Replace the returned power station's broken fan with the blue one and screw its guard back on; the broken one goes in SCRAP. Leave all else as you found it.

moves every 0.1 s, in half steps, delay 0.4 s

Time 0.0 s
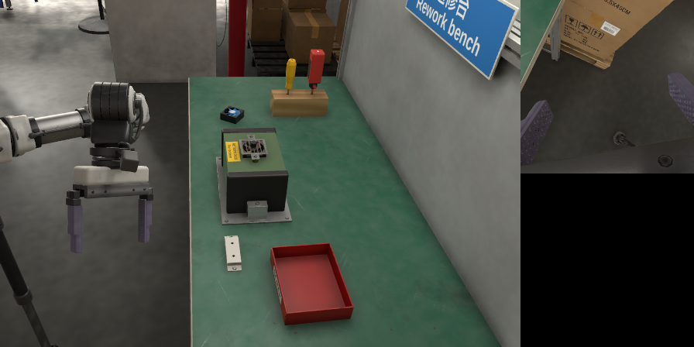C538 R448644377502582443431460440110e426645484

hold
R500494500
R500482500e500482500
R500466500e500464500
R500452500e500452500
R500448500e501450498
R500448500e501450498
R500452500e500452500
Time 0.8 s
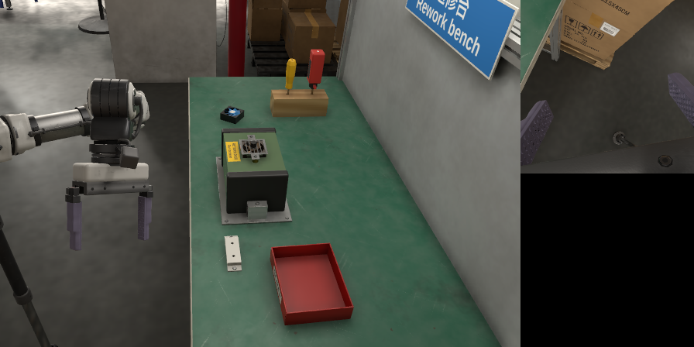C538 R448641377502582443431460440110e426643484

R500458500e500456500
R500470500e497468501
Re497484501
hold
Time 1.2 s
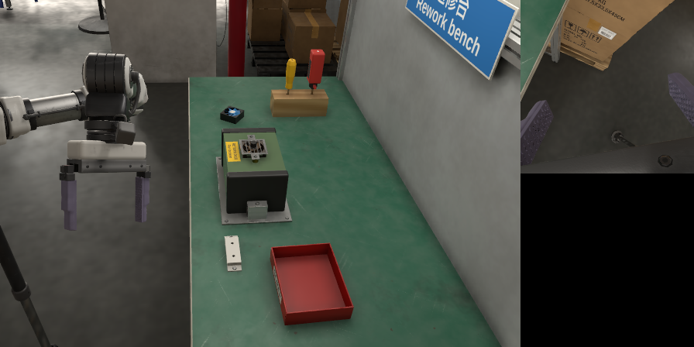C538 R448629377502582443431460440110e426631484

hold
hold
hold
hold
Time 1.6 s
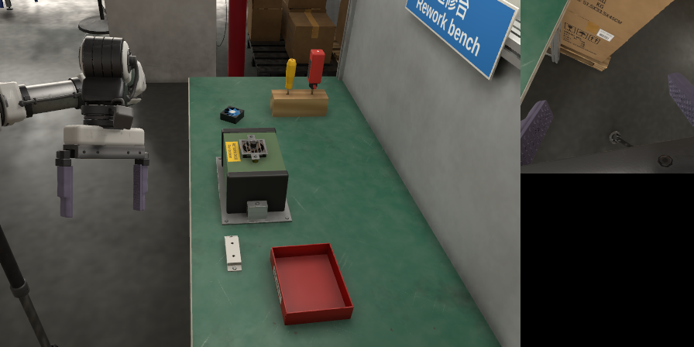C538 R448626377502582443431460440110e426626484

B501503501
B504507503
B506511505
B509516507
B511520508
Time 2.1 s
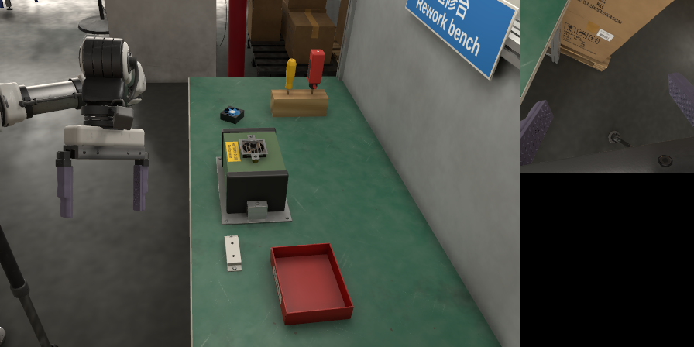C538 R448626377502582443431460440110e426626484

B514525510
B515528512
B517532514
B519535515
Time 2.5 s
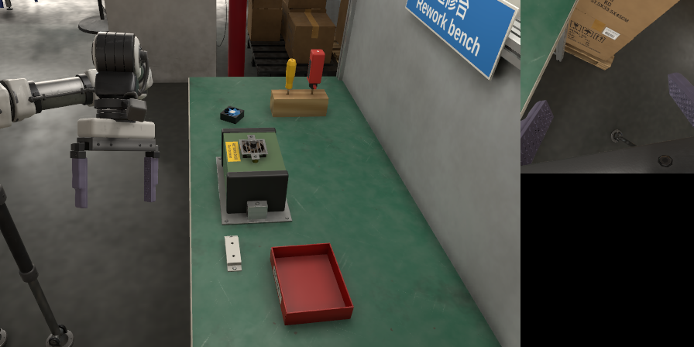C538 R452626384503582443432460439110e428626489

B520538516
B521541517
B522543518
B524544519
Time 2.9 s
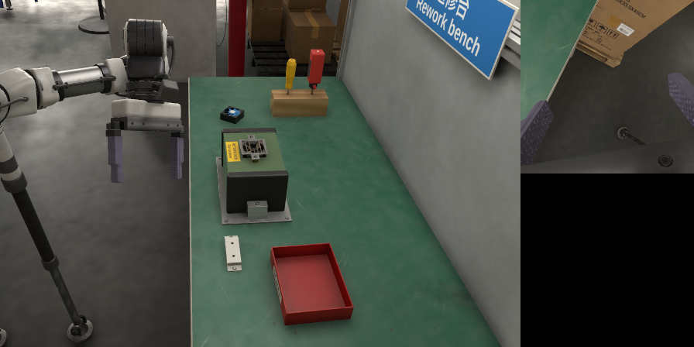C538 R461626401505582443434460436110e433626504

B524545519
B525546519
B524546519
B524546520
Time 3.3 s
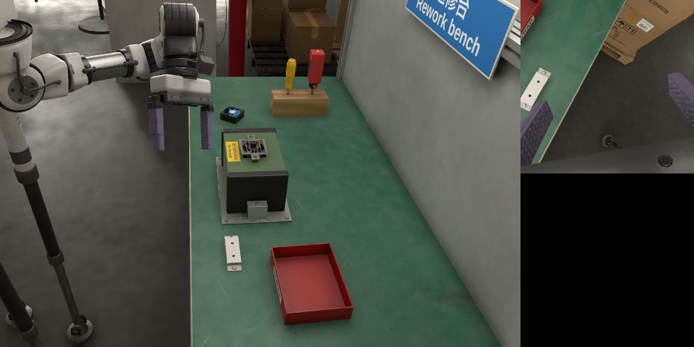C538 R474626426508582443438460433110e440626527

B524545519
B524544518
B522542518
B521540517
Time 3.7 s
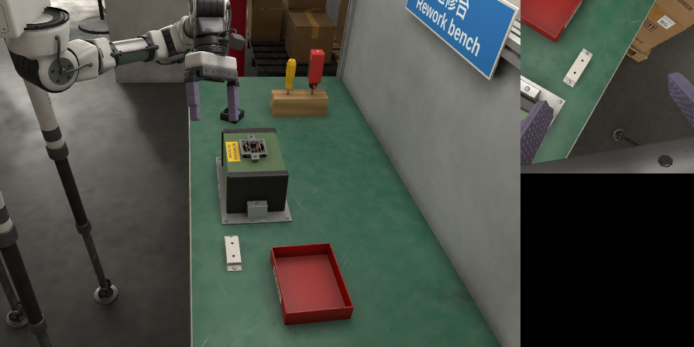C538 R487626458511582444442460429110e448626559

B520537516
B519535514
B517531513
B514528512
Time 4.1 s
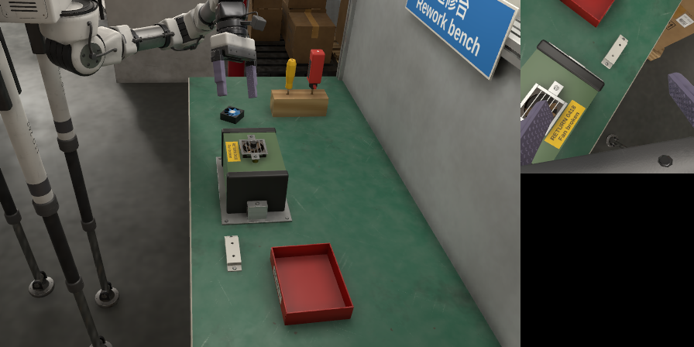C538 R496626481514582445445460427110e452626578

B512523510
B510519508
B508515506
B506511505
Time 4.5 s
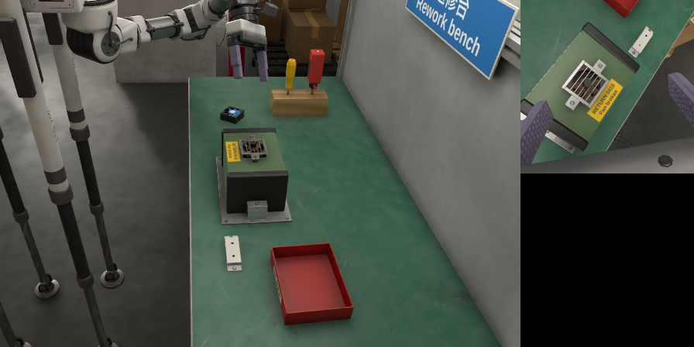C538 R503626502516582445448460424110e455626598

B504506503
hold
hold
hold
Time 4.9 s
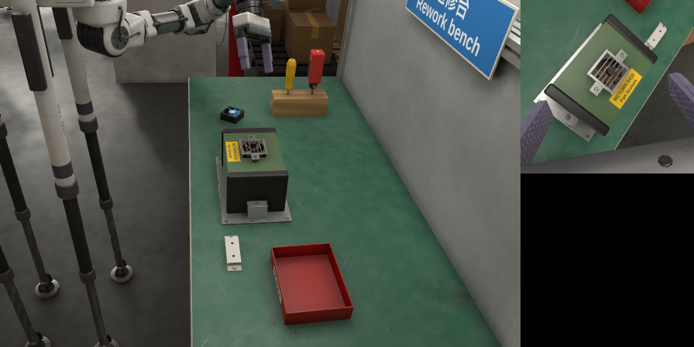C538 R506626514517582446450460423110e456626610

hold
hold
hold
hold
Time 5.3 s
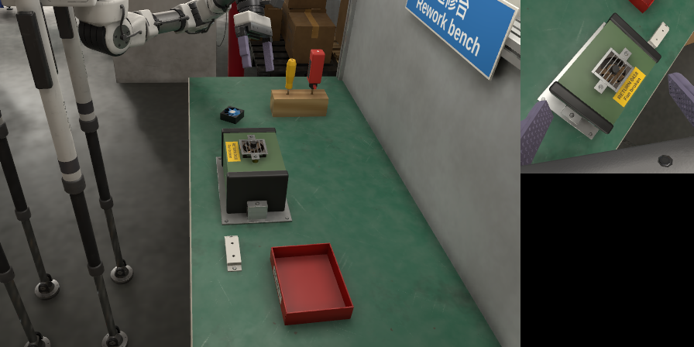C538 R507626515518582446450460423110e456626612

R507500513503496499497
R517502526507490498490
R529504547514484496500
R539506563518478495481
R545508575520474496500
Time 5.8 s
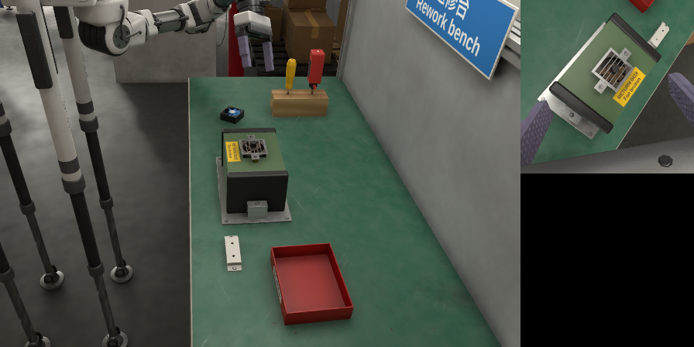C538 R507626516518582446450460423110e456626612

R547508582520472496490
R552508588521470498500
R553508590521470500490
R553510592520470502500
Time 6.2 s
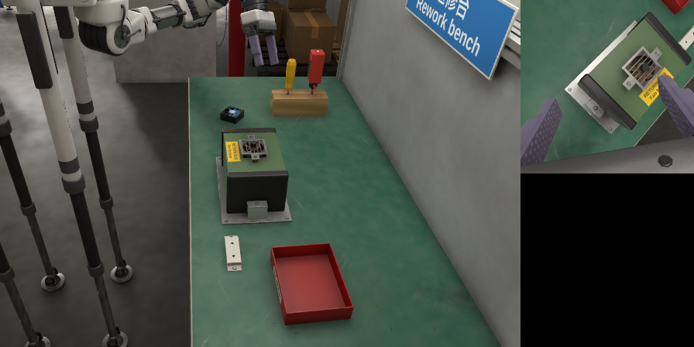C538 R513627526526587457460470414091e453622615

R552512594518468504490
R553512597515468507500e497482501
R553512597514470509500
R552512594511472512500
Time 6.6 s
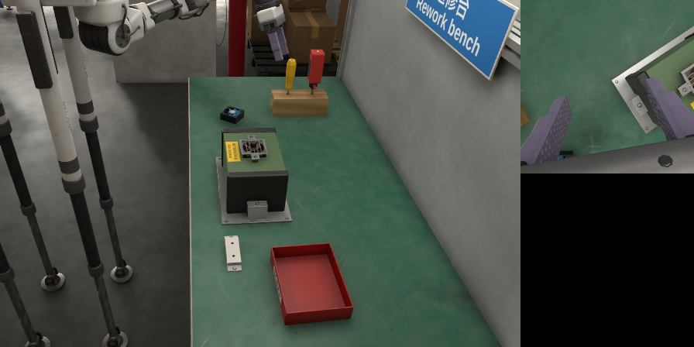C538 R524629545533591477479483404072e449616617

R550514593508472513500
R550514593505472516500
R549514591503472518500
R550516587500472521500e536470474
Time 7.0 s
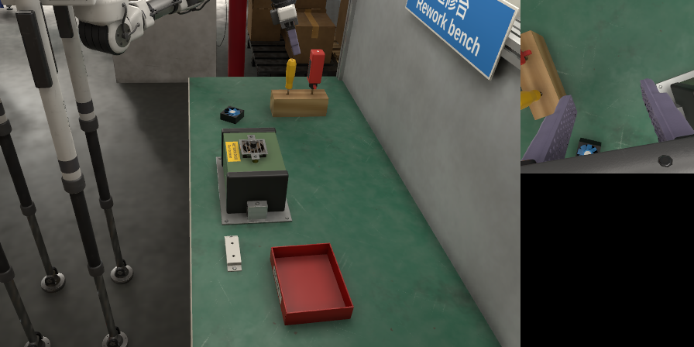C538 R535631565531595494502493400062e448611618

R548516587499472523500e537462468
R546514582497476522500
R540512571496478520500
R530512551495484515500
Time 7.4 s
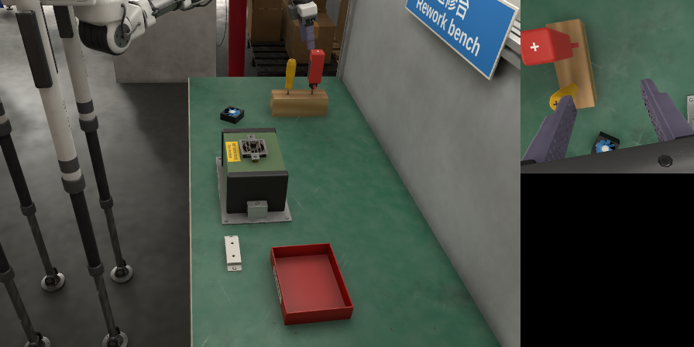C538 R545634585519598502522498403062e452607615

R521508532497490510500
R510504514499496504500
hold
R500500500500500500500
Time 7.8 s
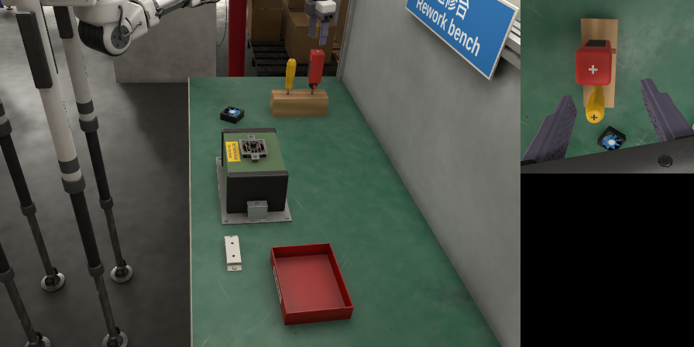C538 R553637601503600501539500408062e462601607

hold
hold
R500508500500506500500
R499520502500512500500
R499536504500522500500
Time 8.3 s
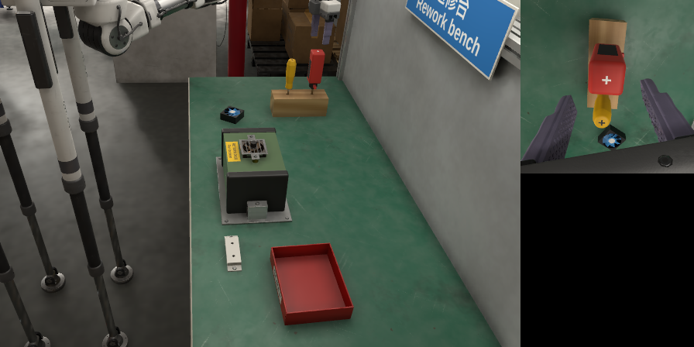C538 R555638604500600500542500409062e467600603

R497546503500530500500
R497548501500532500500
R500544500500528500500
R500536500500520500500
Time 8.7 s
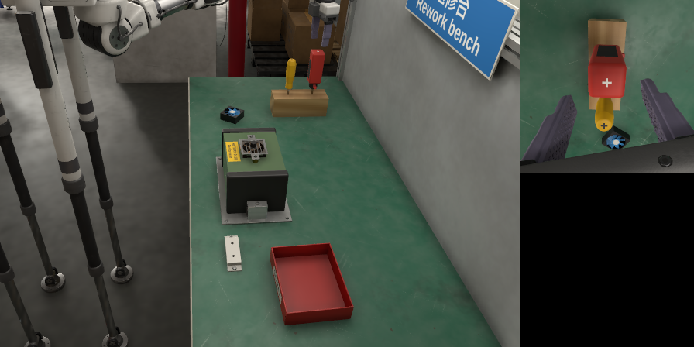C538 R555641604500600500536500407062e466601603

R500532500500512500500
R500542500
R500556500
R500556500
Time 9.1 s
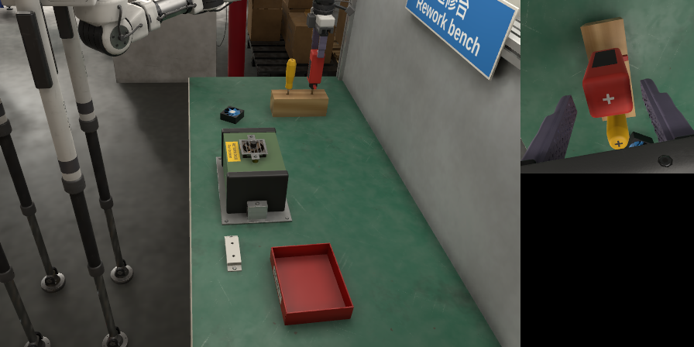C538 R554650604500600500516500401062e465606605

R500544500
R500524500
hold
hold
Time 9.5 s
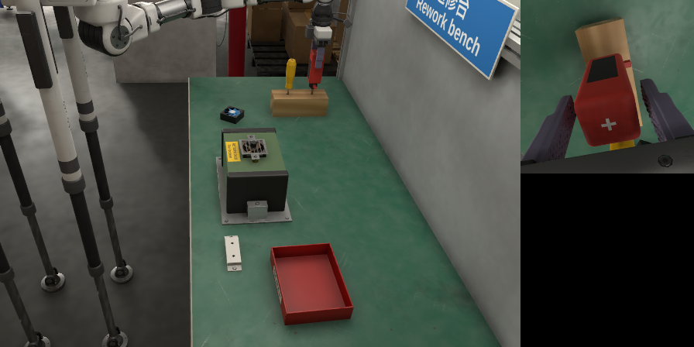C538 R554660605500600500512500401062e464611606

R500500500500500500465
hold
hold
hold
hold
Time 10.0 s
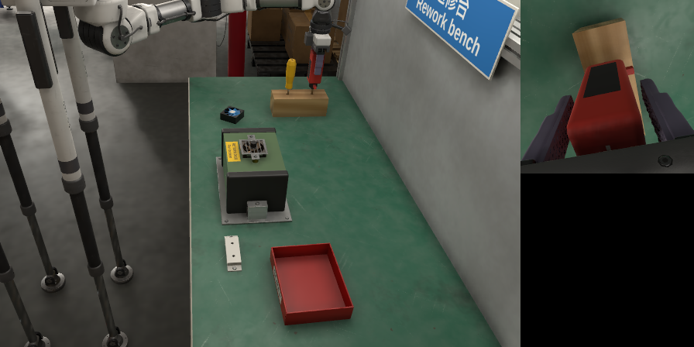C538 R554664605500600500512500401062e464614607

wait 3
R500484500
R500464500
R501444498
R498432499
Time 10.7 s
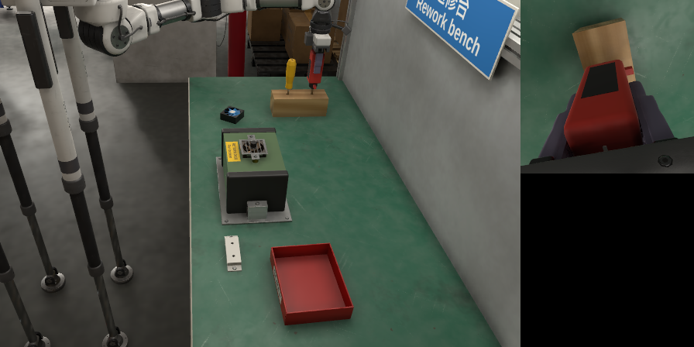C538 R554664605500600500512500401042e464614607

R500432500
R499438497
R493454481
R484468464
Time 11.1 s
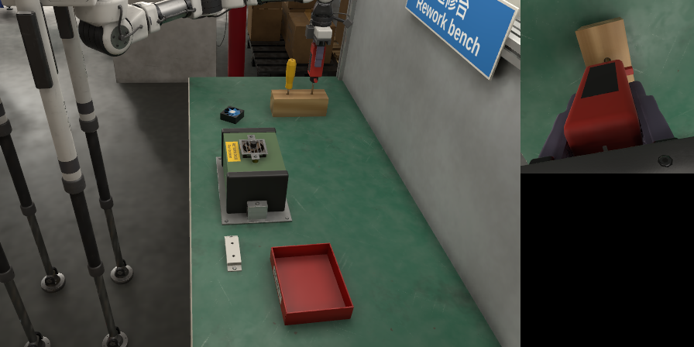C538 R554657604500600500512500401042e464611606

R473486439
R465500418
R461512404e481494515
R459518403e484492512
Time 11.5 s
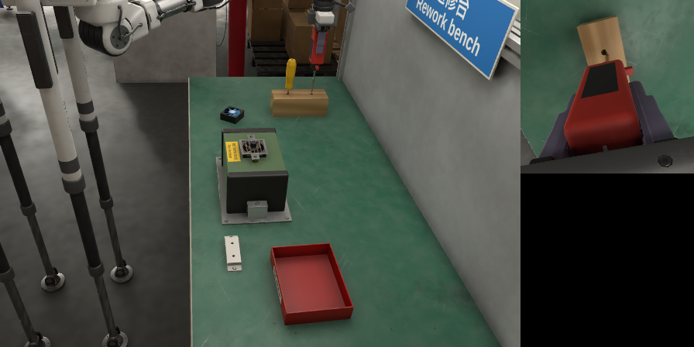C538 R553645601500600500513500401042e464604606

R455520404
R450522407
R445526409
R442526412
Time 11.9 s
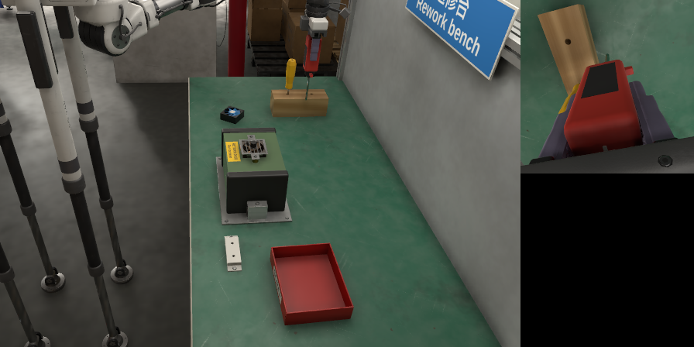C538 R546647582500600501512501401042e460603609

R439528416
R438528417
R436528419500498500500
R436528419
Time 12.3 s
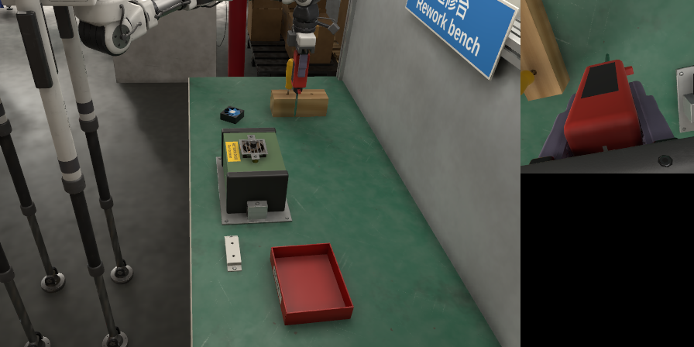C538 R536652566500600500512500401042e459605610

R438528426
R441526433
R456518448e510516495
R469510465
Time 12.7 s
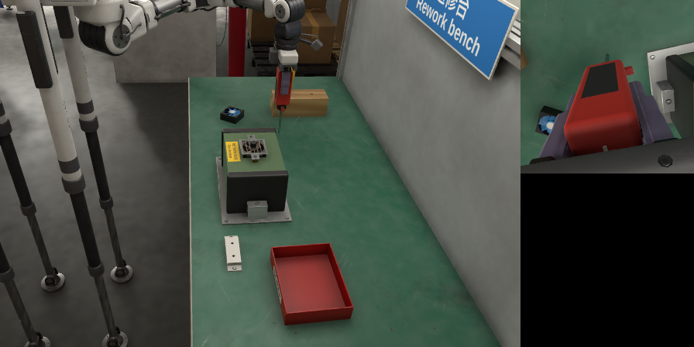C538 R523658548501600501513501401042e458607611

R486504483
R495500494
hold
hold
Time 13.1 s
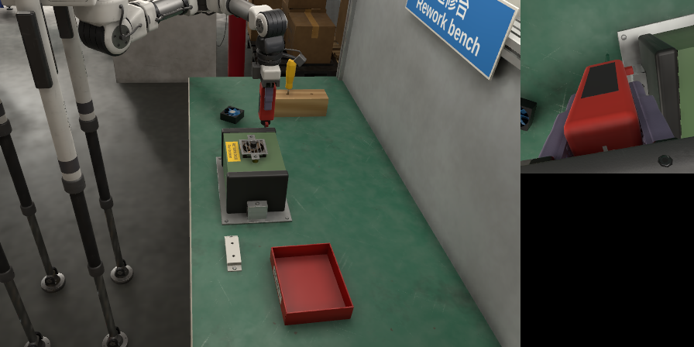C538 R513663536501600501513500401042e460609610

R501494492
R502488482
R503488476
R503490476
R502494480
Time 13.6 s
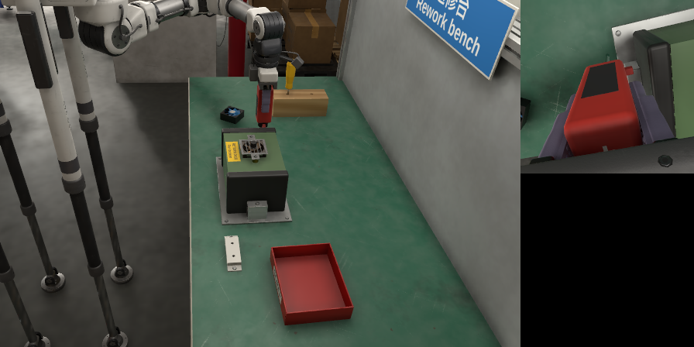C538 R512663534500600500513500401042e461610609

R503496484
R502496488
R499498496498500499500
hold
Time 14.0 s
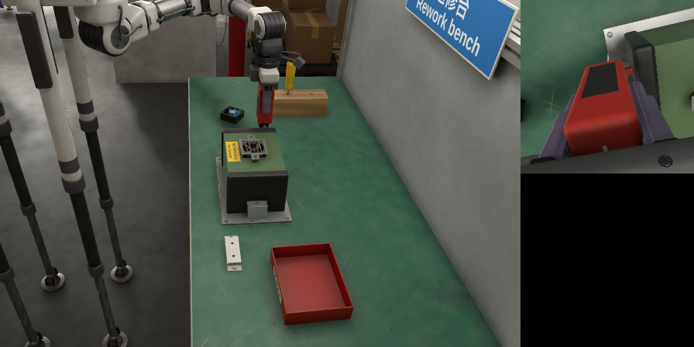C538 R512661530500600501513501401042e464609606

R500498500
R500494500
R500480506
R498460512
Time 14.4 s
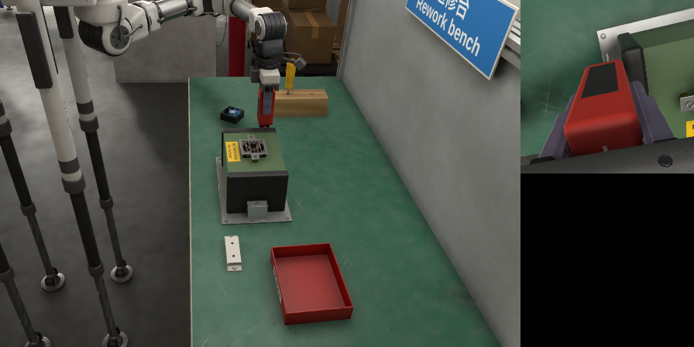C538 R512661528500600500513500401042e466608605

R497432516
R498408514
R498394508e490430493
R498390499e487414488
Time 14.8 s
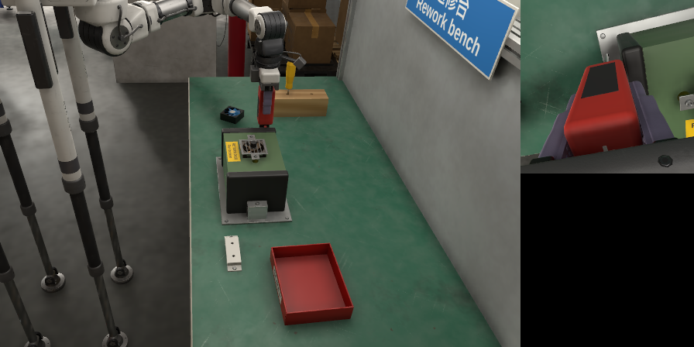C538 R513659528500600500513500401042e465607606

R494396486e494422479
R490412472
R483448448
R478482430
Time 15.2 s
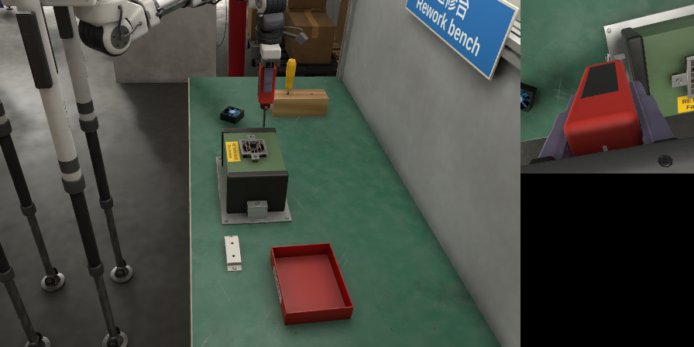C538 R512643531500600500513500401042e463598606

R470506415
R471514413
R477512428e541508456
R484508451e533516469
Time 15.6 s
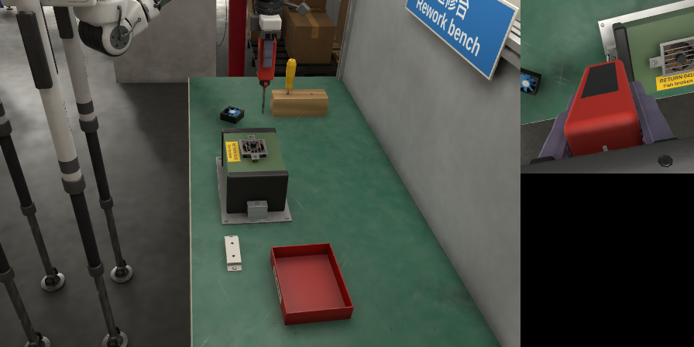C538 R510625523501600500513500401042e465584598

R491504476
hold
hold
hold
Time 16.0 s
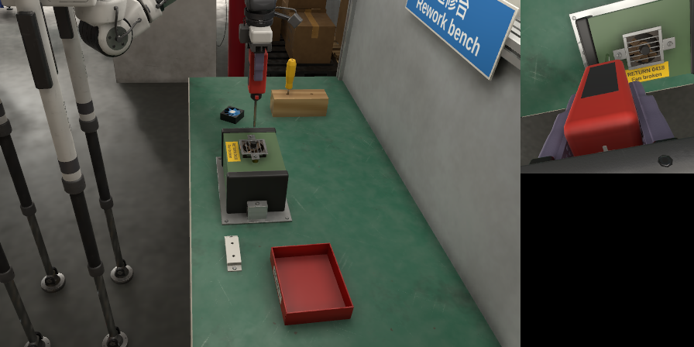C538 R505627508501600500513500401042e472583591

R500500500
R501504498
R499508496
R499508496
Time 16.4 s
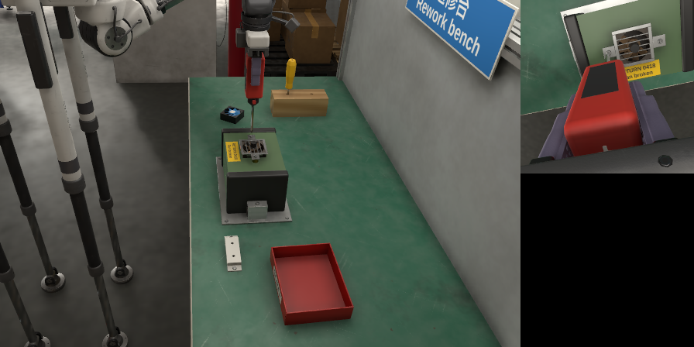C538 R504628505500600500513500401042e474585589

R498506499
R499504502
R500506500
R500506500
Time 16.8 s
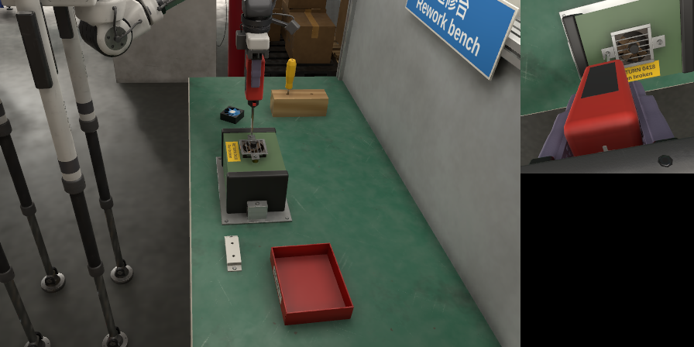C538 R504629504500600500513500401042e474585589

R500510500
hold
R500512500
hold
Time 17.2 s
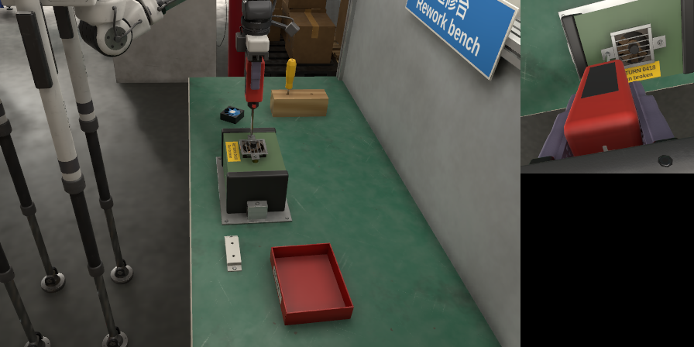C538 R504630504501600500513500401042e474586589

R500514500
hold
hold
R502514501
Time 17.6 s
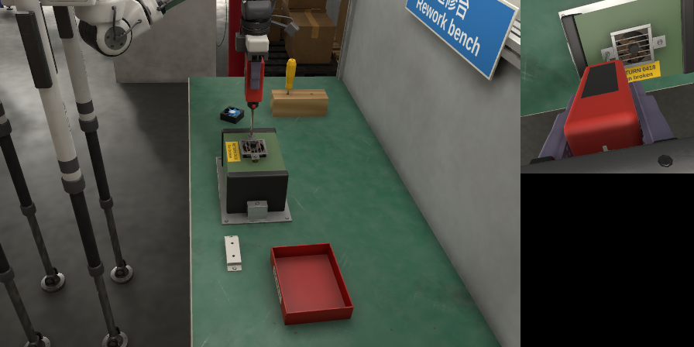C538 R503630504501600500513500401042e474585589

hold
R502514501
R500514500
R500514500
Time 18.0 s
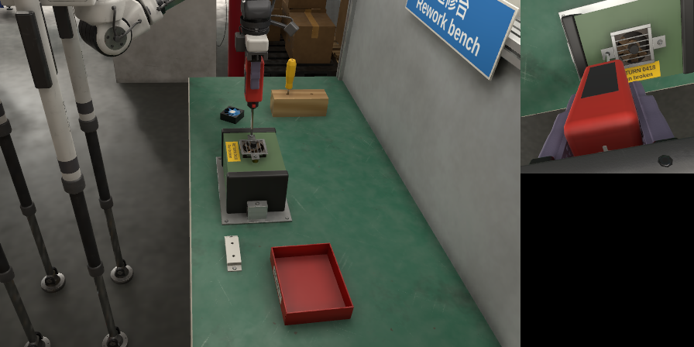C538 R503630504501600500513500401042e474585589

hold
R502514501
hold
hold
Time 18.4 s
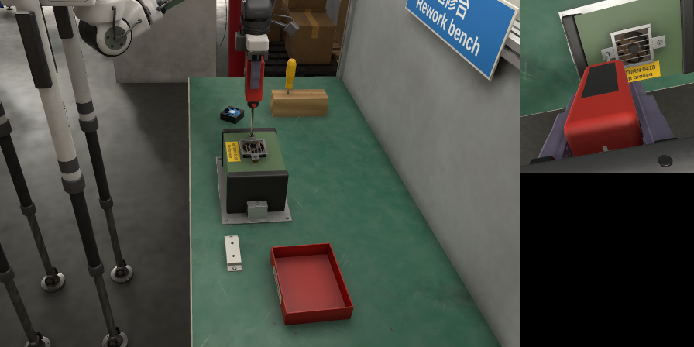C538 R503630504501600500513500401042e474585589

hold
hold
hold
hold
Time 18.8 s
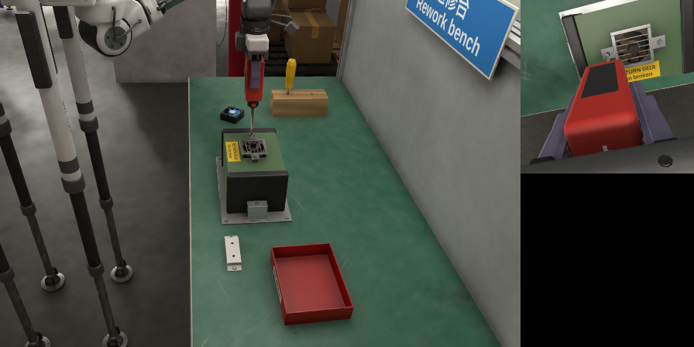C538 R503630504501600500513500401042e474585589

R500514500
hold
hold
hold
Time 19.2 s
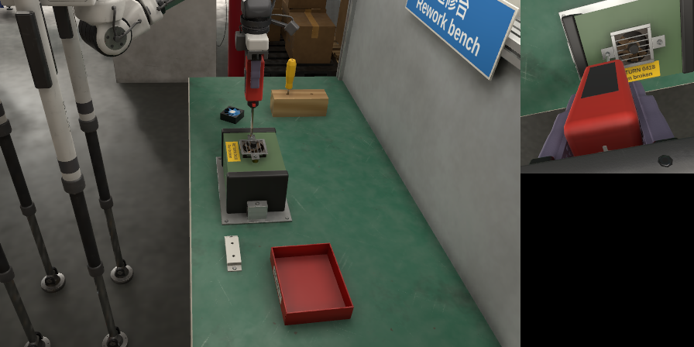C538 R503629504501600500513500401042e474585589

hold
hold
hold
hold
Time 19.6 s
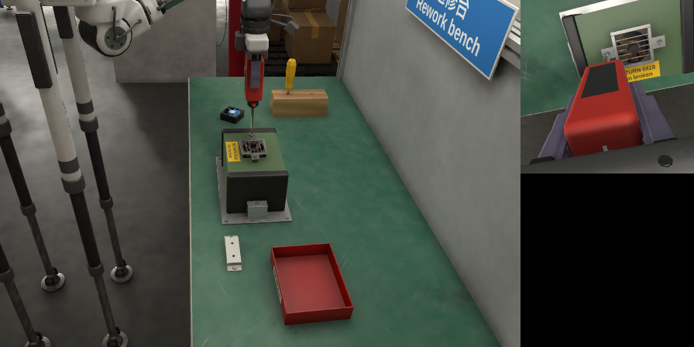C538 R503629504501600500513500401042e474585589

hold
hold
hold
hold
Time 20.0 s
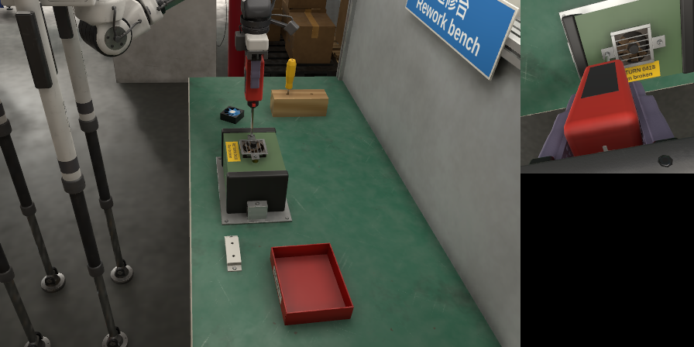C538 R503629504501600500513500401042e474585589

hold
hold
R502504501
R500494500
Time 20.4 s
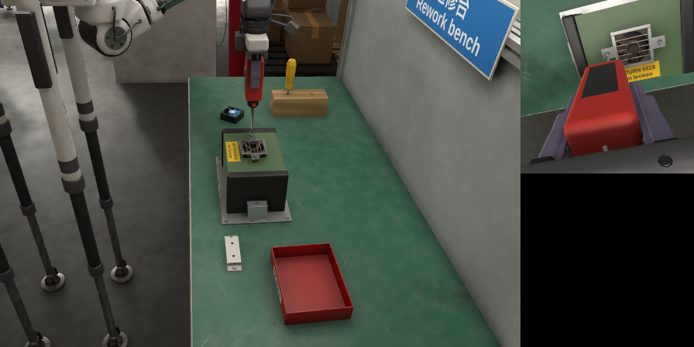C538 R503629504501600500513500401042e474585589

R500482500
R501470498
R508464488
R519464474
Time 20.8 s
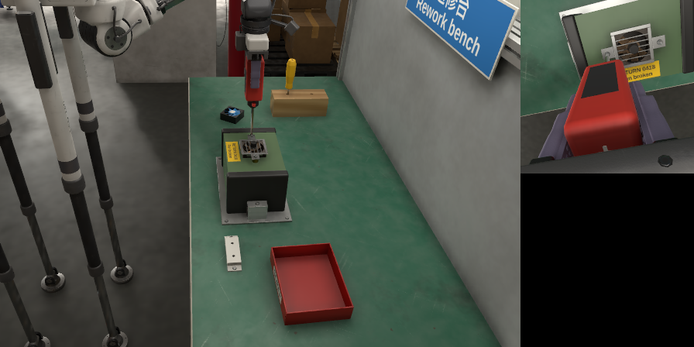C538 R504629504501600500513500401042e474585589

R533474450
R536490425
R513506412
R485516415
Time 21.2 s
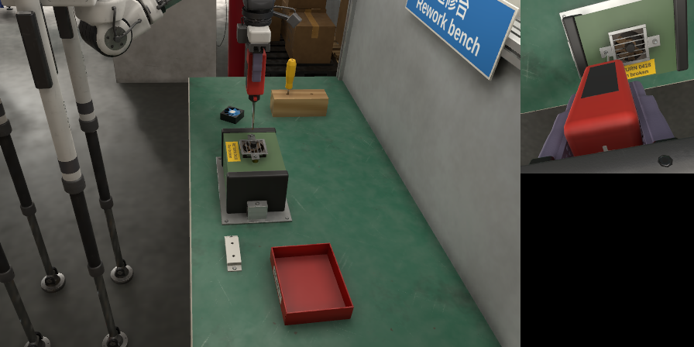C538 R505624503500600500513500401042e474583587

R477526440
R487530469e515516480
R495522490
hold
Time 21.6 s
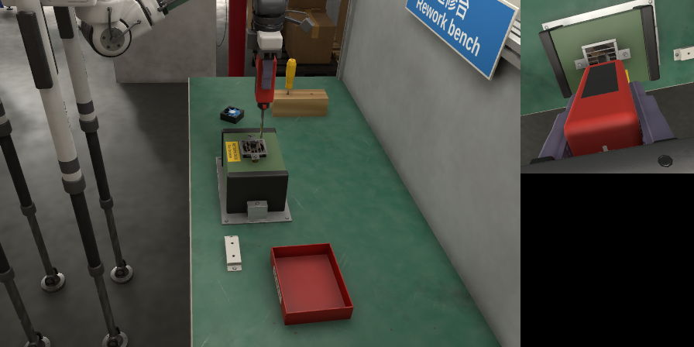C538 R509623487500600500513500401042e481580574

hold
hold
hold
hold
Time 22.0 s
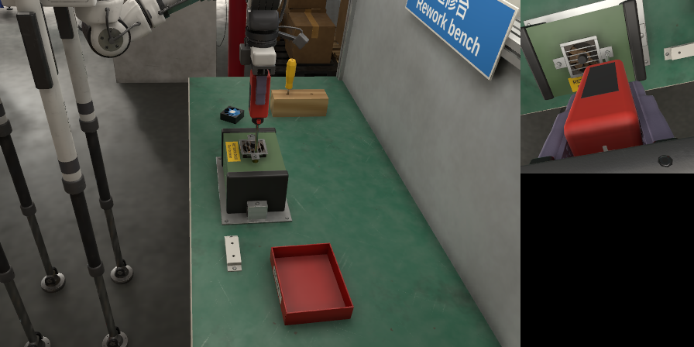C538 R507628481500600500513500401042e484582568

R500504500
R502508501
R502508501
R500506500
R500506500
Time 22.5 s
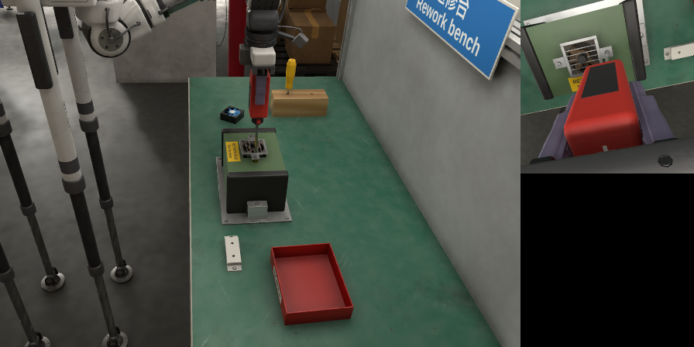C538 R506628481501600500513500401042e484582568

R500508500
R500508500
R500510500
R502512501
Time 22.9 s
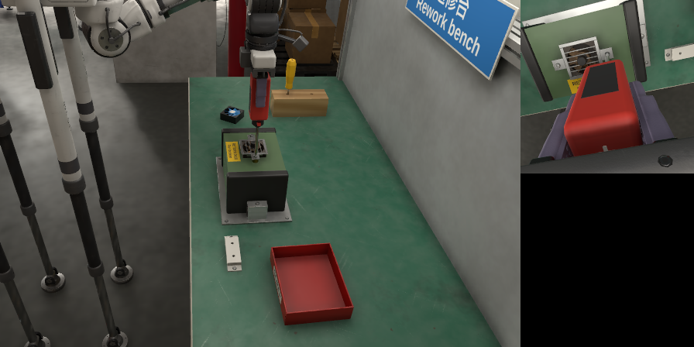C538 R507630481501600500513500401042e484583568

R502514501
hold
hold
hold
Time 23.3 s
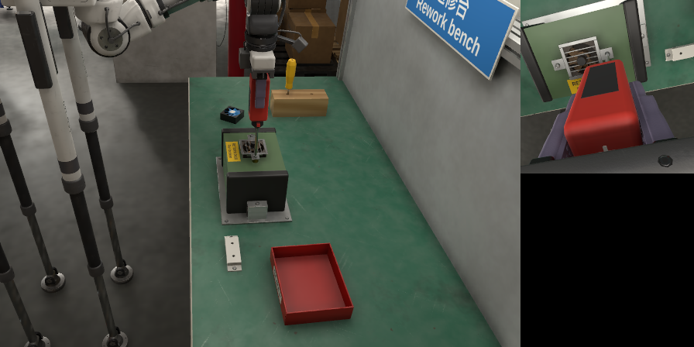C538 R506630481501600500513500401042e484583568

hold
hold
hold
hold
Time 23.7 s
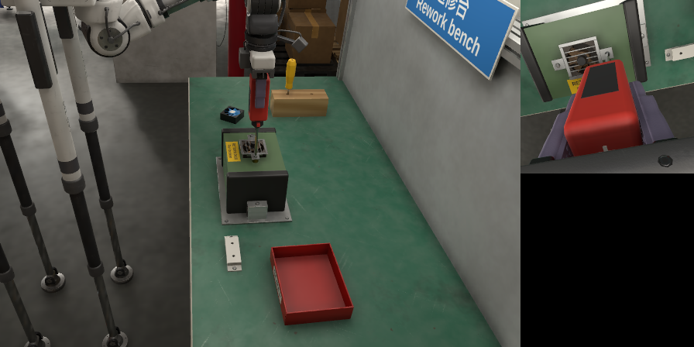C538 R506630481501600500513500401042e484583568

R502514501
hold
hold
hold
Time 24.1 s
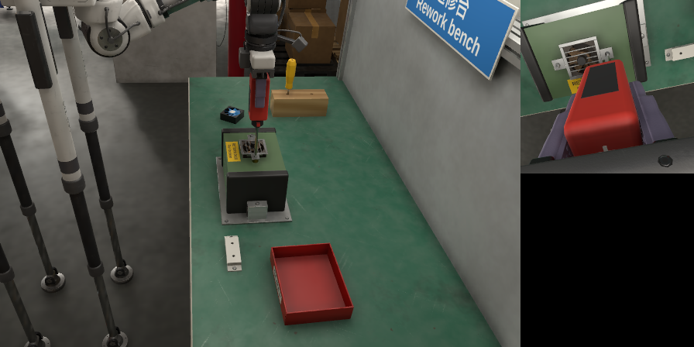C538 R506630481501600500513500401042e484582568

hold
hold
hold
hold
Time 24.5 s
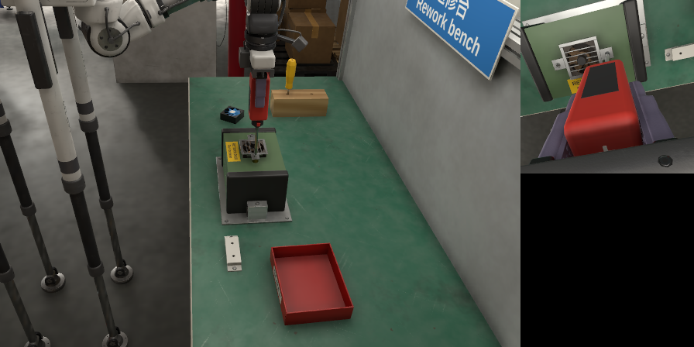C538 R506630481501600500513500401042e484582568

hold
hold
hold
hold
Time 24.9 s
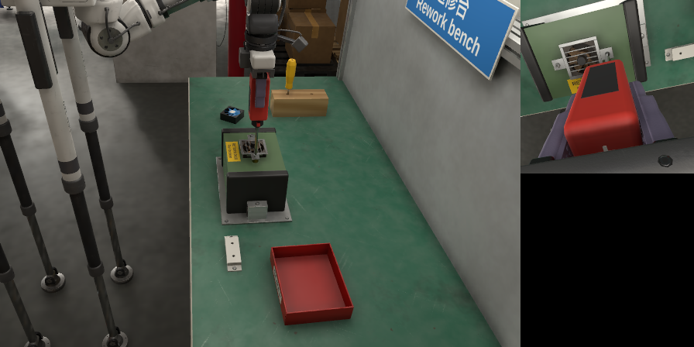C538 R506630481501600500513500401042e484582568

hold
hold
R502506501
R502496501
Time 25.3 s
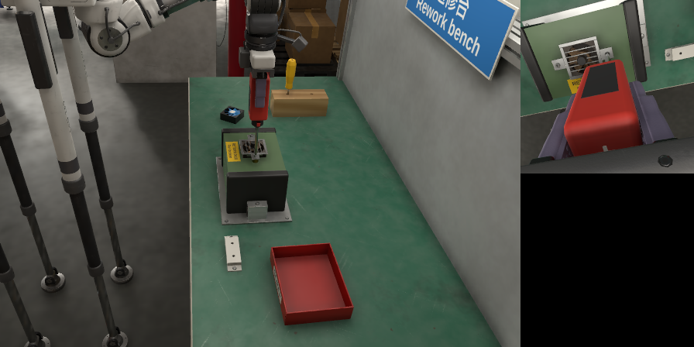C538 R506630481501600500513500401042e484582568

R502486501
R501474503
R508470515
R521474534
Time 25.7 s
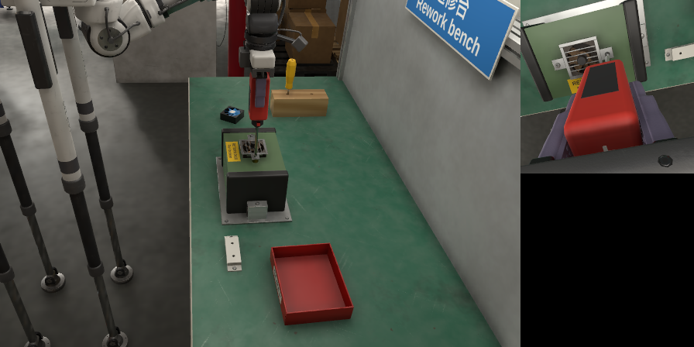C538 R506629481501600500513500401042e484582568

R540484559
R553494578
R560500588
R561504591
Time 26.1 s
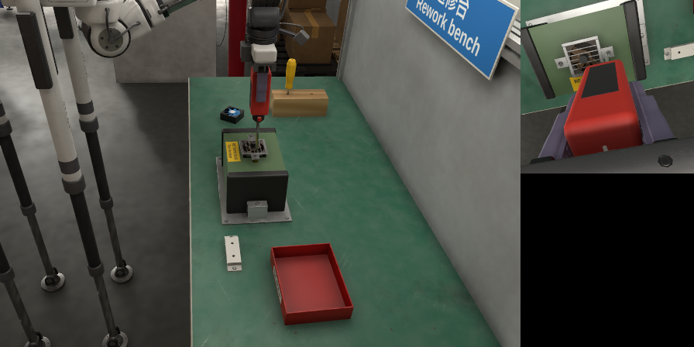C538 R508625483501600500513500401042e482581570

R563508591
R561510593
R556510595
R551512596
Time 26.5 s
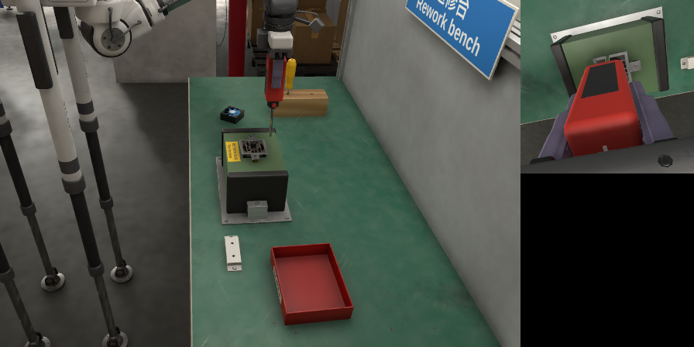C538 R517624497500600500513500401042e480582578

R548514599
R546514601
R539516603500502500500
R536516604
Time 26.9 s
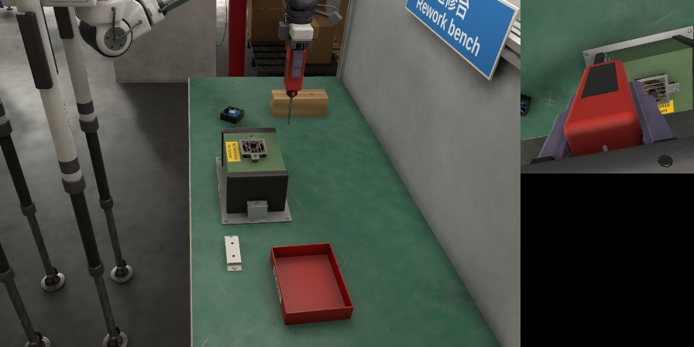C538 R530626517500600500513500401042e475586587

R533516603
R532518605
R529520606
R528518605e485522522
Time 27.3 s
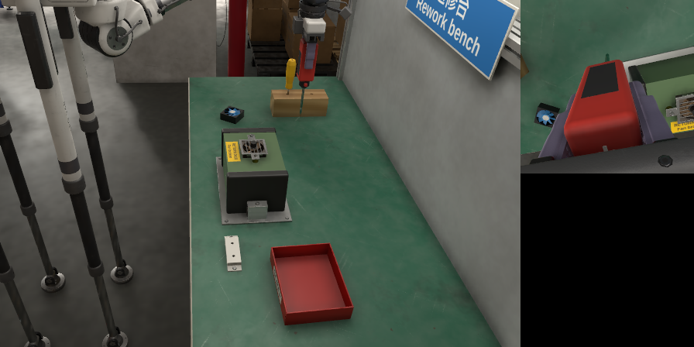C538 R539630538500600500513500401042e471590595

R526518605
R523520606
R521520605
R521520605
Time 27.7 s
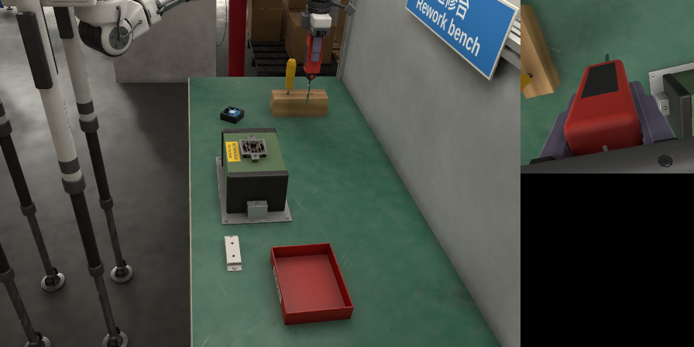C538 R546635563500600500512500401042e466595602

R520520603
R519518594
R513512571
R508508549
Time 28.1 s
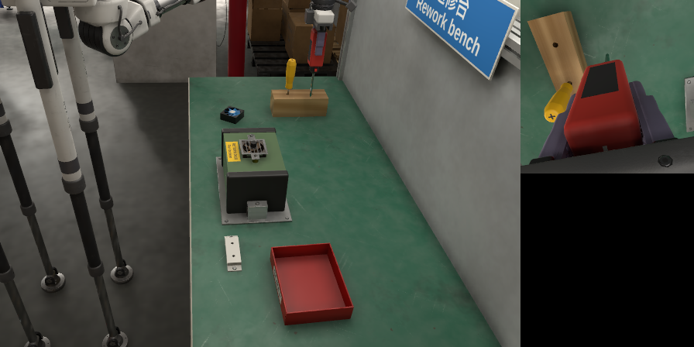C538 R551639585500600500512500401042e464598605

R503502524
hold
hold
hold
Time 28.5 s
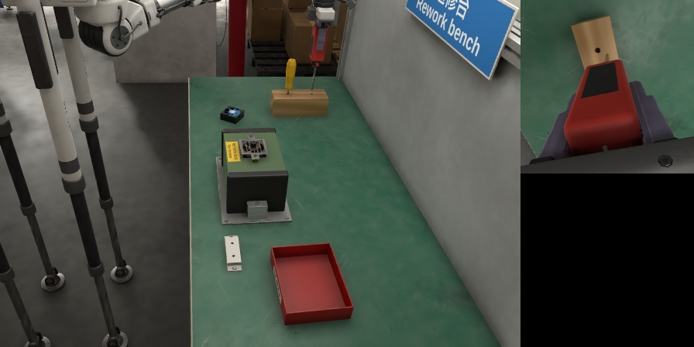C538 R554643603500600500512500401042e464600605

hold
hold
R501496498
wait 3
R498510499
R498522499
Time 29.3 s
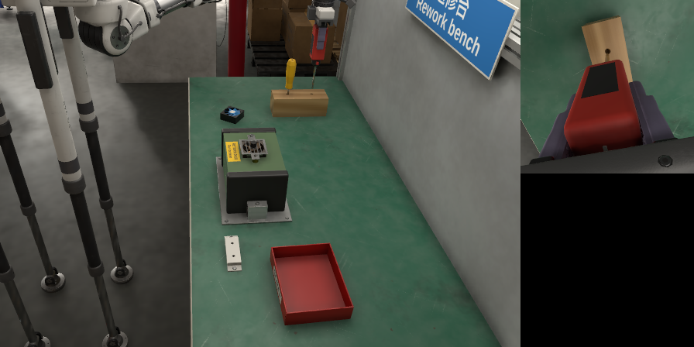C538 R554643605500600500512500401042e465600605

R500532500500502500500
R500534500
R500542500
R500550500
R501554498
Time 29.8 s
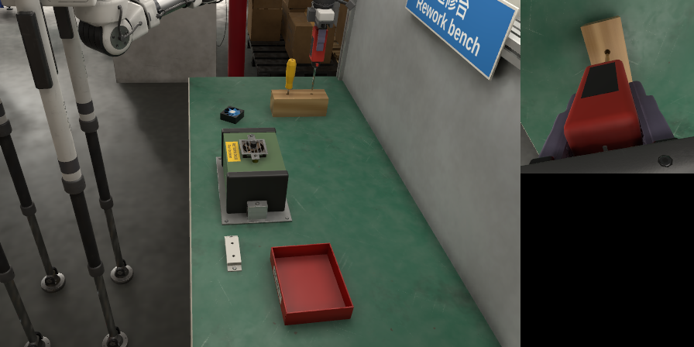C538 R554646605501600500512500401042e464601605

R500550500
R500538500
R500526500501500498520
R500512500
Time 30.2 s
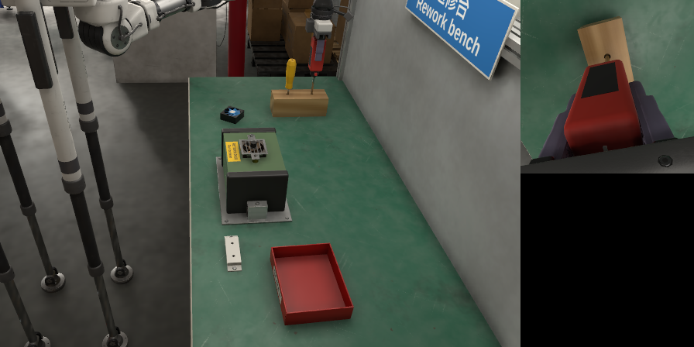C538 R554656605500600500511500401042e464607607

hold
R500498500
hold
hold
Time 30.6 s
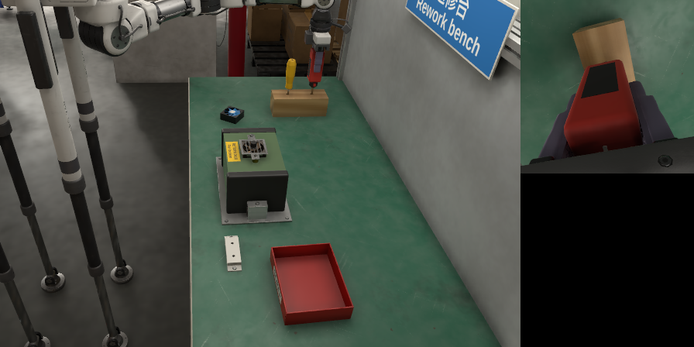C538 R554664605501600500511500401042e463610607

hold
hold
hold
hold
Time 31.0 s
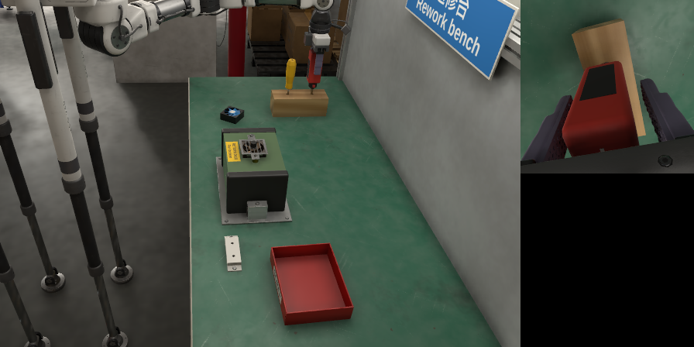C538 R554664604501600500511500401062e463610607

R499502502
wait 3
R500484500
R500466500
R500448500
R500442500
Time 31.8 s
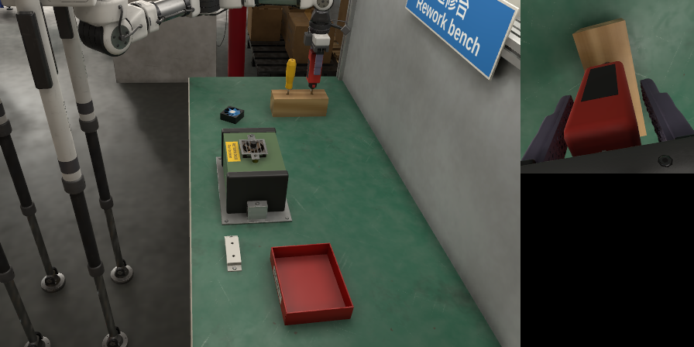C538 R554664605501600500511500401062e463610608

R501436498
R499438496500500500495
R491440481501500496500
R481446460503504490485
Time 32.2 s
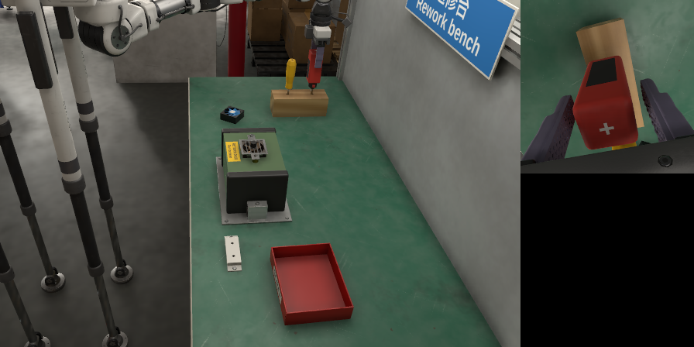C538 R554657605501600500511500401062e463607607

R468464435504506482500
R458484415505508477488e436498545
R453500403507510473500e441512542
R452508399505510472488e447510534
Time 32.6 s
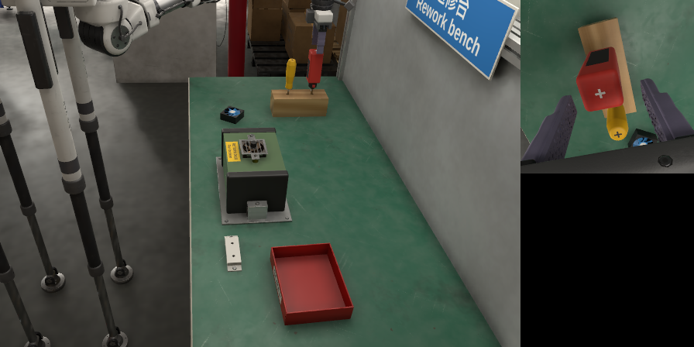C538 R553644602503600501511501401060e463600606

R452516399504510474500e459510525
R452520401503510478492e471514518
R452522399500510481500e484516512
R452522401499510483500
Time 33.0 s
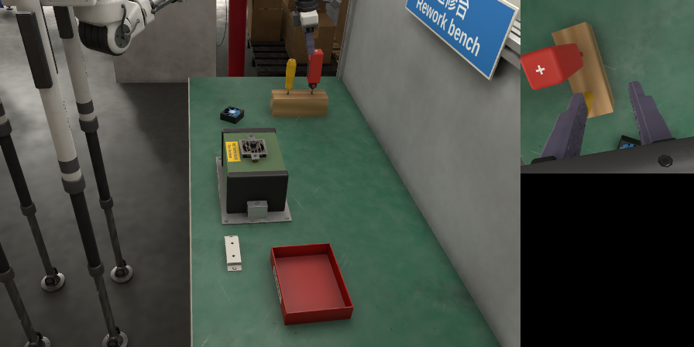C538 R544641582523597505505504400028e449599616

R452524401499510485500
R452524401497510489500
R450526400499510491500
R450526400498512493500
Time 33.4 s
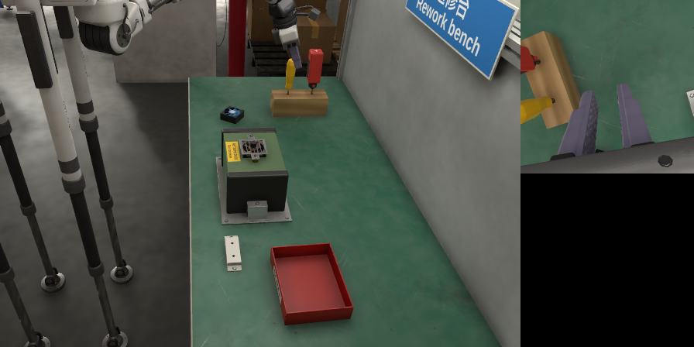C538 R535645564537593505499505400020e445601618

R449526402496512492500
R449528402495510494500
R449528402495510496500
R451528403495510496500
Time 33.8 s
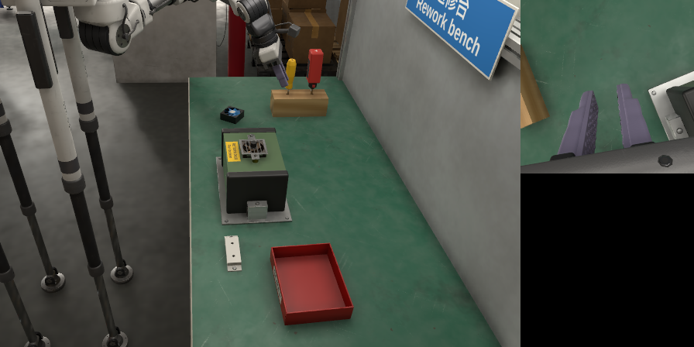C538 R524650540545589501491505401020e449603616

R452528405494510498500
R454526412496510499500
R465520432496508499500
R475514454498506499500
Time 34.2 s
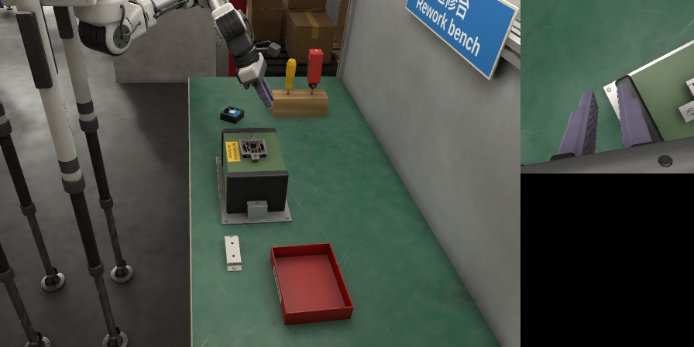C538 R515655522548587495485503401020e456604612

R488506477
hold
hold
hold
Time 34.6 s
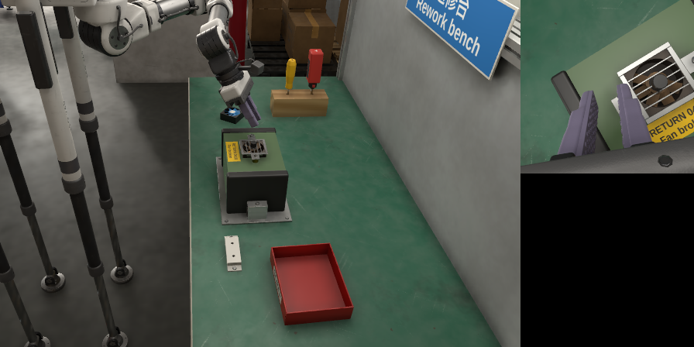C538 R506660506549587490479501402020e468606602

R500514500
R501530503
R501534503
R499528502
R498516499
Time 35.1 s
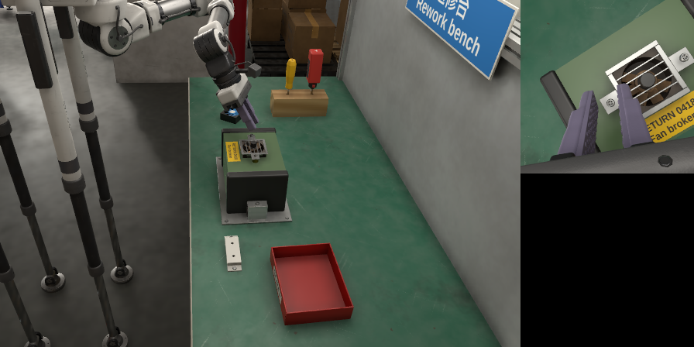C538 R505660504549587490478500402020e470606600

hold
hold
R500500500498502499480
hold
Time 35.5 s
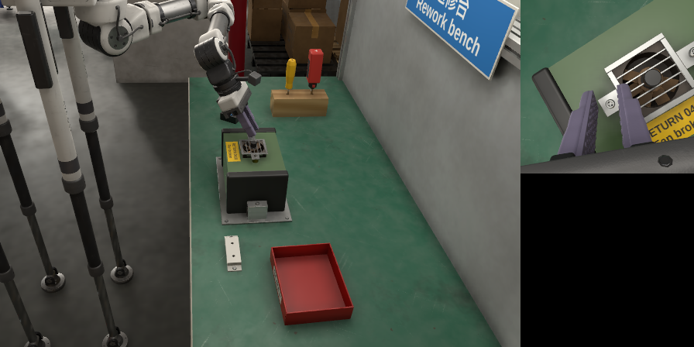C538 R505667504549587490478501402020e471610600

R500500500499500502500
hold
hold
hold
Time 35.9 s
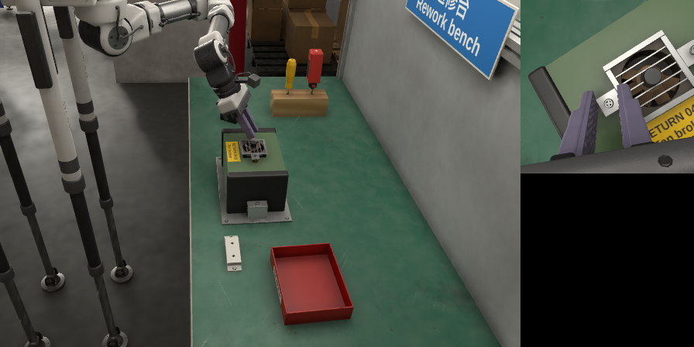C538 R505667504549586489478500403020e470610601

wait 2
R500490500
R499478497
R493462489
R481456475500498500500
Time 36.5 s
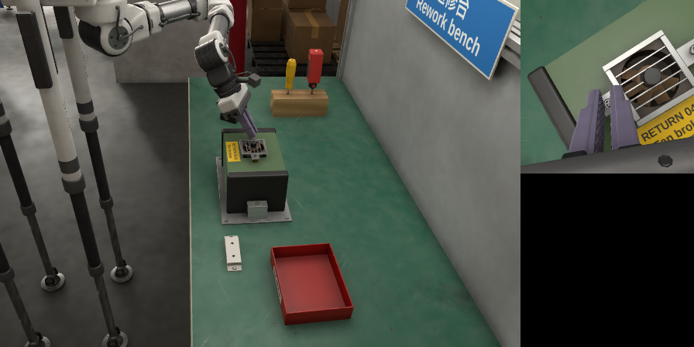C538 R505667504548587489478500403008e470610601

R464468449501496498500
R448486427500494500500
R441504414500494500500
R442514410500494500500
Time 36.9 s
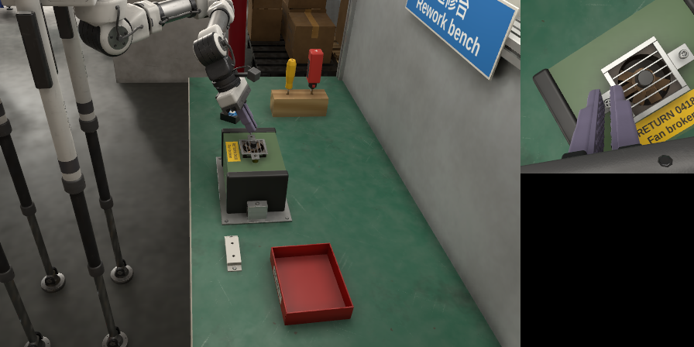C538 R504662502548587489478499402008e471608600

R447520408500494500500
R455524404500494500500
R468528402500494500500
R481530400500494500500
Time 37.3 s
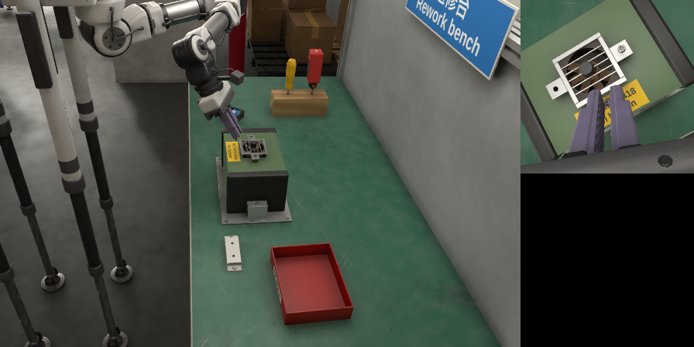C538 R494659487549587491482500402008e482604584

R495530396497494501500
R508530396497494501500
R519532399500494500500
R527534402500494500500
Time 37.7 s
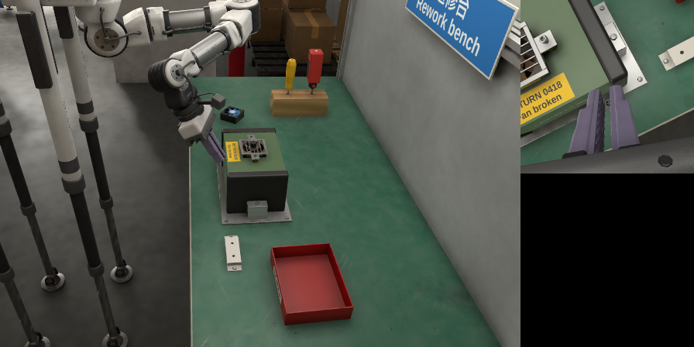C538 R485665467550587494487501401008e494606556

R530544405498496499500
R532552412498496499500
R527564427
R520570443498498499500
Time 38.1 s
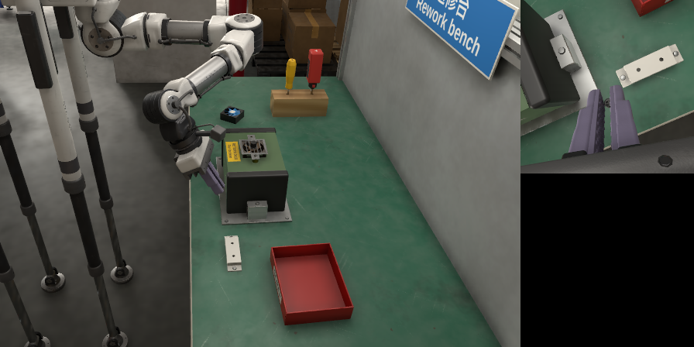C538 R488671446550587496491501400008e496610533

R512564468
R506546487
R503524499
R502508501499500502500
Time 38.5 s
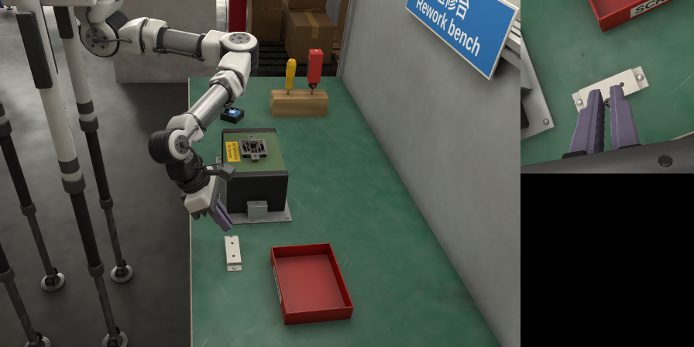C538 R493683429550587498494501400008e493616516

hold
hold
hold
R506510502
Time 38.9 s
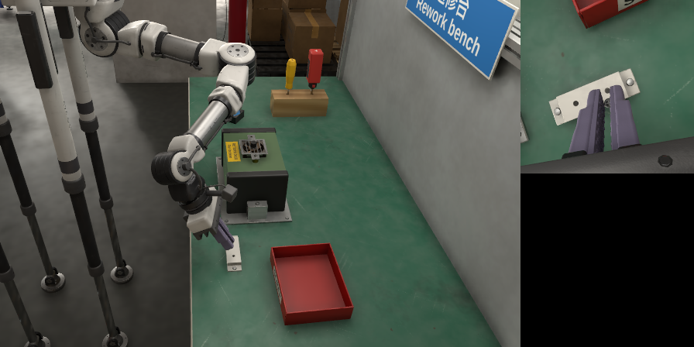C538 R494692426550586497495500400008e492622512

R514518502
R518522504
R515518500
R508512501
hold
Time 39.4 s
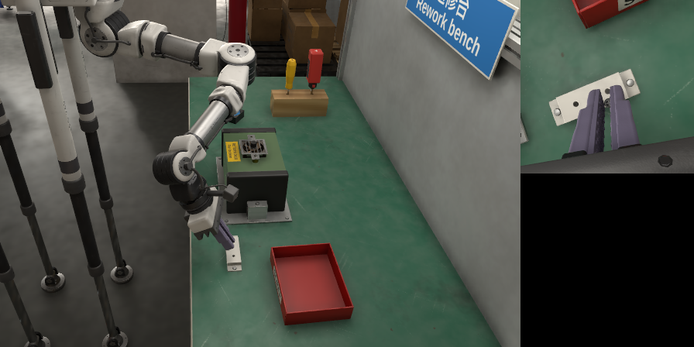C538 R495692426550587497495500400008e492622512

hold
hold
R500502500
R501506498
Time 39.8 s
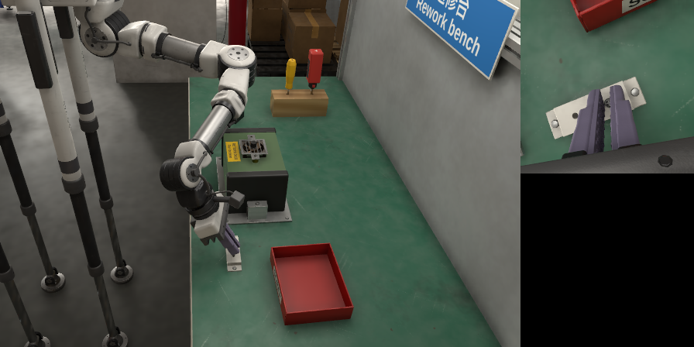C538 R498696426550587497495500400008e492624513

R501508498
R500508500
R500500500
hold
hold
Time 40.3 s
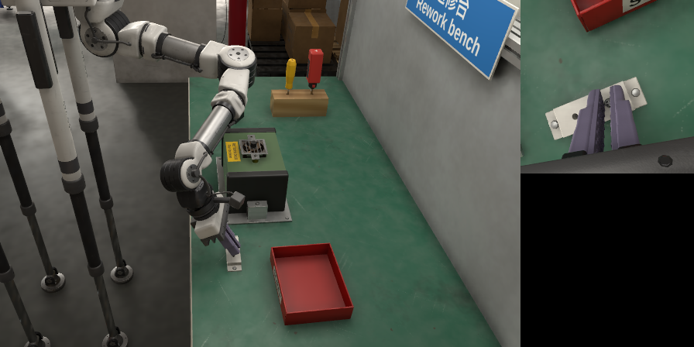C538 R498697426550587497495500400008e492624513

hold
hold
hold
R500498500
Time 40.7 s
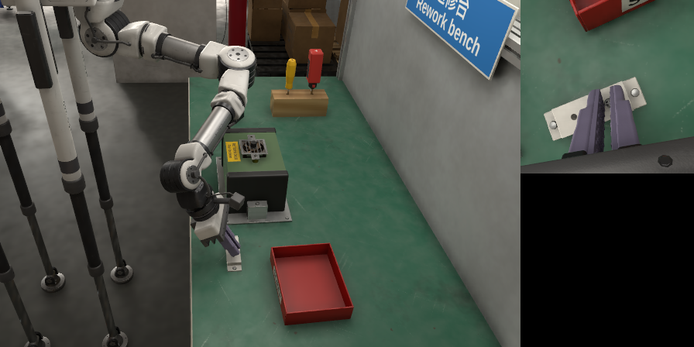C538 R498697426550587497495500400008e492624513

R500494500
hold
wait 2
R500502500
R498506499501498498500
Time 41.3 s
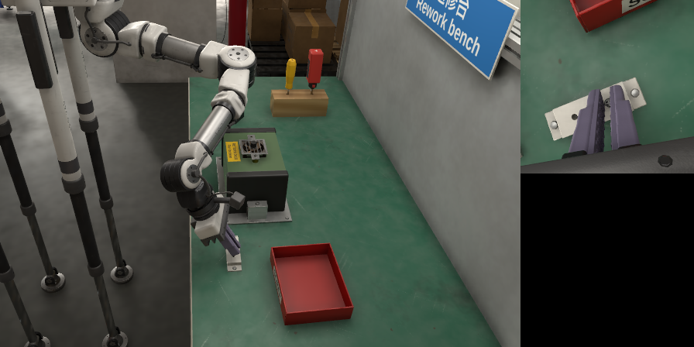C538 R498696426550587497495500400008e492624513

R498508499
R500510500
R500510500
R500510500
R500508500
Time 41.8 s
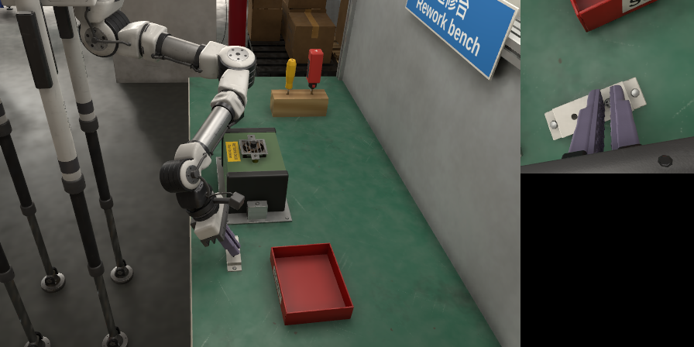C538 R498697426550586498496500400008e492624513

R500508500
R500508500
R500500500
hold
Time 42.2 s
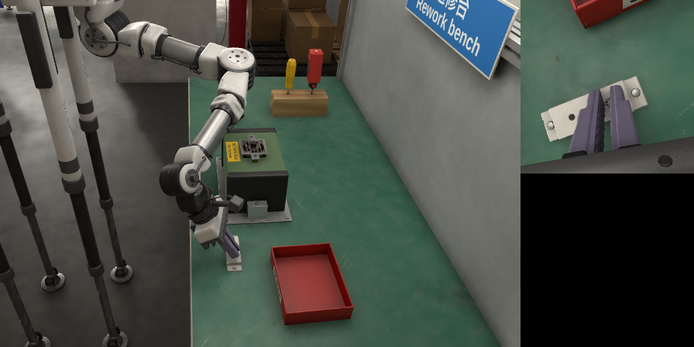C538 R498699426550586498496500400008e492625512

hold
hold
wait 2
R500500500500500500510
hold
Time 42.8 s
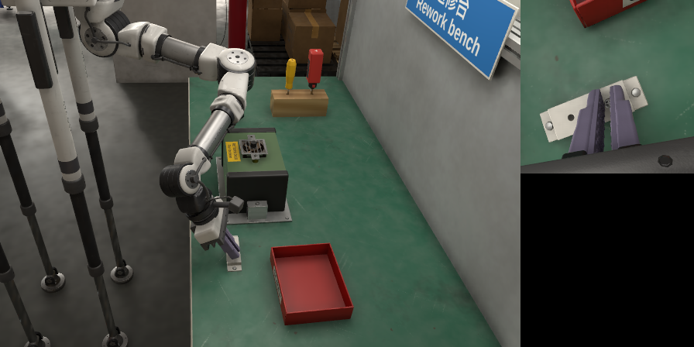C538 R498699426550586498496500400008e492626512

hold
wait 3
R500496500
R500486500
R499464502
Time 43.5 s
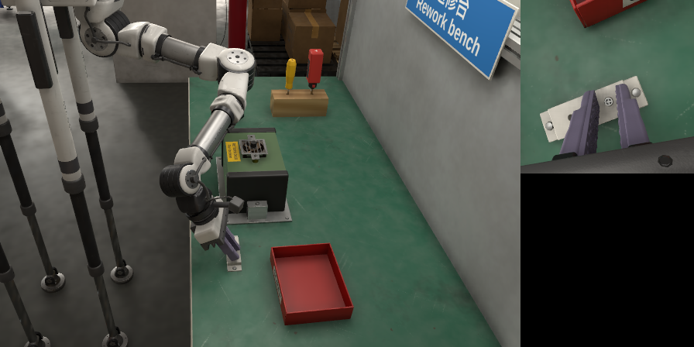C538 R498699426550586498496500400018e492626512

R500442506499502502500
R503420518496504505500
R505410531493506508500
R509414551490508512500
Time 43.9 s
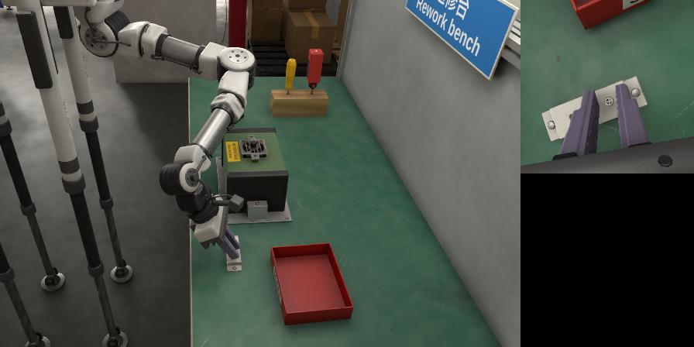C538 R498697426550586498496500400018e492625512

R510428568487510515503
R514444582486512517500
R513454590489512515500
R516460595493510510500
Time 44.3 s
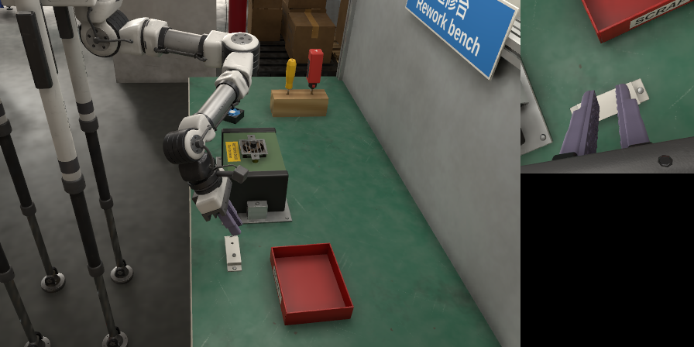C538 R498681431546588493492496400018e494618520

R518464596497508501500
R521466599504508493500
R522470601511506485500
R523476600516504482500
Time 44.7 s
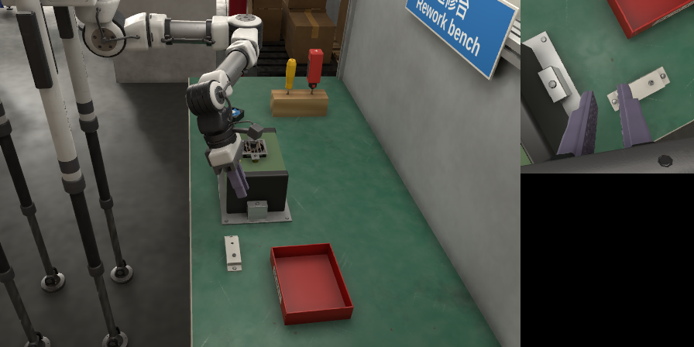C538 R501669448536592481485486402021e496614545

R522486591517502480500
R517502564511500485500
R509514538507500492500
R503514516
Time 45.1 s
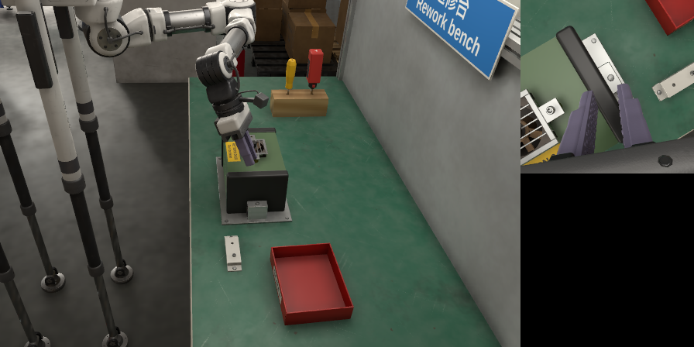C538 R505662469541590483479491403021e491610567

R501506504503500499500
hold
hold
hold
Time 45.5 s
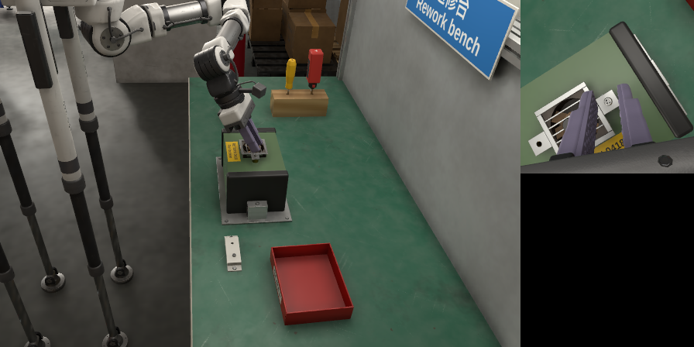C538 R508662481549587489478500402021e486606578

R503510499
R503518499
R501522498
R501518498
R501512498
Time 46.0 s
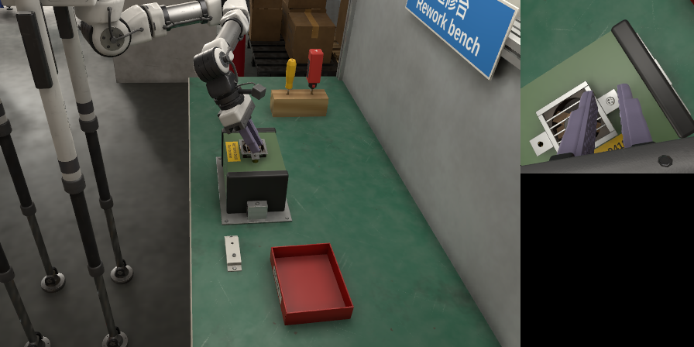C538 R508663481549587490478500402021e486606578

hold
hold
R499500502498500499479
hold
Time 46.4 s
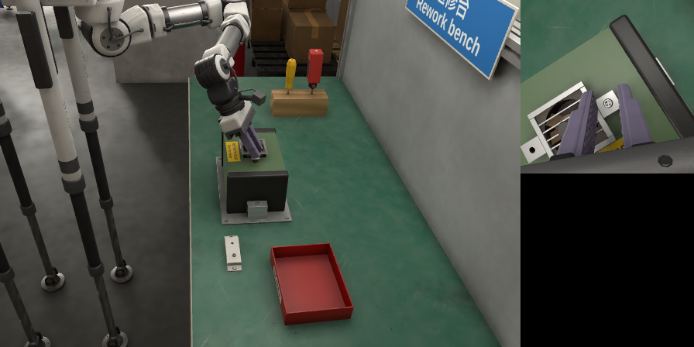C538 R508667481549587490478500402021e487608577

hold
hold
hold
hold
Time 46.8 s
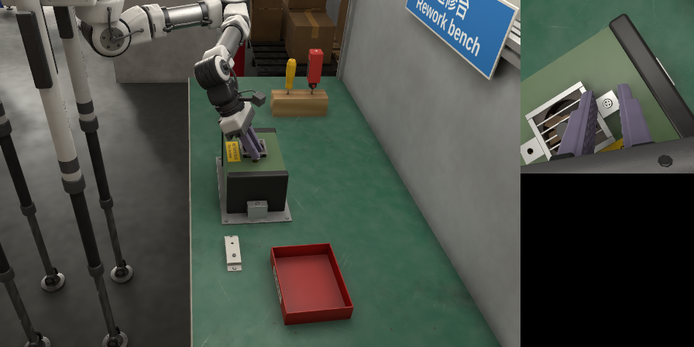C538 R508667481549586489478500402021e487608577

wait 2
R500488500
R501478496
R501472484
R501472463500496500500
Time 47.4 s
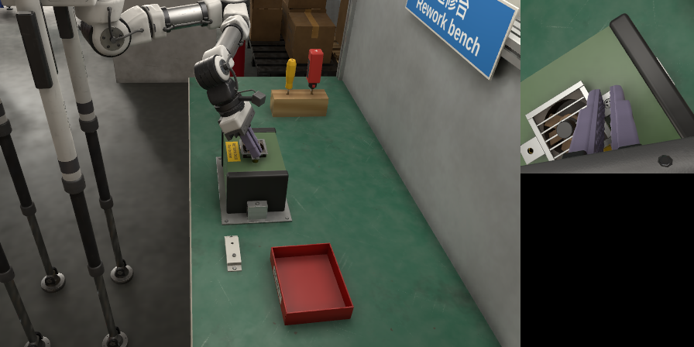C538 R508667481549586489478500402008e486608578

R503484436500494500500
R502498415500490500500
R497510403500490500500
R490514400500490500500
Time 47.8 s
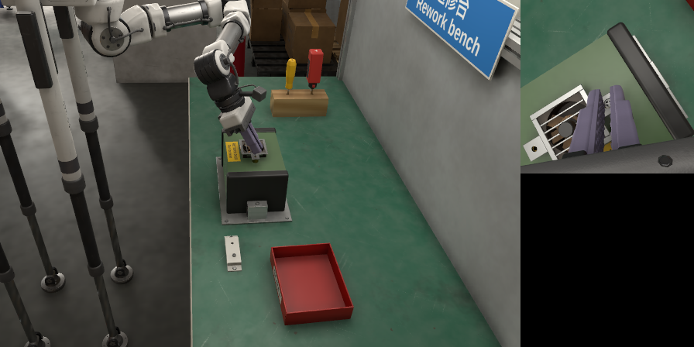C538 R508663479549586489479500402008e487606576

R476520404500490500500
R464524409500490500500
R458538420498490499500
R459554430498492499500
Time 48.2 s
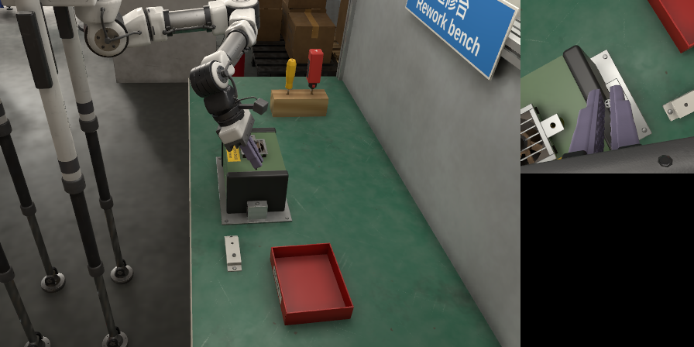C538 R508663461549587493485500401008e493606558

R468574450500494500500
R477588466500496500500
R488592479
R493586489
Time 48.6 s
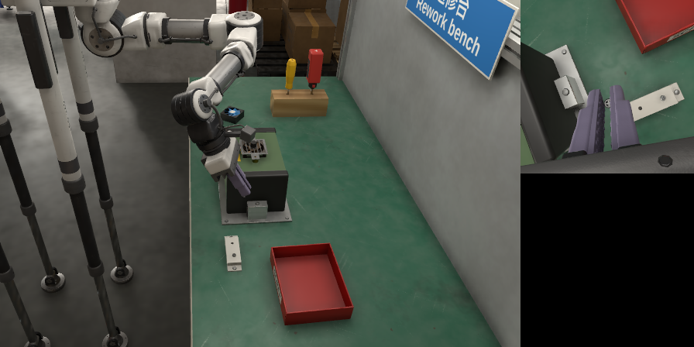C538 R501669443550587496493500400008e496609535

R497566495
R499544497
R498522499
hold
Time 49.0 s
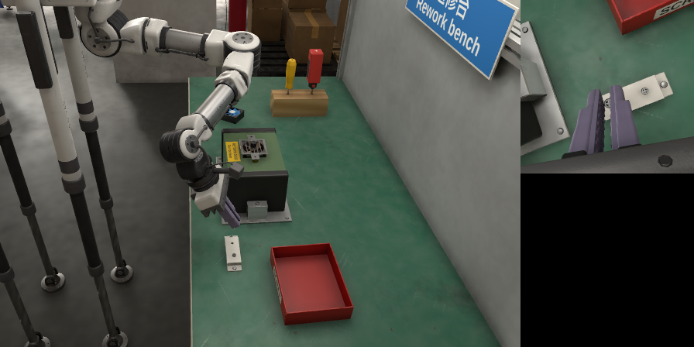C538 R497687436550586498495500400008e495618523

hold
hold
hold
hold
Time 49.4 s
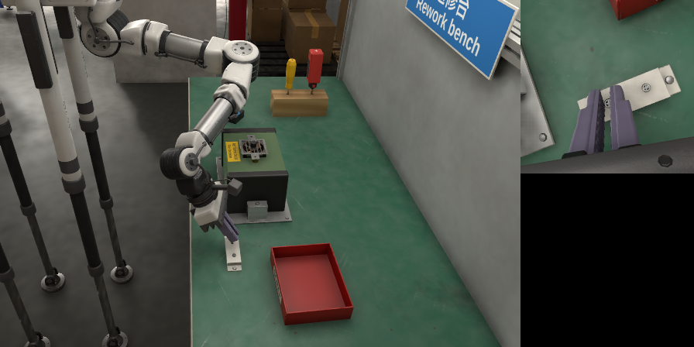C538 R496696436551586498495500400008e494624521

R500504500
R500508500499498502500
R500510500
R500510500500500500500
R500510500
R500512500
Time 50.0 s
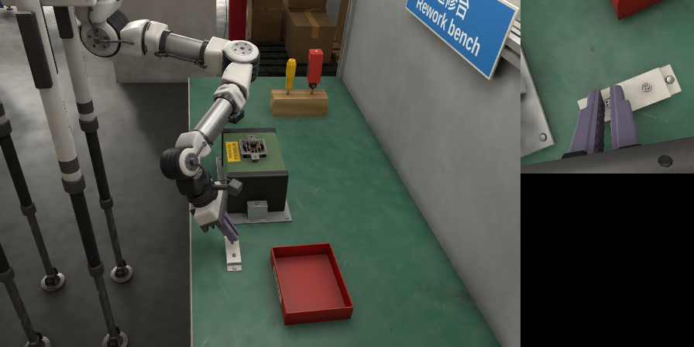C538 R496696436550586498495500400008e494624522

R500512500
R500510500
R500506500
R500500500
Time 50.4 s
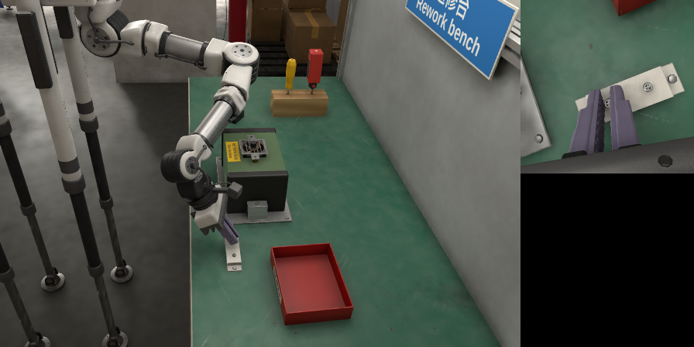C538 R497698436550586498496500400008e494626521

hold
hold
hold
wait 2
R500500500500500500510
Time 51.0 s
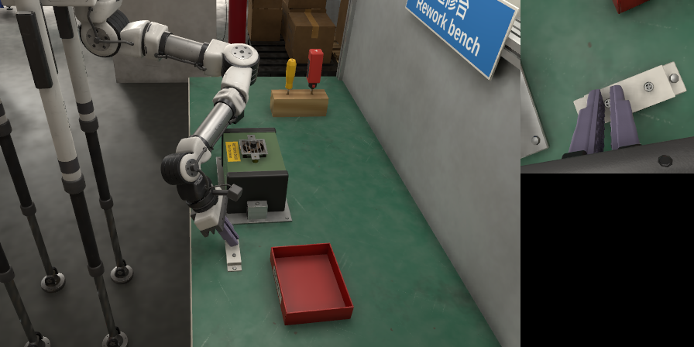C538 R497699436550586498495500400008e494626521

hold
hold
hold
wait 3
R500496500
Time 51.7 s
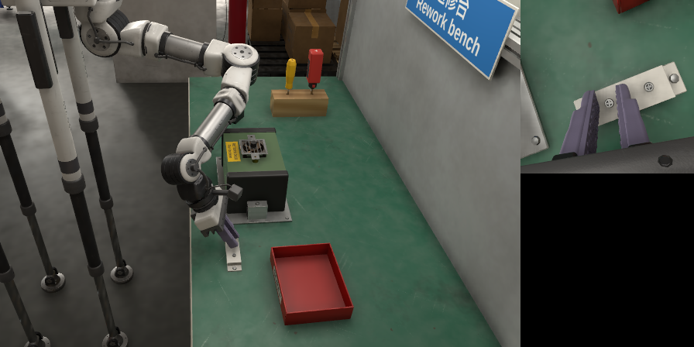C538 R497699436550586498495500400018e494626521

R500486500
R499462502
R501436504499500502500
R503410511497500503500
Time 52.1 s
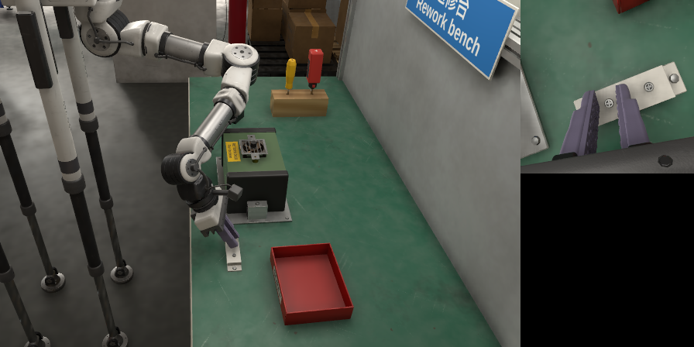C538 R497699436550587498495500400018e494626521

R502398521494500505504
R504398539491498508500
R508408555488498513510
R512430575482498517500
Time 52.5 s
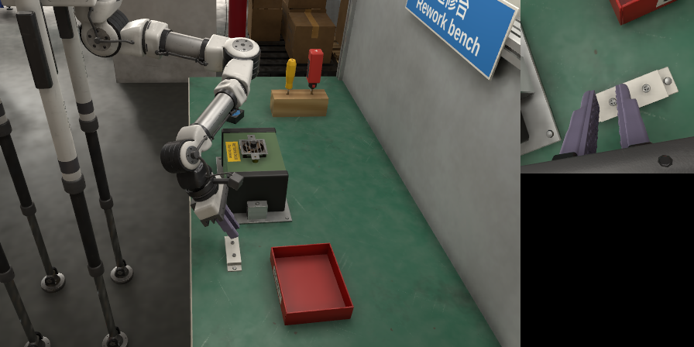C538 R497690437549587497496499400018e494622523

R513448592479498519514
R515462604485496514500
R519468607495492509500
R519474611506488500500
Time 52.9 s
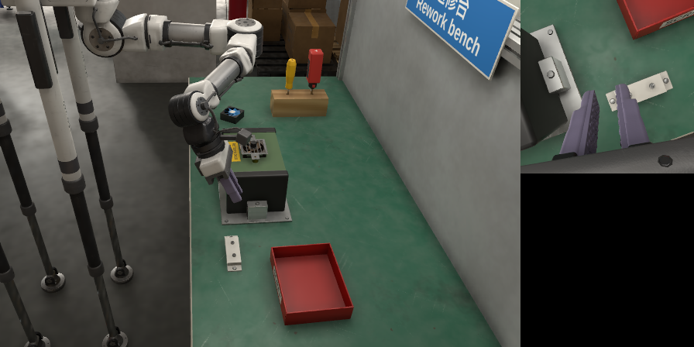C538 R498669445543590491497491400022e496614536

R523476614515486492500
R523482612523486486500
R522490603526486485500
R516506576521488488500
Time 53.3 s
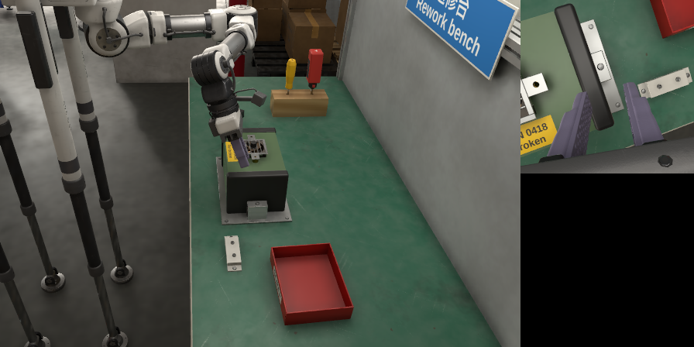C538 R501661467536592484502482402032e492614563

R509516545513492493500
R505516518
R503506505503500499500
hold
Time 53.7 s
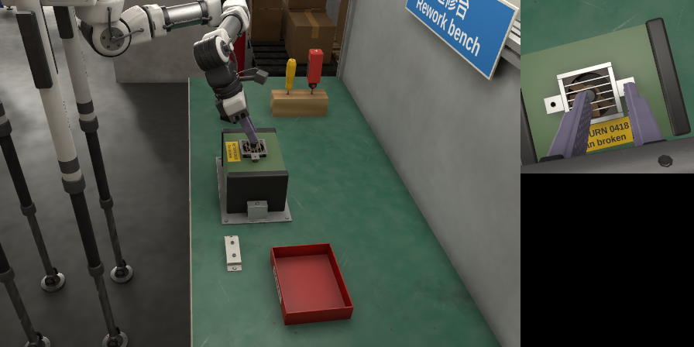C538 R505658489545589501510496401032e486607578

hold
R499518497
R499534497
R501538498
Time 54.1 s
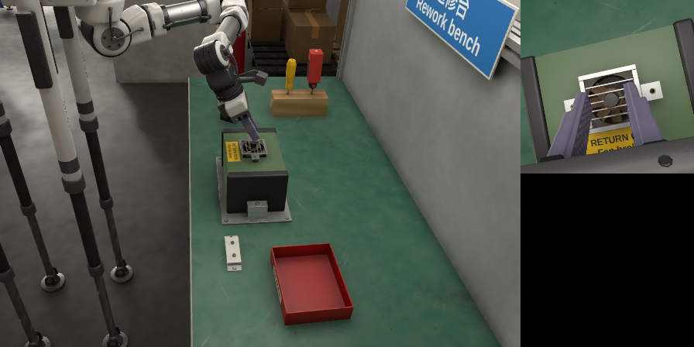C538 R506660493547588506513500401032e485606580

R500530500
R500518500
hold
hold
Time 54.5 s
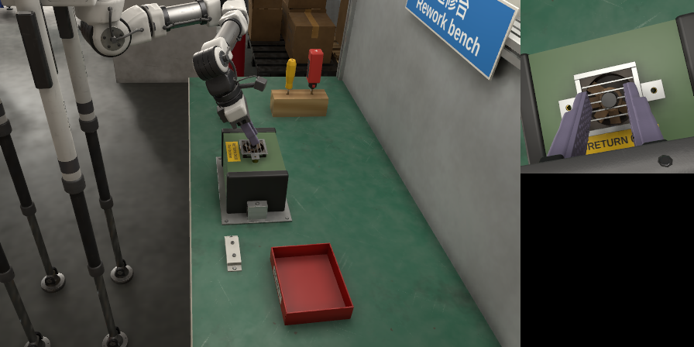C538 R506665493547588506512500401032e485607580

R500500500500500500468
hold
hold
hold
hold
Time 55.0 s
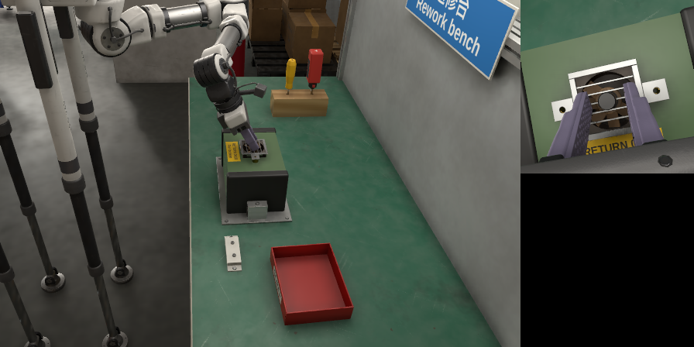C538 R506668493547588506513500401032e486609579

hold
hold
hold
R500492500
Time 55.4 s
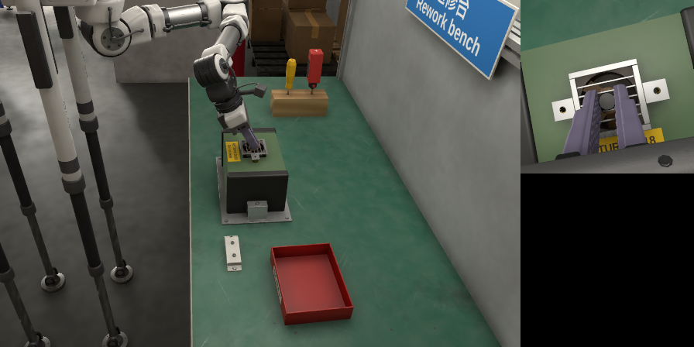C538 R506668493547588506512500401015e486609579

R501482504
R503470522
R507466544
R511474573
R514486595
R517494606
R518498609
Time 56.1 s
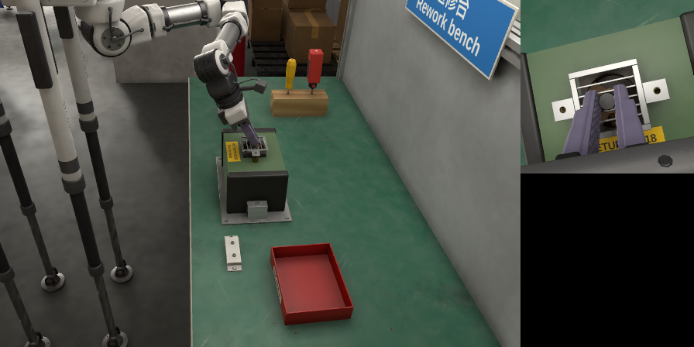C538 R506665494547588506512500401015e484608581

R518502609
R518504609
R516510608
R517518606
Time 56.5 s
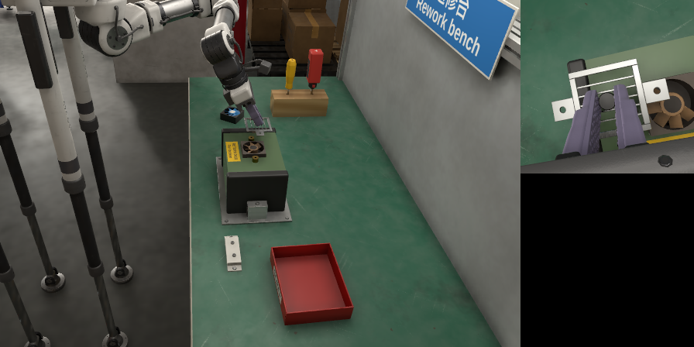C538 R509661513547588506512500401015e471606599

R515542593
R514566576
R510588554
R508600536
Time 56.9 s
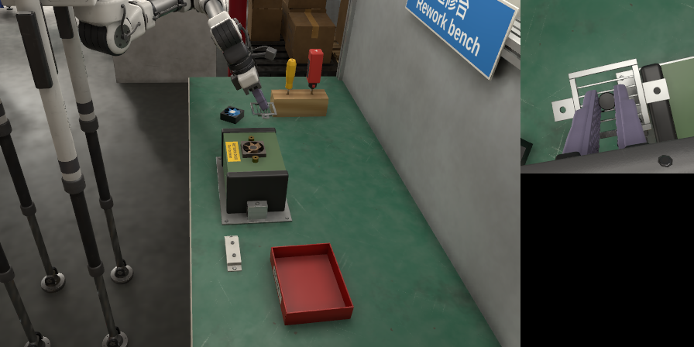C538 R513662538547588506512500401015e446609619

R503602518
R501594511
R501572504
R501550503
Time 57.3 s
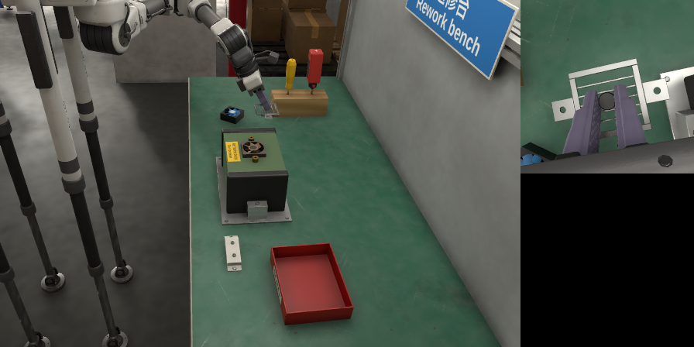C538 R516677553547588506512500401015e435619623

R501524498
hold
hold
hold
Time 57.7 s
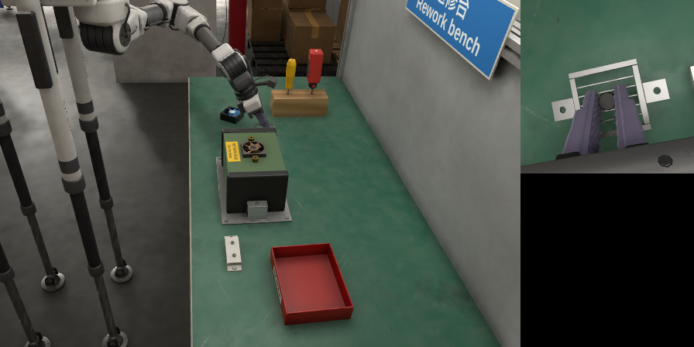C538 R516695555547588506512500401015e435628623

hold
R500500500
R500504500
R500510500
R500512500
R500512500
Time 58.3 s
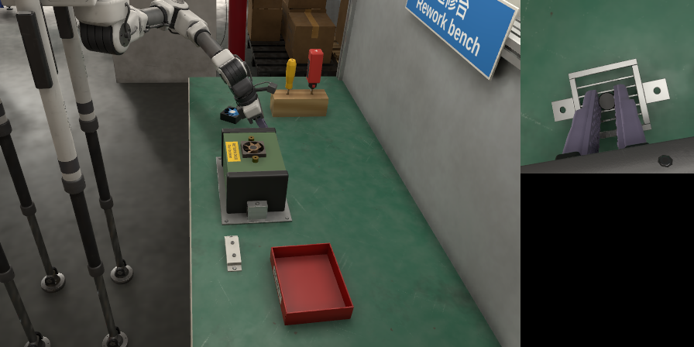C538 R516697555547588506512500401015e435629622

R500510500
R500510500
R500510500
R500512500
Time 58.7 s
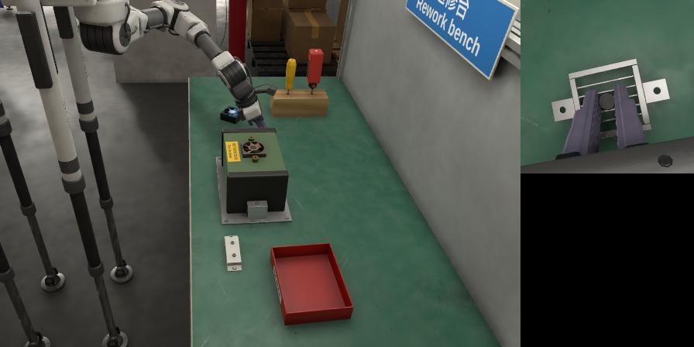C538 R516699555547588506512500401015e435630622

R500512500
R500500500
hold
hold
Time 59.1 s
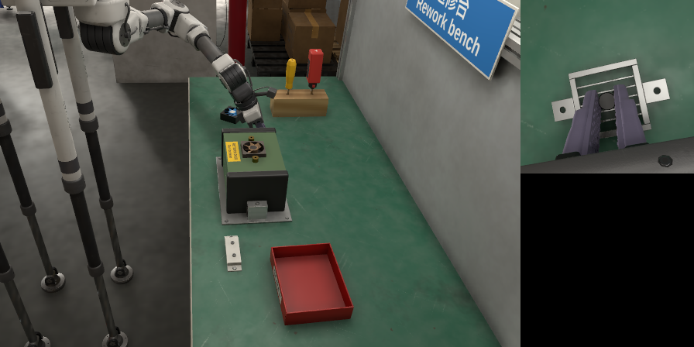C538 R516701555547588506512500401015e435631622

hold
hold
hold
R500500500500500500517
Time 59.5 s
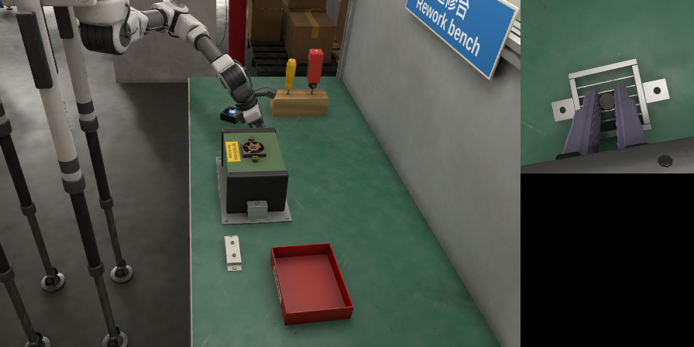C538 R516701555547588506512500401015e435631622

hold
hold
hold
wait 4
R500486500
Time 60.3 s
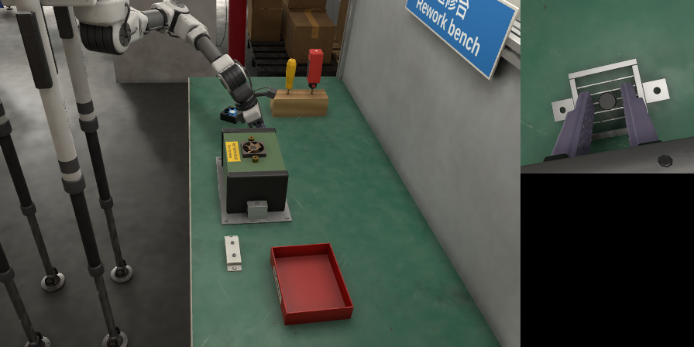C538 R516701555547588506512500401032e435631622

R498468499
R499440497
R498416493497500501500
R495400484
R491398470497500503516
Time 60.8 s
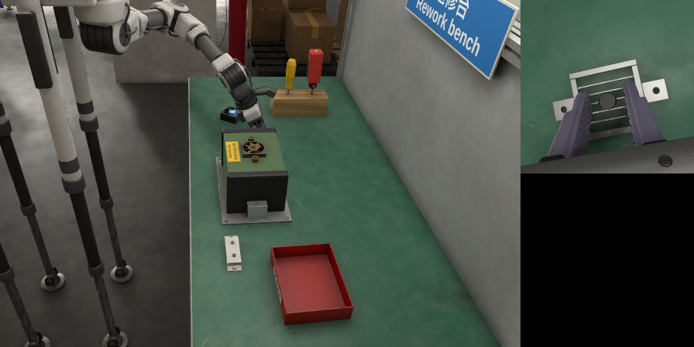C538 R516699555547588506512500401032e435631622

R486408445494502505500
R480424424492502506535
R475450406492502506500e570474470
R474470395492502504525
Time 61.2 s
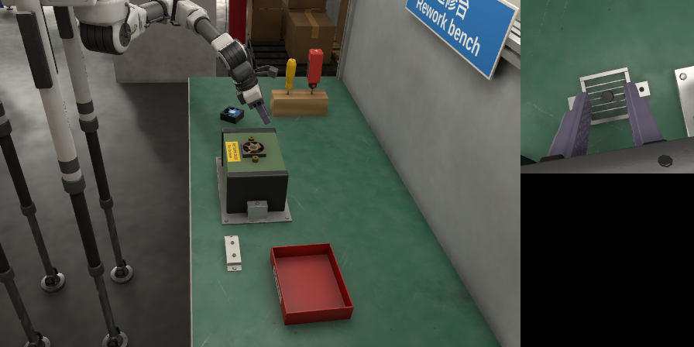C538 R515681552546588505512499401032e435623623

R474482389
R472486390
R474486391503500499500
R474486391505498497500
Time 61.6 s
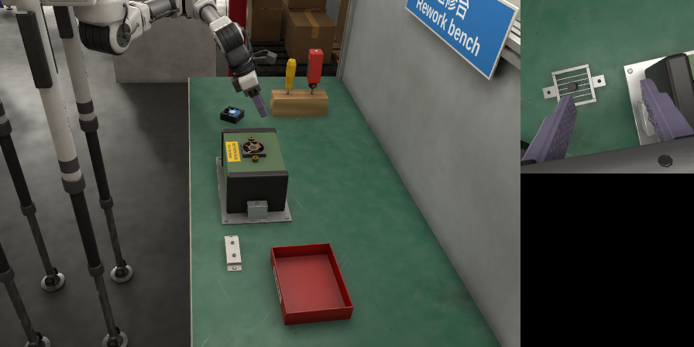C538 R511667536543590500511494401069e445615619

R476488396508498494500
R478492405508498494500
R484494426508498496500
R487494450505498497500
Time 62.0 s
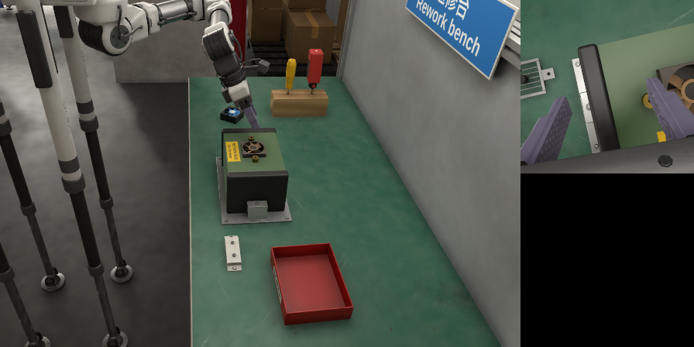C538 R505664512543590500511494401072e466613605

R493496475
hold
hold
hold
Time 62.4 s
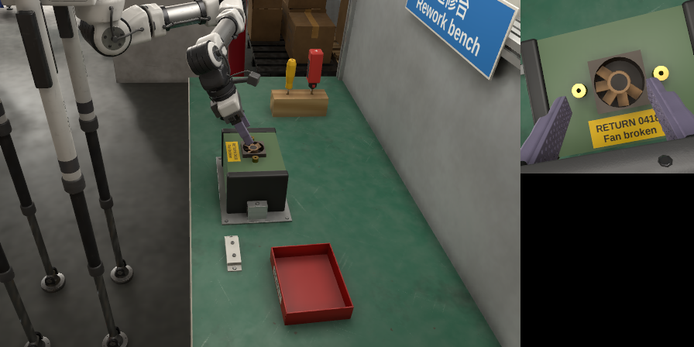C538 R501662494546589506513500401072e484608583

R500512500
R501524498
R501532498500502500500
R500534500
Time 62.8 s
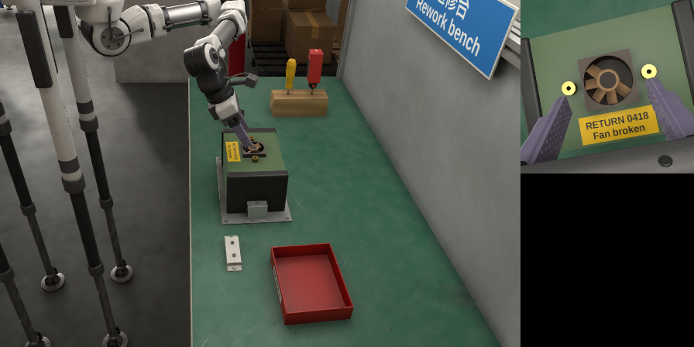C538 R501662492546588506513500401072e486607579

R500532500
R500524500
R500512500
hold
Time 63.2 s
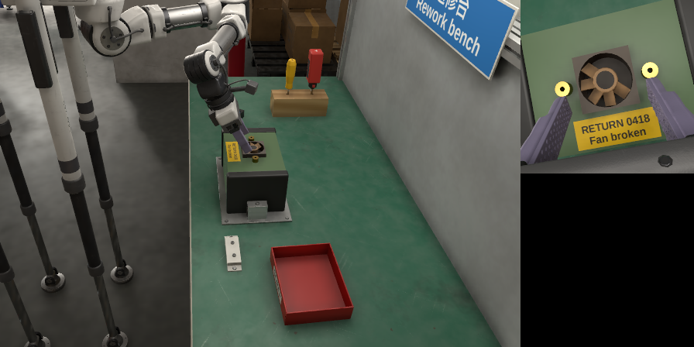C538 R501667492547588506512500401072e486609578

hold
R500500500500500500472
hold
hold
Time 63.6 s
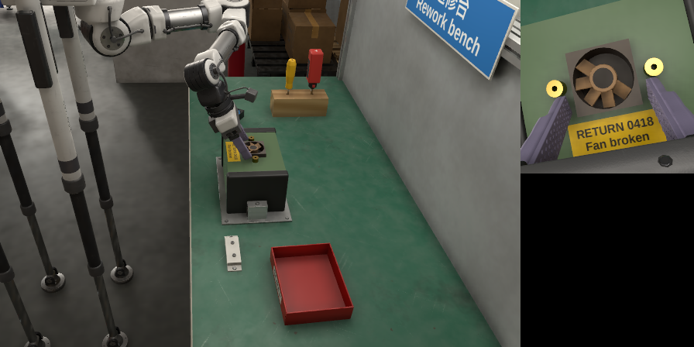C538 R501671492547588506512500401072e486612578

hold
hold
hold
hold
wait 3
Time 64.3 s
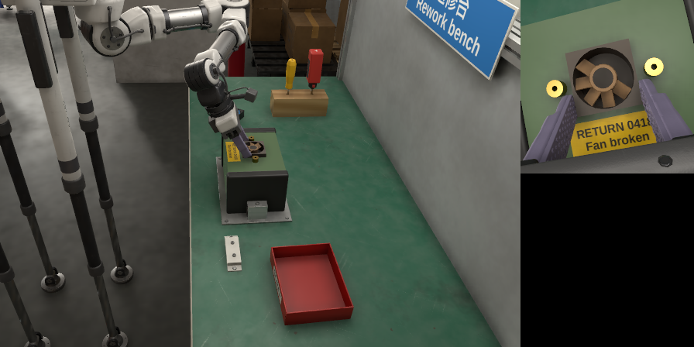C538 R501671492547588506512500401059e486612578

R500480500
R501460498
R507446483500504500500
R516446461500508500500
R528458431500514500500
R537476409501520498500
R543494398501524498500
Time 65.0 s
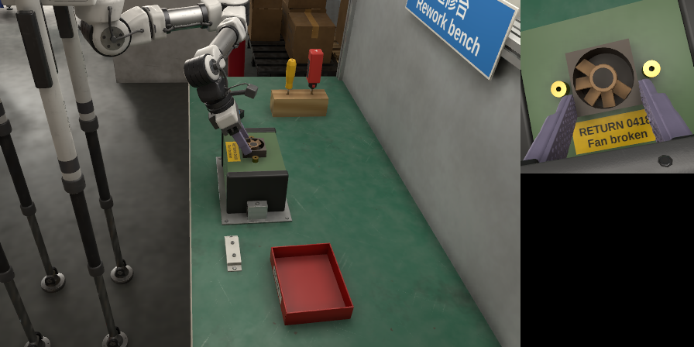C538 R501666492547588505512500401059e486609578

R543506396498524499500
R543512396498522499500
R543514396498522499500
R543514396498524499500
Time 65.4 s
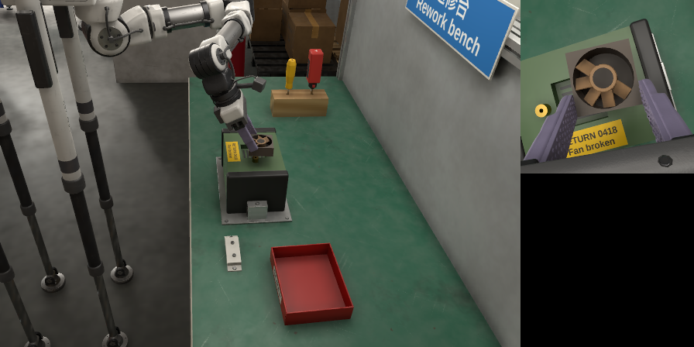C538 R507658477547588501501500400059e492605564

R543516396498524499500
R543518396501524498500
R543520396501524498500
R543524398498524499500
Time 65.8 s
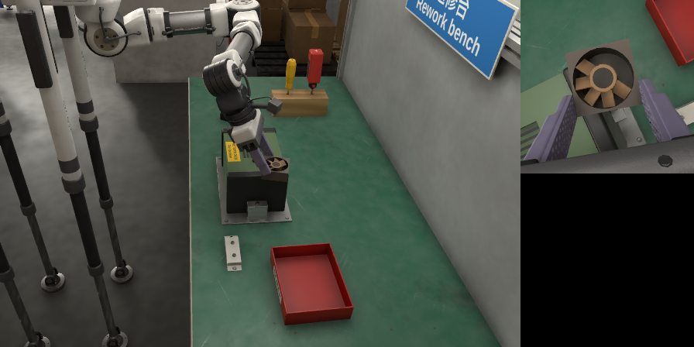C538 R515660458546588494487500401059e494607552

R542528400498522499500
R540538401498522499500
R538550407498520499500
R532566426498516499500
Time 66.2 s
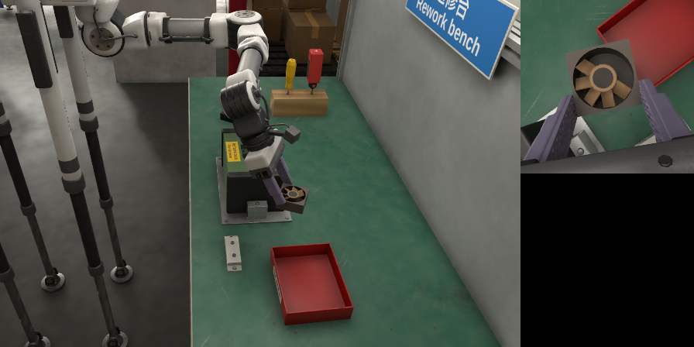C538 R524664437545588487470501405059e496610535

R523574447499512497500
R514566469499508497500
R506548487
R501526498
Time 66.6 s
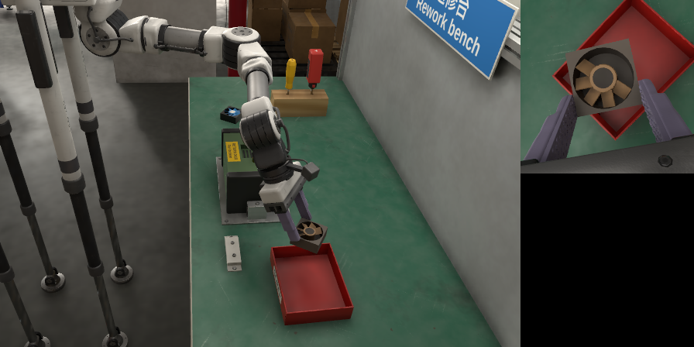C538 R533672417542589479456500410059e494615518

hold
R500500500
hold
R500502500
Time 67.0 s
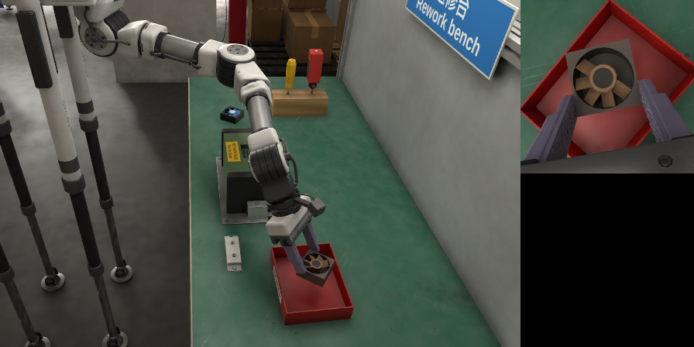C538 R536684409541588477451500413059e491622511

R500512500
R500526500
R500540500
R500546500
R502540501
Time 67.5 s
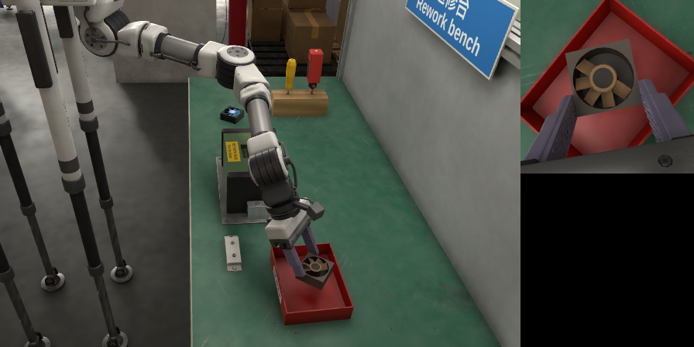C538 R536686409541588476451500413059e491623510

R502530501
R500522500
R498516499
hold
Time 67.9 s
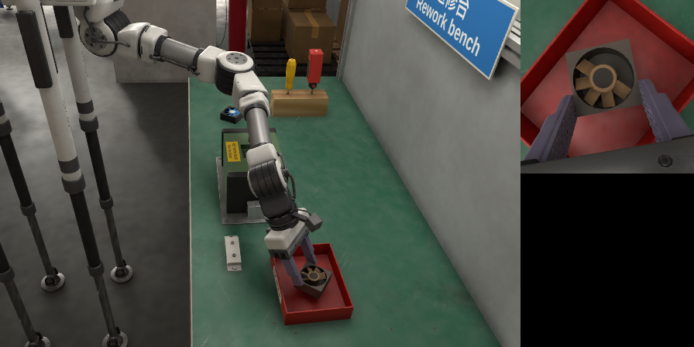C538 R536694409541588477451500413059e491626510

R500502500
hold
hold
R500502500499500502515
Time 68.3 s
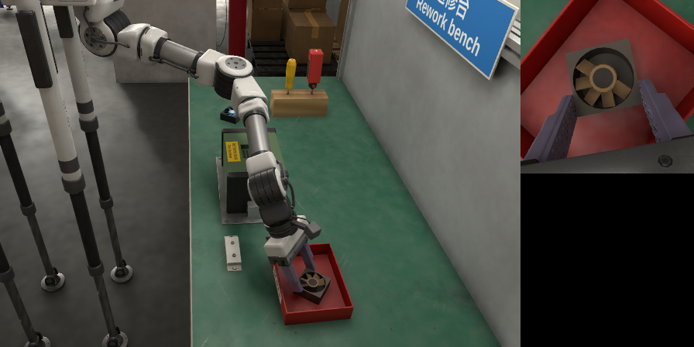C538 R536698409541588477451500413059e490629509

hold
hold
hold
hold
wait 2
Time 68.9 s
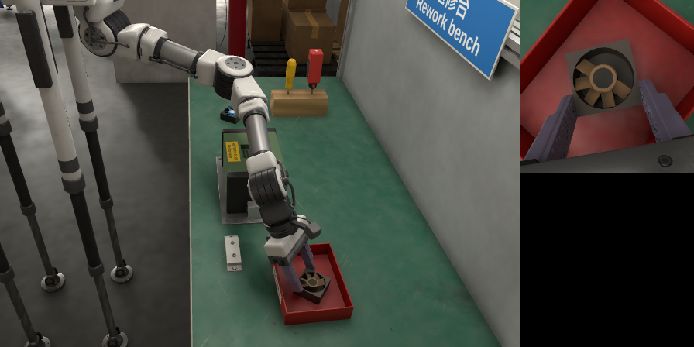C538 R536698409541588476451500413059e490629509

hold
R500490500
R500478500
R500464500
R503456505
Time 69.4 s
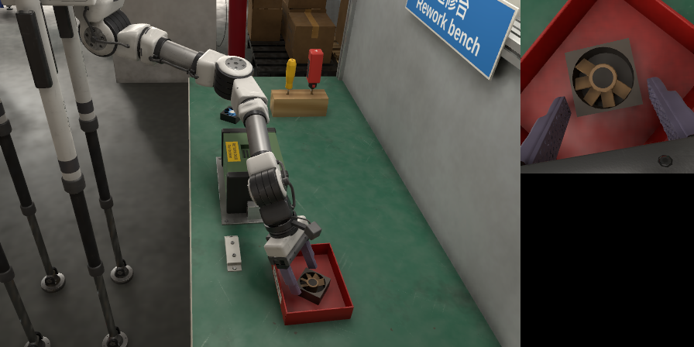C538 R536698409541588476451500413074e490629509

R507452523503500499500
R513452546
R519458573503500497500
R525466594503498497500
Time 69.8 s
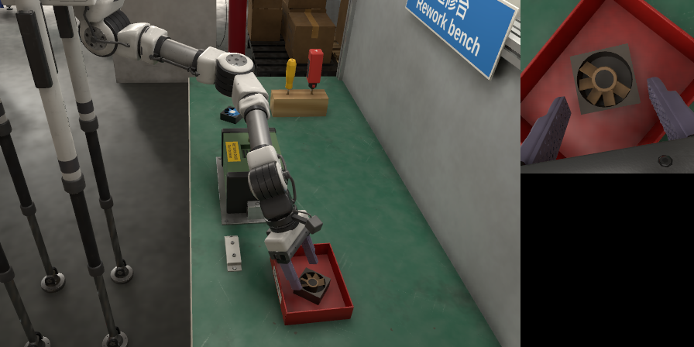C538 R536693409541588476451499413074e491627510

R529476608505498497500
R528484610505498497500
R528488610505498497500
R528490610505498497500
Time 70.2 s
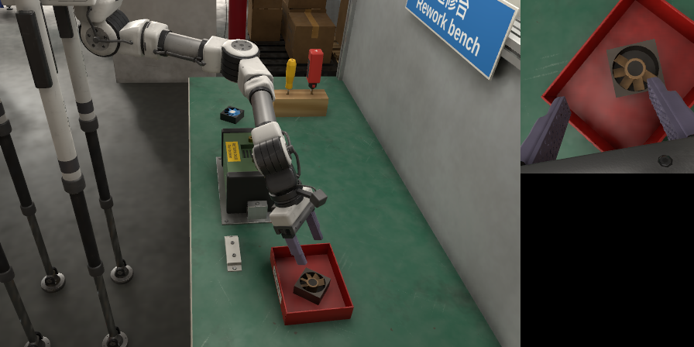C538 R539684420542588478451502413074e494622519

R530492610505498497500
R530494610505498497500
R528496610505496497500
R524496608505498497500
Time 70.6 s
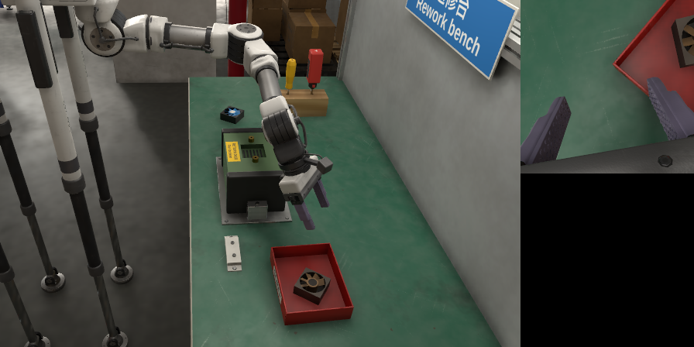C538 R545680443545588481452505412074e496618539

R520496609504498499500
R515496612504498499500
R508498614
R502498614503498499500
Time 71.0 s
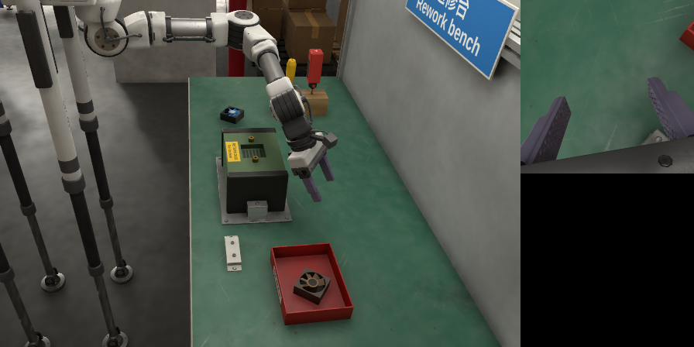C538 R550679466547587485454509412074e494616558

R494498611503498499500
R486500611503498499500
R476502610
R468502607
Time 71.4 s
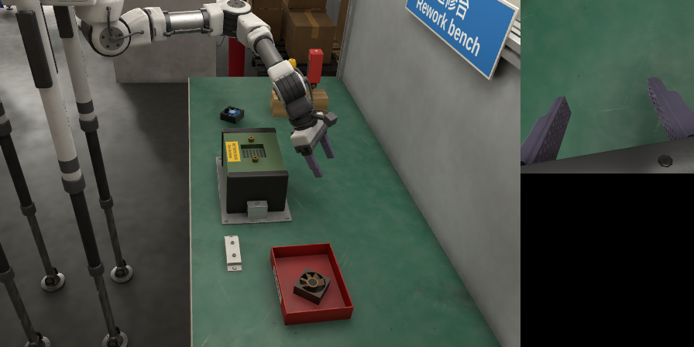C538 R553678492548587487455512411074e485614581

R461502603
R453504601499500502500
R446506596e414488572
R441506595499498504500
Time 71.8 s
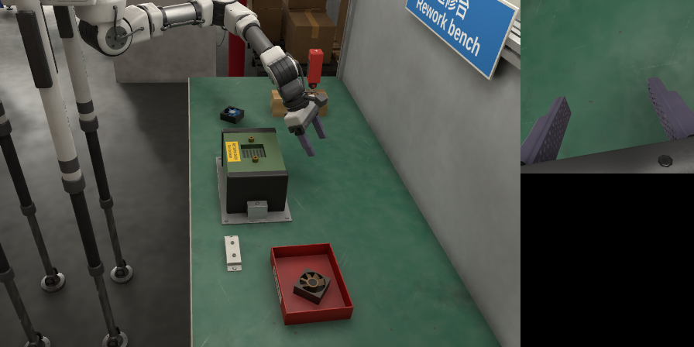C538 R549678513548587488456513411074e476613594

R434506588497498503500
R429506585497500503500
R424508581497502503500
R421508578496500505500
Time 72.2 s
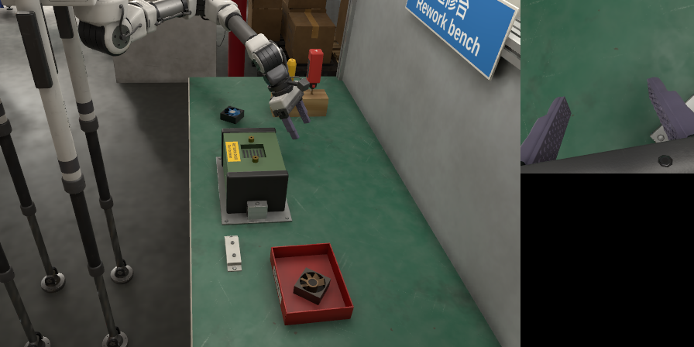C538 R537679536548587488456512411074e455611614

R419508577496500505500
R420508575497500503500
R418510575497500503500
R418512575496500505500
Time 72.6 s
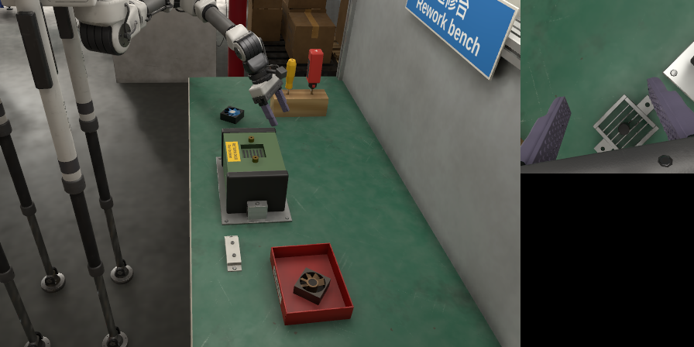C538 R521680553546588485456508411074e432611624

R420512575494502505500e375480498
R420514575494502505500
R423518572
R429520564497500503500
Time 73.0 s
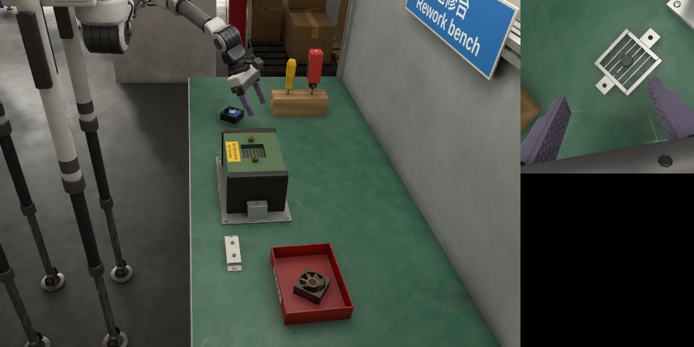C538 R506682567544588483456505411074e412609628

R448522546497500503500
R469522530
R487516515
hold
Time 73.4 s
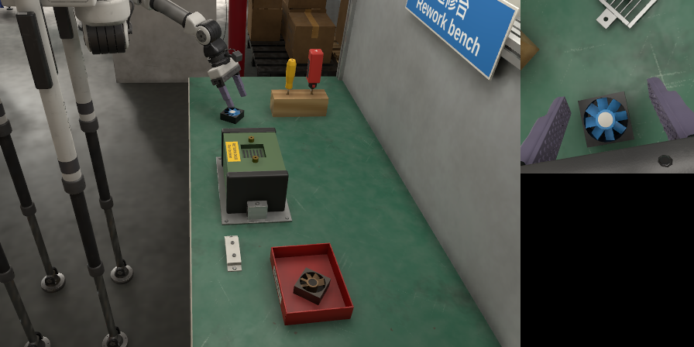C538 R490685582542589480455502411074e387606626

hold
hold
R499512504
R498524508
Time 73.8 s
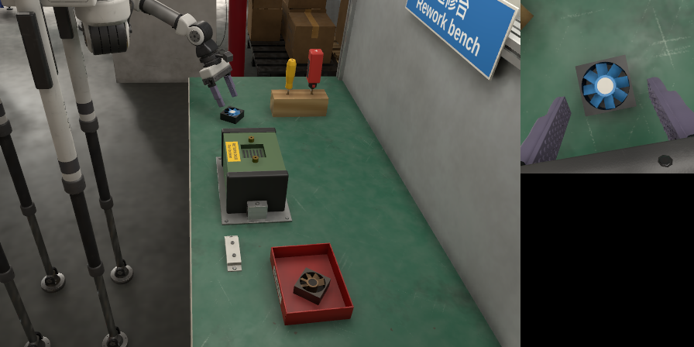C538 R484688587541589479455500411074e377607623

R498536508
R498540506
R499536504
R500526500
R500514500
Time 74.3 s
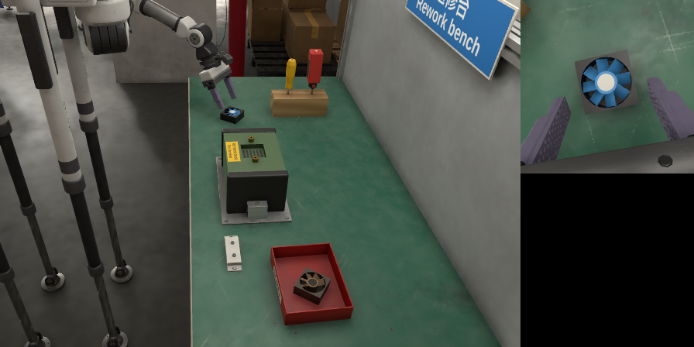C538 R483693589541589479455500411074e377609624

hold
hold
R500500500500500500470
hold
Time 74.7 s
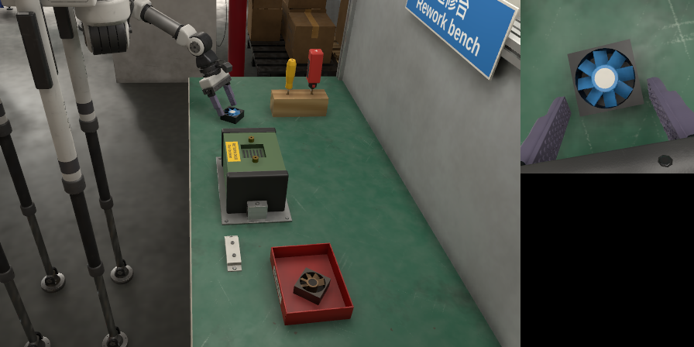C538 R483699589541589479455500411074e378613624

hold
hold
hold
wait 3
R500486500
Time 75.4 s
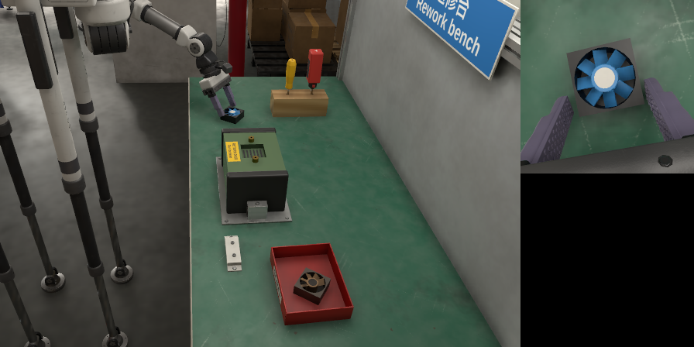C538 R483699589541589479455500411061e378613624

R503470497500498500500
R511458485500496500500
R522452469500494500500
R540448448500490500500
R551448432500488500500
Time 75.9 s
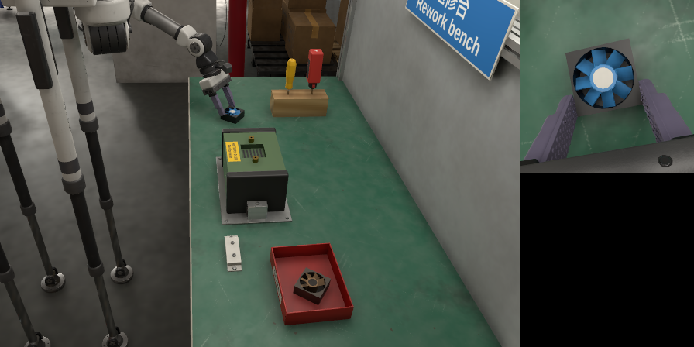C538 R483698589541589479455500411059e378613624

R558448424500486500500
R559450420500484500500
R559452418500484500500
R558452418498484499500
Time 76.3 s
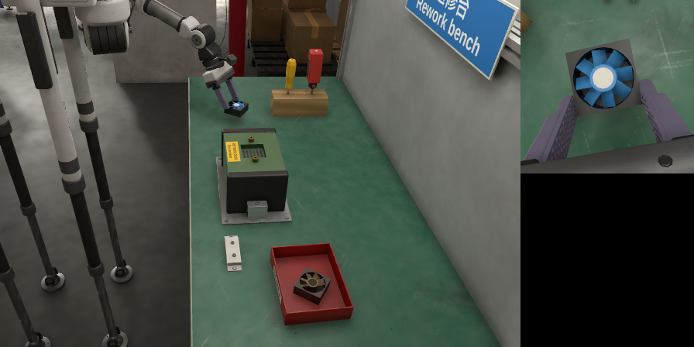C538 R488688583542589481459500409059e383608625

R550452415499484497500
R543454411501482498500
R534454406500482500500
R524454403500482500500
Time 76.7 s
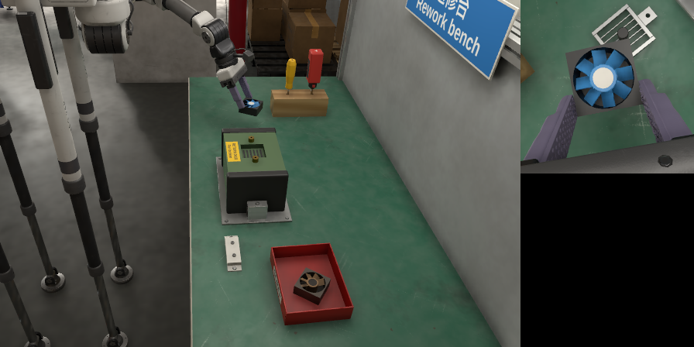C538 R502676564543589487470500405059e410605628

R512456401500482500500
R502456400498484499500
R492458401498484499500
R483462400500484500500
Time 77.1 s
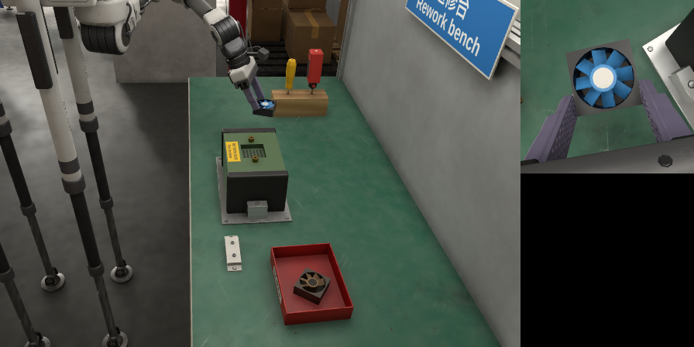C538 R510668548545589491481500402059e429603624

R475466400500482500500
R471470399500482500500
R469484398500484500500
R470502402500484500500
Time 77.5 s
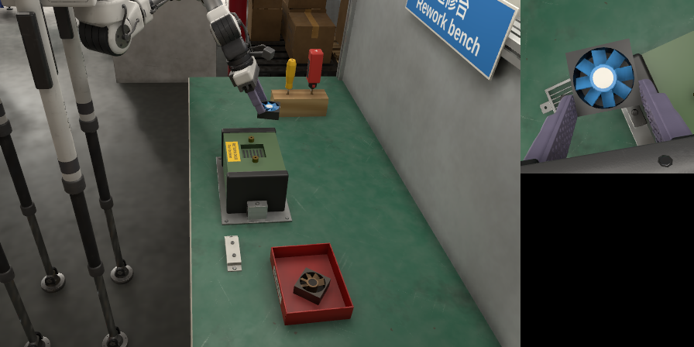C538 R511659527546589497493500400059e452596613

R475530419498488499500
R483554442498490499500
R491556468
R495546488
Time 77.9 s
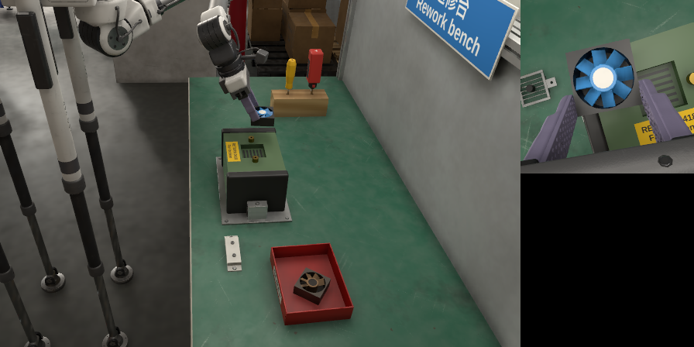C538 R505653506545589503506500400059e472589594

R499524497
hold
R500500500
hold
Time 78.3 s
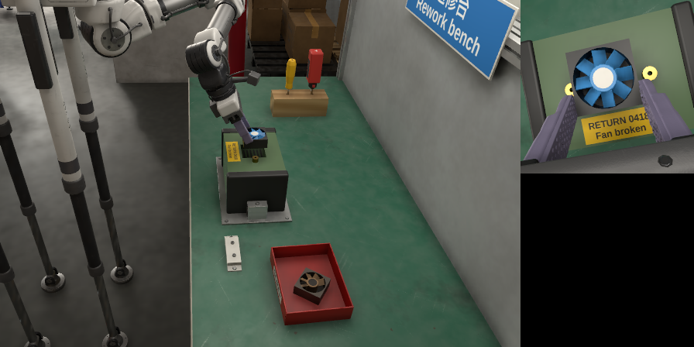C538 R501662492545589506513500401059e483591577

hold
R500504500
R500508500
R500512500
R500512500
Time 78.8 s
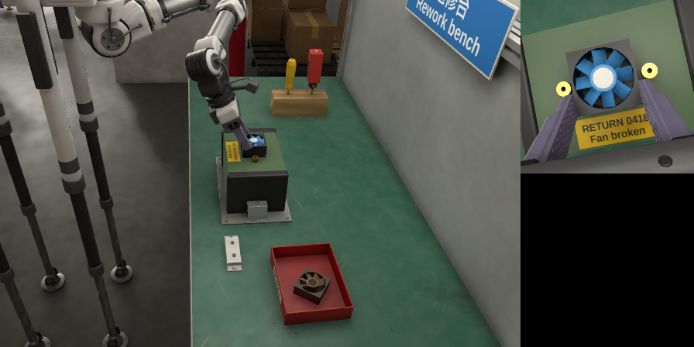C538 R501665492545589506513500401059e484593577

R500510500
R500510500
R500510500
R500510500
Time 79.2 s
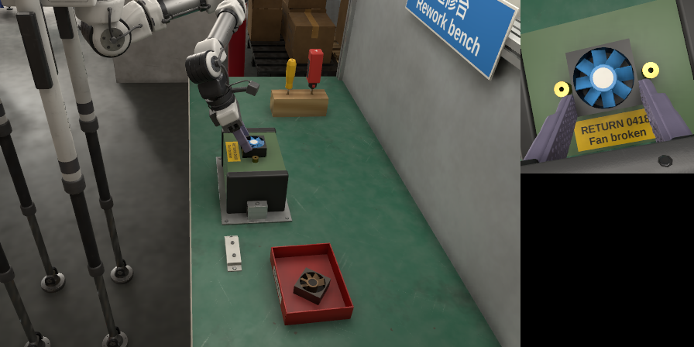C538 R501667492545589506513500401059e484594577

R500510500
R500510500
R500506500
hold
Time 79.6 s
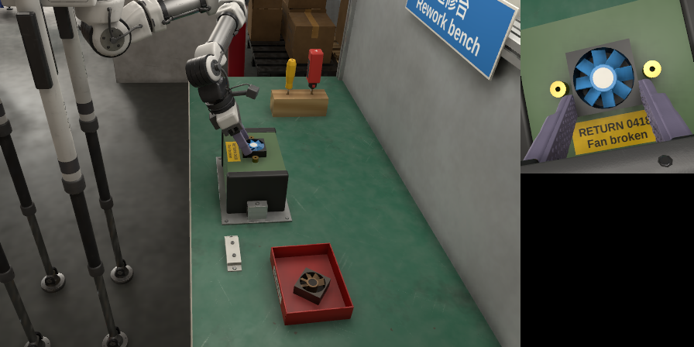C538 R501669492545589506513500401059e485595577

hold
R500500500500500500511
hold
hold
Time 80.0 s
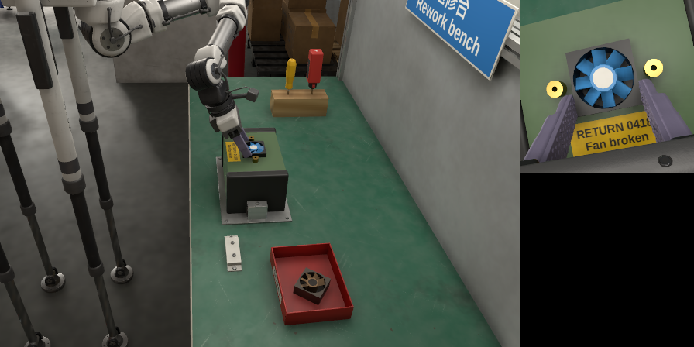C538 R501671492545589506513500401059e485596576

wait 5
R500486500
R501474504500500500492
R505468518
R508470536497500503482
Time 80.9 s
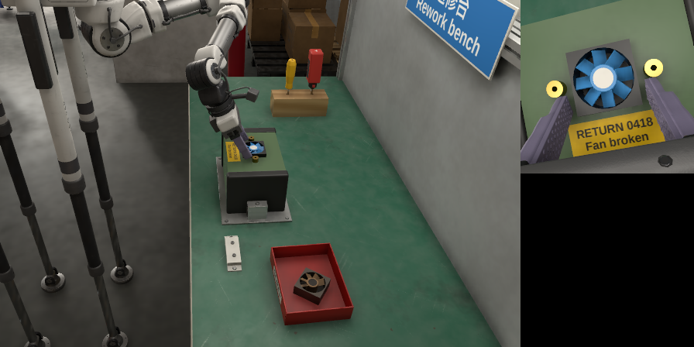C538 R501671492545589506513500401070e485596576

R514480561492502504500
R518492581490502505470
R522500595492502506500
R524504598492502504492
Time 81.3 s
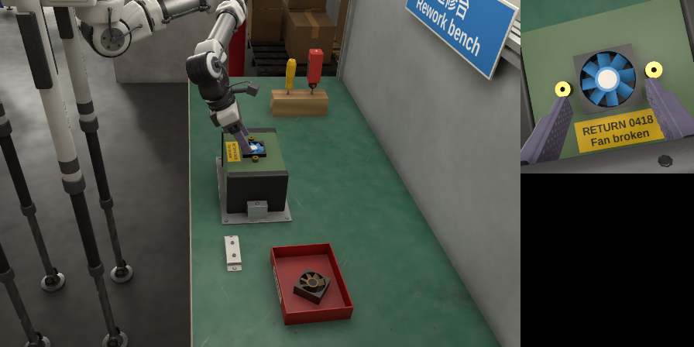C538 R501666494545589506513500401070e484594578

R524508598495502503500
R524512598
R526512598503500499500
R526514598506498495500e425498545
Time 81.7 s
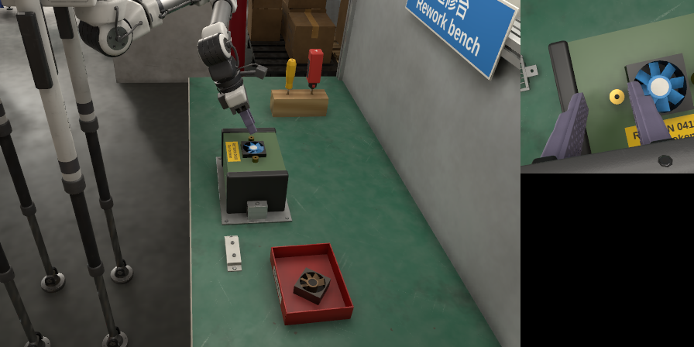C538 R506664512542591499512494401033e465596603

R524522596508498494500
R524536591510498495500
R520556578508498494500
R516572562506498495500
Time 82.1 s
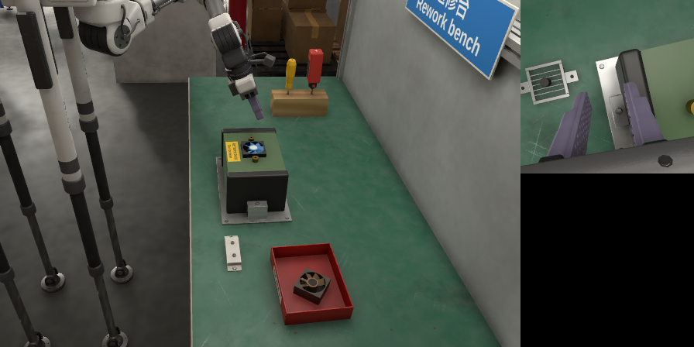C538 R511666532542591498511493401032e447598616

R511582539505498497500
R506580521
R501564509503500499500
R501544504501500498500
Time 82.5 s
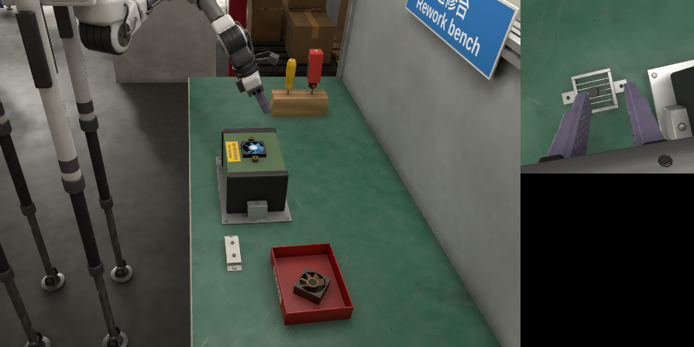C538 R515675550546589504512498401032e438603621

R502522501
hold
hold
R498498499
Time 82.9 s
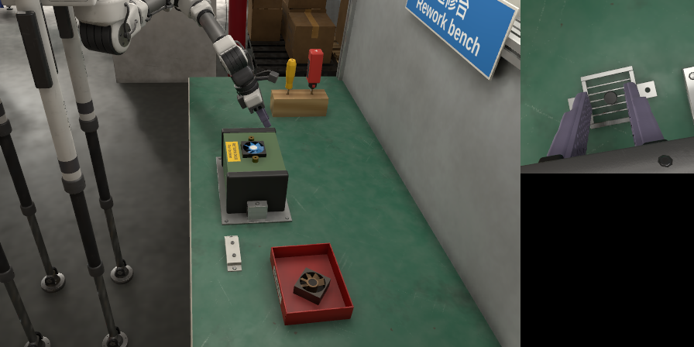C538 R516689555546589506512500401032e439610622

R498500499
R500510500
R502522501
R502532501e507516498
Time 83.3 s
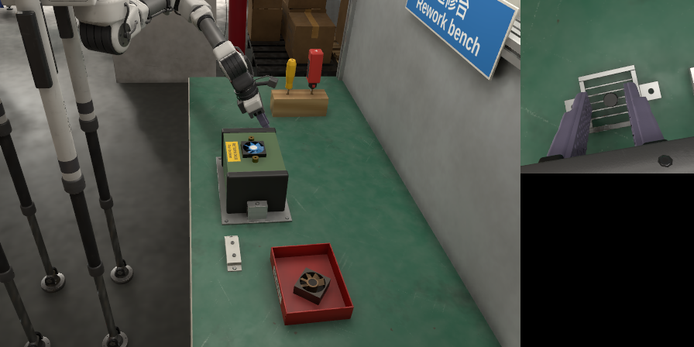C538 R516692555547588506512500401032e439613622

R500534500
R500530500
R500522500
R500512500
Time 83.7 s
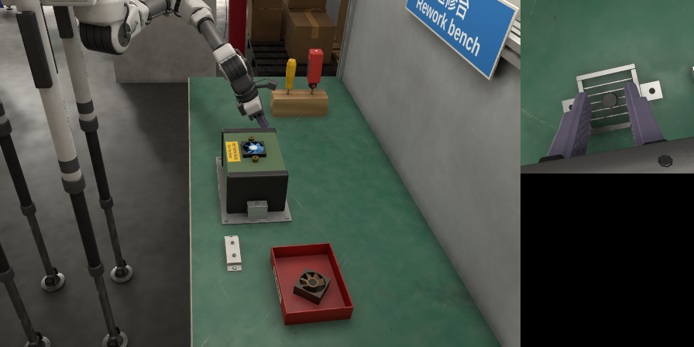C538 R516695555547588506512500401032e439614622

hold
hold
R500500500500500500468
hold
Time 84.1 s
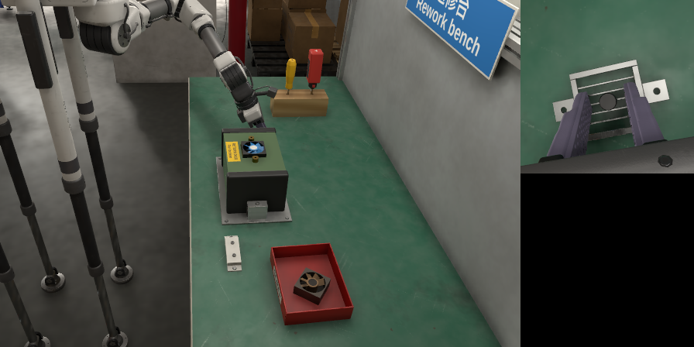C538 R516701555547588506512500401032e440618621

hold
hold
hold
hold
hold
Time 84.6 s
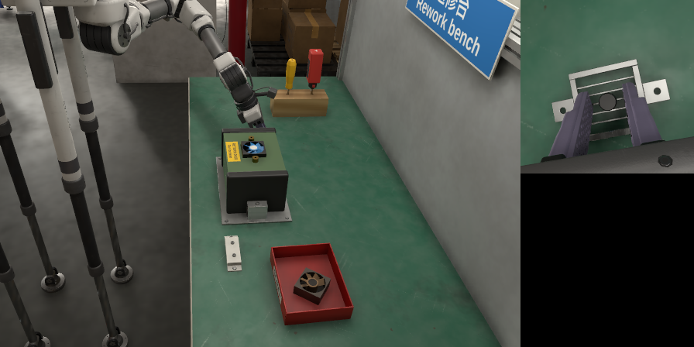C538 R516701555547588506512500401022e440618621

hold
R500496500
R500488500
R500468500
R498446499
R497422495e496444499
R497406491e497432495
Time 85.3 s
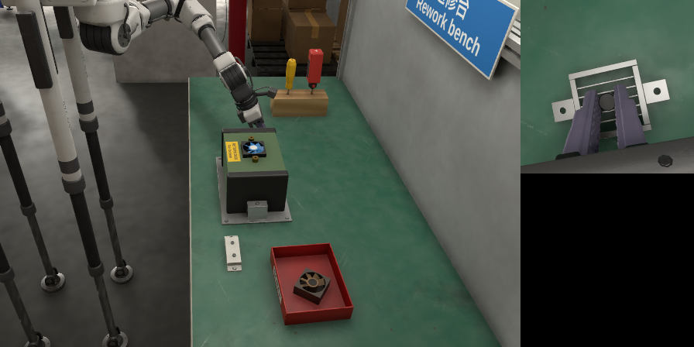C538 R516701555547588506512500401015e440618621

R497398482
R496402473
R492410458
R490422440
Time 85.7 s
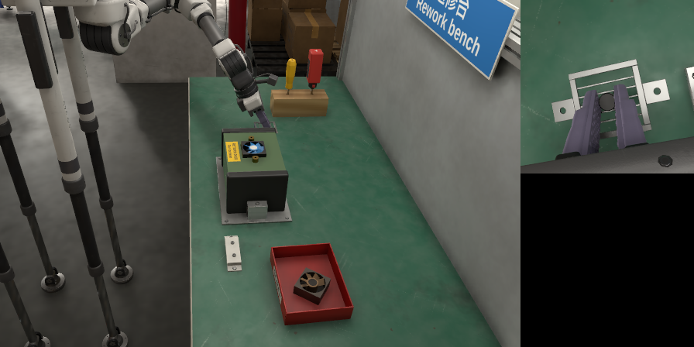C538 R516688554547588506513500401015e439611622

R487442420
R487462408
R485476401
R484482398e586478433
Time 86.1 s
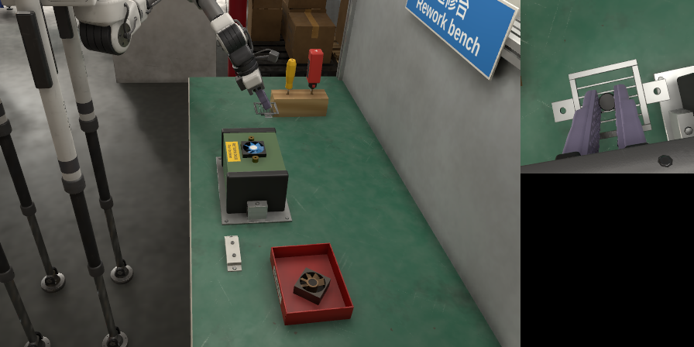C538 R514666545547588506513500401015e442596618

R484486398
R484488398
R484490398
R484496398
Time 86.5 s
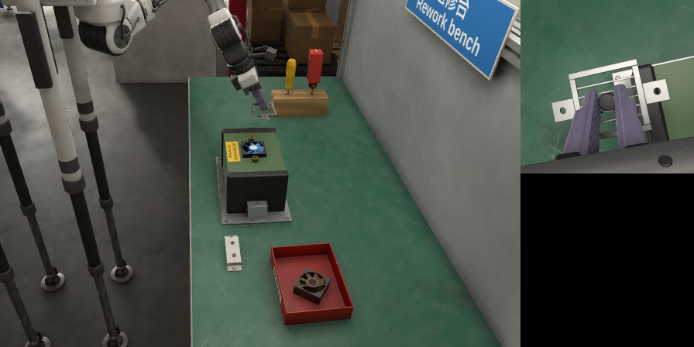C538 R512660528547588506513500401015e454593611

R485512409
R488528425
R494536454
R498534480
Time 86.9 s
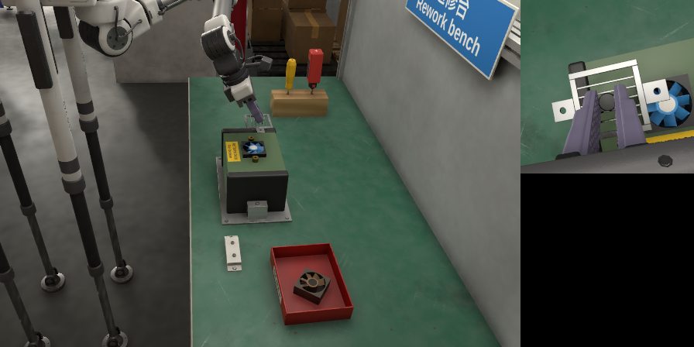C538 R509657506547588506513500401015e472589594

R499522497
hold
hold
hold
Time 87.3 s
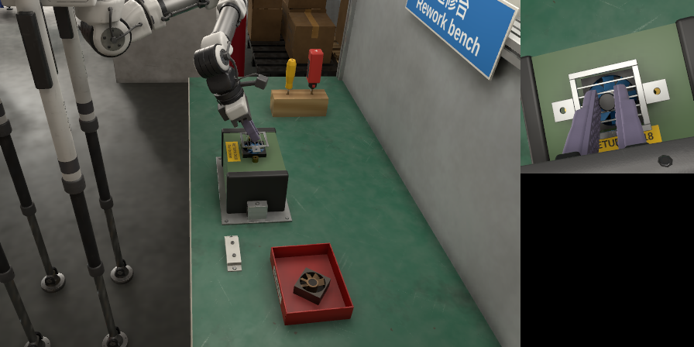C538 R507663493547588506513500401015e483591578

R500502500
R500506500
R500508500
R500508500
R500508500
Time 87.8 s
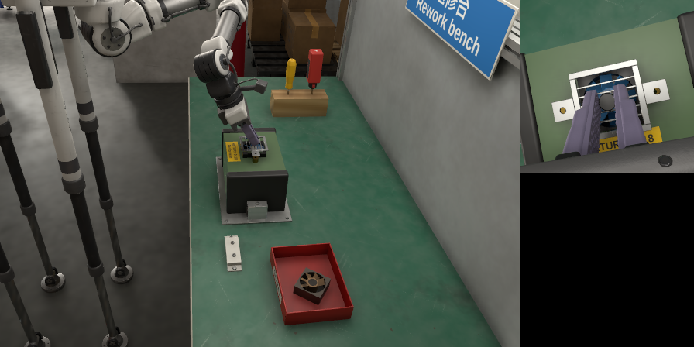C538 R506665493547588506513500401015e484593578

R500508500
R500506500
R500506500
hold
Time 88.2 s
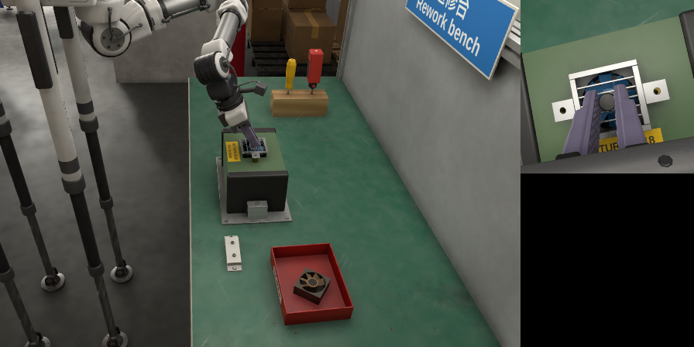C538 R507667493547588506513500401015e484594578

R500500500
hold
hold
hold
hold
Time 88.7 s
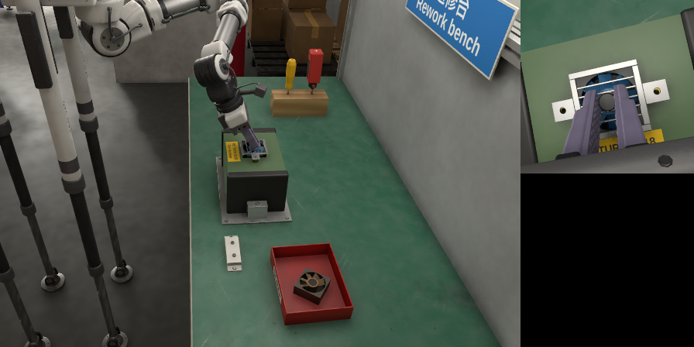C538 R506668493547588506513500401015e484594577

hold
R500500500500500500515
hold
hold
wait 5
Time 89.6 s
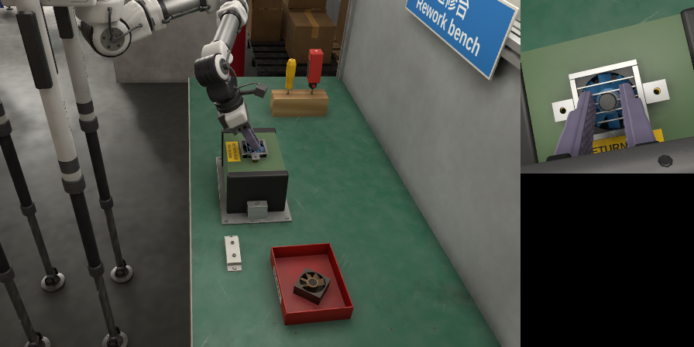C538 R507668493547588506513500401030e484594577

R500486500
R499474497500502500500
R495468482497504503500
R491470462489506507495
R486480433484510512500
R480492410479512514492
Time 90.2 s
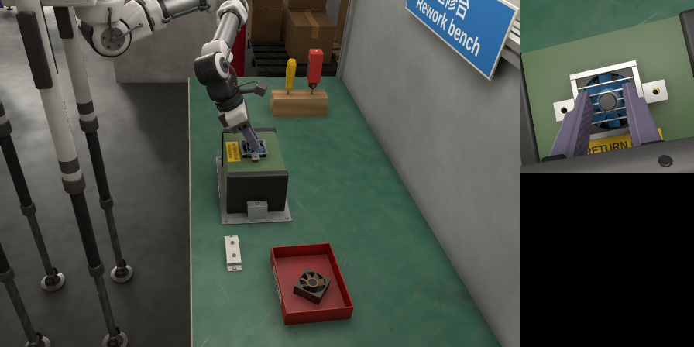C538 R507666493547588506512500401030e484594577

R479500395479512514500
R479504393482512511496
R481508395491512503500
R481512400499510497500
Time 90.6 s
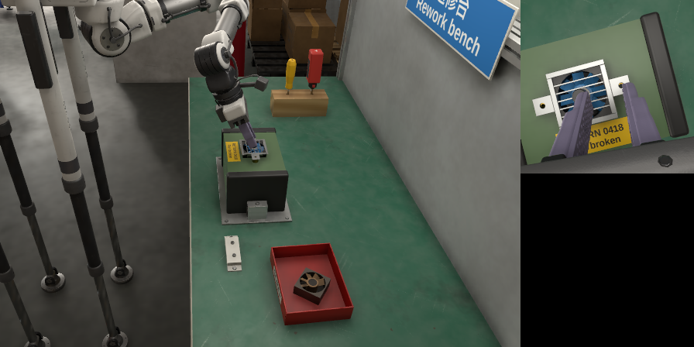C538 R504661483542591496507492401030e485594576

R483514402507506490500
R485522407516504484500
R488540419519502481500
R490562434516502484500
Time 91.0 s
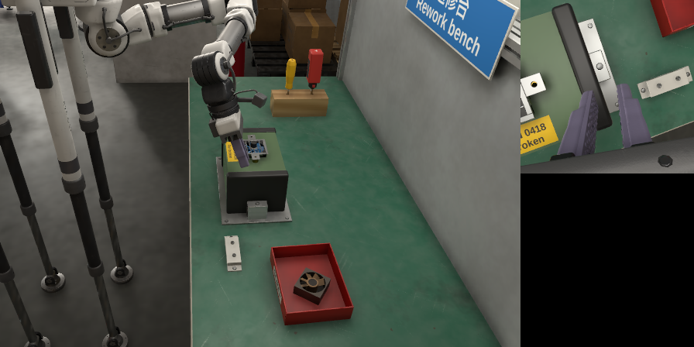C538 R500662461535592484500483401020e491599562

R494582454511500487500
R495592469507500492500
R497592482504500495500
R499586491
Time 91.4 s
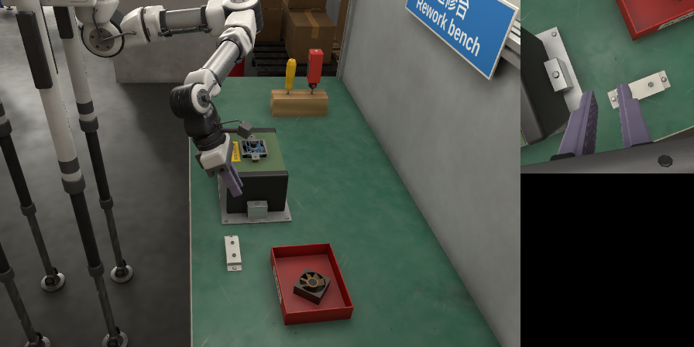C538 R497669443545589493496494400020e494599536

R499566496
R501544498500500500500
R500522500
hold
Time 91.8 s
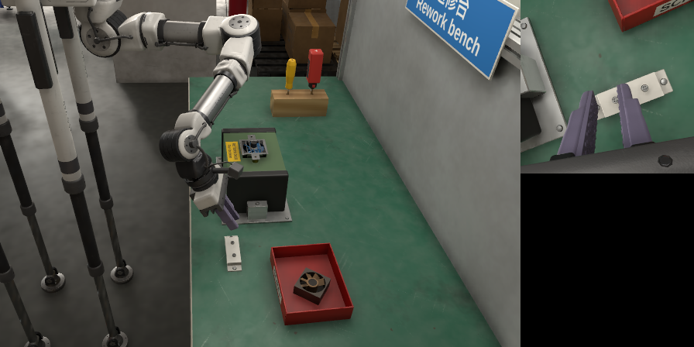C538 R496690437550587498496500400020e494610520

hold
R500498500
hold
hold
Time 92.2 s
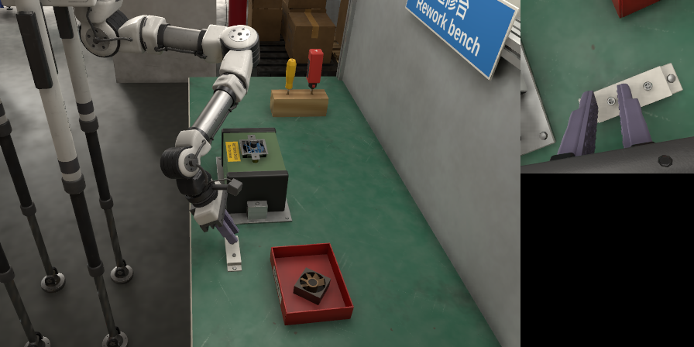C538 R496696436550587498496500400020e494613519

R501508498
R501516496
R501518498
R502516501
R500510500
hold
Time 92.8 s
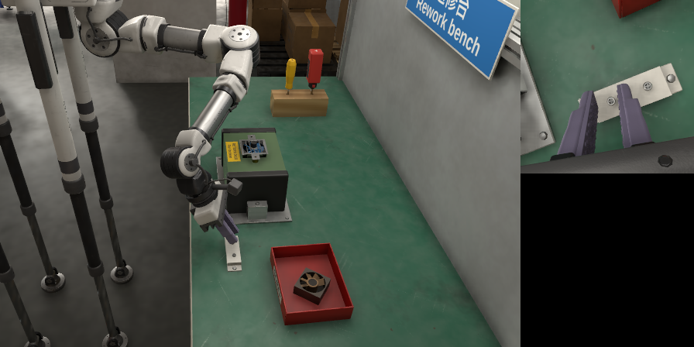C538 R496696436550587498496500400020e494614519

hold
R500500500502502501480
hold
R500500500500500500500
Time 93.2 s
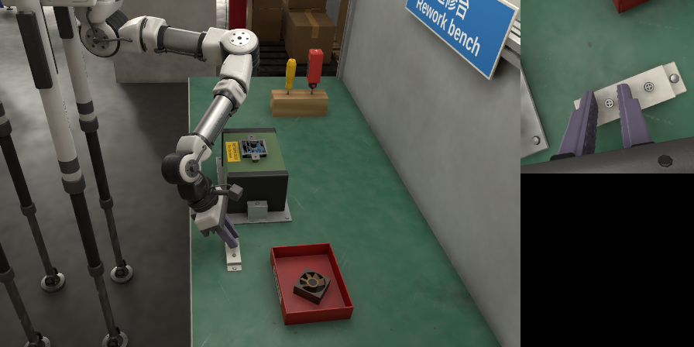C538 R497699436550587498496500400020e494616518

hold
hold
hold
hold
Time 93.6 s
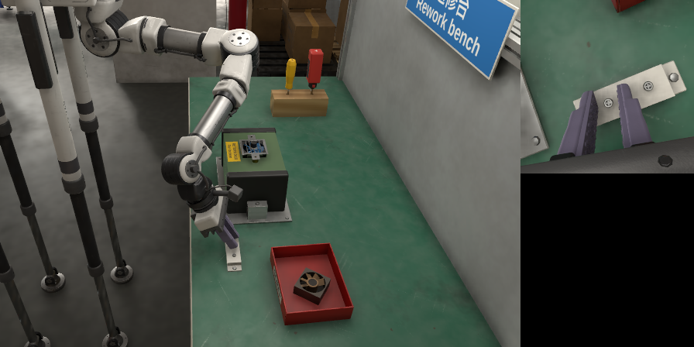C538 R497699436550587498495501400015e494616518

hold
R500488500
R500474500
R501454503
R505438506
R510418514500502500500
R515410526e502440540
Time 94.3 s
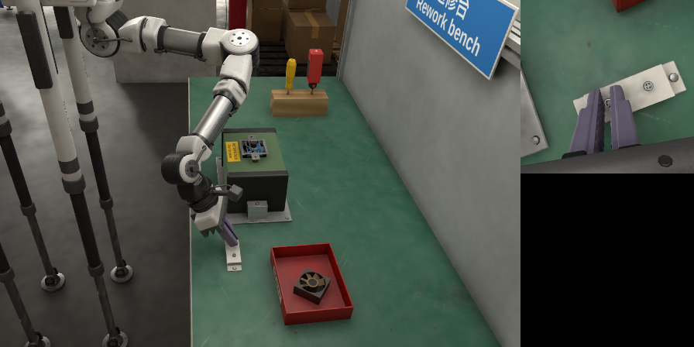C538 R497699436550587498495500400008e494615518

R525414541500504500500
R533424555500508500500
R539438569502510501500
R540450580503510499500
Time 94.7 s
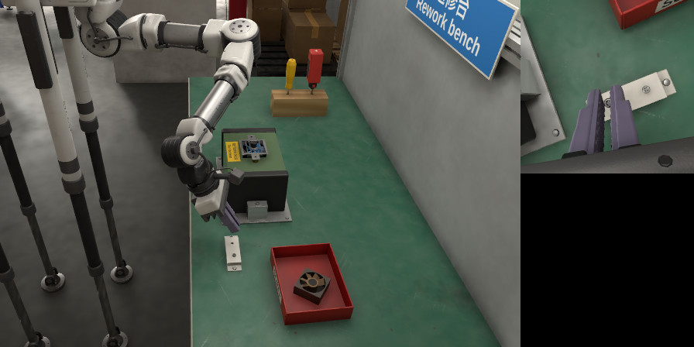C538 R497686437550587497494500400008e494608521

R534456586500508500500
R524458589500510500500
R510462593500510500500
R502470593500510500500
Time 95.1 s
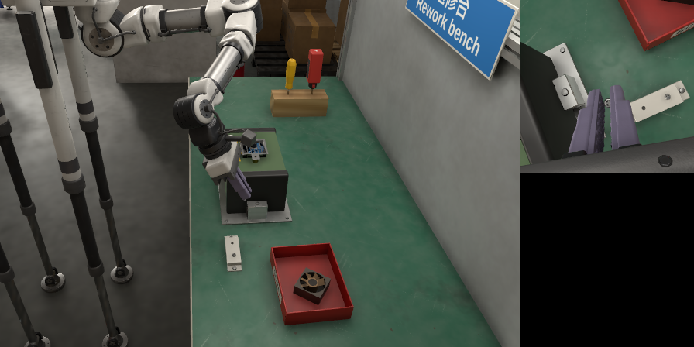C538 R505668450549587495489500401008e494595542

R497488583500508500500
R498508566502506501500
R498524539
R499530516
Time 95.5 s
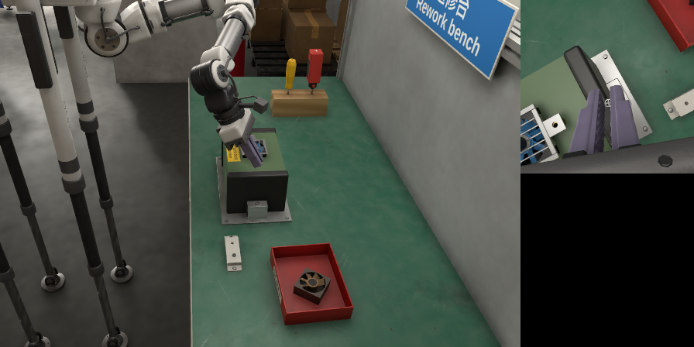C538 R509660469549587491482500402008e488590566

R499522504500500500500
hold
hold
hold
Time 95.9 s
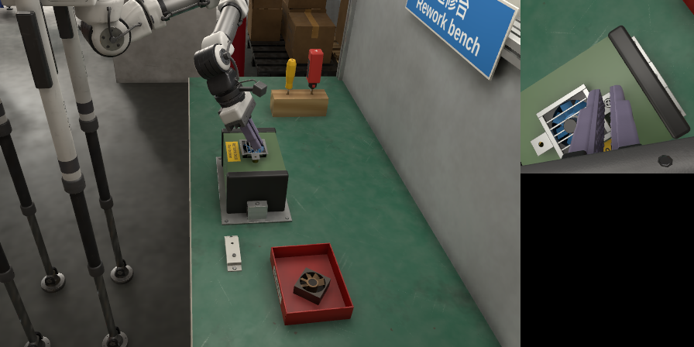C538 R508661481549587489478500402008e484590575

R500502500
R502506501
R502510501
R502512501
R500512500e501500496
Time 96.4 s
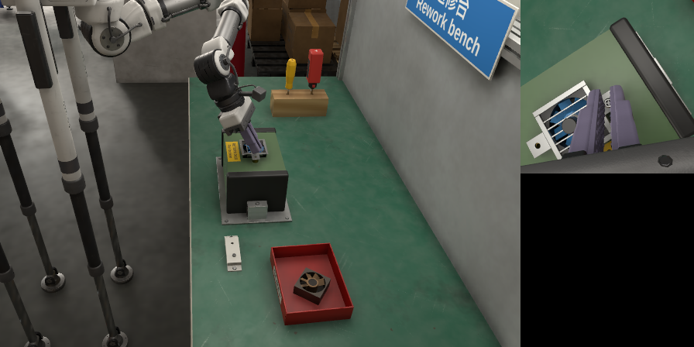C538 R508664481549587489478500402008e484592576

R500512500
R500508500
R500504500
R500500500
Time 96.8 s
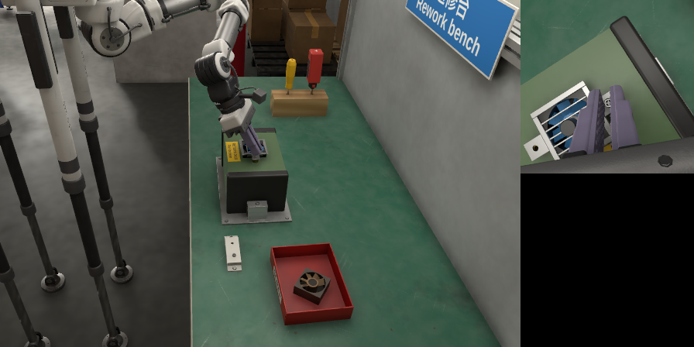C538 R508666481549587489478500402008e485593575

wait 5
R500500500500500500510
hold
hold
hold
hold
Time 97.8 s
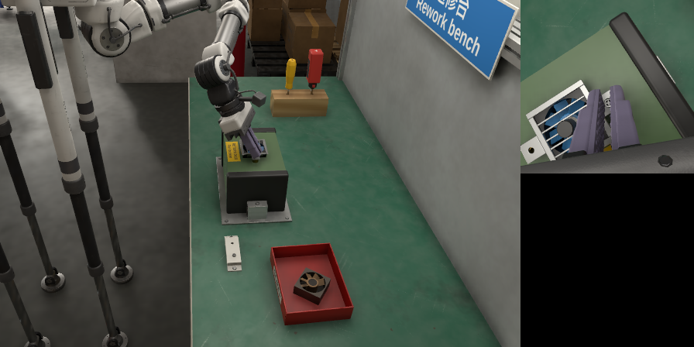C538 R508667481549587489478500403008e485593575

hold
R500494500
R499488496
R496480480497500503500
R490478459493500510500
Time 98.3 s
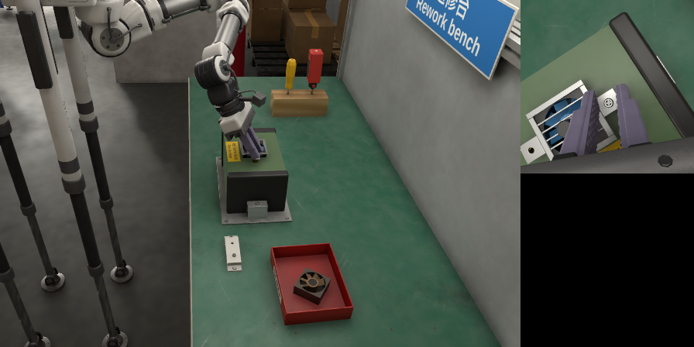C538 R508667481549587489478500403018e485593575

R484488430488498517500
R479502407485496520503
R474514395486496519500
R475516393489494513500
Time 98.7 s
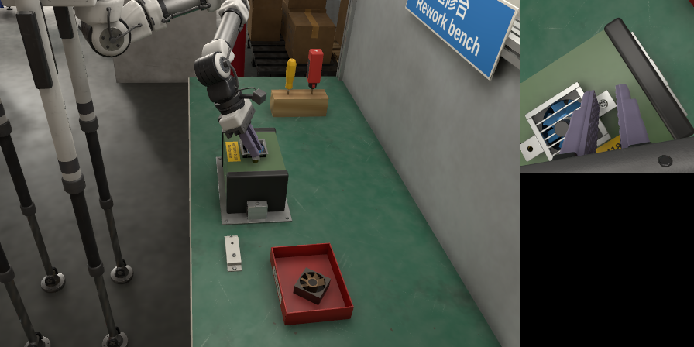C538 R507664477546588487478497403018e486592573

R479520395496492505500
R480524397503490497503
R483530400510488488500
R485536407514486483500
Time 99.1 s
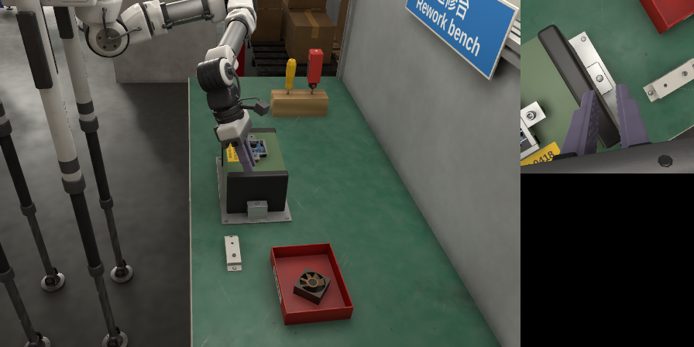C538 R503665459536591481481487403018e491597562

R489556423514488481500
R492576441511490485500
R496588461507494490500
R497590478504496495500
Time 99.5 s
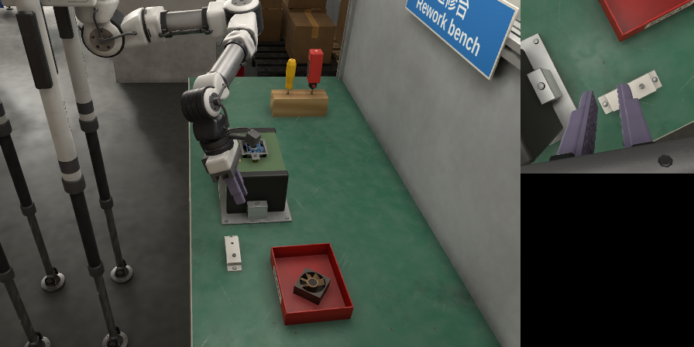C538 R500671438540591487489491401021e495600537

R497572491
R499548497501500498500
R502522501
hold
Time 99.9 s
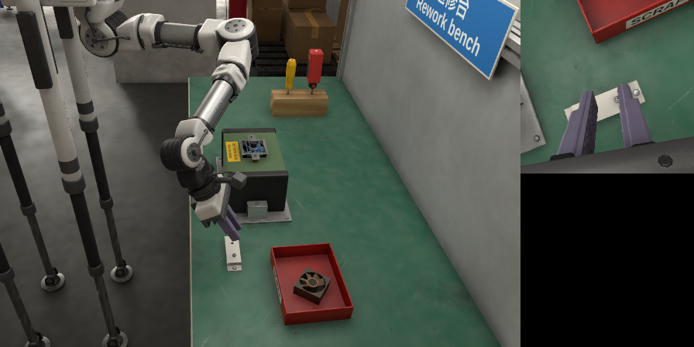C538 R498687427549587497495500400021e492607513

R500500500
hold
hold
R501508498
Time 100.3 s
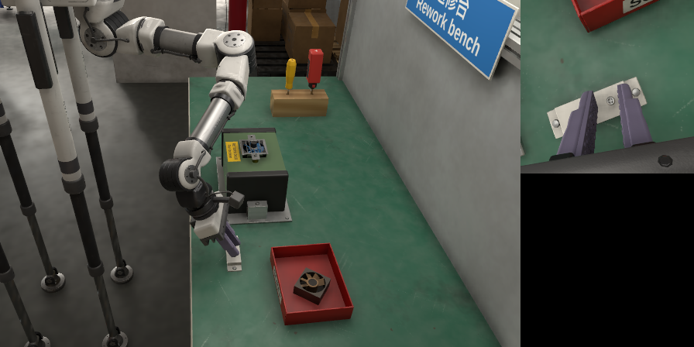C538 R498696426550586498495501400021e491614510

R503514499
R503518499
R501516498
R500510500
R500504500
hold
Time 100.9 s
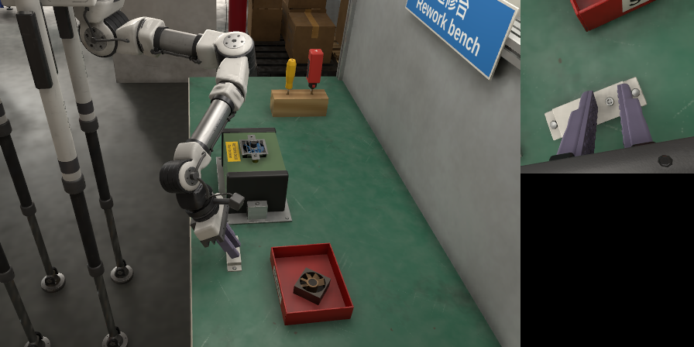C538 R498697426550586498495501400021e491614509

R500500500497500501479
hold
R500500500500500500500
hold
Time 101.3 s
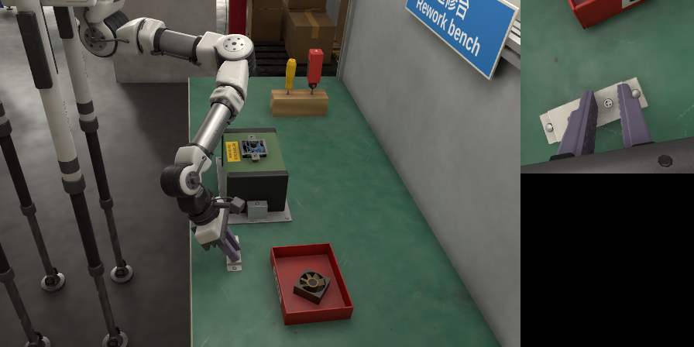C538 R498699426550586498495500400021e491616509

hold
hold
hold
hold
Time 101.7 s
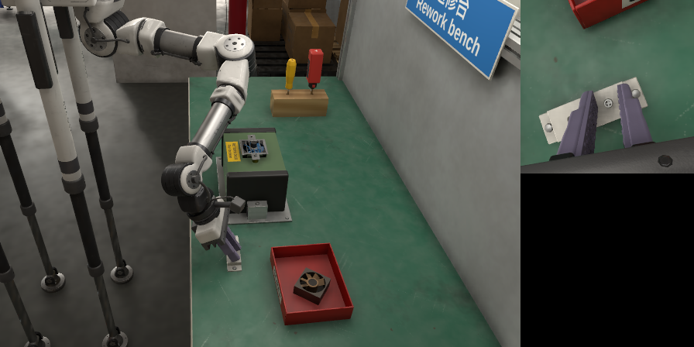C538 R498699426550587497495500400015e491616510

R500490500
R499474502
R501450504
R503430511e504450520
R511414526500502500500e507440538
R513408544500504500500
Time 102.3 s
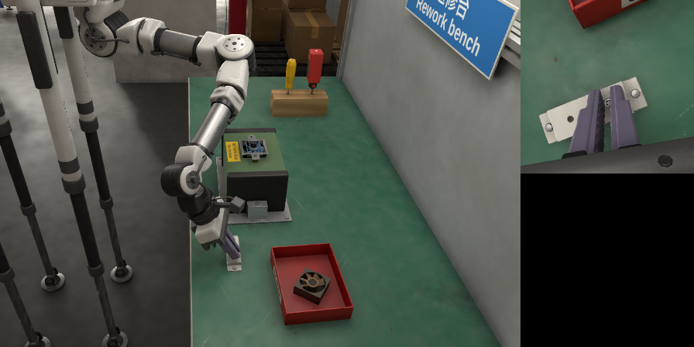C538 R498699426550587497495500400008e491615509

R519414565500504500500
R523428581500506500500
R527444593500506500500
R528454597500506500500
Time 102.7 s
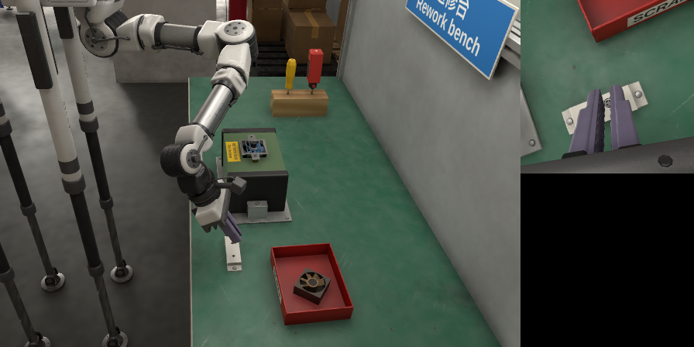C538 R499685429550587497494499400008e492607514

R525460600500506500500
R520462603500506500500
R513464605500506500500
R508468607502506501500
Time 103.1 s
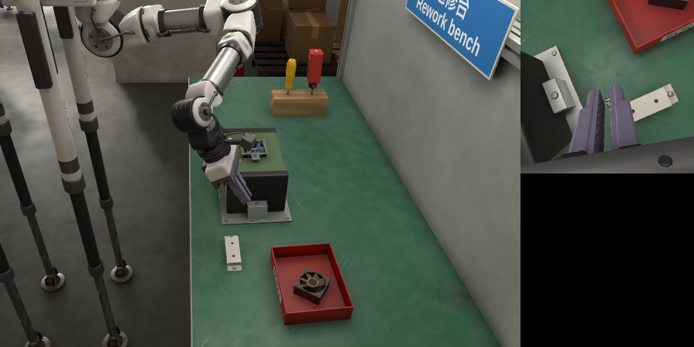C538 R504668447550587494490499401008e493594539

R502470608502506501500
R498472606500506500500e446498624
R493476607500508500500e441524626
R491488606500508500500
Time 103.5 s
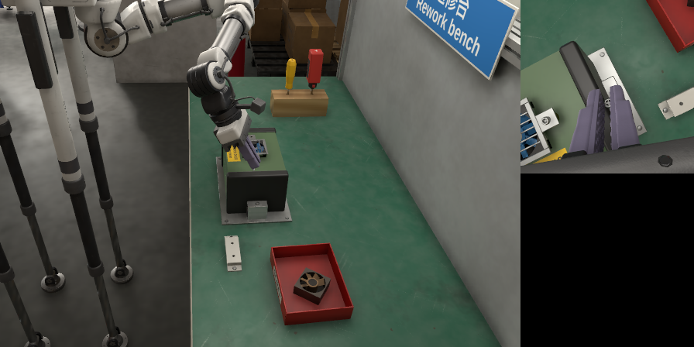C538 R508660468549587491485498401008e488588565

R492514592500506500500
R494538572
R496548541499502502500
R499542516
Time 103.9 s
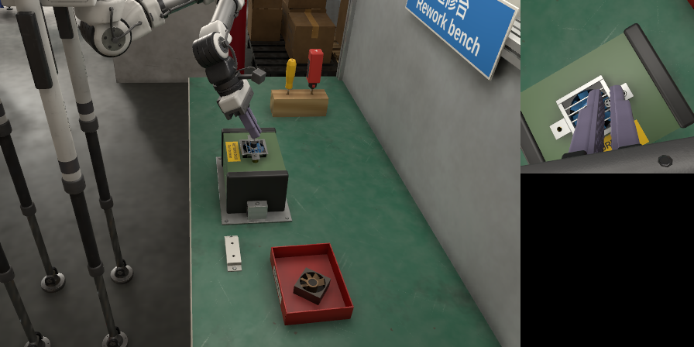C538 R507655488549587489481498402008e479589584

R501526504
hold
hold
hold
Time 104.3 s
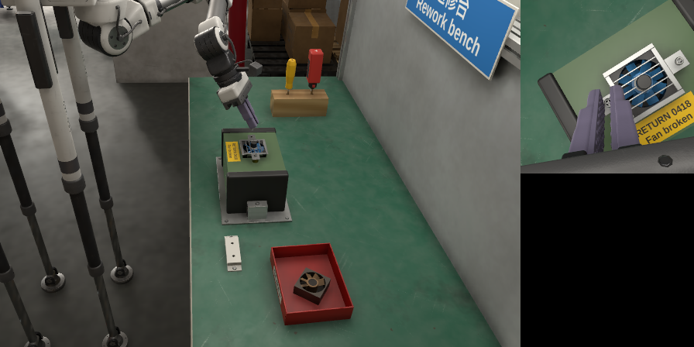C538 R505661503548587487478497403008e468595600

R500502500
R500506500
R500510500
R500512500
R500512500
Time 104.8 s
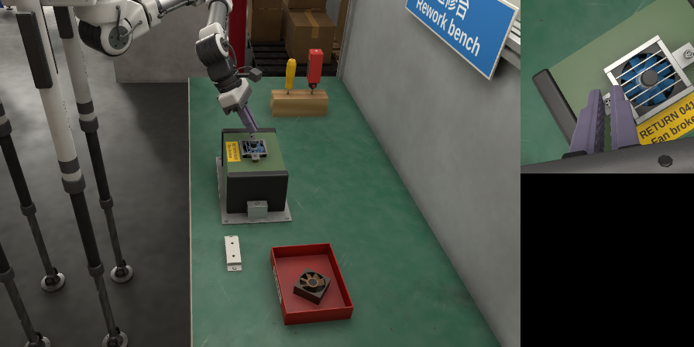C538 R506664504548587487477497403008e468597601

R500512500
R500510500
R500500500
hold
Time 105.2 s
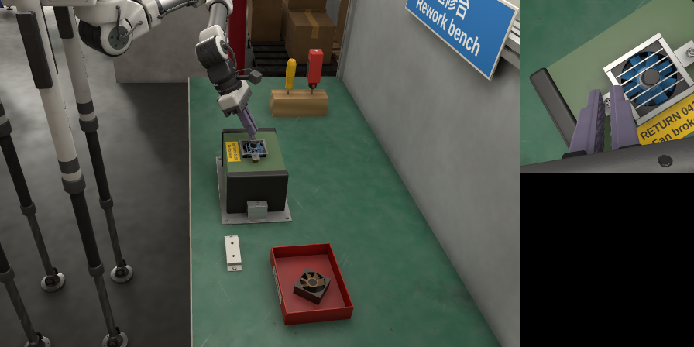C538 R505666504548587487477498403008e468598600

hold
hold
hold
hold
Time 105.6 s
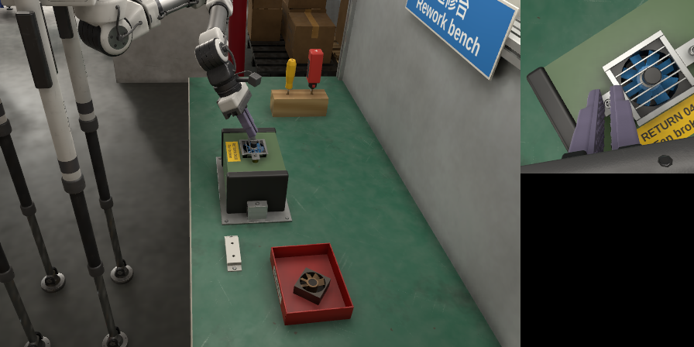C538 R505667504548587487477498403008e469598600

R500500500500500500510
hold
hold
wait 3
R500494500
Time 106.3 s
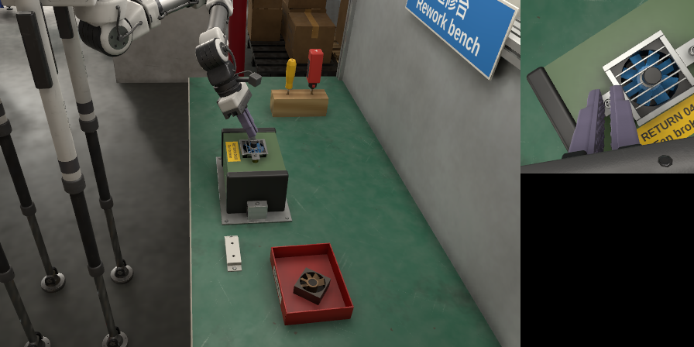C538 R505667504548587487477498403008e469598600

R501486503501500498504
R508466515503498499500
R517448533502496501510
R530442558504494501500
R542450580506490502507
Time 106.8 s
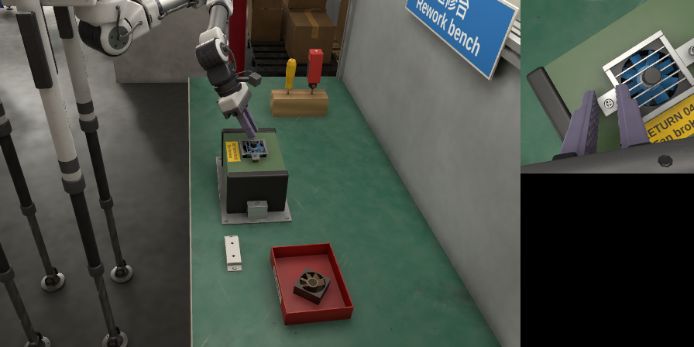C538 R505666504548587487477498403022e468598601

R550460595506488500500
R553468599506488500512
R552474600506490502500
R552478600505490504511
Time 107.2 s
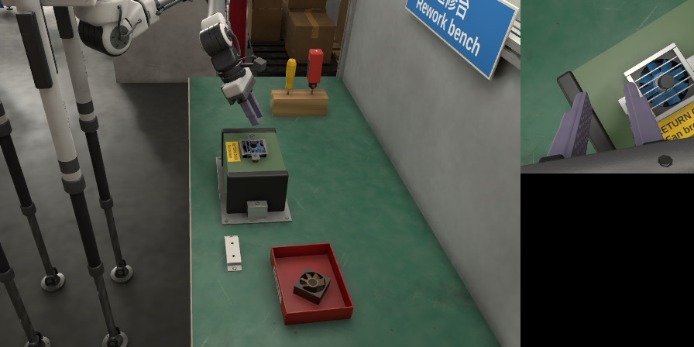C538 R510656513548587490481500402038e459592607

R552482600504488508500
R552484600503488509500
R550486600502490513500
R550486600501490515500
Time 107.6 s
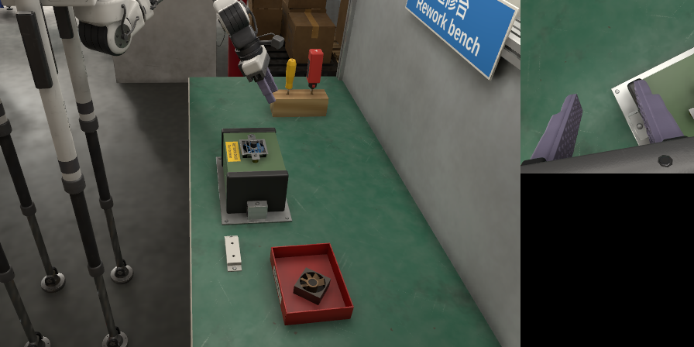C538 R521650534548588497489503401058e447590614

R550488600500490519500
R548488599498490520500
R548488599498490520500
R548488601497490522500
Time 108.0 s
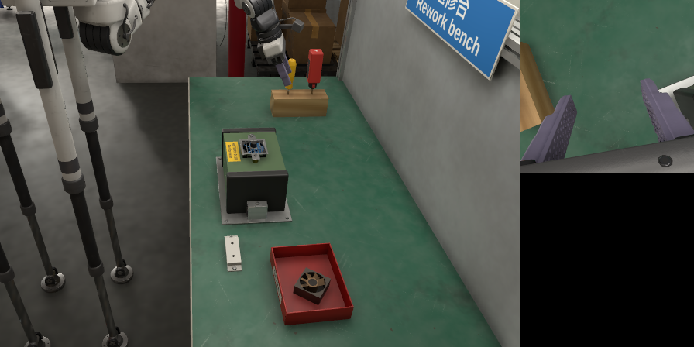C538 R530647552542591502495504400062e443591617

R548490599497490524500
R549492597497490524500
R548492595497490524500
R543492589497490524500
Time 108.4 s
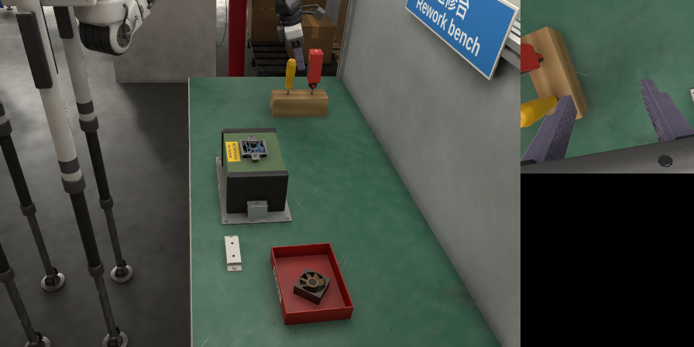C538 R541644576526596503502503400062e446591615

R533492569498492518500
R523496545500496513500
R512498523500498506500
hold
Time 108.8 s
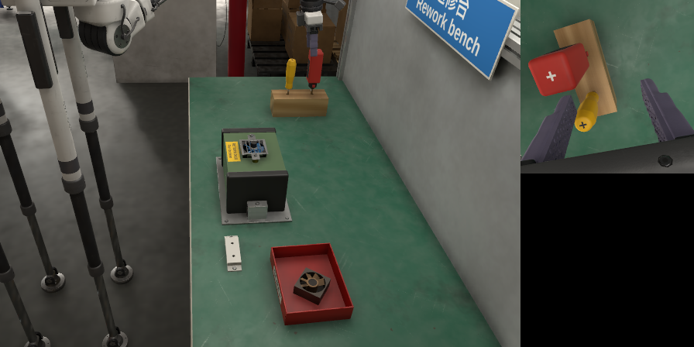C538 R550642596508600501509500400062e458593608

hold
hold
R499514502
R497530503
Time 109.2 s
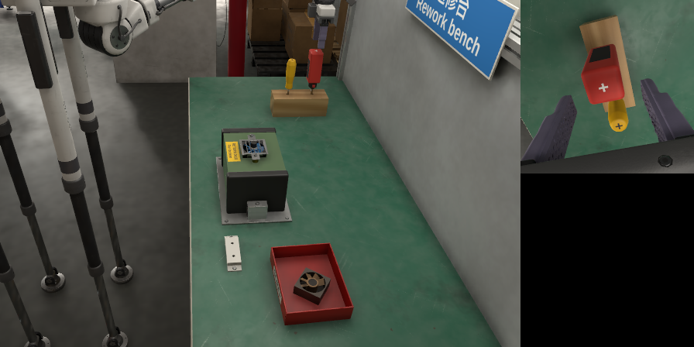C538 R554641604500600499512499401062e464594603

R497554503500502500500
R497568503
R497576501500502500500
R498572499
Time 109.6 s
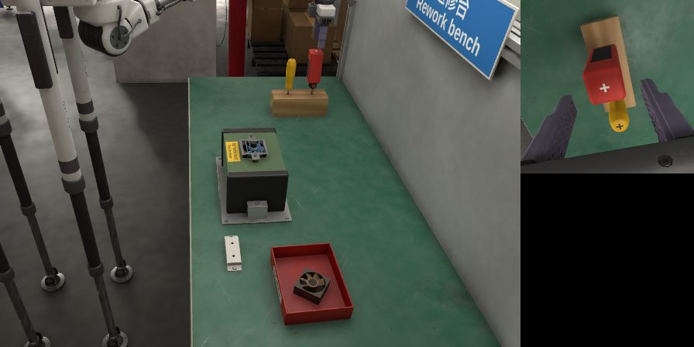C538 R554642604500600500512500401062e464594603

R500558500
R500540500
R500520500
hold
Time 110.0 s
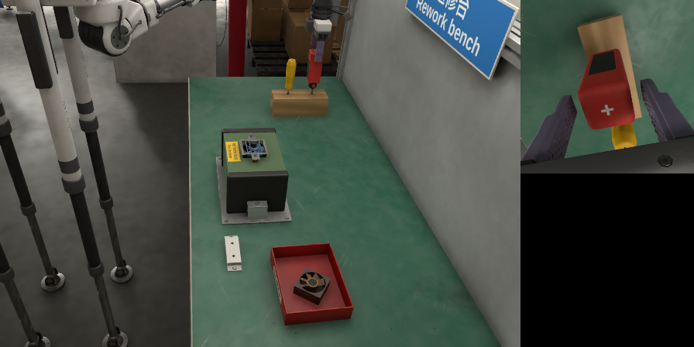C538 R553657605500600500511500401062e463602606

hold
R500498500500500500465
hold
hold
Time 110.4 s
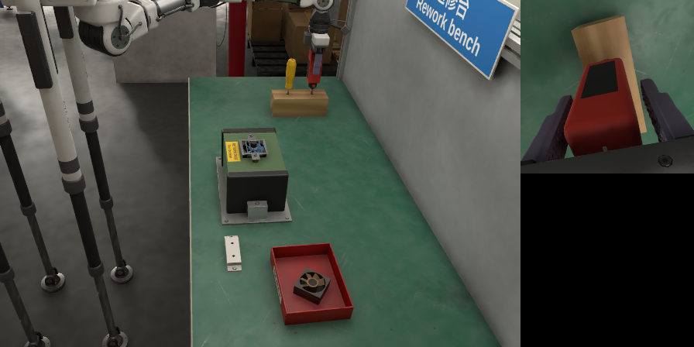C538 R553664605500600500511500401062e463604607

hold
hold
hold
hold
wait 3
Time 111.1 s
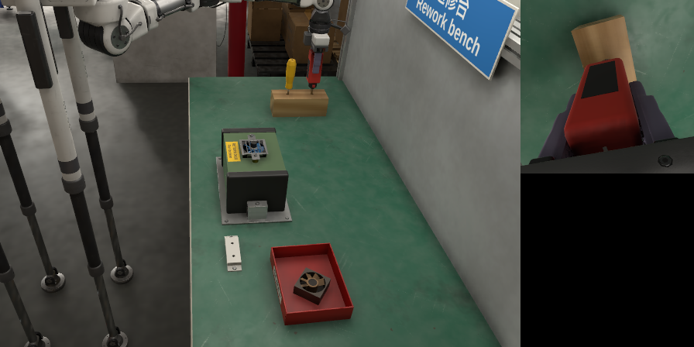C538 R553664605500600500510500401042e463604607

R500484500
R500468500
R500448500
R500436500
R500430500
R499432497
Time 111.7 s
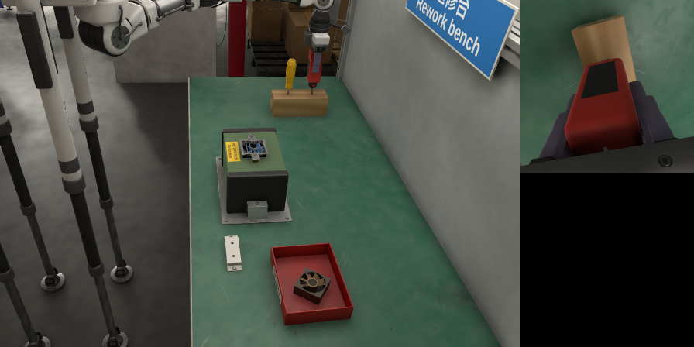C538 R554663605500600500511500401042e463604607

R500434479
R504436455
R506442427502500501500
R506450408
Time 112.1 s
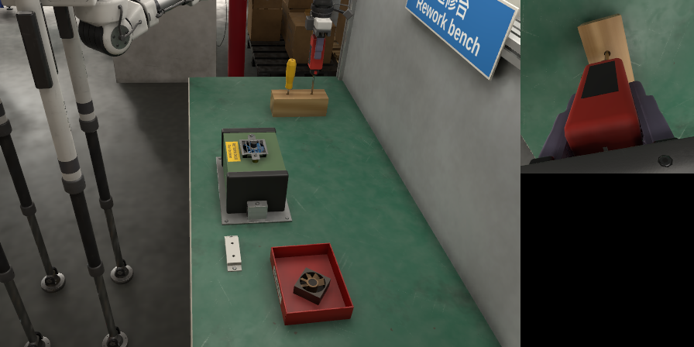C538 R553648605500600500511500401042e463597605

R507460397
R506466395
R509470394
R509472394
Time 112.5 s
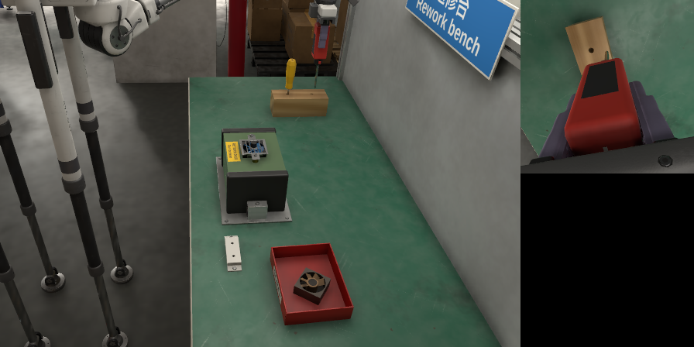C538 R555638594500600501511501401042e465592602

R507474393
R505476392
R503476392
R498478392
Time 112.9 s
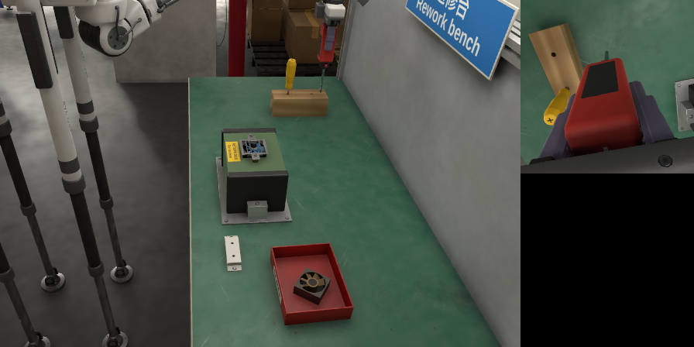C538 R556631572500600501511501401042e469587596

R492478393
R485478395500498500500
R479478395
R472480395
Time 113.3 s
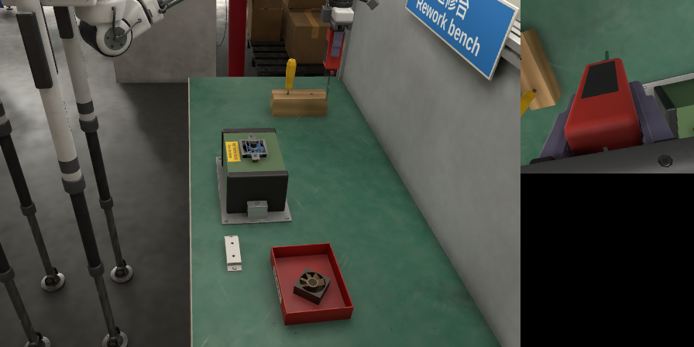C538 R557626547500600501511501401042e477583584

R466480397
R458482401
R453482403499500502500
R448484406
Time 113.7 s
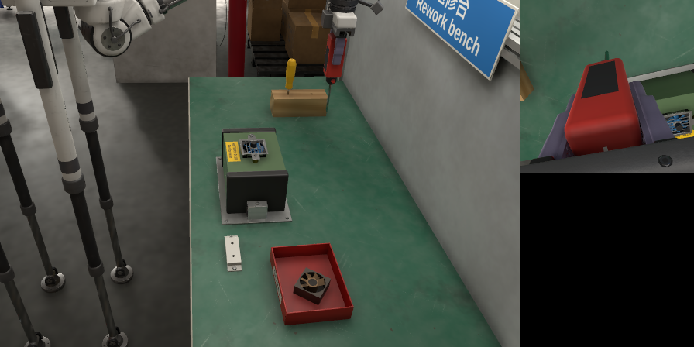C538 R554622527499600501512501401042e480581577

R440484410
R435486414
R428486416e504490474
R425488420e504494474
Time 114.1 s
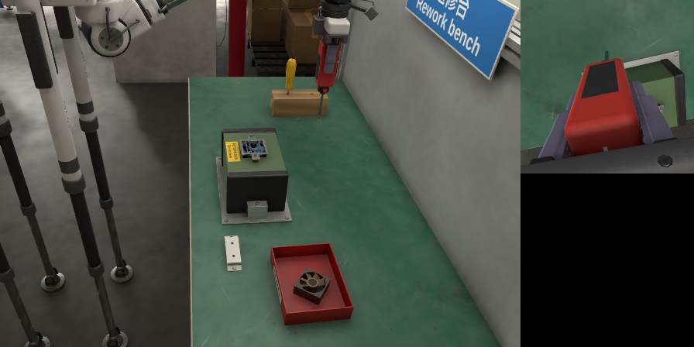C538 R546619506499600501512501401042e482578569

R424492421e513510473
R424494423e512510468
R423500425e509502465
R421508425499498502500
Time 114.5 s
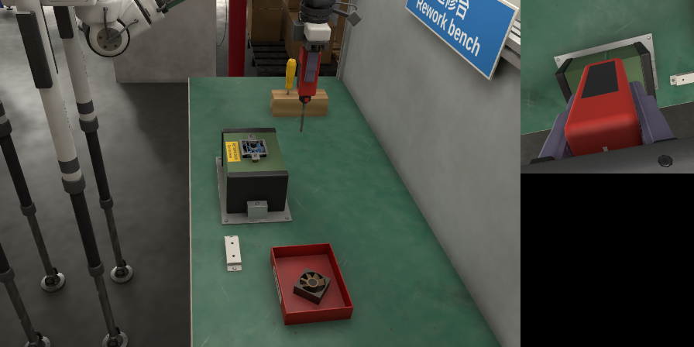C538 R532616488499600501512501401042e483574562

R423518425
R428534429e520528456
R437554440e525544462
R449574450e522544471
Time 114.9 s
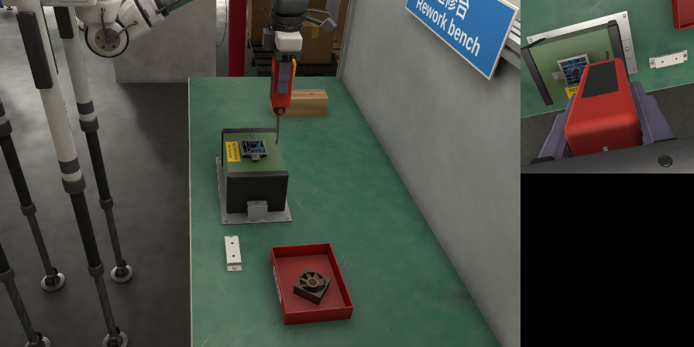C538 R516616472499600501512501401042e485575556

R466590468
R482600484
R495606496
R500604500
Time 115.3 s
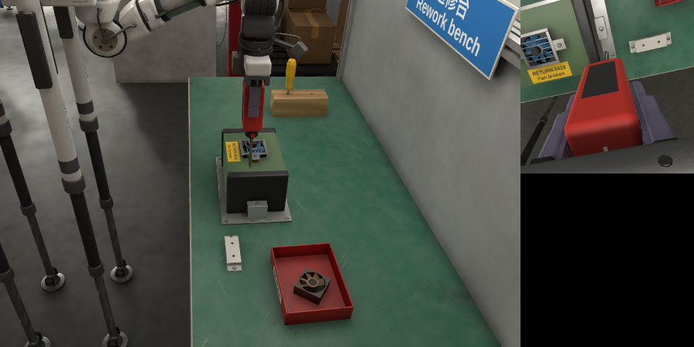C538 R502625458498600501513501401042e488579547

R500594500
R499578502
R498550508
R497524516
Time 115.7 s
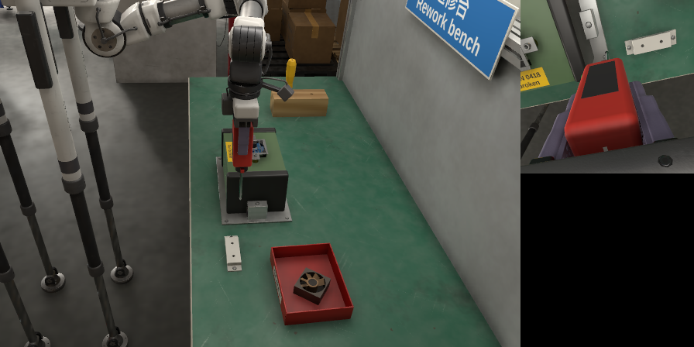C538 R498647454498600501513501401042e492588544

R498506520
R499500523
R499500516
R500498506
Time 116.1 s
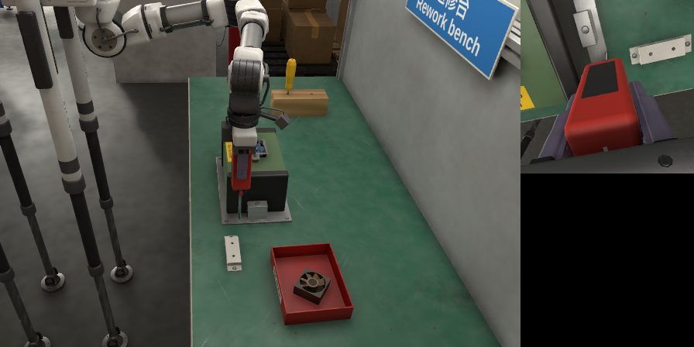C538 R498661455498600501512501401042e494596545

hold
hold
R501480498
R501460492
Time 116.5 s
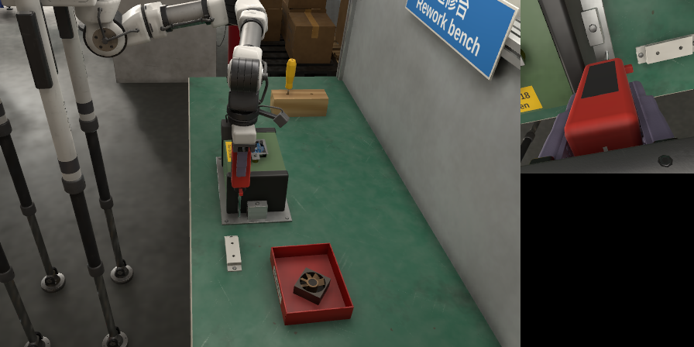C538 R498662458498600499513500401042e493596549

R502428488
R500406485
R501392492e488458490
R500390500
R504396514
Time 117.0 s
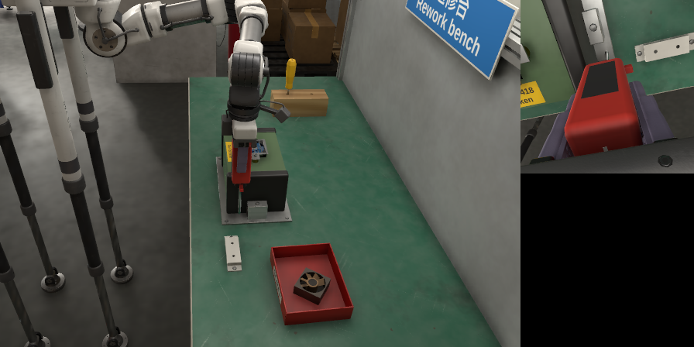C538 R498657457498600501513501401042e493594548

R510410528
R517444552
R524478570
R529502587
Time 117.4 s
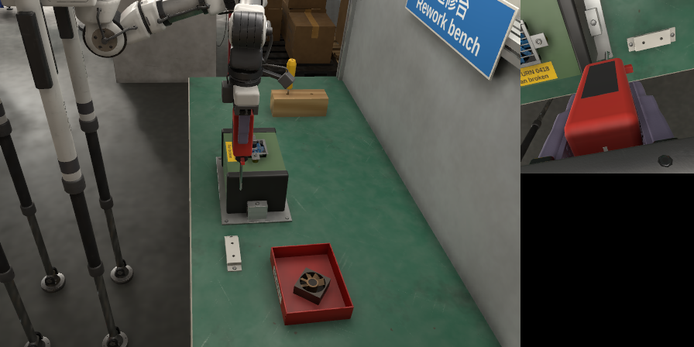C538 R498635456498600500513501401042e491586546

R529510589
R523510572
R517506547
R507502523
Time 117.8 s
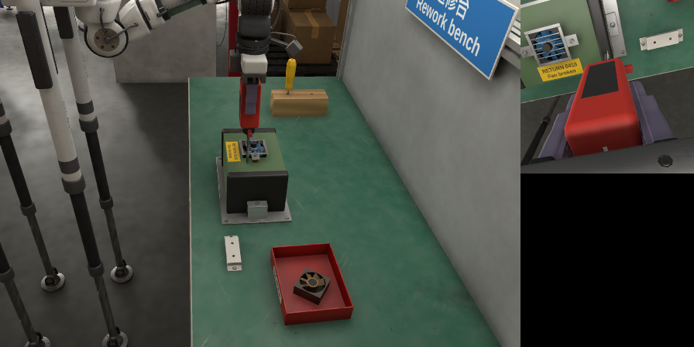C538 R502626468498600500513500401042e487580554

hold
R500498500
hold
R500500500
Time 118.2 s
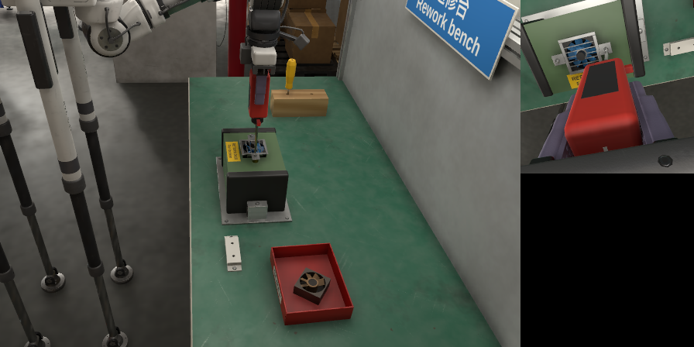C538 R506628481498600500513500401042e485582567

R499504497
R499508497
R499508497
R498506499
R500506500
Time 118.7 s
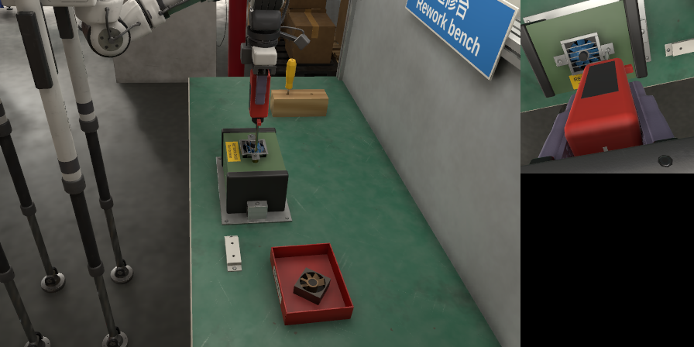C538 R506628482498600500513501401042e484583568

R500510500
R500512500
hold
R500512500
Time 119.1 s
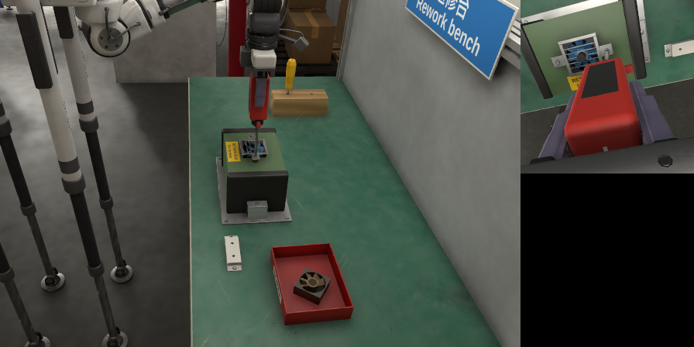C538 R506629481498600500513500401042e485583568

hold
R500514500
hold
hold
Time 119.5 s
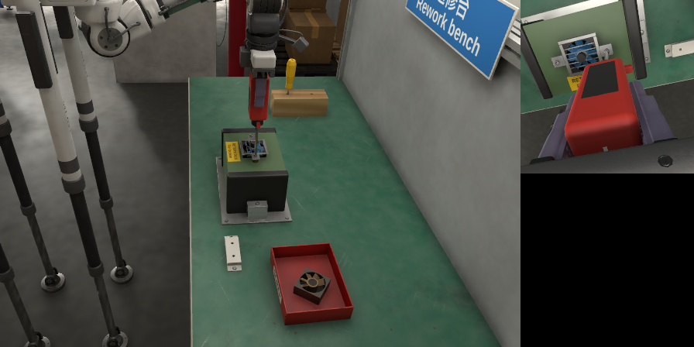C538 R506629481498600500513500401042e485583568

hold
hold
hold
R500514500
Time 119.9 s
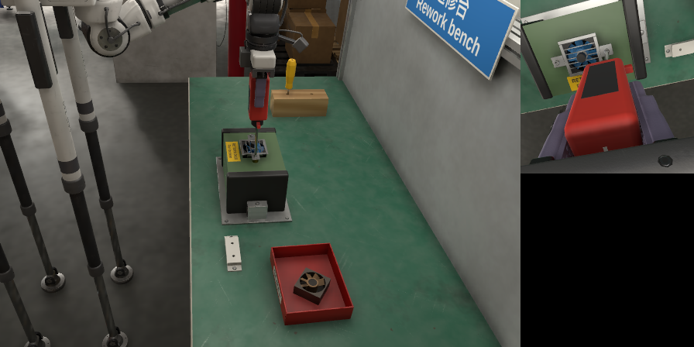C538 R506629481499600500513500401042e485583568

hold
hold
hold
R500514500
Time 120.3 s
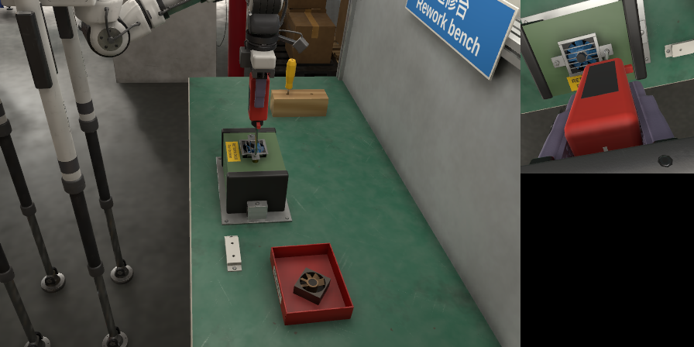C538 R506630481498600500513500401042e485583568

hold
hold
R502514501
hold
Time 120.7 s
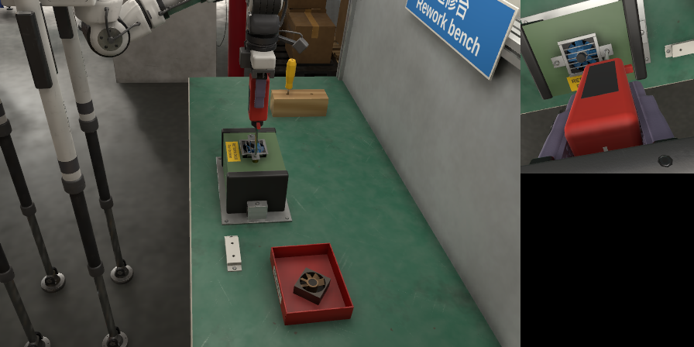C538 R506630481498600500513500401042e485583568

R500514500
hold
R500514500
hold
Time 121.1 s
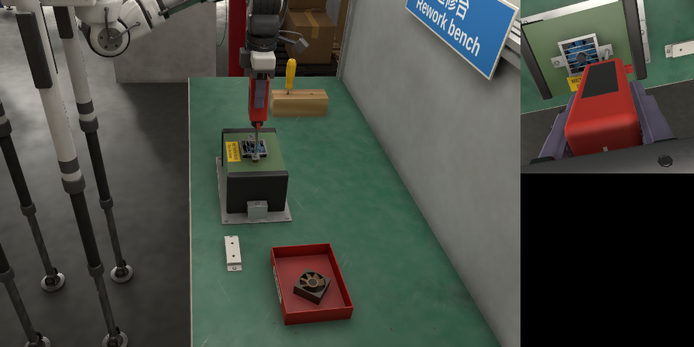C538 R506630481498600500513500401042e485583568

hold
hold
R500514500
hold
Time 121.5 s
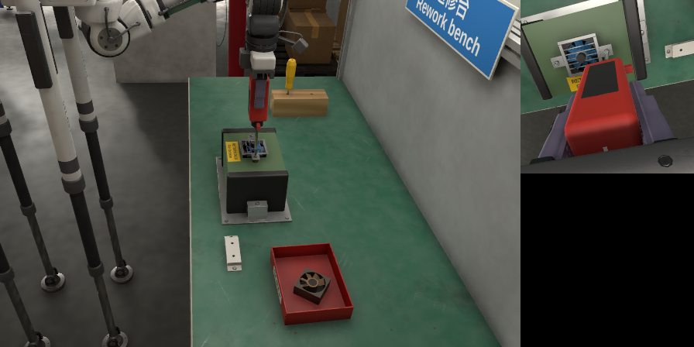C538 R506630481499600500513500401042e485584568

hold
hold
hold
hold
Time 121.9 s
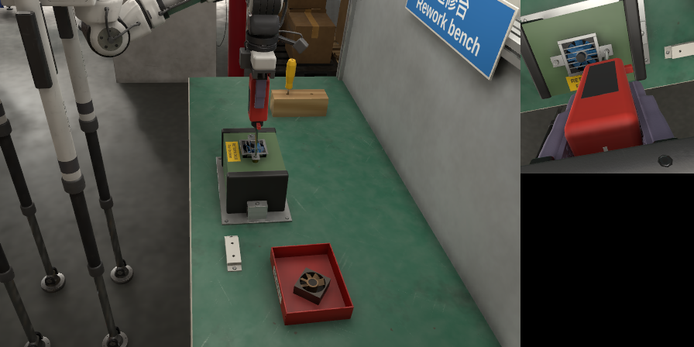C538 R506630481498600500515500401042e485583568

hold
R500516500
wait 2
R500514500502494501500
R500510500502486501500
R502502501
R501490503
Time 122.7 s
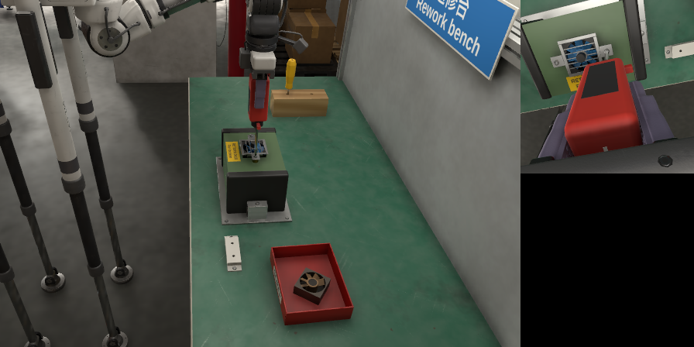C538 R506630481499600500514500401042e485583568

R499480502
R499470504
R497464510500500500500
R497462524
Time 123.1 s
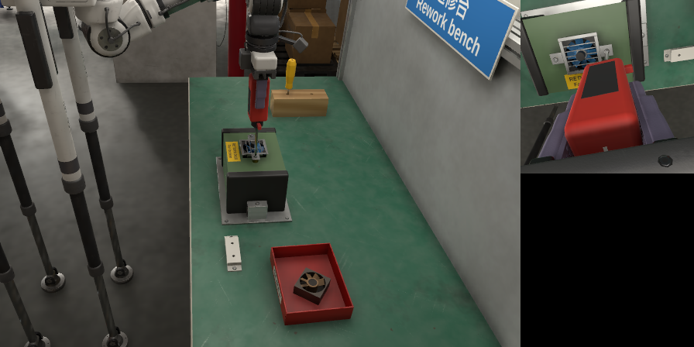C538 R506630481498600500520501402042e484583568

R493472554500504500500
R491488581500508500500
R490504591500510500500
R491514583500508500500
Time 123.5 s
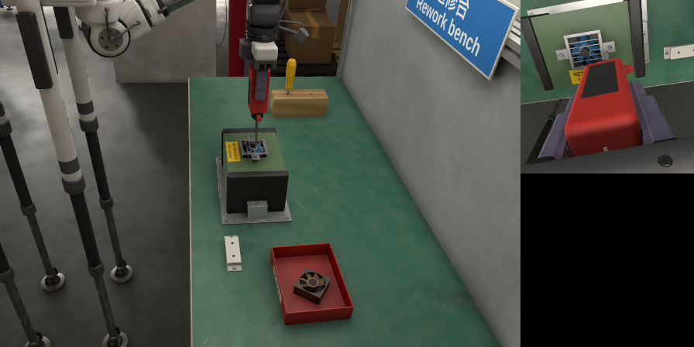C538 R506623484498600501520501402042e482579569

R493524554500506500500
R496528526
R498520508
hold
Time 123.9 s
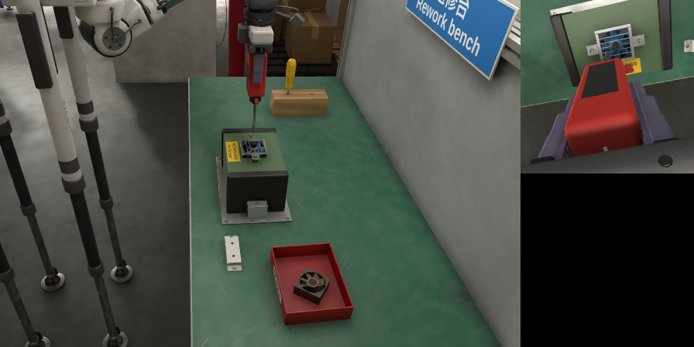C538 R504623499498600500515500401042e477581581

hold
hold
R501502498
R499506497
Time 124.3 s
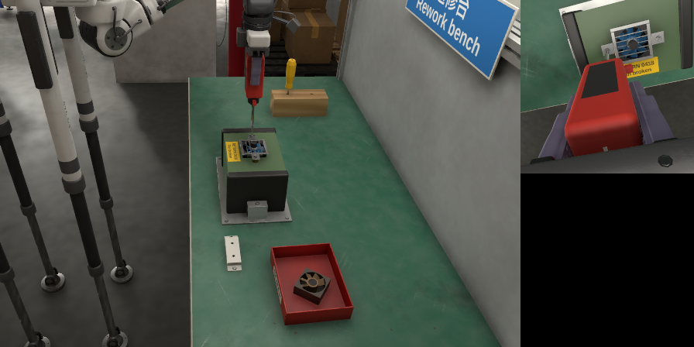C538 R503627504498600500513500401042e474584588

R498508499
R498506499
R500506500
R500506500
R500508500
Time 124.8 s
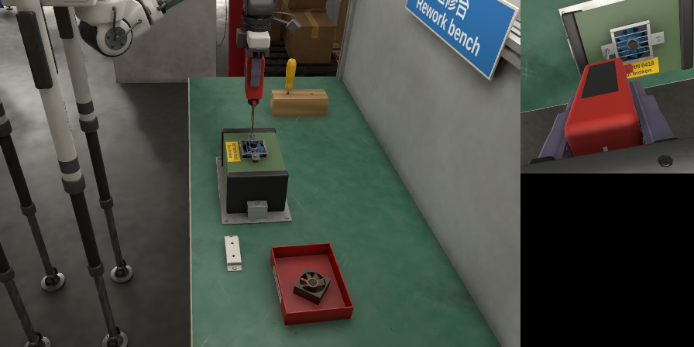C538 R503628504498600500513500401042e474584588

R500510500
R500512500
hold
hold
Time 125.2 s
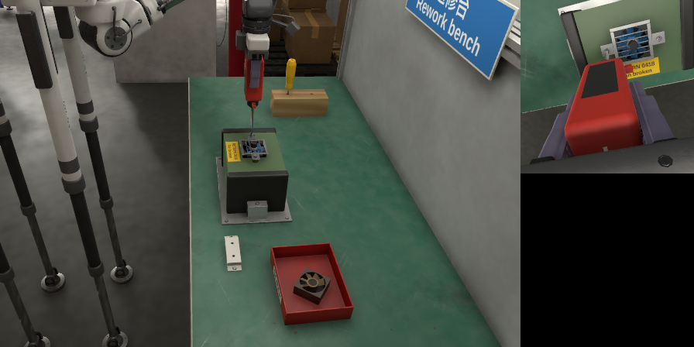C538 R503629504499600500513500401042e474585588

R502514501
hold
hold
R500512500
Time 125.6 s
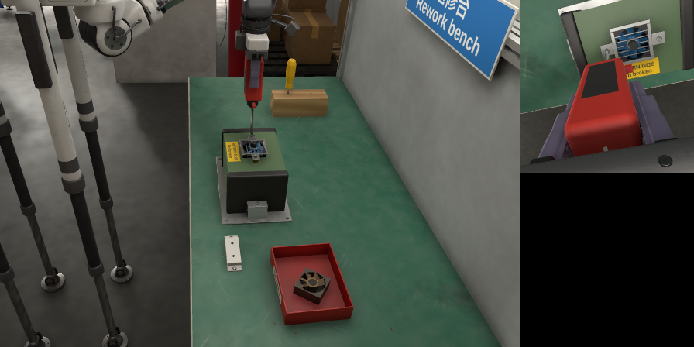C538 R503629504499600500513500401042e474585588

hold
R500512500
hold
hold
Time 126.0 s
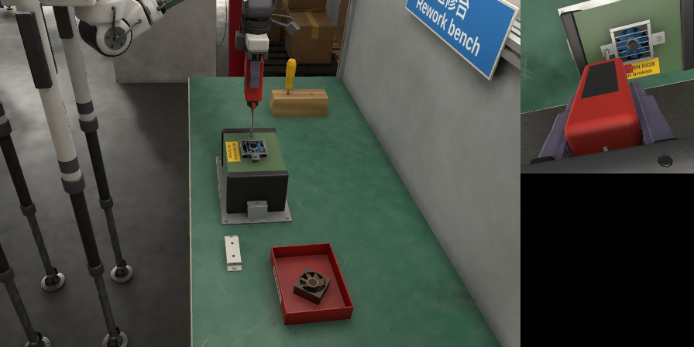C538 R503629504499600500513500401042e474585588

R502514501
hold
hold
hold
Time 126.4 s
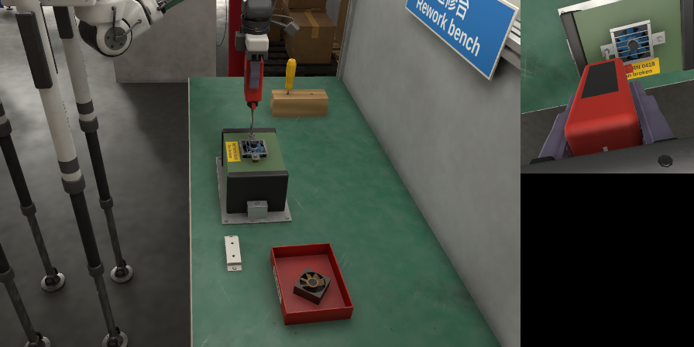C538 R503629504499600500513500401042e474585588

hold
hold
hold
R500512500
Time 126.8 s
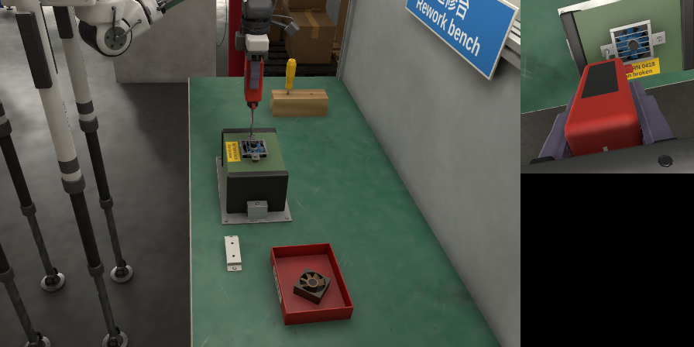C538 R503630504499600500513500401042e474585588

hold
R500512500
hold
R502514501
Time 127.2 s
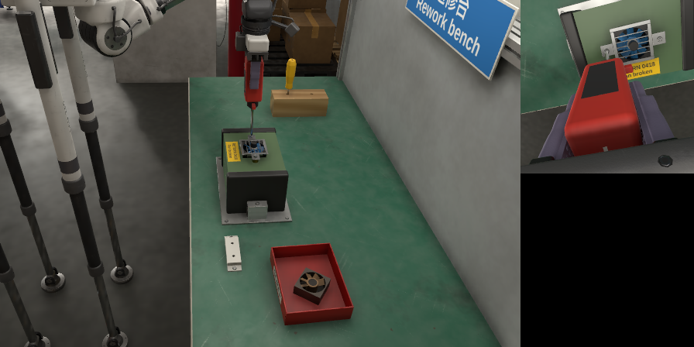C538 R503630504499600500513500401042e474585588

hold
hold
hold
R500512500501502503500
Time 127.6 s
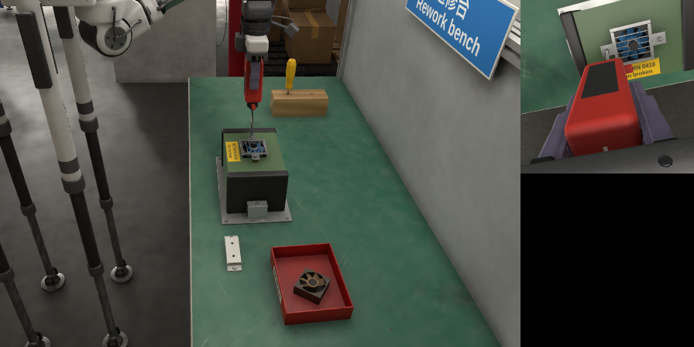C538 R503630504499600500513500401042e474585588

hold
hold
R500514500
hold
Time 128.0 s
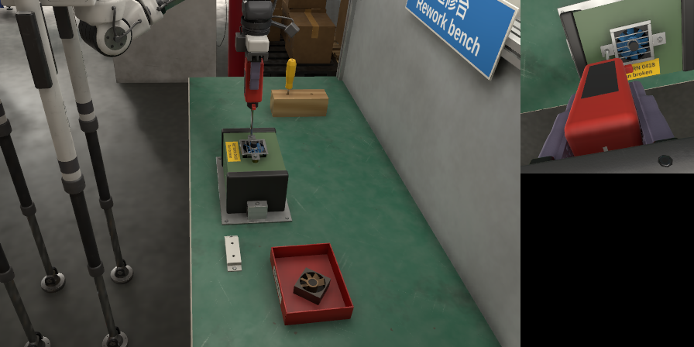C538 R503630504499600500514500401042e474585588

hold
hold
R500512500499496502500
R500508500499488502500
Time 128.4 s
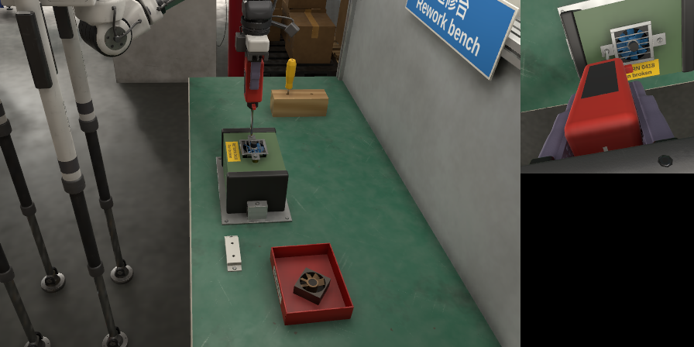C538 R503630504499600500515500401042e474585588

R500500500499488502500
R500490500
R500478500
R501470503
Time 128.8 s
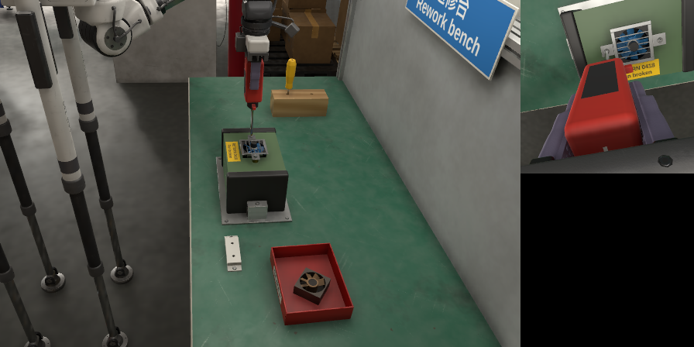C538 R503630504499600500515500401042e474585588

R509470518
R520476538500502500500
R534486565
R544496585500502500500
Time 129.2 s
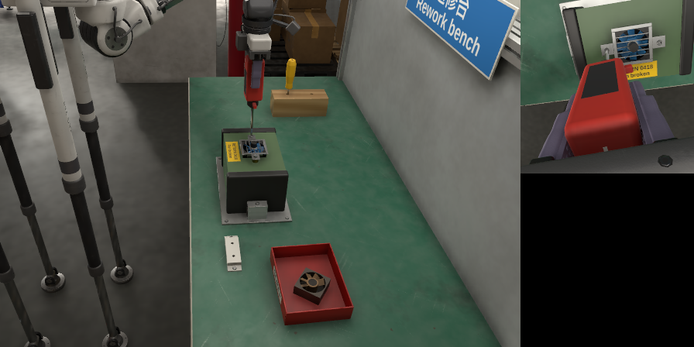C538 R503628504498600500521500402042e474583588

R549504597500502500500
R550508600502504501500
R552512600
R552514600500502500500e464500533
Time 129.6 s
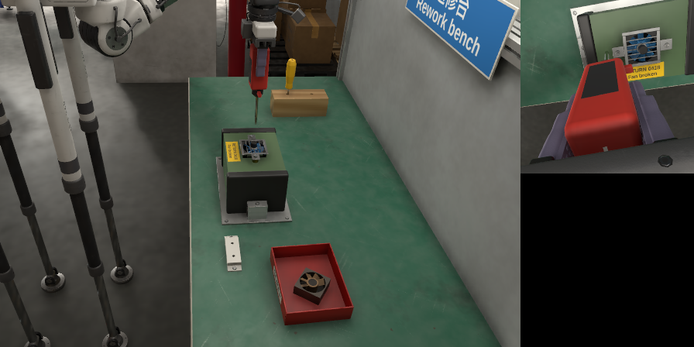C538 R508624514498600500520500402042e469584594

R550518600500502500500e466496529
R550516600501504498500
R551518598
R553520599500502500500
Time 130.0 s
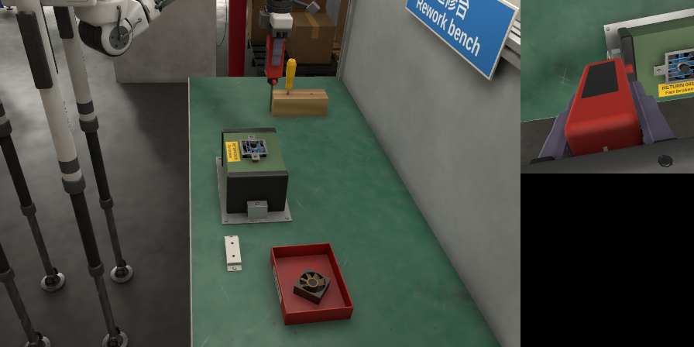C538 R517626532497600500518501402042e464588601

R553520599500502500500
R551522596500504500500
R551522596
R551522598501502498500
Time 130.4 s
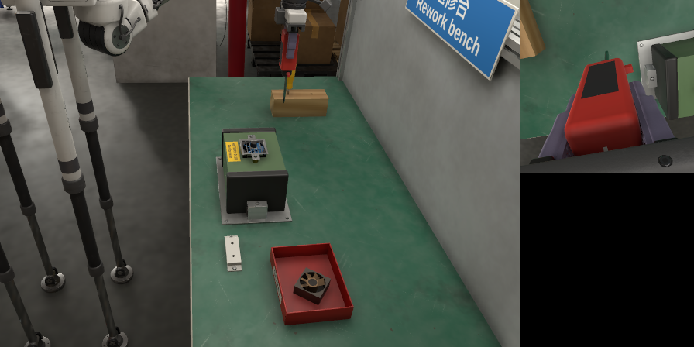C538 R528630553498600500516500401042e458589607

R551522598501502498500
R551524596500504500500
R553524592
R549522585
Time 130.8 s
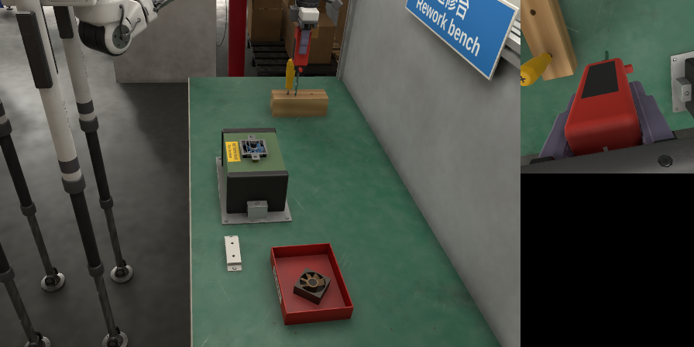C538 R538635574497600500514500401042e458593608

R536516566503502499500
R524508543
R514502521501502498500
hold
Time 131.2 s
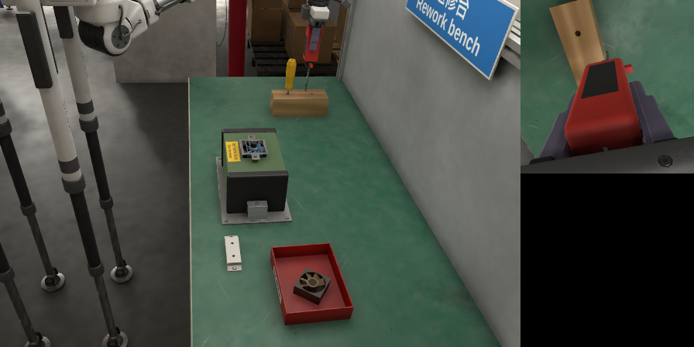C538 R549640594497600499512500401042e462597606

hold
hold
hold
hold
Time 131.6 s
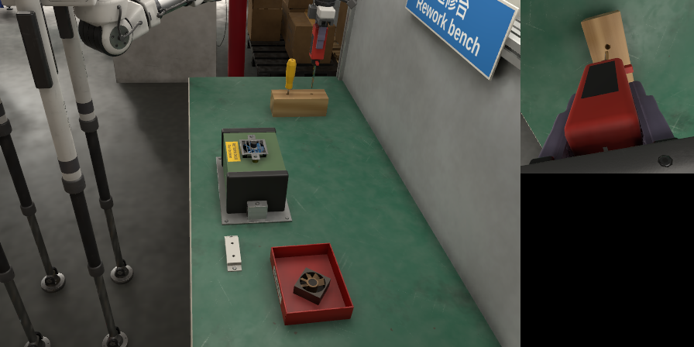C538 R554643605497600500510500401042e466598603

R499510497
R499522496
R499530497
R501532498
R500542500
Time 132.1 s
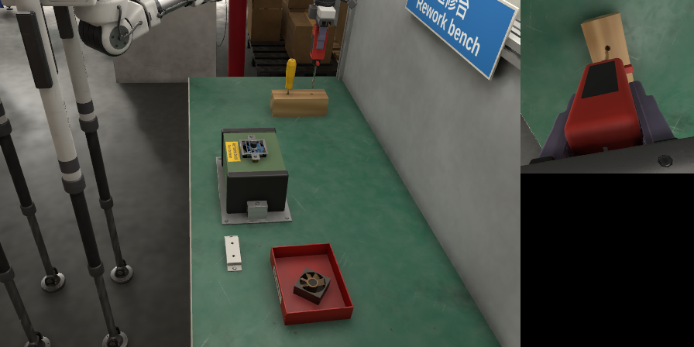C538 R554644605498600500510500401042e466599603

R500552500
R500558500
R500552500
R500536500
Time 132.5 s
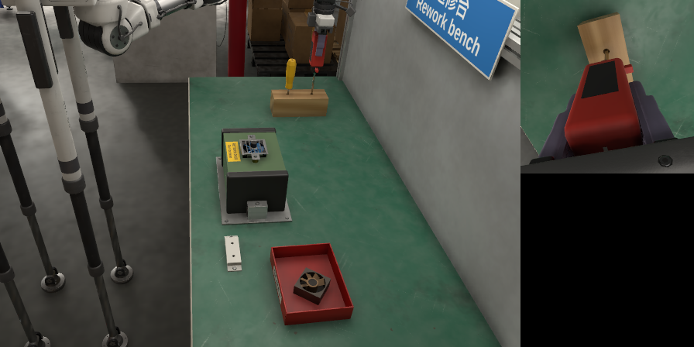C538 R554650604497600500510500401042e466601604

R498526499500498500520
R500512500
hold
hold
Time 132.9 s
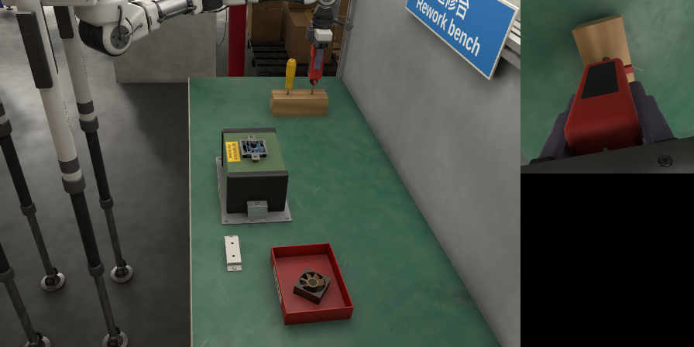C538 R554661604497600500510500401042e465607605

hold
hold
R500502500
hold
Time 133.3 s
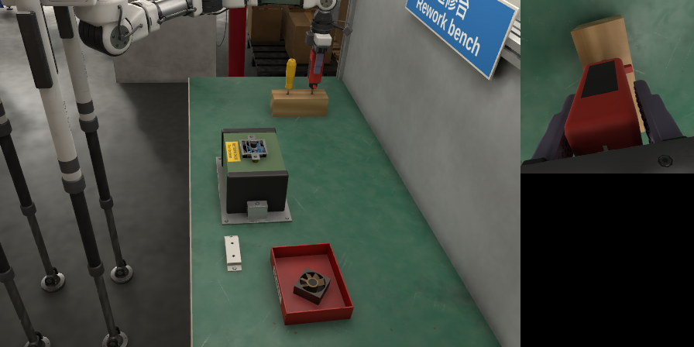C538 R554664604497600500511500401062e465608606

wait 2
R500488500
R500472500
R500456500
R500448500
R498446499
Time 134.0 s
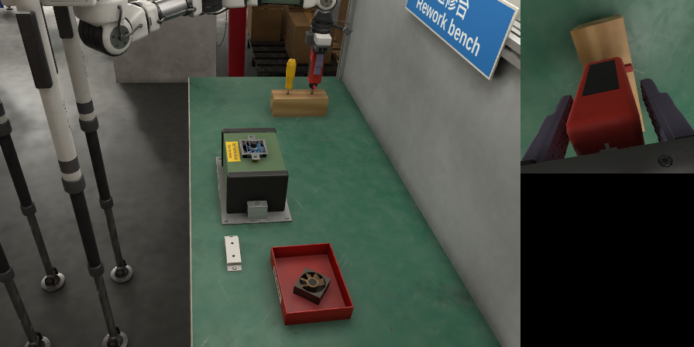C538 R554664604497600500511500401062e465608606

R496444499501500498518
R485444495502500492500
R472446489504500487540
R455456482509500480540
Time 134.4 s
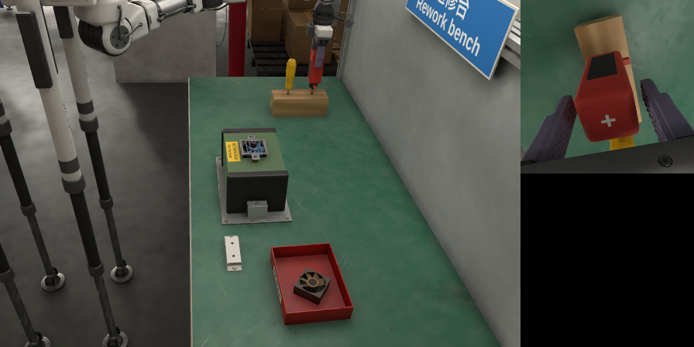C538 R554656604497600500511500401062e465605605

R443466476511500472540e405490560
R438476472512500470500
R441482473510500474500
R456488480509502480500
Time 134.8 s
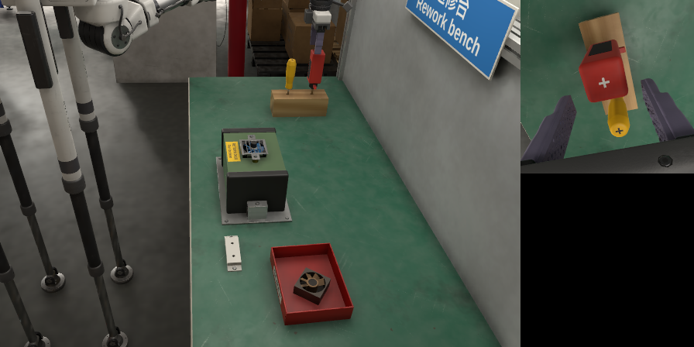C538 R551645603503600502511502401070e460599608

R471492487504502487500
R487496494502500494500
hold
R500500500
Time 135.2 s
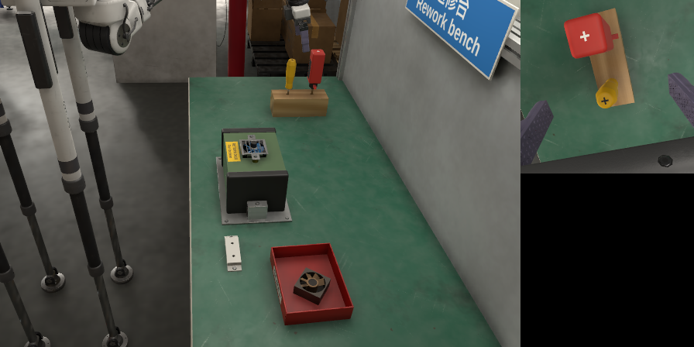C538 R540639598522597510512508401110e441596619

hold
hold
hold
hold
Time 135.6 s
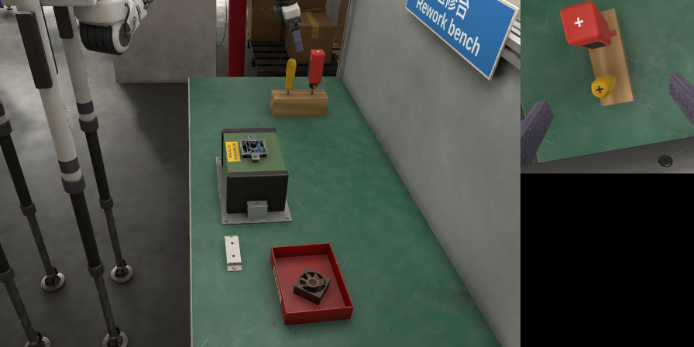C538 R536637596528595513512509401110e436596621

hold
hold
hold
hold
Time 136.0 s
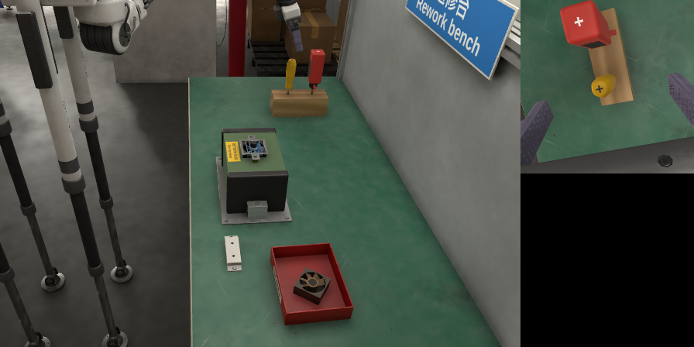C538 R536637596528595513512509401110e436596621

hold
hold
hold
hold
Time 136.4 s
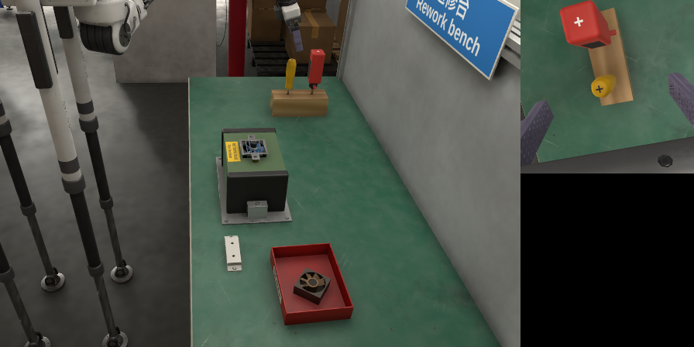C538 R536637596528595512512509401110e436596621

done
